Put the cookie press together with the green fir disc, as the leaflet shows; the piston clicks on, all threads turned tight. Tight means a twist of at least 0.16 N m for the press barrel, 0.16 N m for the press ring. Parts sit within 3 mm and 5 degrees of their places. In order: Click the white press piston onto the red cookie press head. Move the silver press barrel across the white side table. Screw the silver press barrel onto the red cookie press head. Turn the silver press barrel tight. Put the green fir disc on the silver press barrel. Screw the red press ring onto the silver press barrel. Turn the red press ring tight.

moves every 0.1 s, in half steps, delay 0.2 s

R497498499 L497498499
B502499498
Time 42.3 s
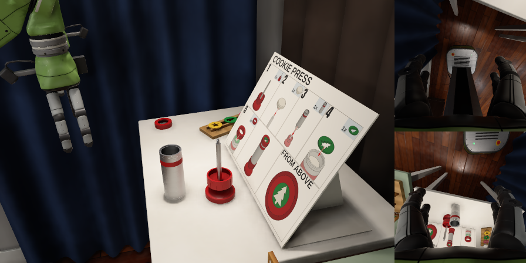C528 R432571397500600500456500590126t518426647i518574647m482574647r482426647e362536383 L403571468500600500544500410126t518574647i518426647m482426647r482574647e328526471

B508498493
B517496486
L503502501 B527494479
B535492473
B542490468
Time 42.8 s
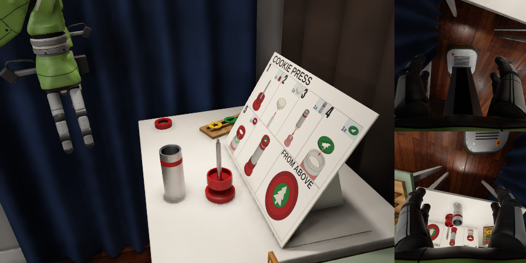C528 R435570394500600500458500591126t518426647i518574647m482574647r482426647e364536383 L407570467500600500542500409126t518574647i518426647m482426647r482574647e332526471

B548488462
B553487458
B556486455
B558485454
B559484452
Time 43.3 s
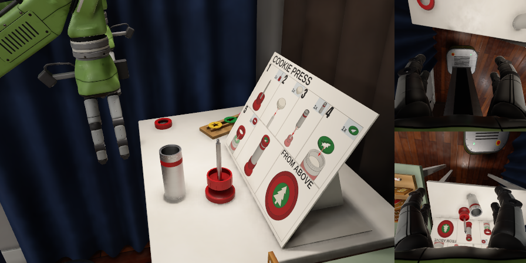C528 R456571384500600500470500595126t518426647i518574647m482574647r482426647e382536382 L438571460500600500530500405126t518574647i518426647m482426647r482574647e361526474

B559484452
B558485454
R497500499 B555486457
B550487460
B544489464
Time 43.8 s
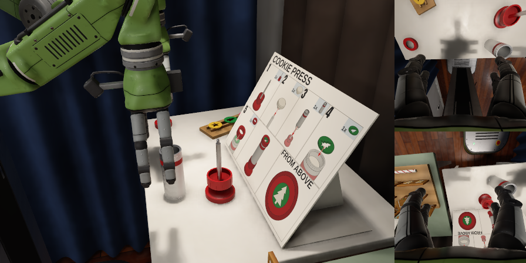C528 R480571367500600500487500599126t518426647i518574647m482574647r482426647e406536377 L475571444500600500513500401126t518574647i518426647m482426647r482574647e401526471

B538491470
B531493476
B522495482
B513497489
hold
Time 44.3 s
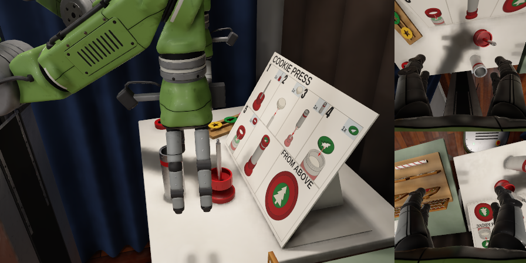C528 R494571353500600500498500600126t518426647i518574647m482574647r482426647e422536371 L497571430500600500502500400126t518574647i518426647m482426647r482574647e429526465

hold
hold
hold
hold
hold
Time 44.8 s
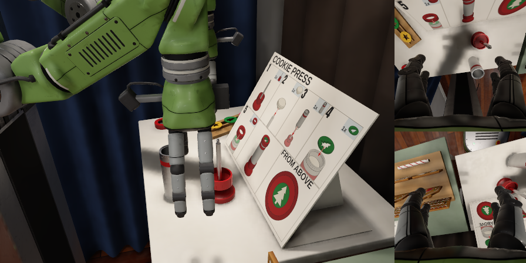C528 R494571352500600500499500600126t518426647i518574647m482574647r482426647e425536370 L499571429500600500501500400126t518574647i518426647m482426647r482574647e433526464

hold
hold
hold
hold
L504508522t500499500i500501500m500501500r500499500
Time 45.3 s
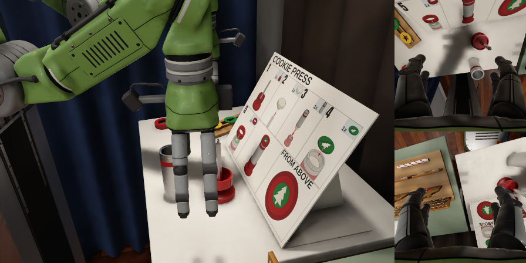C528 R495571351500600500499500600126t518426647i518574647m482574647r482426647e425536370 L500571429500600500501500400126t518574647i518426647m482426647r482574647e433526464

L517520545t500493500i500507500m500507500r500493500
L526532574t500488500i500512500m500512500r500488500
L532536595t500489500i500512500m500512500r500488500
L530536613t500491500i500511500m500511500r500489500
L526526620t500494500i500511500m500511500r500489500
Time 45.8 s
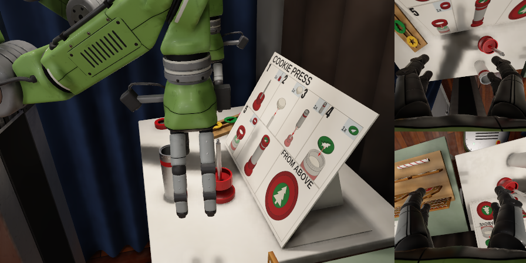C528 R495571351500600500499500600126t518426647i518574647m482574647r482426647e425536370 L503576440499600500501500400114t518565647i518435647m482435647r482565647e433528465

L521514624t500495500i500511500m500511500r500489500
L520506625t500495500i500511500m500511500r500489500
L523504624502498499500t500493500i500511500m500511500r500489500
L529506622502494499500t500492500i500511500m500511500r500489500
L540516617504482499500t500492500i500512500m500512500r500488500
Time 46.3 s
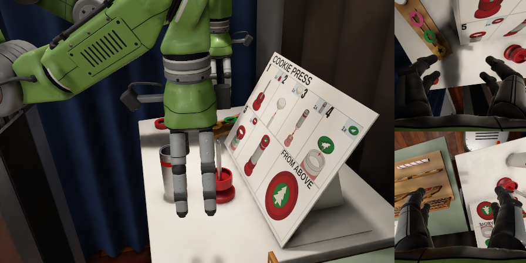C528 R494571352500600500499500600126t518426647i518574647m482574647r482426647e425536370 L510581471499600499501499400088t518555647i518451647m482451647r482549647e434529469

L551528611504470499500t500491500i500512500m500512500r500488500
L563540600502464499500t500491500i500512500m500512500r500488500
L571550591502462499500t500491500i500505500m500505500r500495500
L577560578503462497500t500490500i500505500m500505500r500495500
L577564567503462497500t500488500i500503500m500503500r500496500
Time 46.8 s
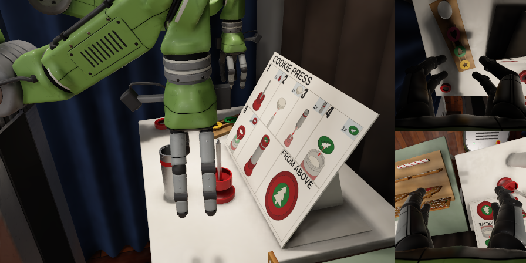C528 R495571352500600500499500600126t518426647i518574647m482574647r482426647e425536370 L523589499499600499522499403058t518542647i518468647m482468647r482532647e448530477

L572562554503466497500t500497500i500507499m500507499r500493499
L563552542502472495500t500489497i500520494m500520494r500480494
L545538530502478495500t500497500i500501500m500501500r500500499
L530524517502486495500t500491498i500507498m500507498r500493498
L515512505501492497500t500501501i500490503m500490503r500510503
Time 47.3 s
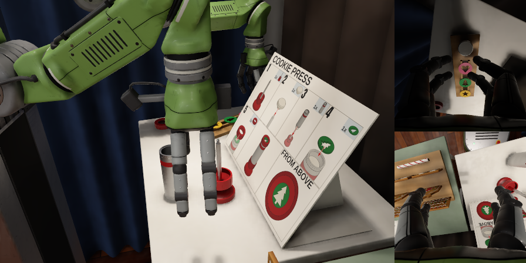C528 R495571352500600500499500600126t518426647i518574647m482574647r482426647e425536370 L541605514499600499550500413032t518528646i518480644m482480644r482519644e469529487

hold
L499498498
hold
Li500499500m500499500
hold
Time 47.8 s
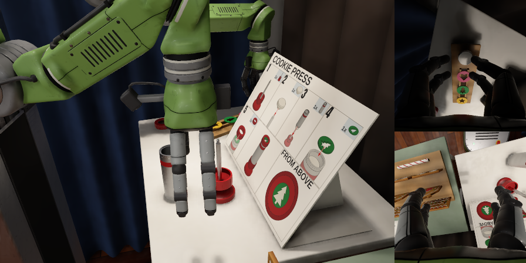C528 R494571352500600500499500600126t518426647i518574647m482574647r482426647e425536370 L544607516500600500554500416039t518527646i518472647m482472647r482527647e474528489

hold
L497496499
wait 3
L503518490
L507536485500502500500
L507546485
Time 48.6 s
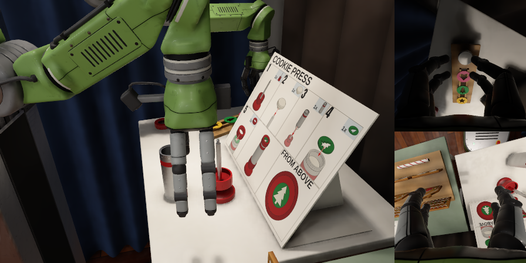C528 R495571352500600500499500600126t518426647i518574647m482574647r482426647e425536370 L544607516500600500554500416039t518528646i518472647m482472647r482528647e473528489

L507542491
L502536495
L500526496
L497514499
L496504500
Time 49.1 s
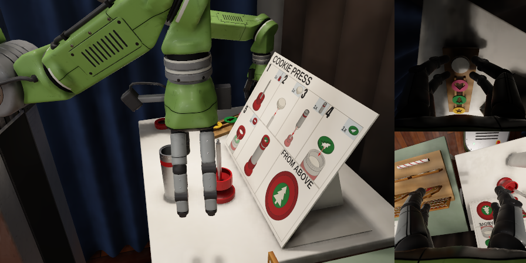C528 R495571352500600500499500600126t518426647i518574647m482574647r482426647e425536370 L546617513499600500553500415039t518528646i518472647m482472647r482528647e478528489

hold
Lt500498500i500503500m500503500r500497500
L499498498t500495500i500506500m500506500r500495500
Lr500495500
Lt500495500i500506500m500506500r500495500
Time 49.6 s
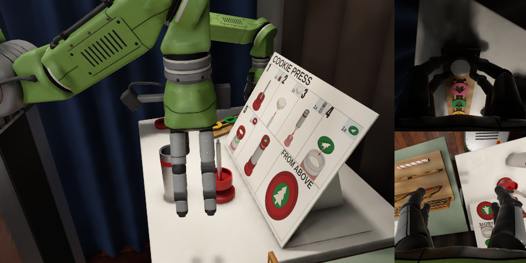C528 R495571352500600500499500600126t518426647i518574647m482574647r482426647e425536370 L546619513500600500553500415039t518527646i518472647m482472647r482527647e478529489

Lt500495500i500506500m500506500r500495500
Lt500495500i500506500m500506500r500495500
Lt500495500i500501500m500506500r500495500
Lt500501500m500501500r500495500
Lt500497499i500506498m500504498r500496499
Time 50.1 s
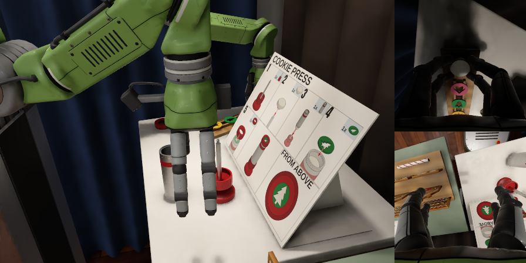C528 R495571352500600500499500600126t518426647i518574647m482574647r482426647e425536370 L546620513500600500553500415025t518520647i518480647m482481647r482520647e478529489

Lt500494498i500512496m500510496r500492497
Lt500492498i500513496m500512496r500491497
L497494499r500491496
L497490499m500509497
L498486501t500493497i500510497
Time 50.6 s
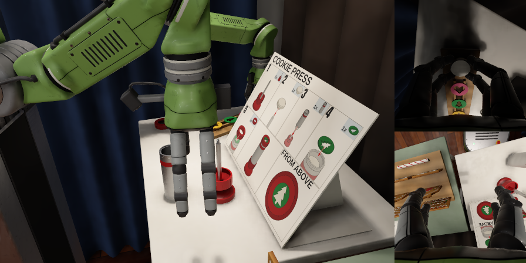C528 R495571352500600500499500600126t518426647i518574647m482574647r482426647e425536370 L546620513500600500553500415022t519519647i518481647m482483646r482518647e478529489

L497484499
L497486499
L497490499
L498494501
hold
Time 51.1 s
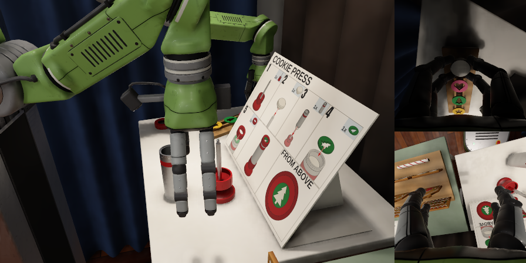C528 R495571352500600500499500600126t518426647i518574647m482574647r482426647e425536370 L546617513500600500553500415021t519519646i518481647m482483646r482518646e477529489

hold
hold
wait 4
R519488499500498500500 L492484497t499488496i500518493m500516494r500485494
R547476499500496500500 L486470490t499482493i500527488m500525489r500475489
R577460501500494500500 L466456479t499479490i500531485m500529485r500471486
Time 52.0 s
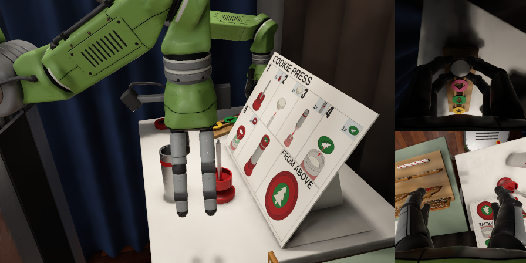C528 R495571352500600500499500600126t518426647i518574647m482574647r482426647e425536370 L546616513500600500553500415021t519519646i518481647m482483646r482518646e477529489

R597450502500494500500 L443448468t499476488i500534482m500532482r500468483
R610442501501492497500 L421444455t499474487i500536479m500535480r500465481
R611440501500492496500 L408446443t499474487i500538478m500536479r500464480
R603444500500492496500 L404450432
R588452501499494498500 L407456424
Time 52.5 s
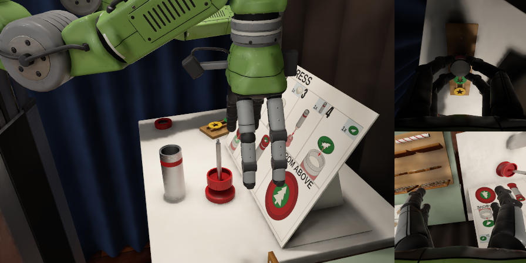C528 R518560352499600500493500600126t518426647i518574647m482574647r482426647e445526366 L533604506501600500553500415018t519517646i518483646m482485646r482516645e462534483

R563466502499496498500 L416462414
R541476502 L424468407
R520488501500498496500 L435470396
R504494500 L445472388
L456476384499498503500
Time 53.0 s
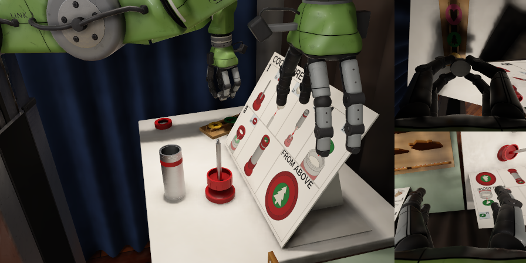C528 R536551352499600500489500599126t518426647i518574647m482574647r482426647e465516364 L512593484501600501553500415018t519517646i518483646m482485646r482516645e437536472

L466478382
L476480379
L483482376
L491482375e522492485
L495482374498498501500
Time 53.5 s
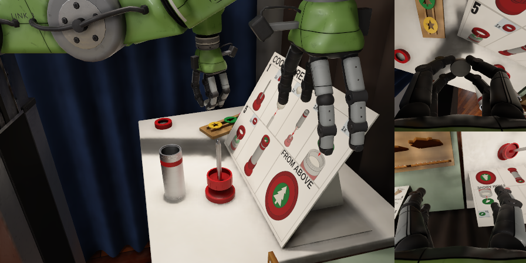C528 R537550352500600500489500599126t518426647i518574647m482574647r482426647e466516364 L503587454500600501554501416018t519517646i518483646m482485646r482516645e427536469

L499482374
L503484377
L508486390
L508488407
L506490431
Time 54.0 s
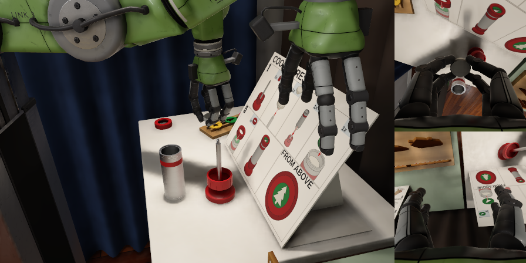C528 R537550352500600500489500599126t518426647i518574647m482574647r482426647e465516364 L503583422500600502555501416018t519517646i518483646m482485646r482516645e436534462

L504492454497498499500
L500496478
Lt499479490i501531484m501529485r501472486
Lt499482492i501528487m501526488r501475488
Li501528487m501526488r501475488
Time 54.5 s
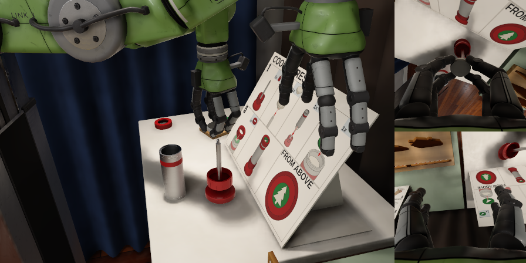C528 R537551352500600500489500599126t518426647i518574647m482574647r482426647e465516364 L504582409500600501556501417018t519517646i518483646m482485646r482516645e443533454

Li501528486m501526487r501475488
Li501528486m501526487r501475488
R496498501 L499500503i501528486m501526487r501475488
L499500503i501528486m501526487r501475488
Li502528486m502526487r502475488
R497498503 Li502528486m502526487r502475488
Li502528486m502526487r502475488
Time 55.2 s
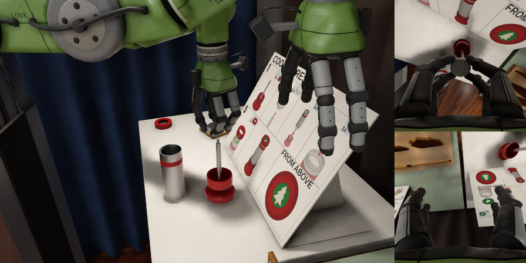C528 R536551352500600500489500599126t518426647i518574647m482574647r482426647e465516364 L504582409500600501556500417018t519517646i518483646m482485646r482516646e443533454

Li502528486m502526487r502475488
L499504498i502528486m502526487r502475488
L502514493i502528486m502526487r502475488
L502520493t498481492i502528486m502526487r502475488
L500522496i502528486m502526487r502475488
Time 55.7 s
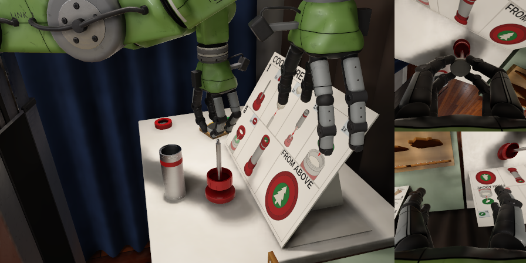C528 R536551352500600500489500599126t518426647i518574647m482574647r482426647e465516364 L505583409500600500555500417018t519517646i518483646m482485646r482516646e443533454

L499520498i502528486m502526487r502475488
L497520503i502528486m502526487r502475488
L495520504i502528486m502526487r502475488
L494524507t499480491i502530485m502528486r502473487
L494526507t499477489i502533483m502531483r502469484
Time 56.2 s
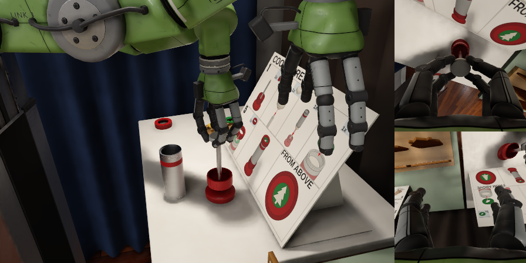C528 R536550352500600500489500599126t518426647i518574647m482574647r482426647e465516364 L505587408501600500556500417018t519517646i518483646m482485646r482516645e444535453

Lt500475488i500536480m500535480r500466481
Lt499474486i500538478m500536478r500464479
L493524505t499474487m500536479
hold
L494518507t499487495i500521492m500520492r500481493
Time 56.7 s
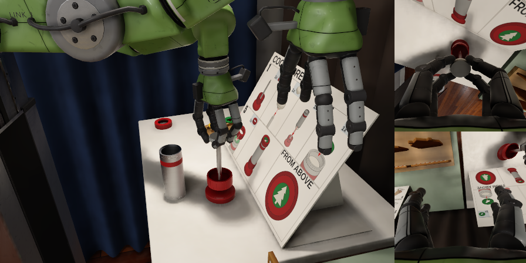C528 R536550352500600500489500599126t518426647i518574647m482574647r482426647e465516364 L505588408501600500555499417017t520517645i518483646m482485645r482516645e443536454

L499502503501500502500t500505502i500494502m500494502r500507503
L502480499t501513504i500483505m500486504r500513504
L499480498t500514503i500481504m500483503r500516503
L496486501t500516502i500478502m500479502r500518502
L496490501t499512501i500481501m500481501r500517501
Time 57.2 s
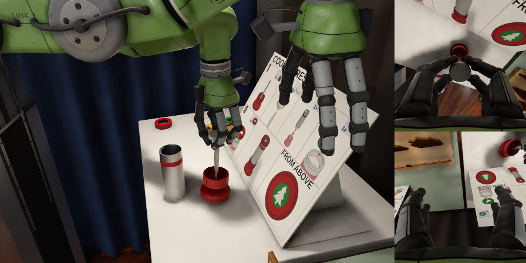C528 R537551352500600500489500599126t518426647i518574647m482574647r482426647e465516364 L505589408500600500555500417015t519517645i518485645m482486645r482514645e443536454

Lt499507501i500490501m500489501r500511501
Li500498500m500497500
Li500503500m500502500r500500501
Lr500498500
hold
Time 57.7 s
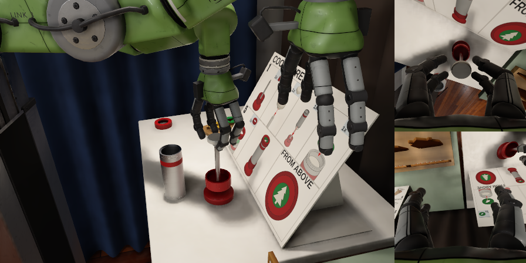C528 R536551352500600500489500599126t518426647i518574647m482574647r482426647e465516364 L505587408500600500555500417046t518530647i518467647m482468646r482532646e444535453

L496490501
L498472501
L494460502500492500500t500504500i500496500m500496500r500504500
L487462500500476500500
L471464502500450500500i500497500
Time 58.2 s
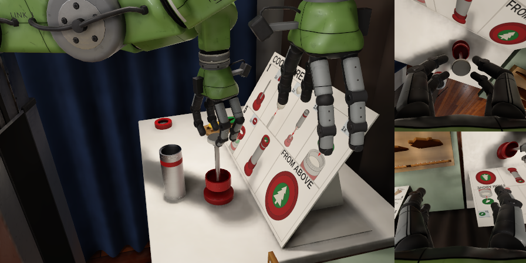C528 R536550352500600500489500599126t518426647i518574647m482574647r482426647e465516364 L505584408500600500556500417044t518530647i518470647m482470646r482530646e444534453

L452462503500424500500
L436470505500404500500
L426488507500396500500
L423512510501392502500e456520530
L428534514501392502500
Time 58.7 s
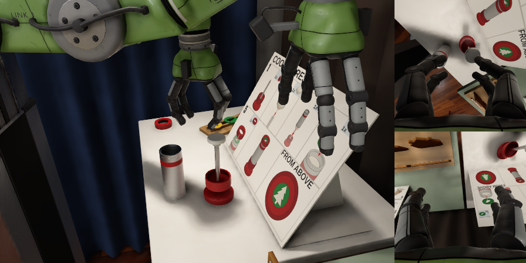C528 R536551352500600500489500599126t518426647i518574647m482574647r482426647e465516364 L494575408501600500593499463051t518534647i518466647m482466646r482534646e439534456

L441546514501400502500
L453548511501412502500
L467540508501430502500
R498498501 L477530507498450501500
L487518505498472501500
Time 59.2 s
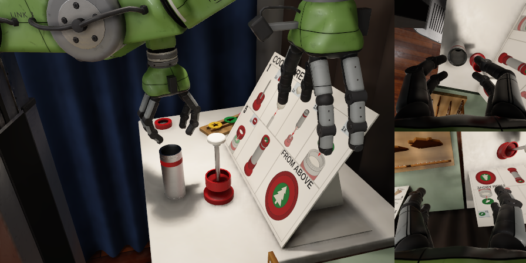C528 R536550352500600500489500599126t518426647i518574647m482574647r482426647e465516364 L479584411500600501588499548051t518534647i518466647m482466646r482534646e428542464

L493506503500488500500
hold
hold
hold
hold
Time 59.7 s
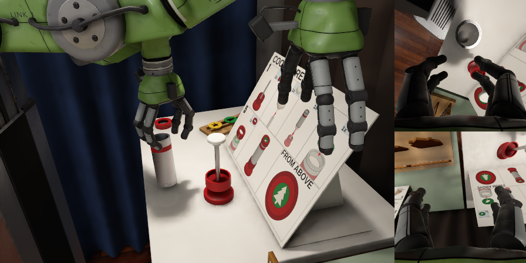C528 R536550352500600500489500599126t518426647i518574647m482574647r482426647e465516364 L477588411500600500578500563051t518534647i518466647m482466646r482534646e426546466

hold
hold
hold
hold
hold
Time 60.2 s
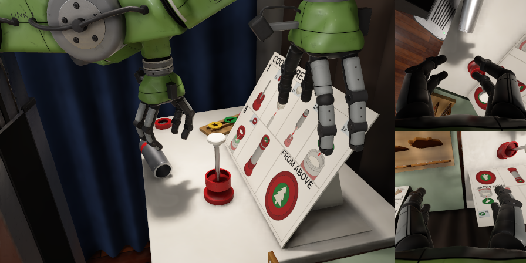C528 R536550352500600500489500599126t518426647i518574647m482574647r482426647e465516364 L477588411500600500578500563051t518534647i518466647m482466646r482534646e426546466

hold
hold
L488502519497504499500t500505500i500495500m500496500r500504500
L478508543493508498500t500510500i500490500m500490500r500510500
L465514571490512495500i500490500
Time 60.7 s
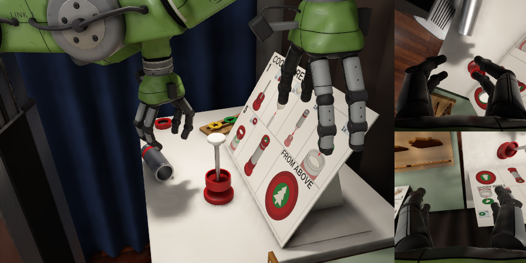C528 R536550352500600500489500599126t518426647i518574647m482574647r482426647e465516364 L477588412500600500578500563051t518534647i518466647m482466646r482534646e426546466

L455516590486516492500t500506500
L448522601486520490500
L448528601488520490500
L456536583488516492500
L468544561491514493500
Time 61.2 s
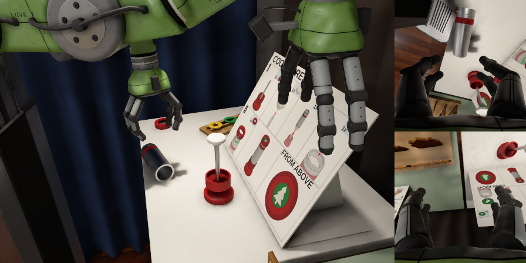C528 R536550352500600500489500599126t518426647i518574647m482574647r482426647e465516364 L467592432505599489586502551071t518543647i518456647m482457646r482543646e407546482

L480540538493510494500
L487530522496506495500
L493514511
hold
hold
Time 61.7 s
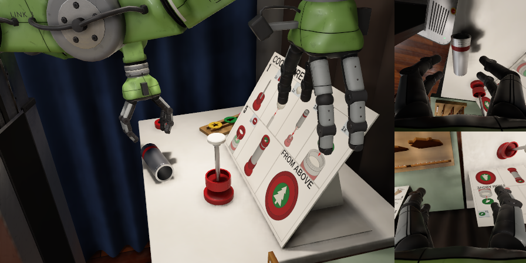C528 R536550352500600500489500599126t518426647i518574647m482574647r482426647e465516364 L461601444509598481590500543071t518544647i518456647m482456646r482544646e385542485

hold
L500522494
L503544490500498500500
L503552490
L503548490
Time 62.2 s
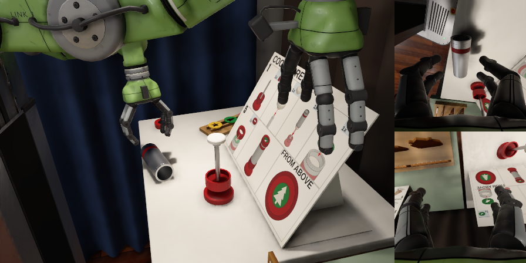C528 R536550352500600500489500599126t518426647i518574647m482574647r482426647e465516364 L461604443509598481590500543071t518544647i518456647m482456646r482544646e385542486

L503544490
L502542493
L502538493
L500532494
L500518496
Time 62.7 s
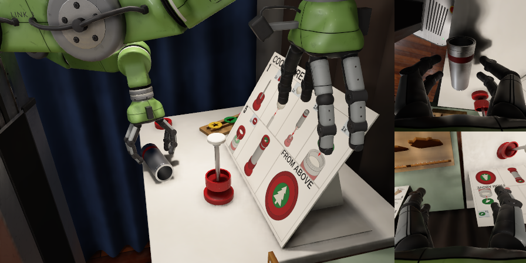C528 R536550352500600500489500599126t518426647i518574647m482574647r482426647e465516364 L462617441509598482590500544071t518544647i518456647m482456646r482544646e388545486

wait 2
Lt500497500i500503500m500503500r500497500
Lt500495500i500505500m500505500r500495500
Lr500495500
Lt500495500i500505500m500505500r500495500
Lt500495500i500505500m500505500r500495500
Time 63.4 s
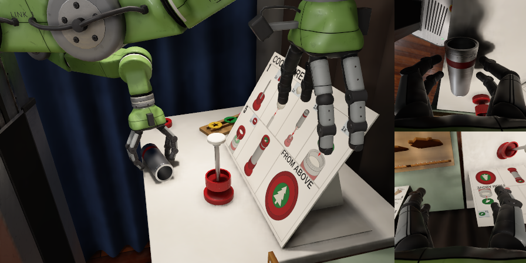C528 R536550352500600500489500599126t518426647i518574647m482574647r482426647e465516364 L463620440509598481590500544067t518541647i518458647m482458646r482542646e389546486

Lt500495500i500505500m500505500r500495500
Lt500495500i500505500m500505500r500495500
Lt500495500i500505500m500505500r500495500
Lt500495500i500505500m500505500r500495500
Lt500500499i500505500m500505500r500495500
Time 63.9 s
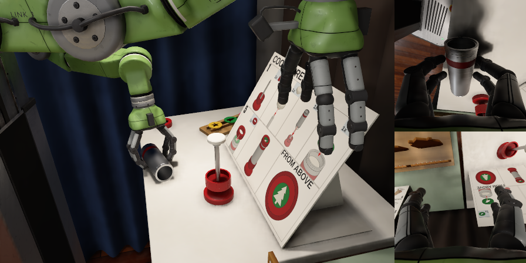C528 R536550352500600500489500599126t518426647i518574647m482574647r482426647e465516364 L463620440509598481590500544053t518534647i518465647m482465646r482535646e389546486

Lt500502500i500501500m500499500r500499500
Lt500488497i500515497m500515497r500485497
Lt500476493i500530490m500530490r500470490
Lt500469489i500541482m500541483r500459482
hold
Lr500461483
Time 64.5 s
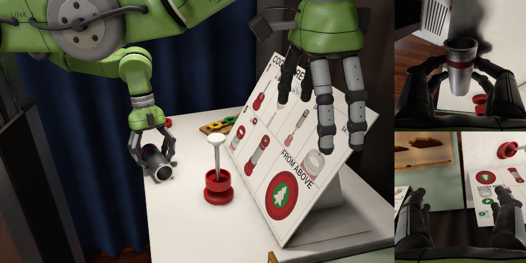C528 R536550352500600500489500599126t518426647i518574647m482574647r482426647e465516364 L463620440509598481590500544044t518530646i518470647m482469646r482530646e389546486

hold
hold
L498476501502500499500
L498452501506502500500
L500442500523512498500
L504444499538522494500
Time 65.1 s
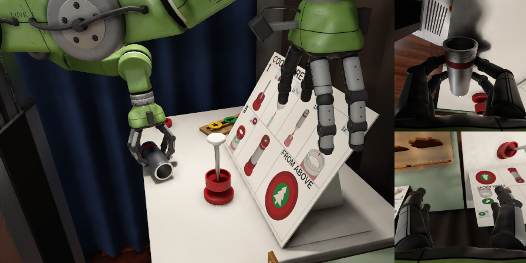C528 R536550352500600500489500599126t518426647i518574647m482574647r482426647e465516364 L463617440509598482590499544043t518529646i518470646m482470646r482529646e389545487

L507450497548528492500
L512456498551528494500
L515464499554528495500
L517468500553530493500
L520474501553530493500
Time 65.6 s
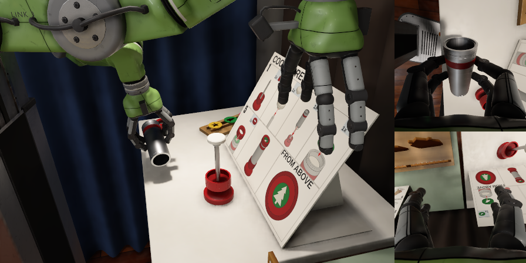C528 R537550352500600500489500599126t518426647i518574647m482574647r482426647e465516364 L465604442514598516596483521042t518528646i518470646m482470646r482529646e403546490

L523480504553530493500
L524486506553530493500
L526490507553530493500
L529494508553528493500
L530498510553528493500
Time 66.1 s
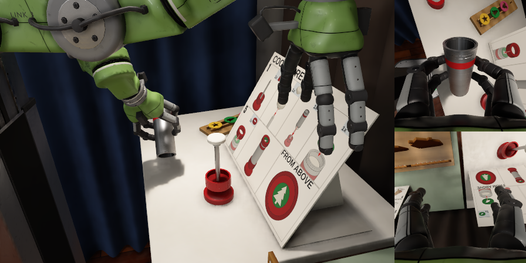C528 R536550352500600500489500599126t518426647i518574647m482574647r482426647e465516364 L472599444530580553596475484042t518528646i518470646m482470646r482529646e417545480

L530500510553530493500
L528502511550530492500
L531508514550530492500
L532514516548528492500
L526524512543526495500
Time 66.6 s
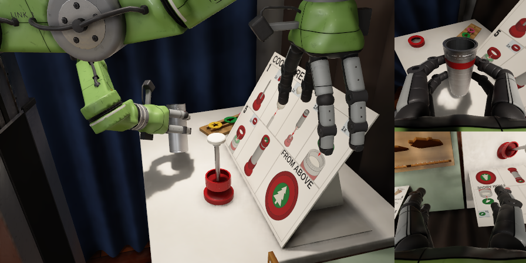C528 R536550352500600500489500599126t518426647i518574647m482574647r482426647e465516364 L480598447550547573585485450042t518528646i518470646m482470646r482529646e422544470

L516534509535522495500
L507536506522514496500
L501532504510506498500
L498520501
hold
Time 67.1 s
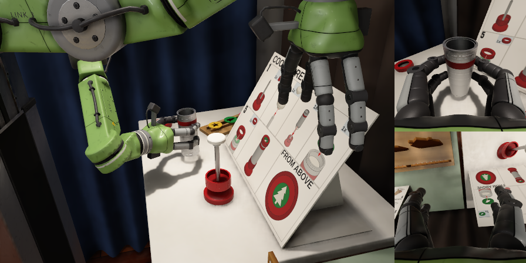C528 R536550352500600500489500599126t518426647i518574647m482574647r482426647e465516364 L486604449565520573575500434042t518528646i518470646m482470646r482529646e424548464

hold
hold
L498504501496500501500
L498510501
L498514501497500503500
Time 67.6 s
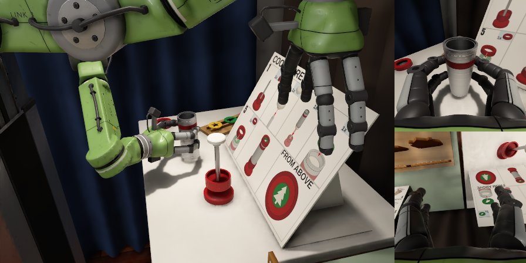C528 R536550352500600500489500599126t518426647i518574647m482574647r482426647e465516364 L486606449565521573575500433042t518528646i518470646m482470646r482529646e425549463

L499512503t500479493i500532489m500532489r500470490
L499506503t500493498i500511498m500511498r500489498
L498502501t500501500i500499500m500499500r500501500
Lt500501500i500499500m500499500r500501500
Lt500501500i500498500m500499500r500501500
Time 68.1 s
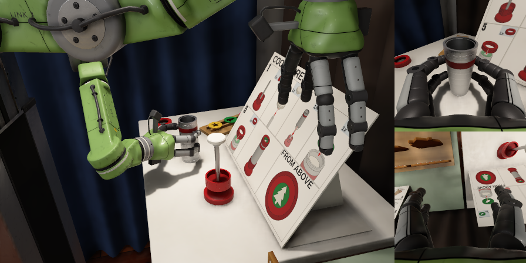C528 R536550352500600500489500599126t518426647i518574647m482574647r482426647e465516364 L486609449565523573575500433044t518529646i518469646m482469646r482530646e425550462

Lt500502500i500498500m500499500r500501500
Lt500506500i500495500m500495500r500505500
Lt500513500i500490500m500488500r500513500
Lt500510500m500490500r500511500
Lm500494500r500507500
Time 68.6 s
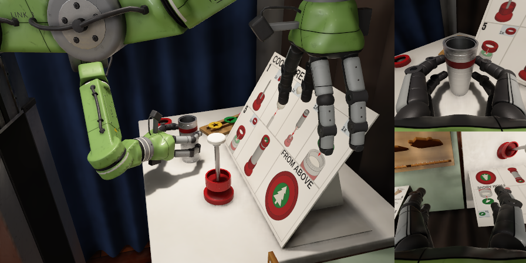C528 R537550352500600500489500599126t518426647i518574647m482574647r482426647e465516364 L486609449565523573575500433053t518534646i518465646m482465646r482534646e425550462

hold
hold
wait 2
L498490501493500505500
L499482503485500512500
L500472504476500522500
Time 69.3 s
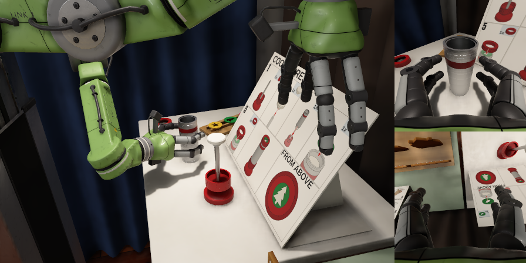C528 R536550352500600500489500599126t518426647i518574647m482574647r482426647e465516364 L486609449565524573575500433069t518543646i518457646m482457647r482543646e425550462

L500464506468500529500
L500460504464500531500
L500460504463500531500
L500462504463500533500
L501466504463498531500
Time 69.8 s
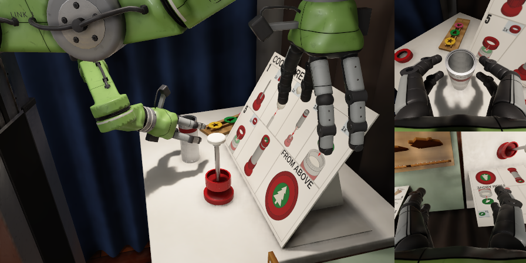C528 R536550352500600500489500599126t518426647i518574647m482574647r482426647e465516364 L486602449556555562575500433069t518543646i518457646m482457647r482543646e420546475

Re500502500 L501468504461492527500e473476512
L501470504457484523500
L501474504454468513500
L502478506453452507500t500497500i500503500m500503500r500497500
L502480506453442507500t500495500i500505500m500505500r500495500
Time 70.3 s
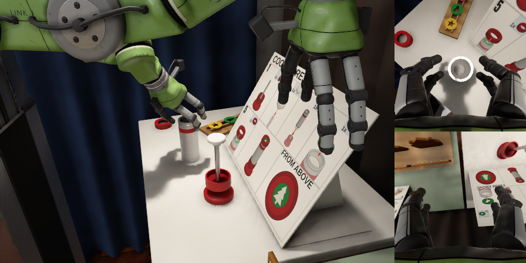C528 R536550352500600500489500599126t518426647i518574647m482574647r482426647e465516364 L486595450534586539580495440069t518543646i518457646m482457647r482543646e412540481

L501482504456436508500t500495500i500505500
L500484504461430510500t500495500i500505500m500505500r500495500
L501486504464428512500t500495500i500505500m500505500r500495500
L501488504467426515500i500506500m500506500r500494500
L501490504472422517500t500489498i500516497m500516497r500484497
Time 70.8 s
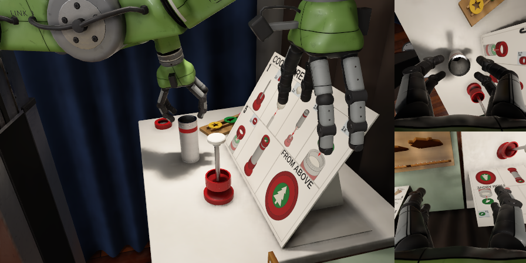C528 R536550352500600500489500599126t518426647i518574647m482574647r482426647e465516364 L486590450512598515599488496058t518537646i518463646m482462647r482537646e410540476

L499490503483410511500t500498500i500503500m500503500r500497500
L498492501493400503500t500502501i500498501m500498501r500502501
L498494501498404501500t500505501m500493501
L496496501500416500500
L496498501500438500500i500498500m500498500r500502500
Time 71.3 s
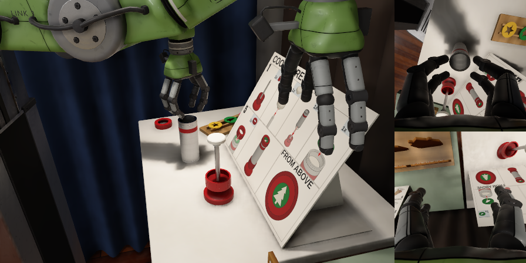C528 R537550352500600500489500599126t518426647i518574647m482574647r482426647e465516364 L487588450500600500572500569047t518532646i518469647m482469647r482531646e414542472

L498500501500460500500
L500500500500480500500
L498500501
hold
hold
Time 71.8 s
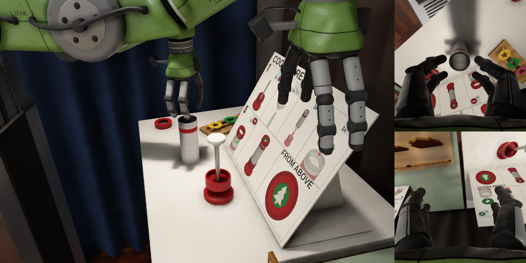C528 R536550352500600500489500599126t518426647i518574647m482574647r482426647e465516364 L487588450500600500538500592052t518534646i518466647m482466647r482534647e415544472

L497506499500486500500
L499516498500468500500
L499526498500452500500
L499530498500442500500
L500536500500432500500
L498538501500426500500
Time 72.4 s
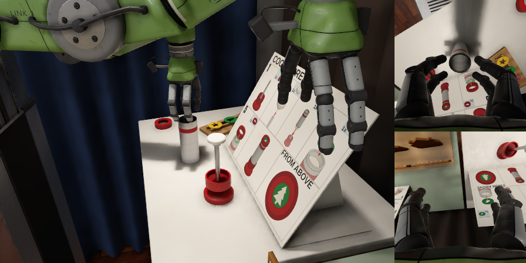C528 R536550352500600500489500599126t518426647i518574647m482574647r482426647e465516364 L487591450500600500519500598052t518534646i518466647m482466647r482534647e415546472

L498538501500428500500
L498534501500436500500
L498534501499454498500
L498536501499474498500
L496534501500488500500
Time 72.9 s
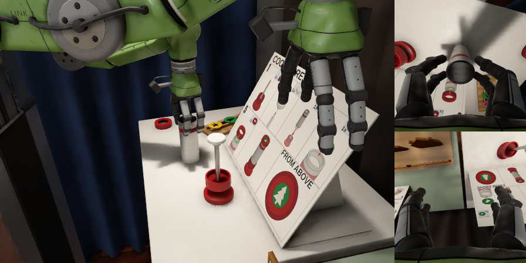C528 R536550352500600500489500599126t518426647i518574647m482574647r482426647e465516364 L487601450499600500459500591052t518534646i518466647m482466647r482534647e414551472

L498528501t500497500i500503500m500503500r500497500
L498516501t500495500i500505500m500505500r500495500
Li500505500m500505500r500495500
Lt500495500i500506500m500505500r500495500
Lt500495500i500506500m500505500r500495500
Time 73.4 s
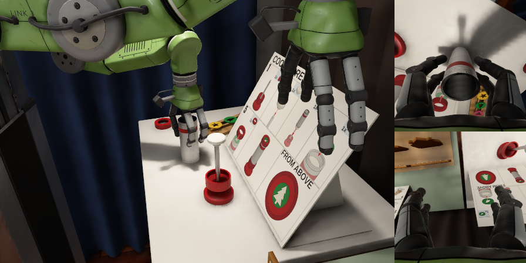C528 R536550352500600500489500599126t518426647i518574647m482574647r482426647e465516364 L487608450499600500448500585048t518532646i518468647m482468647r482532647e414552472

Lt500495500i500506500m500505500r500495500
L497500499t500495500i500506500m500505500r500495500
Lt500501500i500501500m500505500r500495500
L498500501t500494498i500510497m500509497r500491497
Lt500483494i500525490m500524491r500476491
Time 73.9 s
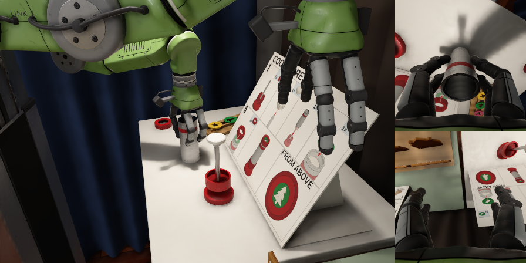C528 R536550352500600500489500599126t518426647i518574647m482574647r482426647e465516364 L487608450499600500448500585035t518526647i518474647m482474647r482526647e414552472

Lt500478492i500531487m500529488r500470487
Li500529488r500471488
Lm500527489
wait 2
L498480501
L499460496499498498500
L499442485499486498500
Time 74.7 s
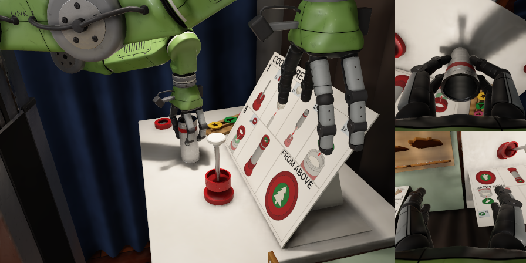C528 R536550352500600500489500599126t518426647i518574647m482574647r482426647e465516364 L487609450499600500448500585031t519524646i518476646m482477646r482524646e413552472

L496430474500472500500t500480492i500530487m500529488r500470487
L501414457500458500500t500477490i500534484m500532485r500467484
L505406445501452502500t499474489i500537482m500536483r500463482
L508402437501448502500t499473488i500539480m500537481r500462481
L513402433500446500500
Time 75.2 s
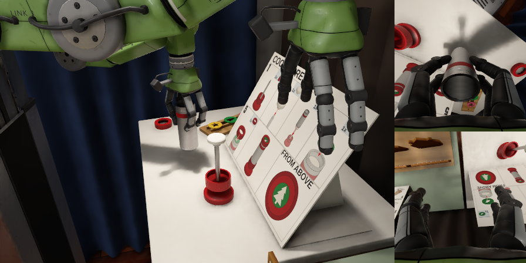C528 R536550352500600500489500599126t518426647i518574647m482574647r482426647e465516364 L487593445500600500434501575031t519523646i518476646m482477646r482524646e417550472

L522406428498446501500
L527414424498448501500
L537428422498450501500
L547446420499452498500
L552474427499458498500e564472448
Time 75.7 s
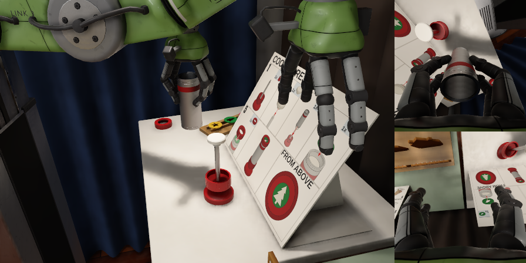C528 R536550352500600500489500599126t518426647i518574647m482574647r482426647e465516364 L491570427499600500407499536031t519523646i518476646m482477646r482523646e430535465

L549496439497464499500e558492455
L537508456497474499500e539504468
L524510474497482497500e523508481
L511506489e510508492
Le503506497
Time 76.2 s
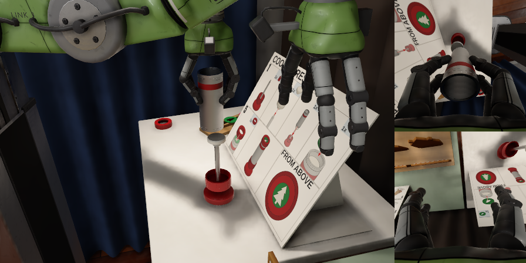C528 R537551352500600500489500599126t518426647i518574647m482574647r482426647e465516364 L503564409499600501400499502031t519523646i518476646m482477646r482523646e445527453

L496496501499500498500
hold
hold
L499510498497502499500
L498522494497504499500
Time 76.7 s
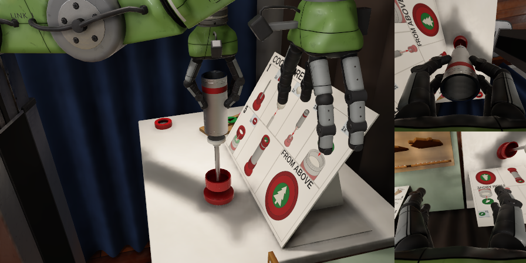C528 R536550352500600500489500599126t518426647i518574647m482574647r482426647e465516364 L504565408500600500400500498031t519523646i518476646m482477646r482523646e446528452

L496528495500506500500
L496528500500506500500
L496546501500508500500
L497568503499512498500
L499584503499516498500
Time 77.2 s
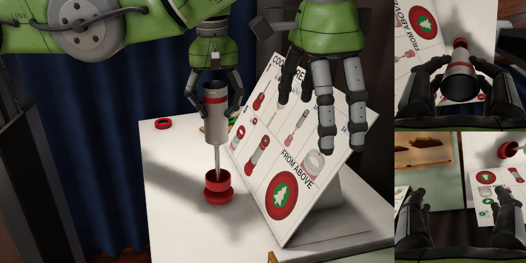C528 R536550352500600500489500599126t518426647i518574647m482574647r482426647e465516364 L504571407500600499400500502031t519523645i518476646m482477646r482523646e446532451

L499586503498516501500
L499568503498512501500
L499546503499508498500
L498520501
L496506501
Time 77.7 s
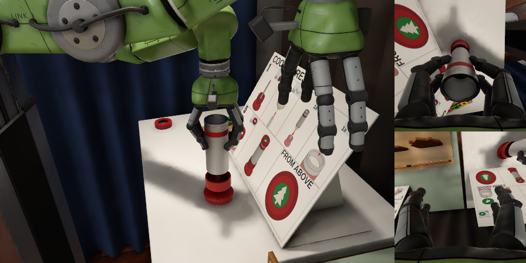C528 R537550352500600500489500599126t518426647i518574647m482574647r482426647e465516364 L504591407499600500401499513031t519523645i518476646m482477646r482523646e444542453

Lt499474489i501539480m501537481r501462481
Li501539480m501537481r501462481
Li501539480m501537481r501462481
Li501539480m501537481r501463482
L496502501i501539480m501537481r501463482
L496508501i501539480m501537481r501462481
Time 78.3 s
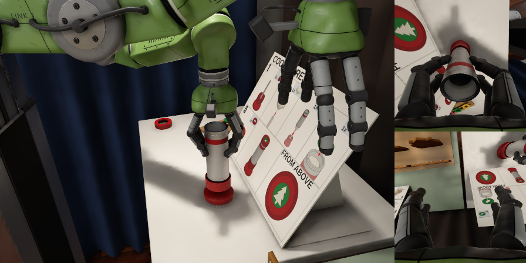C528 R536550352500600500489500599126t518426647i518574647m482574647r482426647e465516364 L504593407500600499401500515031t519523646i518476646m482477646r482523646e443543453

L496514501i501539480m501537481r501462481
Li501539480m502537481r502462481
Li502539480m502537481r502462481
Li502539480m502537481r502463481
Li502539480m502537481r502463481
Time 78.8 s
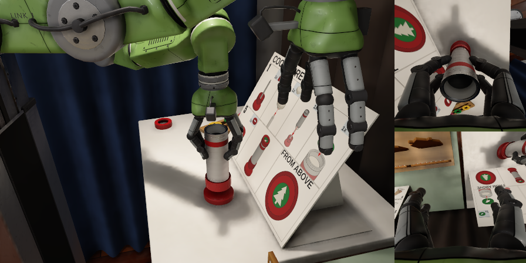C528 R536550352500600500489500599126t518426647i518574647m482574647r482426647e465516364 L504595407500600499401501515030t519523646i518476646m482477646r482523646e443544454

L496506501500508500500i502539480m502537481r502462481
L497510503500548500500i502539480m502537481r502462481
L495514504503592501500i502539480m502537481r502462481
L493516505503616501500i502539480m502537481r502463481
L495516504502622499500i502539481m502537482r502463482
L495514504500622500500i502539481m502537482r502463482
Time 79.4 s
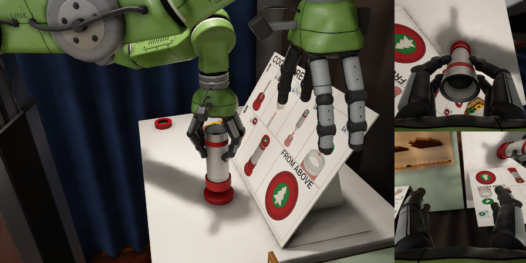C528 R536550352500600500489500599126t518426647i518574647m482574647r482426647e465516364 L504595407500600499411501545030t519523645i518476646m482477646r482523646e443543453

L493514505503624501500i502539481m502537482r502463482
L495514504503624501500i502539481m502537482r502463482e498488501
L495514504503624501500i502539481m502537482r502463482
L493514505500622500500i502539481m502537482r502463482
L493514505500622500500i502539481m502537482r502463482
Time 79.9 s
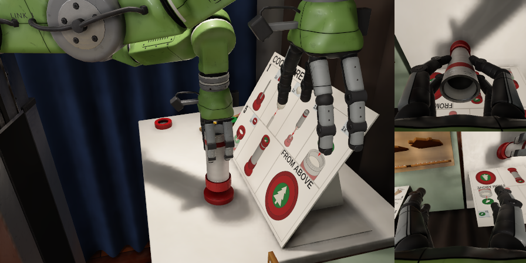C528 R536550352500600500489500599126t518426647i518574647m482574647r482426647e465516364 L504595406500600500499500600030t519523645i518476646m482477646r482523645e443540453

L493514505501622502500i502539481m502537482r502463482
L495516504503622501500i502539481m502537482r502463482
L493516505502624499500i502539481m502537482r502463482
L493514505500624500500i502539481m502537482r502463482
L495514504501622502500i502539481m502537482r502463482
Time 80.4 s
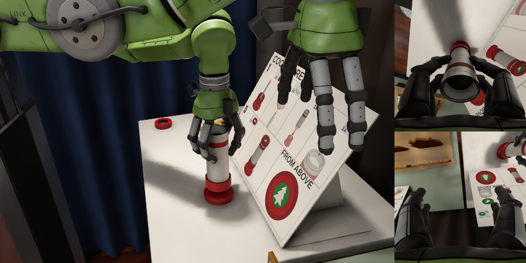C528 R536550352500600500489500599126t518426647i518574647m482574647r482426647e465516364 L504596406500600500588500548030t519523645i518476646m482477646r482523645e443537453

L496514506501622502500i502539481m502537482r502463482
L493514505500624500500i502539481m502537482r502463482
L493514505500624500500i502539481m502537482r502463482
L495514504500622500500i502539481m502537482r502463482
L495514504501622502500i502539481m502537482r502463482
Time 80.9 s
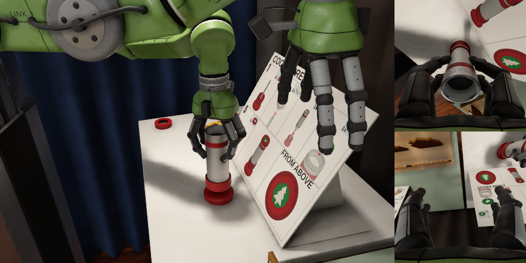C528 R536550352500600500489500599126t518426647i518574647m482574647r482426647e465516364 L504596406501600500583499444030t519523645i518476646m482477646r482523645e443534454

L495514504501624502500i502539481m502537481r502463482
L495516504500624500500i502539481m502537482r502463482
L495514504500622500500i502539481m502537482r502463482
L495514504501622502500i503539481m503537482r503463482
L495514504501622502500i503539481m503537482r503463482
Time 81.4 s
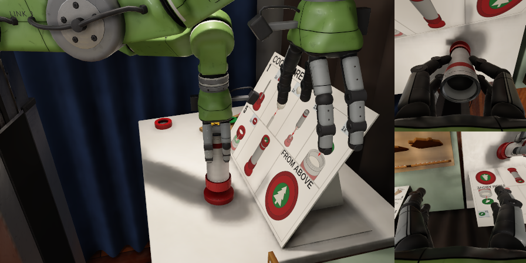C528 R536550352500600500489500599126t518426647i518574647m482574647r482426647e465516364 L504596406501600500489500401030t519523645i518476646m482477646r482523645e443531454

L495514504501616502500i503539481m503537482r503463482
L495514504500576500500i503539481m503537482r503463482
Li503539481m503537482r503463482
L495514504503506501500i503539481m503537482r503463482
Li503539481m503537482r503463482e502482499
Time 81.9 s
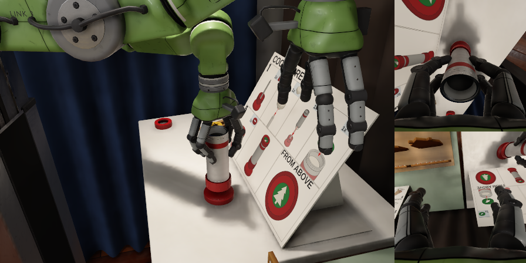C528 R536550352500600500489500599126t518426647i518574647m482574647r482426647e465516364 L504596406501600499412500452030t519523645i518476646m482477646r482523645e443528454

Li503539481m503537482r503463482e500482500
Li503539481m503537481r503463482
Lt498474489i503539481m503537481r503463482
Lt499480492i502530487m502529487r502471488
L495510504t500493498i501511497m501511497r501489497
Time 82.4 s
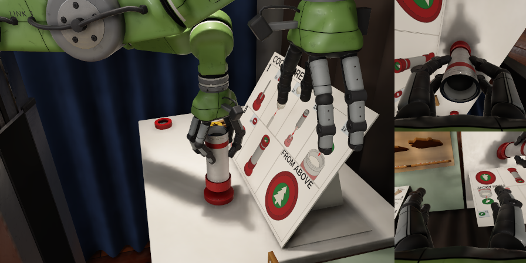C528 R536550352500600500489500599126t518426647i518574647m482574647r482426647e465516364 L504596406501600500411500454030t519523645i518476646m482477646r482523645e443526454

L495506504t501500500i500500501m500500501r500500501
L497502503t500501500i500499500m500499500r500501500
Lt500502500i500499500m500499500r500501500
L496502501t500502500i500499500m500499500r500501500
L496500501500496500500t500505500i500494500m500494500r500505500
L496498501500476500500t499509500i500491500m500491500r500509500
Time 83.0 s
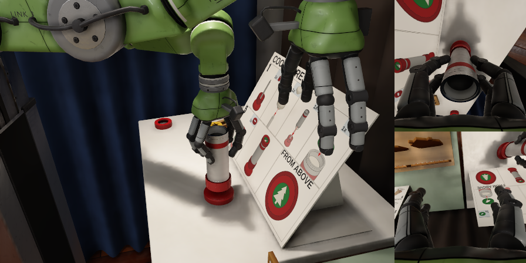C528 R537550352500600500489500599126t518426647i518574647m482574647r482426647e465516364 L504596407500600500411500454036t519526646i518474646m482474646r482526646e443526453

L497498503500452500500t499507501i500491500m500490500
L499498503500422500500i500496500m500495500r500505500
L499500503500398500500m500499500
L498498501499386498500e500510500
L498498501499384498500
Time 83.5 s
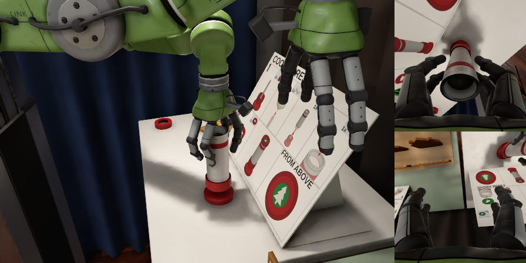C528 R536550352500600500489500599126t518426647i518574647m482574647r482426647e465516364 L504596407500600500437500422053t518534647i518465647m482465646r482534646e443527454

L498498501500384500500
L498500501500382500500
L498500501500382500500
L498500501500384500500
L499498503500384500500
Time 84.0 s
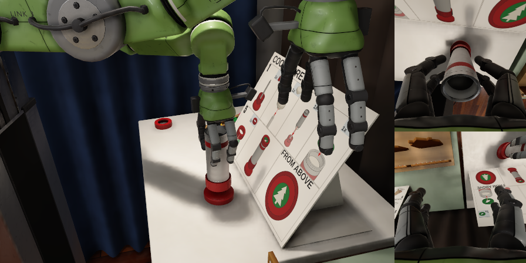C528 R536550352500600500489500599126t518426647i518574647m482574647r482426647e465516364 L504596407500600500537500407053t518534647i518465647m482466646r482534646e443531454

L499498503500384500500
L497500503500384500500
L498500501500384500500
L498500501500384500500e502508499
L498500501500384500500
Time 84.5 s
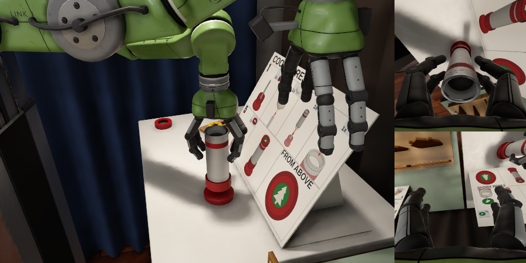C528 R536550352500600500489500599126t518426647i518574647m482574647r482426647e465516364 L504596407500600500599500485053t518534647i518465647m482466646r482534646e443535454

L496500501500384500500
L498498501500384500500
L499498503500382500500
L499500503500382500500
L496500501500384500500
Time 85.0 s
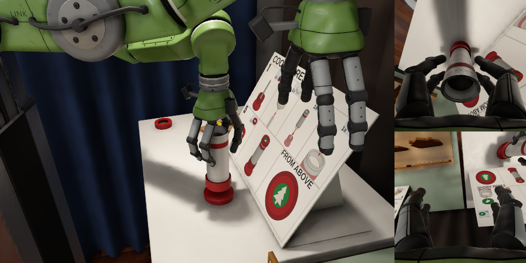C528 R536550352500600500489500599126t518426647i518574647m482574647r482426647e465516364 L504596406500600500563500578053t518534647i518465647m482466646r482534646e443538454

L496498501500384500500
L499498503500384500500
L499498503500384500500
L498500501500384500500
L498500501500384500500
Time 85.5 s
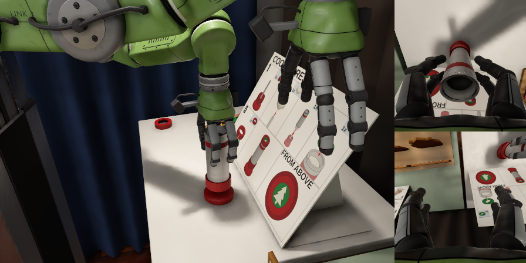C528 R536550352500600500489500599126t518426647i518574647m482574647r482426647e465516364 L504596407500600500464500593053t518534647i518465647m482466646r482534646e443541453

L498500501500384500500
L498498501500390500500t500497500i500503500m500502500r500498500
L496498501500430500500t500495500i500505500m500505500r500495500
L497498503499472498500t500495500i500505500
L499498503499496498500t500495500i500505500m500505500r500496500
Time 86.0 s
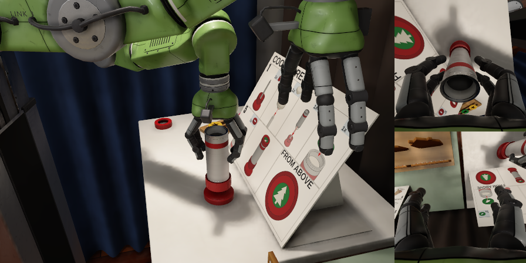C528 R536550352500600500489500599126t518426647i518574647m482574647r482426647e465516364 L504596406499600500402499520050t518533647i518467647m482466646r482534646e444544453

Lt500494500i500505500m500505500r500496500
Lt500494500i500505500m500505500r500496500
Lt500494500i500505500m500504500r500496500
Lt500500499i500500499m500499500r500496500
Lt500500499m500499500r500496500
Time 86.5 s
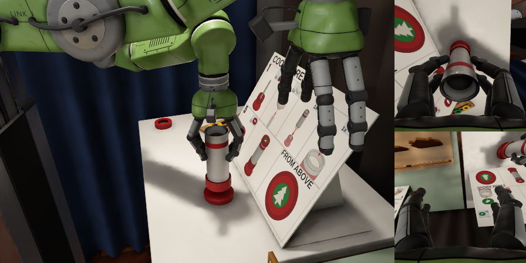C528 R536550352500600500489500599126t518426647i518574647m482574647r482426647e465516364 L504596407500600500401500515037t518526647i518473647m482473646r482527646e443545453

Lr500496500
Lt500492498i500510498m500509498r500493498
Lt500482494i500525492m500524492r500479492
L498500501t500478492i500531488m500531488r500472488
L497506503i500529489m500528489
L495512504500508500500
L495512504500546500500t499478492i500529489m500528489r500472489
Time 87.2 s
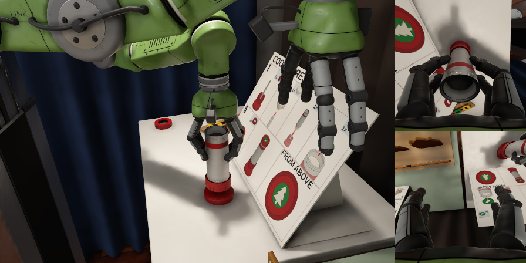C528 R536550352500600500489500599126t518426647i518574647m482574647r482426647e465516364 L504596407500600500401500515032t519524646i518475646m482476646r482523645e443545453

L495512504501590502500t499476490i500533486m500532486r500469486
L495512504501616502500t499473489i500537484m500536484r500466484
L495512504501622502500t499472488i500538482m500537483r500464483
L495512504502624499500
L494512502502624499500m500537482
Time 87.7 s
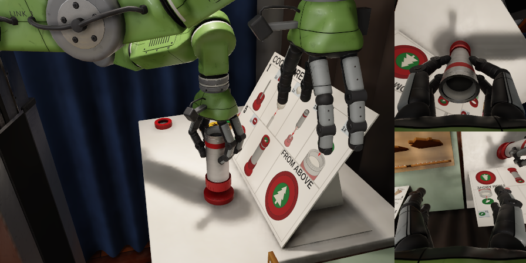C528 R536550352500600500489500599126t518426647i518574647m482574647r482426647e465516364 L504596407500600499430501571031t519523646i518475645m482476646r482522645e443544454

L494512502503622501500
L494512502501622502500
L494512502501624502500
L493512503500624500500
L493512503502624499500
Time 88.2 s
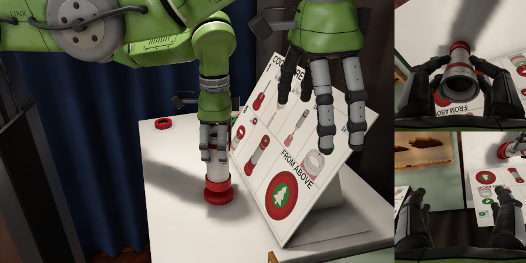C528 R536550352500600500489500599126t518426647i518574647m482574647r482426647e465516364 L505597407500600500530500595031t519523646i518475645m482476645r482522645e443541453

L493512505502622499500
L493512505501622502500
L493512505501622502500
L493512505500624500500
L493512505500624500500
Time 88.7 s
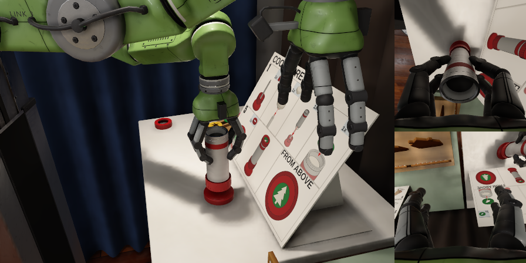C528 R536550352500600500489500599126t518426647i518574647m482574647r482426647e465516364 L505597406500600500599500517031t519523646i518475645m482476645r482522645e443539454

L493512505500622500500
L494512507502622499500
L494512507503624501500
L494512507501624502500
L494512507501622502500
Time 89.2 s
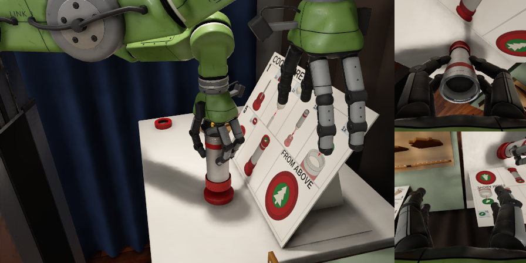C528 R536550352500600500489500599126t518426647i518574647m482574647r482426647e465516364 L504597406501600500561499421031t519523646i518476645m482476645r482522645e443536454

L494512507500622500500
L496512506500622500500
L496512506501624502500
L496512506501624502500
L496512506501614502500
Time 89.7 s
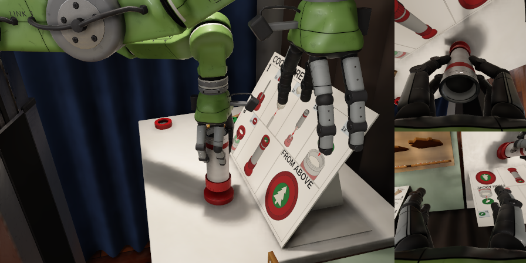C528 R536550352500600500489500599126t518426647i518574647m482574647r482426647e465516364 L504597406501600500458500409031t519523646i518475645m482476645r482522645e443533454

L496512506500574500500
L495512504500530500500
hold
hold
L497506503t499485495i500521493m501520494r500481494
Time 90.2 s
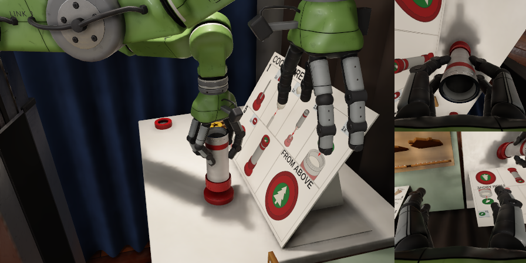C528 R536550352500600500489500599126t518426647i518574647m482574647r482426647e465516364 L504597406501600499411500454031t519523646i518475645m482476645r482522645e442531454

L497502503t500499500i500501500m500501500r500499500
L499500503t500501500i500499500m500499500r500501500
L499498503t500501500i500499500m500499500r500501500
Lt500501500i500499500m500499500r500501500
L497498503500498500500t500502500i500498500m500498500r500501500
L496498501500478500500t500508500i500492500m500492500r500508500
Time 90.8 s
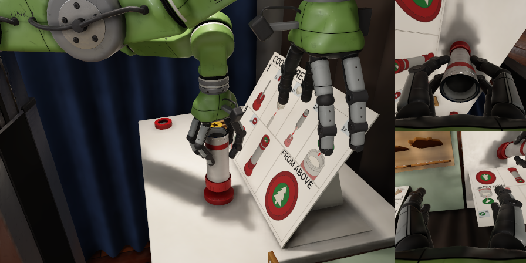C528 R536550352500600500489500599126t518426647i518574647m482574647r482426647e465516364 L504597407500600499411500454036t519525646i518473646m482474646r482525646e443531454

L496498501500452500500t499510500i500491500m500491500r500510500
L498500501500420500500t499507500m500495500r500508500
L499500503500396500500t499502500i500498500
L498500501500384500500i500501501m500500501r500501501
L498498501500380500500
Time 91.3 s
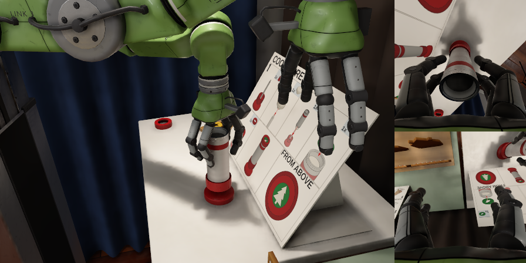C528 R536550352500600500489500599126t518426647i518574647m482574647r482426647e465516364 L504597407500600500430500428053t519535646i518465646m482466646r482533646e443532454

L498498501500380500500
L499498503500382500500
L498498501500382500500
L498500501500388500500t500498500i500503500m500503500r500497500
L498500501500428500500t500495500i500505500m500505500r500495500
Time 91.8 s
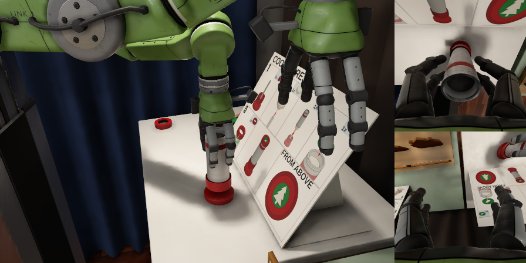C528 R536550352500600500489500599126t518426647i518574647m482574647r482426647e465516364 L504597407500600500529500404052t518534646i518466647m482466647r482534647e443536454

L499500503500472500500i500505500m500505500r500495500
Lt500495500i500506500m500506500r500495500
Lt500495500i500506500m500506500r500494500
Lt500495500i500506500m500506500r500494500
Lt500495500i500506500m500506500r500494500
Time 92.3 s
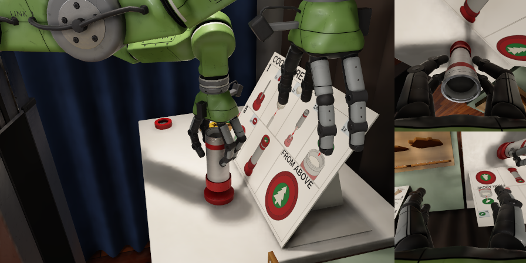C528 R536550352500600500489500599126t518426647i518574647m482574647r482426647e465516364 L504597407500600500574500432042t518529646i518471647m482471647r482530647e443537454

Lt500499500i500501500m500501500r500498500
Lt500489497i500516495m500516495r500484495
Lt500479492i500531487m500531487r500469487
L496500501t500471487i500540479m500540479r500459479
L496506501
L495516504r500461480
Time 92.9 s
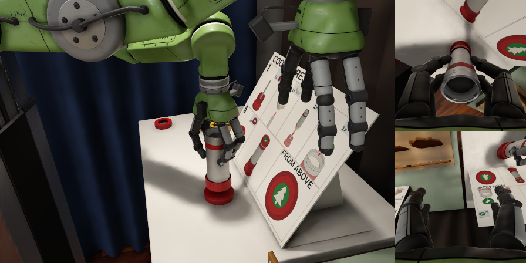C528 R536550352500600500489500599126t518426647i518574647m482574647r482426647e465516364 L504597407500600500573500432032t518525646i518477646m482477646r482525646e443537454

L493524505m500538481r500462481
L491530505i500538481
L493530505
L494530507
hold
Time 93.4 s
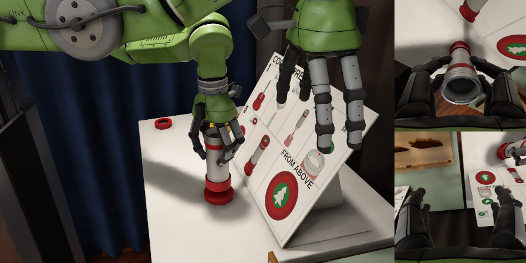C528 R536550352500600500489500599126t518426647i518574647m482574647r482426647e465516364 L504598407501600499573498432030t519524645i518478645m482478645r482524646e443538454

hold
L491530505503540501500
L491532505503580501500
L491532505503598503500
L491532505503600503500
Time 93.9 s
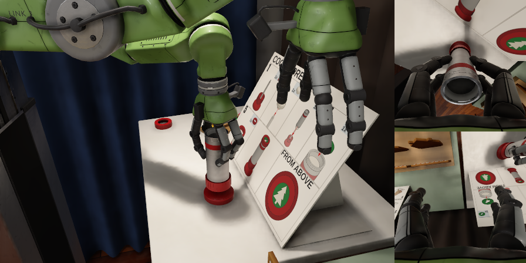C528 R536550352500600500489500599126t518426647i518574647m482574647r482426647e465516364 L504598407502600499560499420030t519524645i518477645m482478645r482524646e443538454

L491532505501602504500
L489532506501602504500
L489530506501600502500
L489530506501594502500
L489530506501562504500
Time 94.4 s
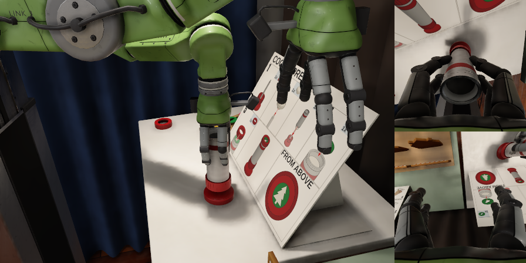C528 R536550352500600500489500599126t518426647i518574647m482574647r482426647e465516364 L504598407501600499476500403030t519523645i518477646m482478645r482523645e443535454

L489530506503526503500
hold
L490530508
L492528507t499480493i500530488m500529488r500470488
L494518507t500493498i500511497m500511497r500489497
L495508504t500501500i500500501m500500501r500500501
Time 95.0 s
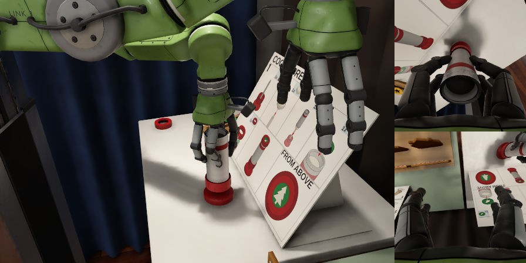C528 R536550352500600500489500599126t518426647i518574647m482574647r482426647e465516364 L504598406502600499444500417030t520523645i518477646m482478645r482524645e442534454

L495502504t500501500i500499500m500499500r500501500
L497498503t500501500i500499500m500499500r500501500
L497496503t500502500i500499500m500498500r500501500
L496494501t499505500i500494500m500493500r500505500
Lt499509500i500490500m500490500r500508500
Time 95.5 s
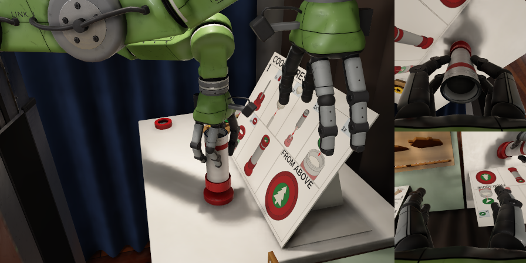C528 R537551352500600500489500599126t518426647i518574647m482574647r482426647e465516364 L504597407500600500443500418036t520526646i518474646m482475646r482527646e443534454

Lt499508501
Lt499504501i500495500m500496500r500504500
Li500499500
hold
L499500503t500505502i500495502m500494502r500506502
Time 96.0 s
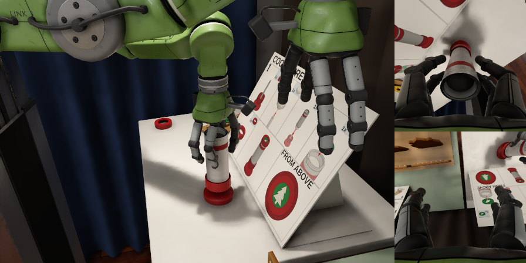C528 R536550352500600500489500599126t518426647i518574647m482574647r482426647e465516364 L504597407500600500443500418054t519535646i518465646m482466646r482534646e443534454

Lt500515503i500482503m500481503r500519503
Lt500532502i500471502m500468502r500529502
Lt500531499i500469499m500467499r500531499
Lt500525497i500476497m500476497r500524497
Lt500511497
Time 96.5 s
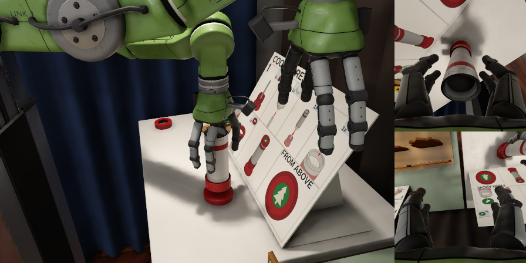C528 R536550352500600500489500599126t518426647i518574647m482574647r482426647e465516364 L504597407500600500443500418096t518557650i518445650m482443650r482555650e443534454

hold
Lt500501499
hold
L498496501t500495500i500503500m500503500r500497500
L498484501t500488500i500508500m500509500r500492500
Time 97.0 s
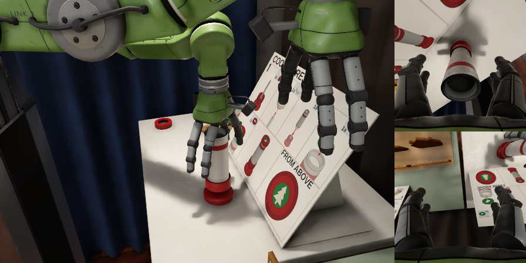C528 R536550352500600500489500599126t518426647i518574647m482574647r482426647e465516364 L504597407500600500443500418126t518574647i518427647m482426647r482573647e443534454

Re502502499 L498470501t500487500i500512500m500512500r500488500e502482499
L496458501t500490500i500511500m500511500r500489500
L496448501t500494500i500511500m500511500r500489500
L499436503t500495500i500511500m500511500r500489500
L500426504t500496500i500511500m500511500r500489500
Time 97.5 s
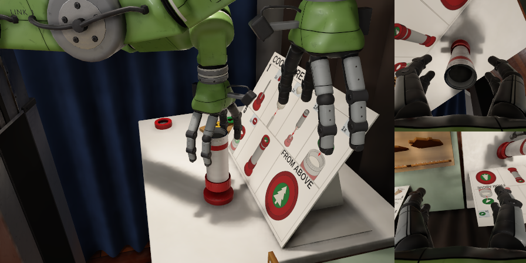C528 R536550352500600500489500599126t518426647i518574647m482574647r482426647e465516364 L504590407500600500443500418104t518560647i518439647m482439647r482561647e443531454

L500432517t500495500i500511500m500511500r500489500
L501446536t500493500i500511496m500512496r500489496
L501468566t500492500i500511492m500512492r500489492
L500488592t500491500i500512486m500512486r500488487
L499506611t500491496i500512487m500511487r500488487e469512542
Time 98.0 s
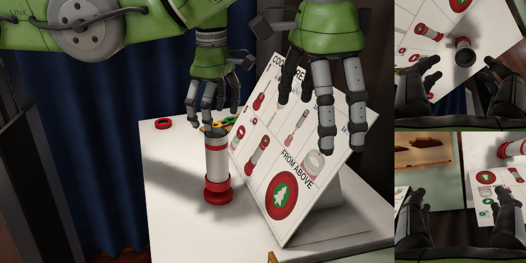C528 R536550352500600500489500599126t518426647i518574647m482574647r482426647e465516364 L504574411501600500443500418079t518551647i518457645m482457645r482544645e442525455

L498518620t500491493i500511491m500510491r500489491
L499528622501498502500t500492489i500505496m500505496r500491495
L501530621503490501500t500489487i500502499m500503499r500498499
L501534621502470499500t500490491i500503500m500504500r500497500
L500536620502450499500t500491495i500503500
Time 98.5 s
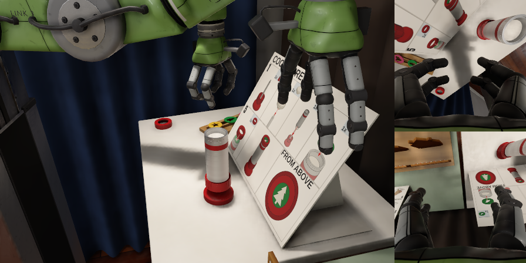C528 R536550352500600500489500599126t518426647i518574647m482574647r482426647e465516364 L505578440500600499444499417049t518537638i518472631m482472631r482527631e434526465

L502538619502438499500t500496500i500501500m500501500r500499500
L506540617502436499500t500501502i500508497m500507497r500492497
L510544616503436501500t500506501i500501500m500501500r500499500
L513548615503436501500t500499498
L524556609504436499500t500496497r500503501
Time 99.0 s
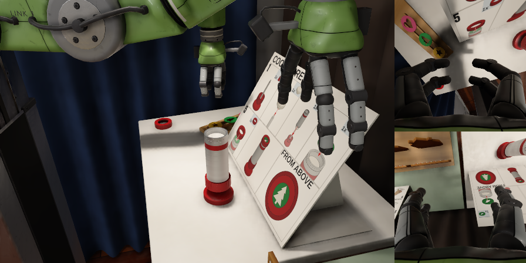C528 R536550352500600500489500599126t518426647i518574647m482574647r482426647e465516364 L506587471500600499487499401036t518528633i518477630m482477629r482523630e429531470

L532562597504436499500t500494499m500498501
L540564572502442499500t500497500
L544560548501452497500m500499500
L535548525503466497500
L525532510503478497500
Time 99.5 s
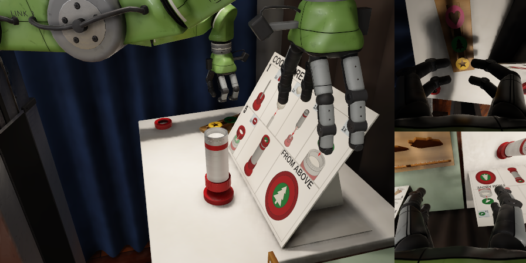C528 R536550352500600500489500599126t518426647i518574647m482574647r482426647e465516364 L514602494499600499540499408034t518525631i518475631m482475631r482525630e439537474

L511514502501488497500
hold
hold
hold
L500516500
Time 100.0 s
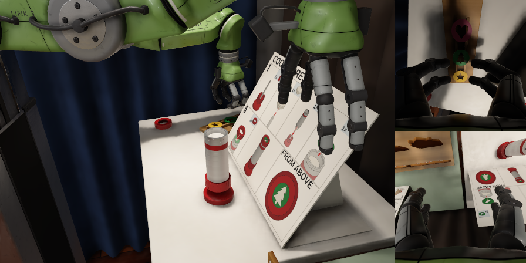C528 R536550352500600500489500599126t518426647i518574647m482574647r482426647e465516364 L519608496500600500553500415034t518525631i518475631m482475631r482525630e444539476

L502534499
L502546499
L502546499
L499538498
L497526499
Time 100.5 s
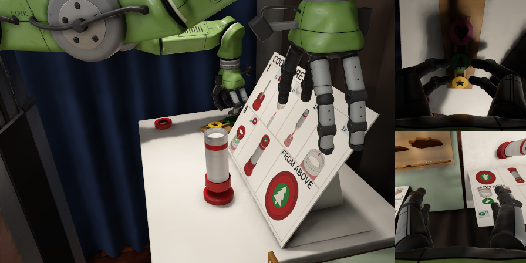C528 R537550352500600500489500599126t518426647i518574647m482574647r482426647e465516364 L519616496500600500553500415034t518525631i518475631m482475631r482525630e445540476

L497520499
L498516501
L498510501
hold
hold
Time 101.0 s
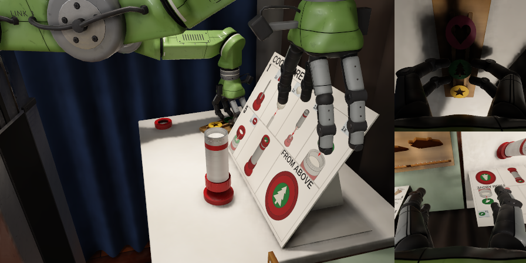C528 R536550352500600500489500599126t518426647i518574647m482574647r482426647e465516364 L520622496500600500553500415034t518525631i518475631m482475631r482525630e447542476

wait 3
L497496499t500497500i500503500m500503500r500497500
Lt500495500i500505500m500505500r500495500
hold
Lt500497500i500505500m500505500r500495500
Lt500501499i500502499m500502499r500498499
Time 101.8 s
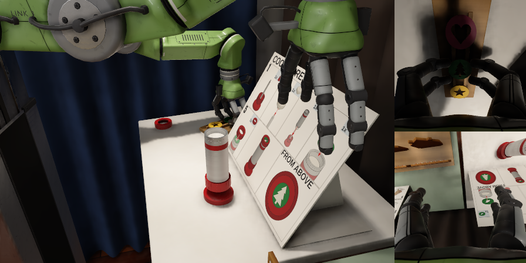C528 R536550352500600500489500599126t518426647i518574647m482574647r482426647e465516364 L519622496500600500553500415029t518523631i518477631m482477631r482523630e446542476

Lt500499498i500506497m500506497r500495497
Lt500498498r500494497
hold
Li500505498m500505498
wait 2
L498474501
L496444500
L484414491
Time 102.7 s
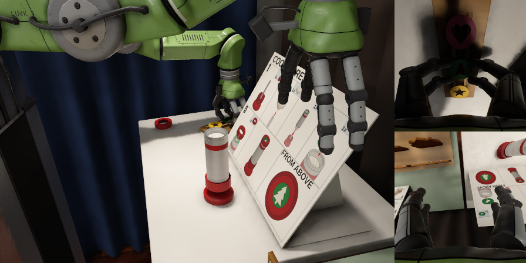C528 R536550352500600500489500599126t518426647i518574647m482574647r482426647e465516364 L519622496500600500553500415028t518523630i518479631m482478631r482522631e446542476

L468400478501500502500
L458396452
L460404428
L468416405
L479426393
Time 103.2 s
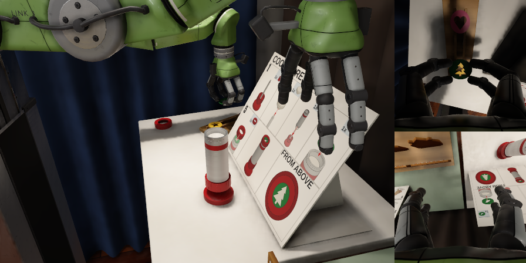C528 R536550352500600500489500599126t518426647i518574647m482574647r482426647e465516364 L514601491501600501553500415028t518523630i518479631m482478631r482522631e438538473

L488436383
L495444378
L498452375498498501500
L499460372
L495470369
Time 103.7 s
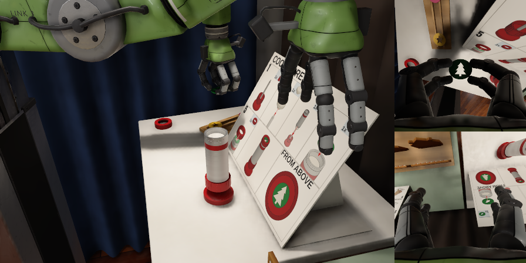C528 R536550352500600500489500599126t518426647i518574647m482574647r482426647e465516364 L509583464501600501553501415028t518523631i518479631m482478631r482522631e433533469

L493478368
L488492368
L485502369
L481514381
L480520401
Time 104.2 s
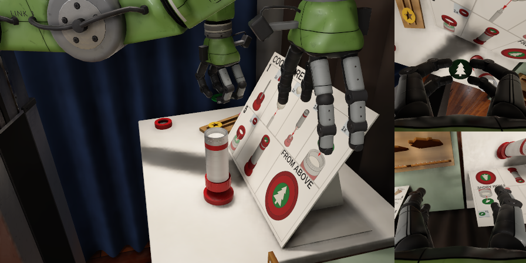C528 R536550352500600500489500599126t518426647i518574647m482574647r482426647e465516364 L508576431501600501554501416028t518523631i518479631m482478631r482522631e440531461

L479522429
L483516455
L490508480
hold
hold
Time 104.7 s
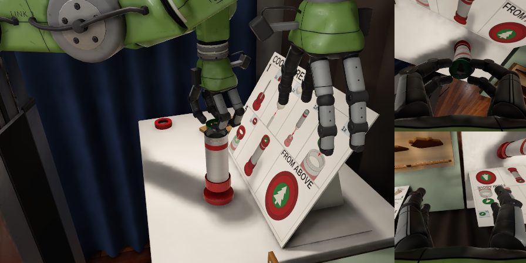C528 R536550352500600500489500599126t518426647i518574647m482574647r482426647e465516364 L504581408500600501554501416028t518523631i518479631m482478631r482522631e444533453

L496500501498500501500
hold
L498500501
L500506500
L500514500498500501500
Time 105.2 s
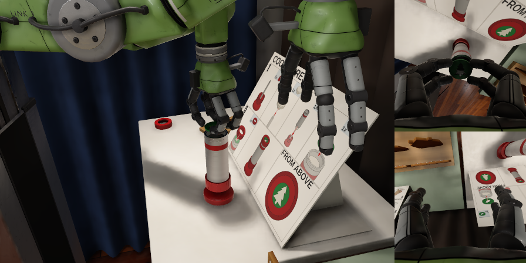C528 R536550352500600500489500599126t518426647i518574647m482574647r482426647e465516364 L504581407500600500554500416028t518523631i518479631m482478631r482521631e444534453

L500514500
L498510501
L498504501
hold
hold
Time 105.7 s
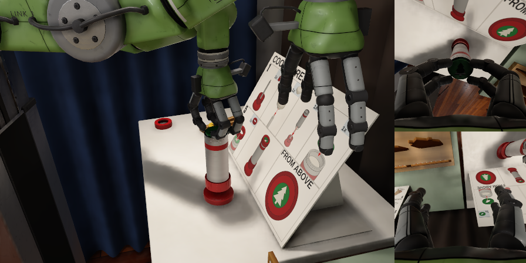C528 R536550352500600500489500599126t518426647i518574647m482574647r482426647e465516364 L504584406499600499554500416028t518523631i518479631m482478631r482521630e444535453

hold
Lt500499500i500503499m500502499r500498499
Lt500499500i500501500m500501500r500500501
Lt500501500i500498500m500499500r500503501
Lt500502499i500496500m500497500r500505501
Lt500503500i500496500r500505501
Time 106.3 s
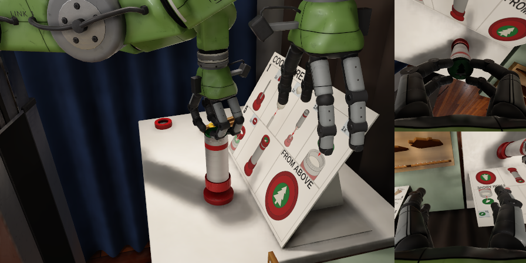C528 R536550352500600500489500599126t518426647i518574647m482574647r482426647e465516364 L504584406500600499554500416026t519523631i518480630m482479630r482519629e444535453

Lt500504500i500496500m500496500r500506501
Li500496500m500496500r500506501
Lm500497500r500506501
Lr500506501
hold
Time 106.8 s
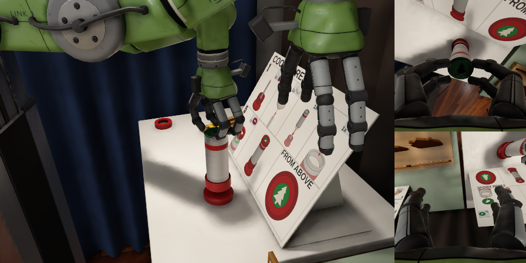C528 R536550352500600500489500599126t518426647i518574647m482574647r482426647e465516364 L504584406500600499554500416035t518527631i518475630m482475631r482523630e444535453

Lr500502501
Lr500499500
hold
hold
L498494501500480500500t500504500i500495500m500495500r500504500
L498488501500456500500
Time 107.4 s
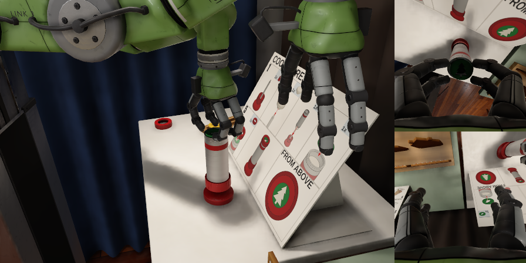C528 R536550352500600500489500599126t518426647i518574647m482574647r482426647e465516364 L504584406500600499554500416038t519528631i518473630m482473631r482528631e444535453

L497484493500430500500t500504500i500495500
L496486484502412499500
L497490480502408499500
L497496480500418500500
L496498484500440500500
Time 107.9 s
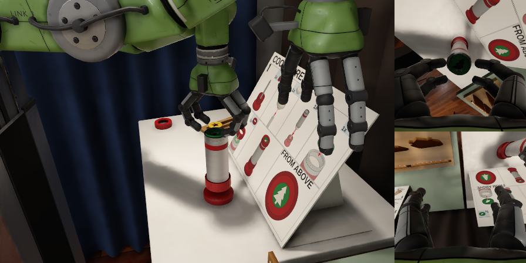C528 R536550352500600500489500599126t518426647i518574647m482574647r482426647e465516364 L504582404500600500589500455048t519532631i518468630m482468631r482531631e445536452

L496498491500462500500
L497498497500480500500
L498498501
hold
hold
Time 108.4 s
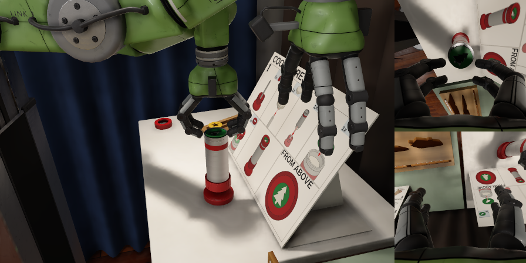C528 R536550352500600500489500599126t518426647i518574647m482574647r482426647e465516364 L504582401500600500600500494048t519532631i518468630m482468631r482532631e446537449

L499506503
L499512503
L499514503
L498512501
hold
hold
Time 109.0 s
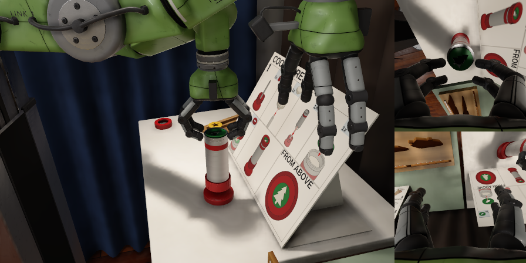C528 R536550352500600500489500599126t518426647i518574647m482574647r482426647e465516364 L504584401500600500600500494048t519532631i518468630m482468631r482532631e446538449

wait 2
L497500503
Lt500498500i500503500m500503500r500497500
Lt500495500i500505500m500505500r500495500
Lm500505500
Lt500495500i500505500m500505500r500495500
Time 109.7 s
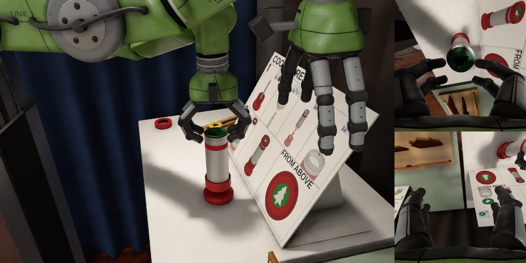C528 R536550352500600500489500599126t518426647i518574647m482574647r482426647e465516364 L504585401500600500600500494048t519532631i518468630m482469631r482531631e446538450

Lt500495500i500500501m500505500r500495500
Lt500500499i500502499m500501499r500499499
Lt500498498i500506498m500503498r500497498
Lt500498498i500507497m500503498r500497498
Lt500496499i500507498m500504499r500496499
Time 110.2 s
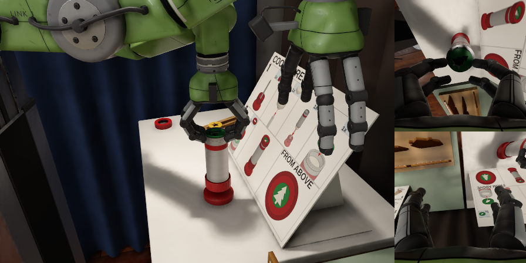C528 R536550352500600500489500599126t518426647i518574647m482574647r482426647e465516364 L504585401500600500600500494040t519527631i518471631m482476631r482524630e446538450

hold
Li500507498
hold
hold
Lt500495499i500507499m500502500r500498500
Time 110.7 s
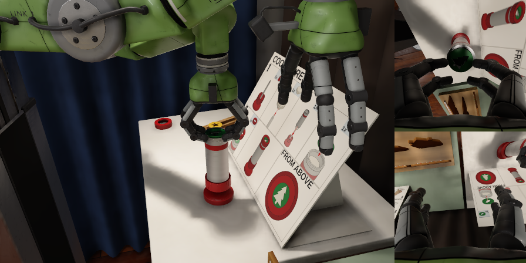C528 R536550352500600500489500599126t518426647i518574647m482574647r482426647e465516364 L504585401500600500600500494040t519528631i518472631m482479629r482521629e446538450

hold
Lt500495498
Li500507498
hold
Li500506498m500499500r500501500
L499498503i500505499m500498501r500502501
L499492503t500496499
L496484501i500504499r500502501
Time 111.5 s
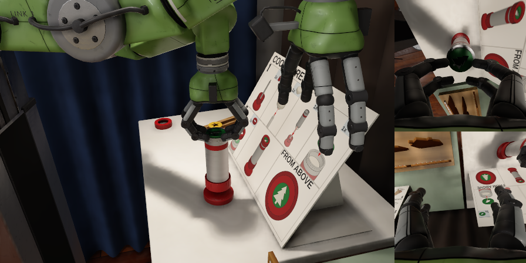C528 R536550352500600500489500599126t518426647i518574647m482574647r482426647e465516364 L504585401500600500600500494037t519527631i518474631m482481629r482519629e446538450

L496478501t500497499
L498478501m500499500
L499480503
L498482501
L498488501i500505498
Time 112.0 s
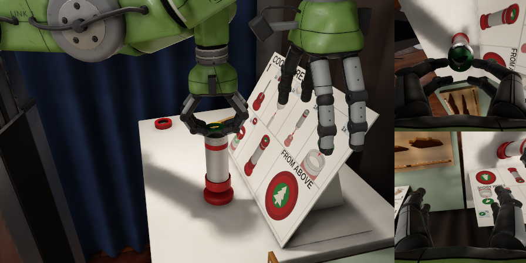C528 R536550352500600500489500599126t518426647i518574647m482574647r482426647e465516364 L504581401500600500600500494037t519526631i518473631m482479630r482521630e446537449

Li500506498m500501500r500499500
hold
Lt500496498i500506497
hold
L499502503504500499500
L499508503506500500500
L499512503508500499500
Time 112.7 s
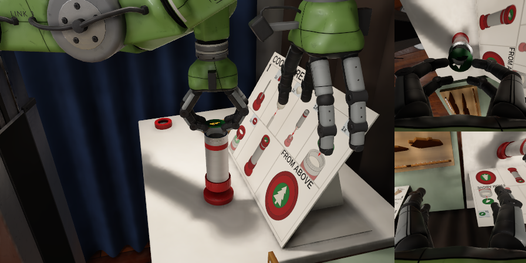C528 R536550352500600500489500599126t518426647i518574647m482574647r482426647e465516364 L504579401500600500600500494037t519526631i518473631m482480630r482520630e447536449

L499512503508500499500
L499510503508500499500
L497510503508500499500
L497510503506500500500
L499510503504500499500
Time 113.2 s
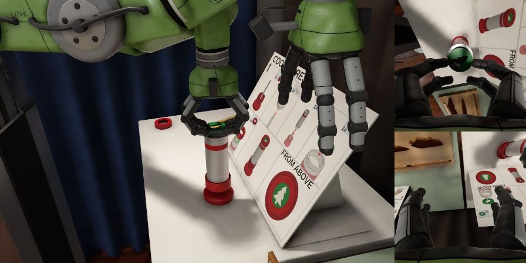C528 R536550352500600500489500599126t518426647i518574647m482574647r482426647e465516364 L504582401500600507600500494037t519526631i518473631m482480630r482520630e447535447

L499508503
L499508503502500499500
hold
hold
hold
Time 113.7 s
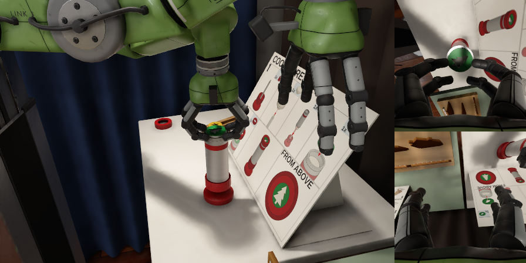C528 R536550352500600500489500599126t518426647i518574647m482574647r482426647e465516364 L504584402501599511600500494037t519526631i518473631m482480630r482520630e447536446

L496498501
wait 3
Lt500498499i500503499
Lt500499500i500501500
Lt500501500i500499500m500499500r500501500
Lt500502500i500498500m500498500r500502500
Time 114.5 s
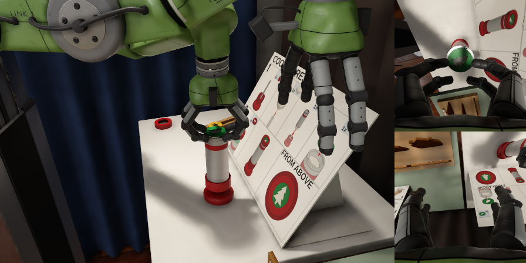C528 R536550352500600500489500599126t518426647i518574647m482574647r482426647e465516364 L504584402501599511600500494037t519526631i518473631m482480630r482520630e447536446

Lt500503500i500497500m500497500r500503500
Lt500506500i500493503m500490501r500510501
Lt500507502i500492505m500488503r500512503
Lt500505502i500495502m500490503r500510503
Li500499500
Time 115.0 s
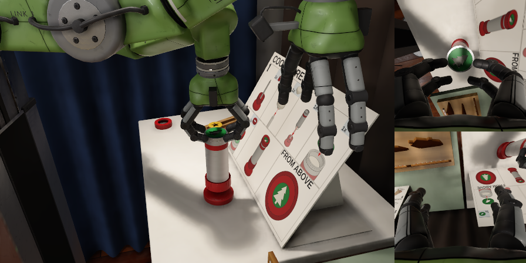C528 R536550352500600500489500599126t518426647i518574647m482574647r482426647e465516364 L504584402501599511600500494043t519529631i518470632m482476630r482523630e447536446

Lm500498501
Lr500501501
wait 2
Lt500501502i500498501m500498502r500502502
Lt500509508i500490508m500489509r500511508
Lt500524513i500475513m500475513r500525513
Lt500534512i500468512m500468512r500532512
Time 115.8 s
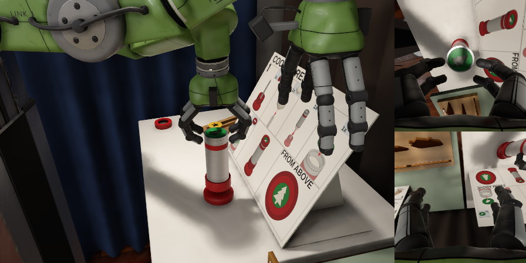C528 R536550352500600500489500599126t518426647i518574647m482574647r482426647e465516364 L504584402501599511600500494053t519535633i518466634m482466633r482534634e447536446

Lt500525507i500472506m500472506r500528506
Lt500517501i500483501m500483501r500517501
Li500493499r500507499
hold
Lt500501499
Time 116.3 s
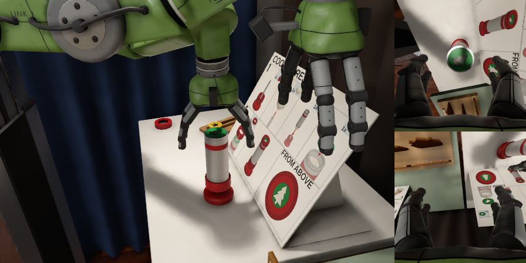C528 R536550352500600500489500599126t518426647i518574647m482574647r482426647e465516364 L504584402501599511600500494125t519570648i518428647m482428647r482572647e447536446

L496486501t500494499i500505500m500505500r500495500
L496464501t500488499i500511500m500511500r500489500
L504448511t500488500i500512500m500511500r500488500
L515444529t500490500i500511500m500511500r500489500
L522452552499488498500t500494500i500511500m500511500r500489500
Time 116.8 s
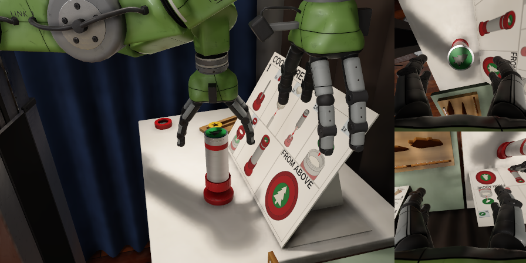C528 R536550352500600500489500599126t518426647i518574647m482574647r482426647e465516364 L504581402501599511600500494120t519568647i518432647m482432647r482568647e447534446

L523464577499466496500t500495500i500511500m500511500r500489500
L508488595499442496500t500496500i500511500m500511500r500489500
L486512604496424495500t500494500i500511500m500511500r500489500
L460536605495410493500t500493500i500511500m500511500r500489500
L443550603497400493500t500492500i500510500m500510500r500490500
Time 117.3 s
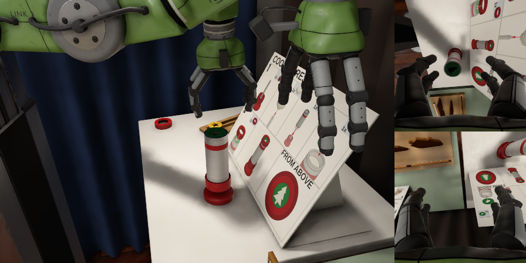C528 R537551352500600500489500599126t518426647i518574647m482574647r482426647e465516364 L508571416501600510599497516091t519556647i518449647m482448647r482551647e447531453

L430558599497396493500t500491500i500505500m500504500r500495500
L425560597498396494500t500491500i500504500m500504500r500496500
L425562597497394497500t500491500
L428560598497394497500t500499500i500507499m500508499r500493499
L429556602497396497500t500499500i500501500m500501500r500499500
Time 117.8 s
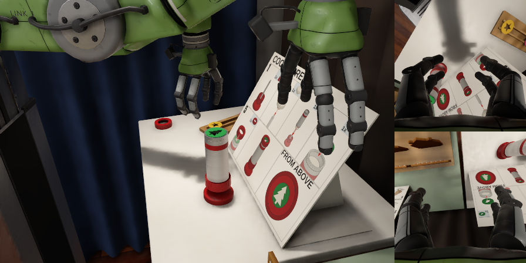C528 R536550352500600500489500599126t518426647i518574647m482574647r482426647e465516364 L495583442501600506551495586067t519544647i518460647m482460647r482540647e427545468

L430554603497396497500t500498500
L433550606497396499500t500497500
L436548608497396499500m500499500
L439544611500406500500
L442542614500424500500
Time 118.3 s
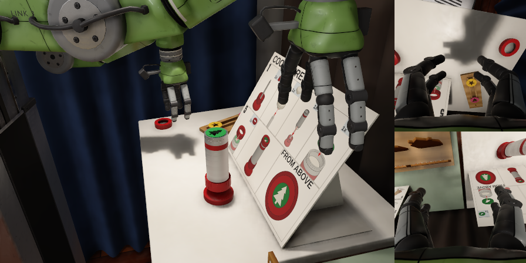C528 R536550352500600500489500599126t518426647i518574647m482574647r482426647e465516364 L477597468500600501461499592060t519539647i518463647m482462647r482537647e402551470

L449536609500450500500
L458530599
L466524581
L476516560
L486508535503500501500
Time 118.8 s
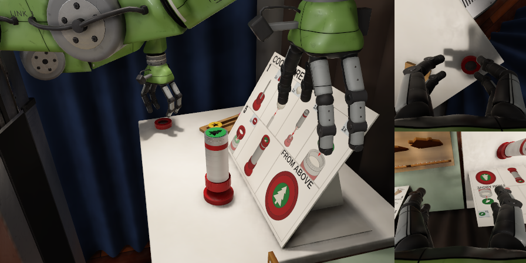C528 R536550352500600500489500599126t518426647i518574647m482574647r482426647e465516364 L464607496501600498417502556059t519538647i518463647m482462647r482538647e400550455

L494502517
hold
hold
L499500498
hold
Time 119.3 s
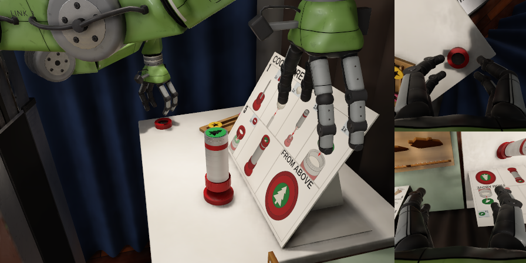C528 R536550352500600500489500599126t518426647i518574647m482574647r482426647e465516364 L461610504500600499417501556059t519538647i518463647m482462647r482538647e404551453

hold
L500508500500482500500
L500516500500464500500
L502522499500446500500
L504524500502436499500
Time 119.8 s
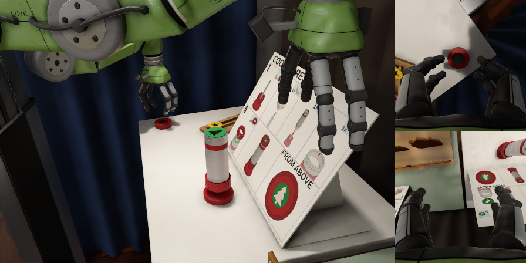C528 R536550352500600500489500599126t518426647i518574647m482574647r482426647e465516364 L461610504500600500415500552059t519538647i518463647m482462647r482538647e404551453

L504526500502434499500
L502526499500440500500
L500528500500458500500
L500528500499478498500
L499530498499492498500
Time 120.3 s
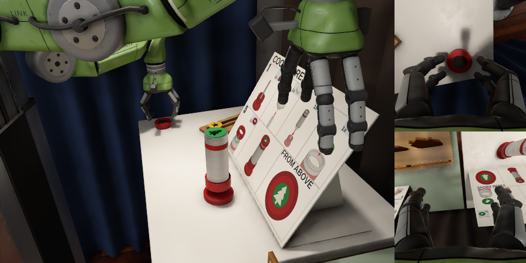C528 R536550352500600500489500599126t518426647i518574647m482574647r482426647e465516364 L462617504499600500400499502059t519538647i518463647m482462647r482538647e404552454

L500526500t500497500i500503500m500503500r500497500
L498516501t500495500i500505500m500505500r500495500
Lt500495500m500505500
Lt500495500i500505500m500505500r500495500
L498502501500500500500t500494500i500505500m500505500r500495500
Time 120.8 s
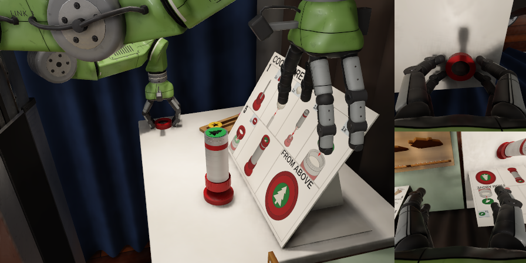C528 R536550352500600500489500599126t518426647i518574647m482574647r482426647e465516364 L462623504500600500400500492055t519536647i518464647m482464647r482537647e404553454

Lt500494500i500505500m500505500r500495500
Lt500494500i500506500m500505500r500495500
Lt500500499i500501500m500502500r500494500
Lm500501500r500494500
Lr500494500
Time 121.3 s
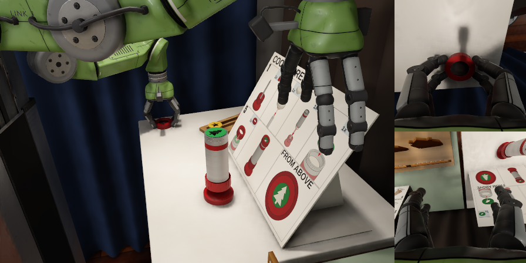C528 R536550352500600500489500599126t518426647i518574647m482574647r482426647e465516364 L462623504500600500400500492044t519529647i518469647m482468647r482533647e404553454

Lt500487497i500516496m500516496r500485496
Lt500477493i500532489m500532489r500470489
Lt500469488i500542481m500542481r500459481
hold
Lm500540482
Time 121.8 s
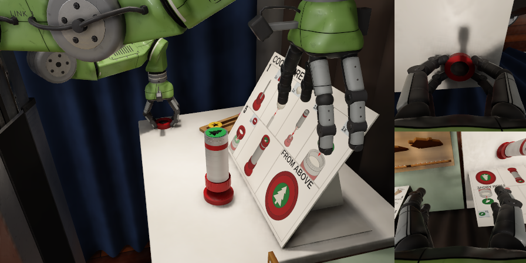C528 R536550352500600500489500599126t518426647i518574647m482574647r482426647e465516364 L462624504500600500400500492040t519527646i518471646m482470646r482528646e404553454

hold
hold
L497484499
L499468498
L509464484
L518470463500502500500
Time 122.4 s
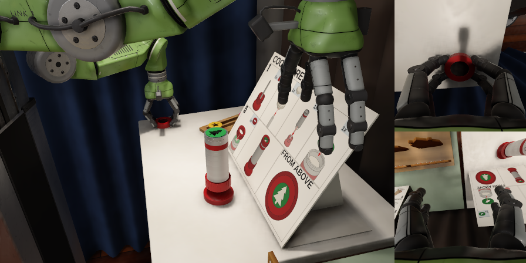C528 R536550352500600500489500599126t518426647i518574647m482574647r482426647e465516364 L462622504500600500400500492038t520526646i518471646m482471646r482528646e404552454

L532466437500504500500
L543458415500504500500
L547450399498504501500
L547446392497506499500
L542442390497506499500
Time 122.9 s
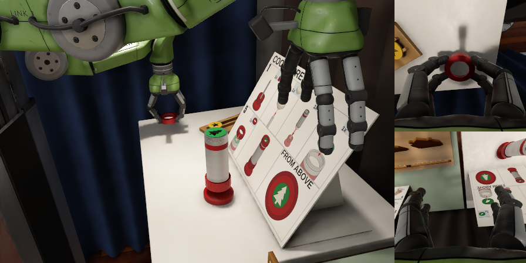C528 R536550352500600500489500599126t518426647i518574647m482574647r482426647e465516364 L470612489500600501400500494038t520526646i518471646m482471646r482528646e399552459

L537440390497506499500
L536436390
L529434391496504500500
L525432390496506501500
L518428390498506501500
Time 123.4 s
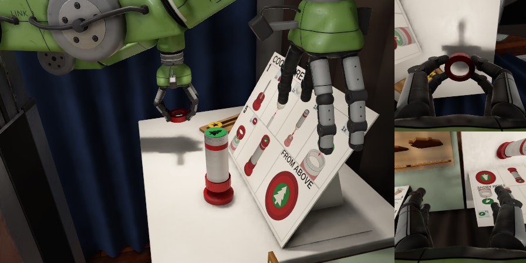C528 R536550352500600500489500599126t518426647i518574647m482574647r482426647e465516364 L480597461500600501400500498038t520526646i518471646m482471646r482528646e405553472

L514426390498504501500
L510426389496504500500i501540482m501540483r501462483
L509430394496506501500
L515440398498506501500
L533464406e563458451
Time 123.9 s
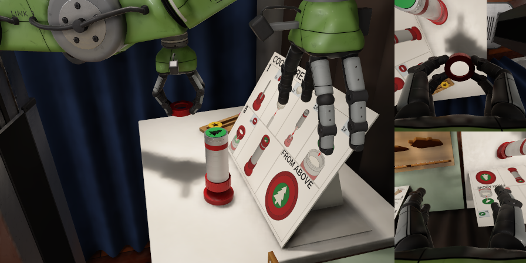C528 R536550352500600500489500599126t518426647i518574647m482574647r482426647e465516364 L484579433500600501400500503038t520526646i518471646m482471646r482528646e421546470

L554490416497504499500e569480444
L568512431497504499500e567494445
L571522445497504499500
L559518463i501540482m501540483r501462483
L539512479497502497500i501540482m501540483r501462483
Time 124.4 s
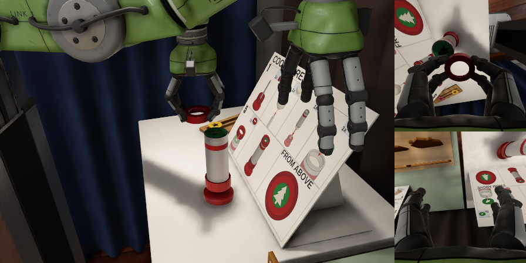C528 R537551352500600500489500599126t518426647i518574647m482574647r482426647e465516364 L496575411499600501400499507038t520526646i518471646m482471646r482528646e438536457

L519506493t498472488i501540482m501540483r501462483
Li501540481m501540483r501462483
Li501540481m501540483r501462483
Li501540481m501540483r501462483
Li501540482m501540483r501462483
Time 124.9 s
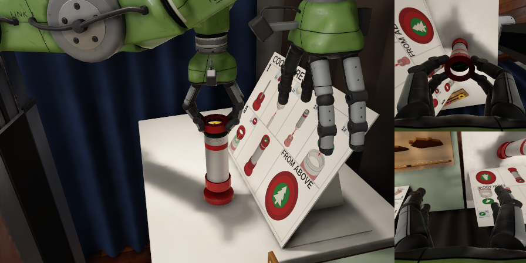C528 R536550352500600500489500599126t518426647i518574647m482574647r482426647e465516364 L504577406500600500400500508038t519526646i518472646m482471646r482528646e445537452

Li501540482m501540483r501462483
L499504503500498500500i501540482m501540483r501462483
L499510503500494500500i501540482m501540483r501462483
L499514503500492500500i501540482m501540483r501462483
L501516502500494500500i501540482m501540483r501462483
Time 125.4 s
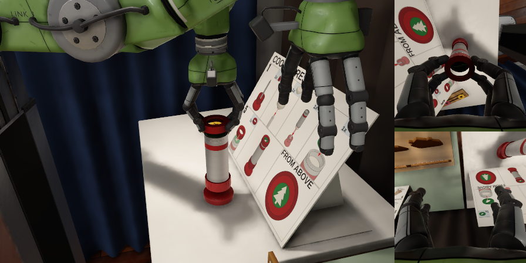C528 R537550352500600500489500599126t518426647i518574647m482574647r482426647e465516364 L504578406500600500400500507038t519526646i518472646m482471646r482528646e445537452

L501514502500496500500i501540482m501540483r501462483
L498512501i501540482m501540483r501462483
L497510503i501540482m501540483r501462483
L497510503500500500500i501540482m501540483r501462484
Li501540482m502540483r502462484
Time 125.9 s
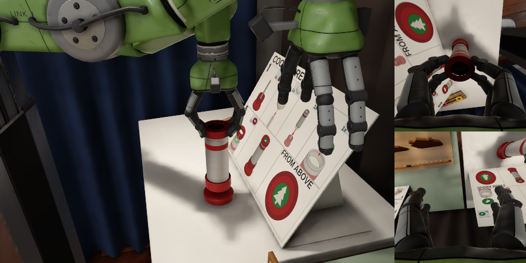C528 R536550352500600500489500599126t518426647i518574647m482574647r482426647e465516364 L504581406500600500400500503038t519526646i518472646m482470646r482528646e445539452

Lt499472488i501540482m502540483r502462484
Li502540482m502540483r502462484
L497506503i502540482m502540483r502462484
L497498503i502540482m502540483r502462484
L496494501i502540482m502540483r502462484
Li502540482m502540483r502462484
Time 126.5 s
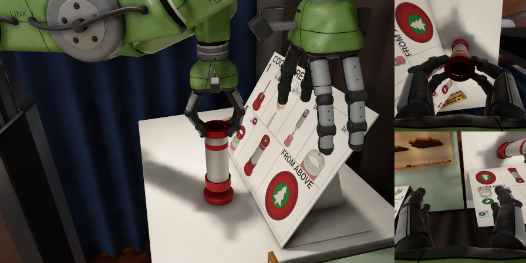C528 R536550352500600500489500599126t518426647i518574647m482574647r482426647e465516364 L504581406500600499400500503038t519526646i518472646m482470646r482528646e445539452

L496500501i502540482m502540483r502462484
L496510501i502540482m502540483r502462484
L496512501i502540482m502540483r502462484
Li502540482m502540483r502462484
Li502540482m502540483r502462484
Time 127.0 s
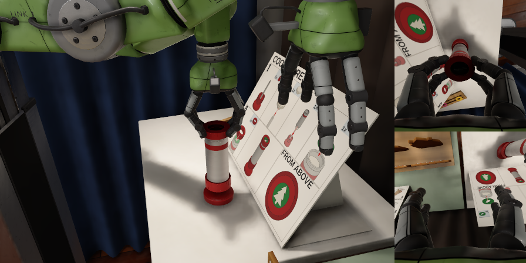C528 R536550352500600500489500599126t518426647i518574647m482574647r482426647e465516364 L504581406500600500400500503038t519526646i518472646m482470646r482528646e445539452

Li502540482m502540483r502462484
Li502540482m502540483r502462484
L497508503500524500500i502540482m502540483r502462484
L496514506500570500500i502540482m502540483r502462484
L496518506500606500500i502540482m502540483r502462484
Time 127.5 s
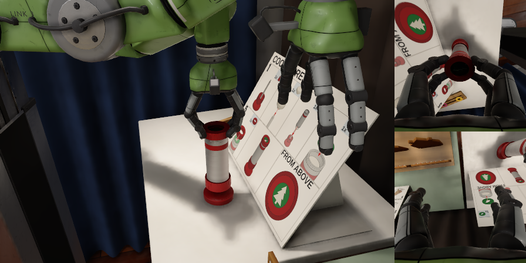C528 R536550352500600500489500599126t518426647i518574647m482574647r482426647e465516364 L504581406500600500400500504038t519526646i518472646m482470646r482528646e445540452

L496516506503620501500i502540482m502540483r502462484
L496516506503624501500i502540482m502540483r502462484
L498518505501622502500
L496516506501622502500
L496516506503624501500
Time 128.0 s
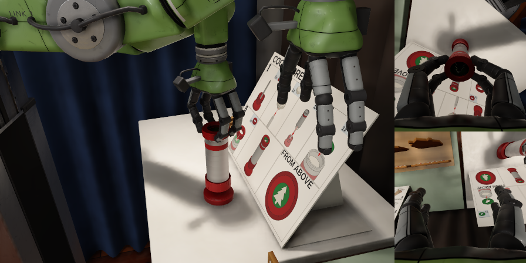C528 R536550352500600500489500599126t518426647i518574647m482574647r482426647e465516364 L504582406501600500446501584038t519526645i518472646m482470646r482528646e444537452

L498516505502624499500
L498516505500622500500
L498516505501622502500
L497516503503622501500
L497516503502624499500
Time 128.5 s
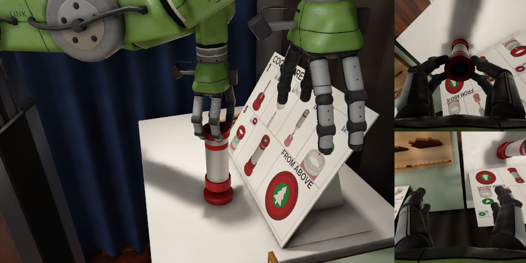C528 R536550352500600500489500599126t518426647i518574647m482574647r482426647e465516364 L504582407500600499549501587038t519526645i518472646m482470646r482528646e444534453

L497516503502624499500
L497516503503622501500
L497516503503622501500
L495516504501624502500
L495516504500624500500
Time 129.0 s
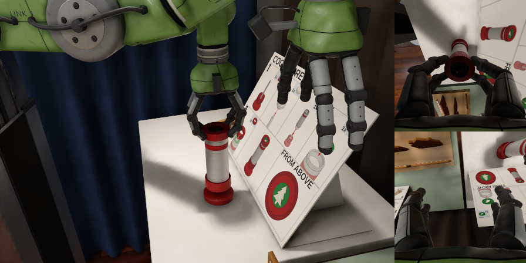C528 R536550352500600500489500599126t518426647i518574647m482574647r482426647e465516364 L504582406500600500600500497038t519526645i518472646m482470646r482528646e444530453

L495516504500622500500
L495516504500622500500
L494516502500622500500
L494516502502624499500
L495516504503624501500
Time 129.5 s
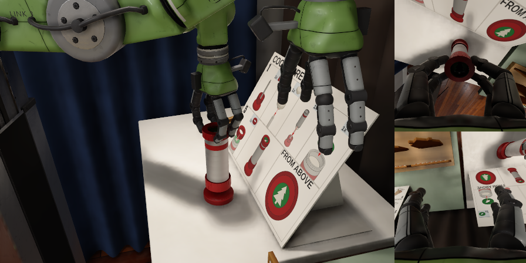C528 R536550352500600500489500599126t518426647i518574647m482574647r482426647e465516364 L505582406501600500544499410038t519526645i518472646m482470646r482528646e443526453

L493516505501622502500
L493516505501622502500
L493516505500624500500
L493516505501598502500
L496516506501550502500
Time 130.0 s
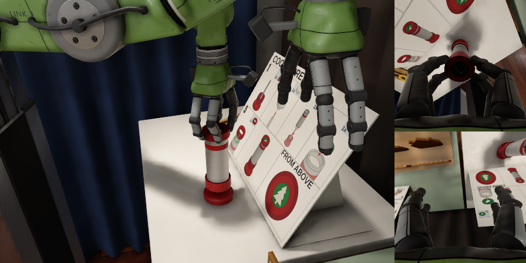C528 R536550352500600500489500599126t518426647i518574647m482574647r482426647e465516364 L504582406501600500441500420038t519526645i518472646m482470646r482528646e443522453

L496516506
hold
hold
L495512504t500486496i500522494m500522494r500479494
L497506503t500501500i500501500m500501500r500499500
L497504503i500499500m500499500r500501500
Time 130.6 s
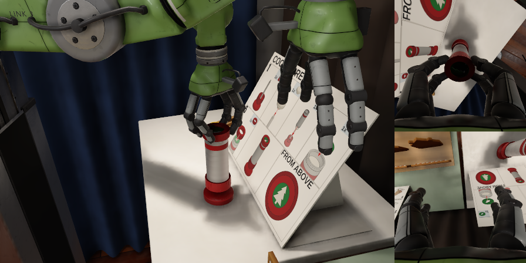C528 R536550352500600500489500599126t518426647i518574647m482574647r482426647e465516364 L504582406501600499418500443038t519526645i518472646m482470646r482528646e443520454

L497504503t500501500i500499500m500499500r500501500
L497502503t500501500i500499500m500499500r500501500e502510499
L497502503500498500500t500502500i500498500m500498500r500502500
L499500503500478500500t499507500i500494500m500494500r500506500
L499496503500452500500t499508500i500494500m500494500r500507500
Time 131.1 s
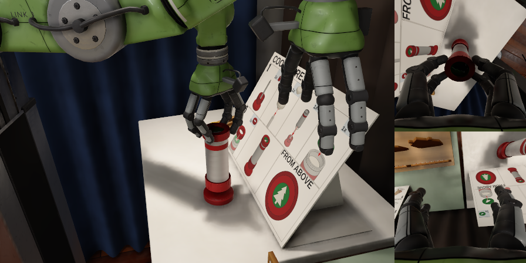C528 R536551352500600500489500599126t518426647i518574647m482574647r482426647e465516364 L504583406500600500418500443044t519529646i518469646m482468646r482531646e443521454

L499496503500420500500m500497500r500504500
L498498501500398500500t500502500i500499500
L498500501500386500500t500500501
L498500501500384500500
L499500503500384500500
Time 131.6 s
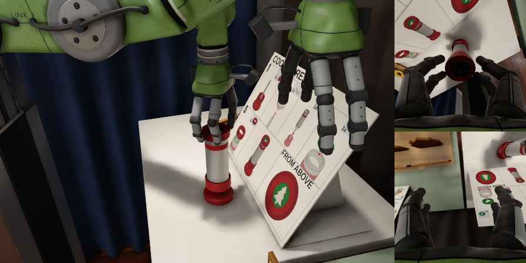C528 R536550352500600500489500599126t518426647i518574647m482574647r482426647e465516364 L504582406500600500466500406057t519537646i518463646m482463646r482536646e443524453

L499498503500384500500
L499498503500382500500
L499498503500382500500
L499500503500384500500
L499500503502384499500
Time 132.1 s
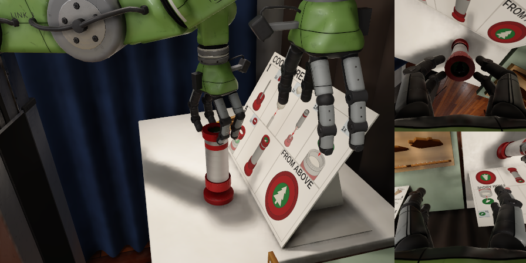C528 R536550352500600500489500599126t518426647i518574647m482574647r482426647e465516364 L504582406500600500565500424057t519536647i518464646m482463646r482536646e444528453

L497500503502384499500
L497500503500384500500
L497498503500384500500
L496498501500384500500
L496500501500384500500
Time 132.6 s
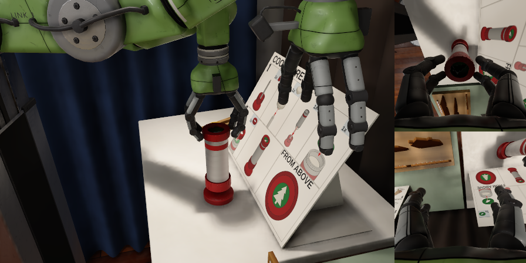C528 R536550352500600500489500599126t518426647i518574647m482574647r482426647e465516364 L504582407500600500598500518056t519536647i518464646m482463646r482536646e444533453

L496500501500384500500
L499500503500384500500
L498498501500384500500
L496500501500384500500e502506499
L496500501500384500500
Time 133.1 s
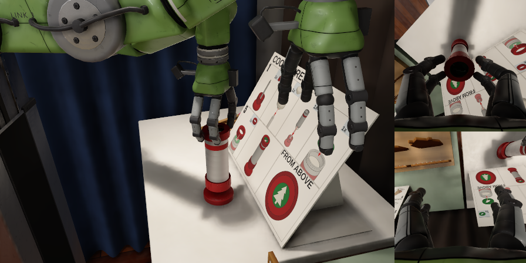C528 R536550352500600500489500599126t518426647i518574647m482574647r482426647e465516364 L504582407500600500533500594056t519536647i518464646m482463646r482536646e445538452

L496500501500384500500
L498498501500384500500
L498498501500384500500
L498498501500384500500
L498500501500382500500
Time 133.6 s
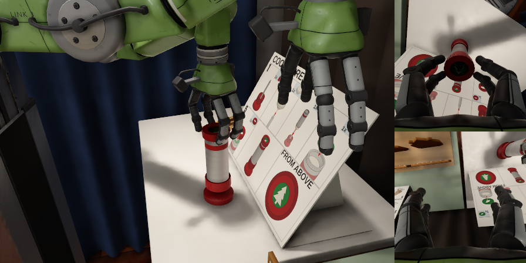C528 R536550352500600500489500599126t518426647i518574647m482574647r482426647e465516364 L504582406499600500435500576056t519536647i518464646m482463646r482536646e445541452

L498500501499390498500t500497500i500503501m500502501r500498501
L498498501499430498500t500495500i500505501m500505501r500495501
Lt500495500i500505500
Lt500495500i500505500m500505500r500495500
Lt500495500i500506500m500506500r500494500
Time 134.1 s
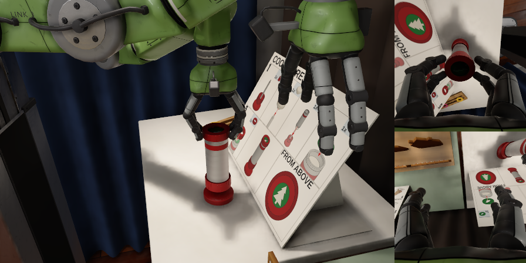C528 R536550352500600500489500599126t518426647i518574647m482574647r482426647e465516364 L504582406500600500400500503050t519533647i518467647m482466647r482534647e446545451

L497500503500500500500t500495500i500501500m500506500r500494500
Lt500495498i500507498m500507498r500493498
Lt500484495i500524493m500523493r500477493
Lt500474490i500538484m500538484r500464484
L498498501t500471488i500542481m500541481r500460481
L498500501i500540482m500540482r500460482
L496504501t499473489
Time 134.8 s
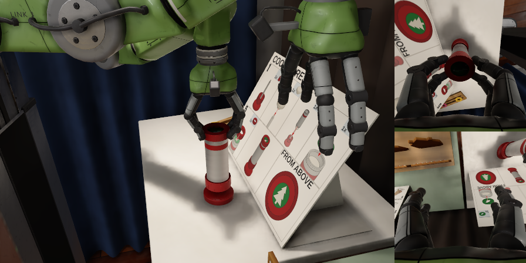C528 R536550352500600500489500599126t518426647i518574647m482574647r482426647e465516364 L504582406500600500400500503041t519528646i518470646m482470646r482529646e446545451

L495510504500508500500r500461483
L495512504500548500500
L495512504501592502500
L497512503501616502500
L497512503501622502500
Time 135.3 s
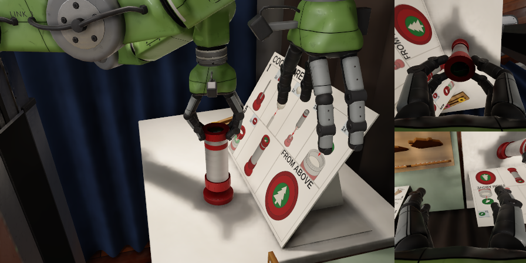C528 R536550352500600500489500599126t518426647i518574647m482574647r482426647e465516364 L504583406501600499401501515040t520527646i518471646m482471646r482528646e446545451

L495512504500622500500
L495512504500622500500
L495512504502624499500
L497512503503624501500
L497512503501622502500
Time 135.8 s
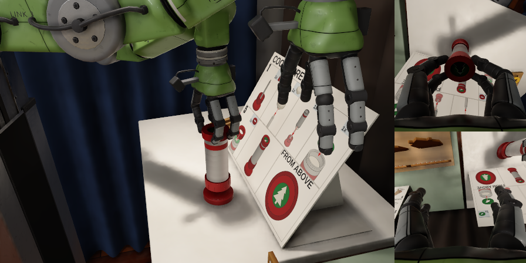C528 R536550352500600500489500599126t518426647i518574647m482574647r482426647e465516364 L504583407500600499465501593040t520527646i518471646m482471646r482528646e445542452

L498512505501622502500
L497512503500624500500
L497512503500624500500
L497512503500624500500
L497512503502622499500
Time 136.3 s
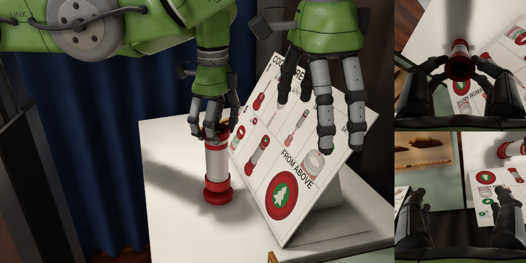C528 R536550352500600500489500599126t518426647i518574647m482574647r482426647e465516364 L504583407500600500567500575040t520527646i518471646m482471646r482528646e445538452

L497512503502622499500
L497512503500624500500
L497512503501624502500
L497512503502622499500
L497512503500622500500
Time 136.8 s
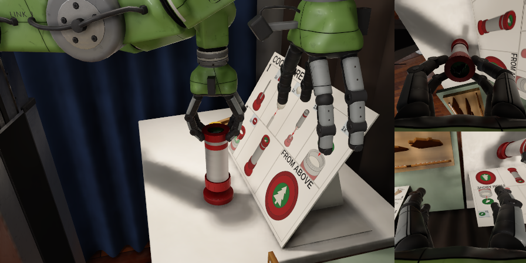C528 R536550352500600500489500599126t518426647i518574647m482574647r482426647e465516364 L504583406500600500597500475040t520527646i518471646m482471646r482528646e444535453

L497512503500622500500
L497512503500622500500
L496512501500624500500i501540483m501539483r501461483
L496512501500624500500i501540483m501539483r501462483
L494512502500624500500i501540483m501539483r501461483
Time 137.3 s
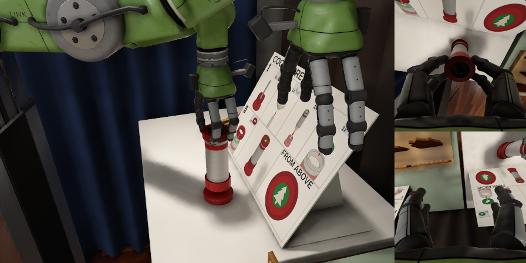C528 R536550352500600500489500599126t518426647i518574647m482574647r482426647e465516364 L504584406500600500524500403040t520527646i518471646m482471646r482528646e443531453

L495512504500622500500i501540483m501539483r501462483
L497512503501614502500i501540483m501539483r501462483
Re500502500 L496512501501574502500i501540483m501539483r501461483e498478501
L496512501500530500500i501540483m501539483r501461483
Li502540483m502539483r502461483
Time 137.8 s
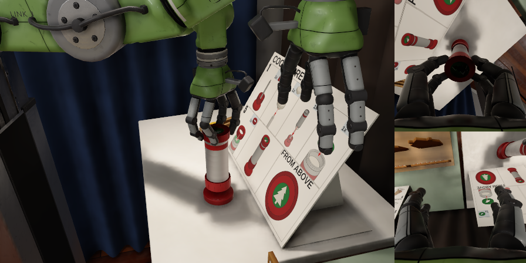C528 R536550352500600500489500599126t518426647i518574647m482574647r482426647e465516364 L504584406500600500426500433040t520527646i518471646m482471646r482528646e443527454

Li502540483m502539483r502461483
L497510503t499480493i501531489m501531489r501470489
L496506501t499493499i500511498m500511498r500489498
L498502501t500501500i500500501m500500501r500500501
L498500501t500501500i500499500m500499500r500501500
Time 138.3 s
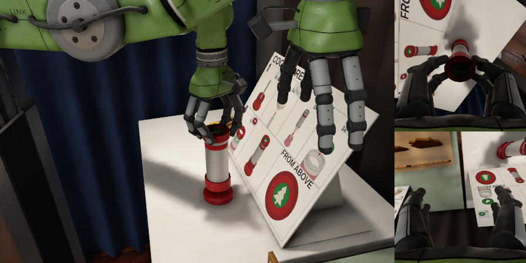C528 R536550352500600500489500599126t518426647i518574647m482574647r482426647e465516364 L504584406501600499418500443040t520527646i518471646m482471646r482528646e443524454

L498498501t500501500i500499500m500499500r500501500
Lt500501499i500499499m500498499r500501499
L498498501500498500500t500505500i500496500m500496500r500505500
L498498501500478500500t499507500i500495500m500495500r500506500
L498498501500452500500i500495500
L498498501500420500500t499503500i500498500m500498500r500502500
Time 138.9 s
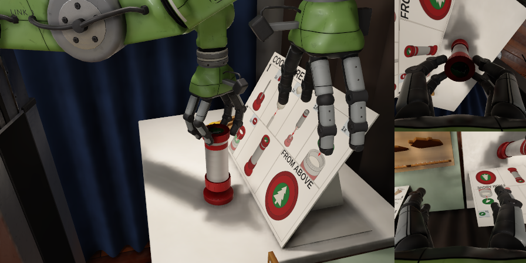C528 R536550352500600500489500599126t518426647i518574647m482574647r482426647e465516364 L504583406500600500418500443047t520531646i518467646m482467646r482532646e443524454

L499500503500396500500
L501500502500384500500t500500501
L499498503500380500500
L499498503500380500500
L499500503500382500500
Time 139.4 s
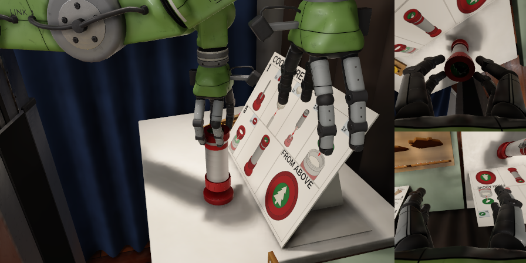C528 R536550352500600500489500599126t518426647i518574647m482574647r482426647e465516364 L504583406500600500478500403057t519536646i518463646m482464646r482536646e443527453

L499500503500382500500
L499498503502390499500t500497499i500503500m500503500r500497500
L497498503502428499500t500495499i500505500m500505500r500495500
L498498501500472500500t500495500
Lt500496500i500505500m500505500r500495500
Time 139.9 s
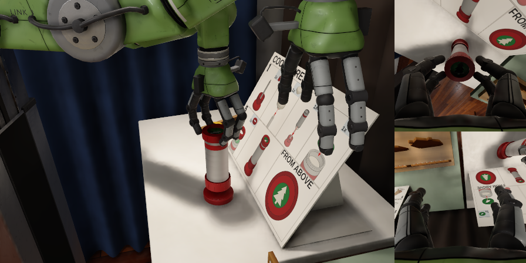C528 R536550352500600500489500599126t518426647i518574647m482574647r482426647e465516364 L504583407500600500574500432056t519536647i518464646m482464646r482536646e444532453

Lt500496500i500504500m500505500r500495500
Lt500496500i500505500m500500501r500495500
Lt500496500i500499500m500499500r500501500
Lt500495499i500509498m500510498r500492498
Lt500485495i500525492m500527491r500476492
Lt500475490i500539484m500540483r500462484
L497500503t500473489i500540483m500541482r500460483
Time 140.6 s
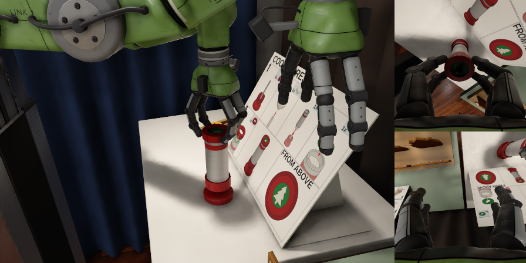C528 R536550352500600500489500599126t518426647i518574647m482574647r482426647e465516364 L505583406500600500581500442043t519528646i518469646m482469647r482530646e444532453

L497508503m500539483r500461483
L495516504
L493524505
L494532507
L494532507
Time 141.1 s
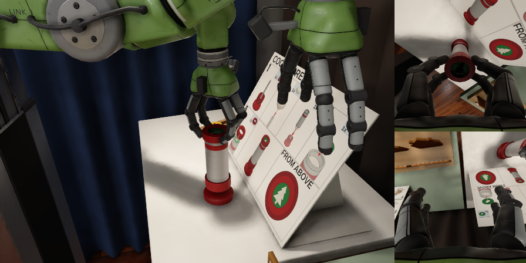C528 R536550352500600500489500599126t518426647i518574647m482574647r482426647e465516364 L504584406501600500581499442039t520526645i518472645m482471645r482528646e444532453

hold
hold
hold
L492532507503538501500
L492532507503578501500
L491532505503598503500
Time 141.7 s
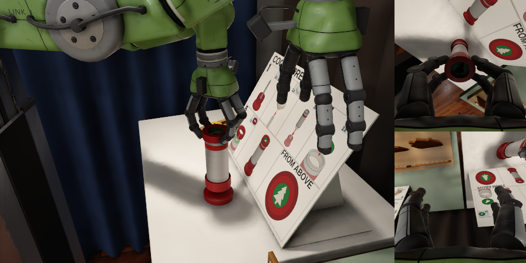C528 R536550352500600500489500599126t518426647i518574647m482574647r482426647e466516364 L504584406501600499581499442039t520526645i518472645m482471645r482528645e444533453

L491532505501602504500
L492532507501602504500
L492532507501602504500
L491532505503600501500
L491532505503594501500
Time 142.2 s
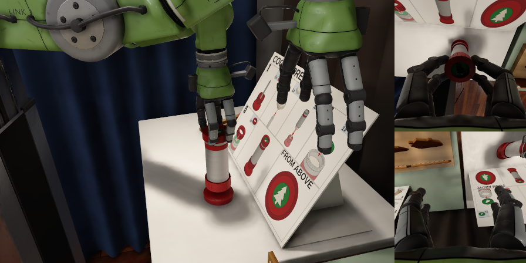C528 R536550352500600500489500599126t518426647i518574647m482574647r482426647e466516364 L504584406501600499515499401039t520527645i518472645m482472645r482528645e443530453

L491532505501562504500
L491530505501528504500
hold
hold
L492532507501520504500
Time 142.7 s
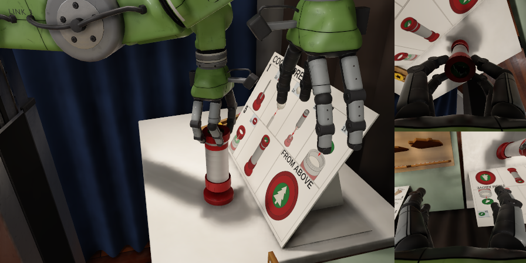C528 R536550352500600500489500599126t518426647i518574647m482574647r482426647e466516364 L504584406502600499455500411038t520526645i518472645m482472645r482528645e443528454

L490534508503538503500
L490534508503532503500
hold
hold
L494520507t499480493i500529490m500529490r500470489
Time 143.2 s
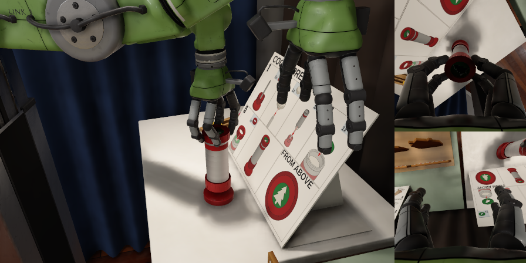C528 R536550352500600500489500599126t518426647i518574647m482574647r482426647e465516364 L504584406502600499440500420039t521526645i518472645m482472645r482528645e442528454

L495508504t499493498i500511498m500511498r500489498
L497502503t500501500i500500501m500500501r500500501
L497498503t500501500i500499500m500499500r500501500
L497496503t500501500i500499500m500499500r500501500
L496496501t500501500i500498500m500498500r500501500
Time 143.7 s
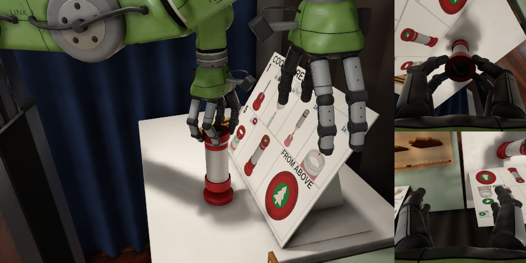C528 R537551352500600500489500599126t518426647i518574647m482574647r482426647e465516364 L504584406501600500439500420041t521528645i518471646m482471645r482529646e443527454

L496486501t499505500i500495500m500495500r500504500
L498474501t499510501i500491501m500491501r500508500
L498458501t498510501i500490501r500508500
L496444501t498505501i500495501m500495501r500505501
L496432501i500499500r500502500
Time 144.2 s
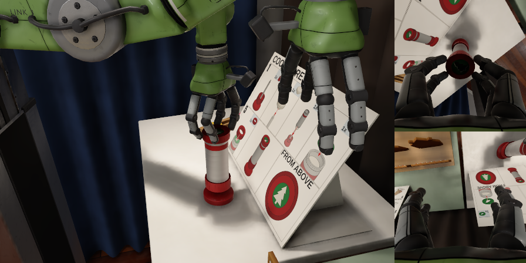C528 R536550352500600500489500599126t518426647i518574647m482574647r482426647e465516364 L504581406501600500439500421052t520534646i518466646m482466646r482534646e443526454

L499430503
L499440503e512480491
L498454501e512492491
L498472501
L498482501
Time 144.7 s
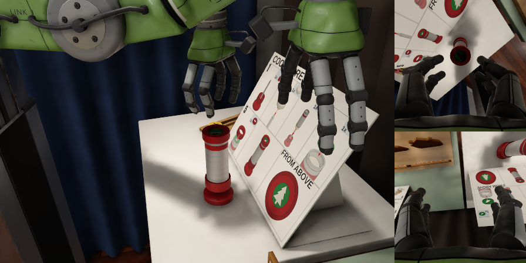C528 R536550352500600500489500599126t518426647i518574647m482574647r482426647e465516364 L504565406501600500439500421062t518539647i518461647m482461647r482539646e444519453

hold
hold
hold
hold
hold
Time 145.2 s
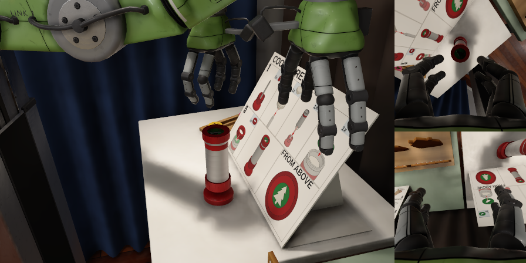C528 R536550352500600500489500599126t518426647i518574647m482574647r482426647e465516364 L504561406500600500439500421062t518539647i518461647m482461647r482539646e445518452

hold
hold
hold
hold
hold
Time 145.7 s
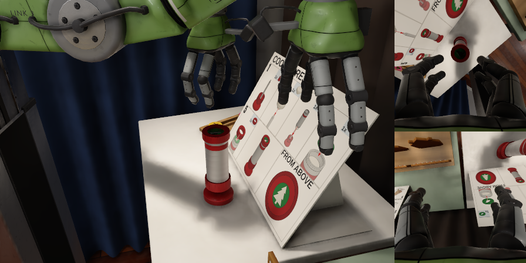C528 R536550352500600500489500599126t518426647i518574647m482574647r482426647e465516364 L504561406500600500439500421062t518539647i518461647m482461647r482539646e445518452

hold
hold
hold
hold
hold
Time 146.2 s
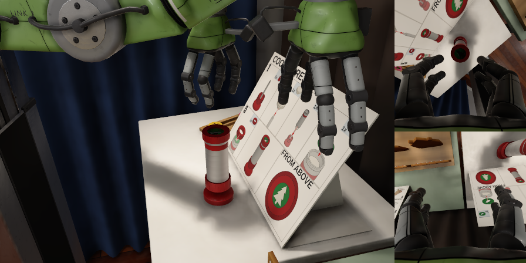C528 R536550352500600500489500599126t518426647i518574647m482574647r482426647e465516364 L504561406500600500439500421062t518539647i518461647m482461647r482539646e445518452

done
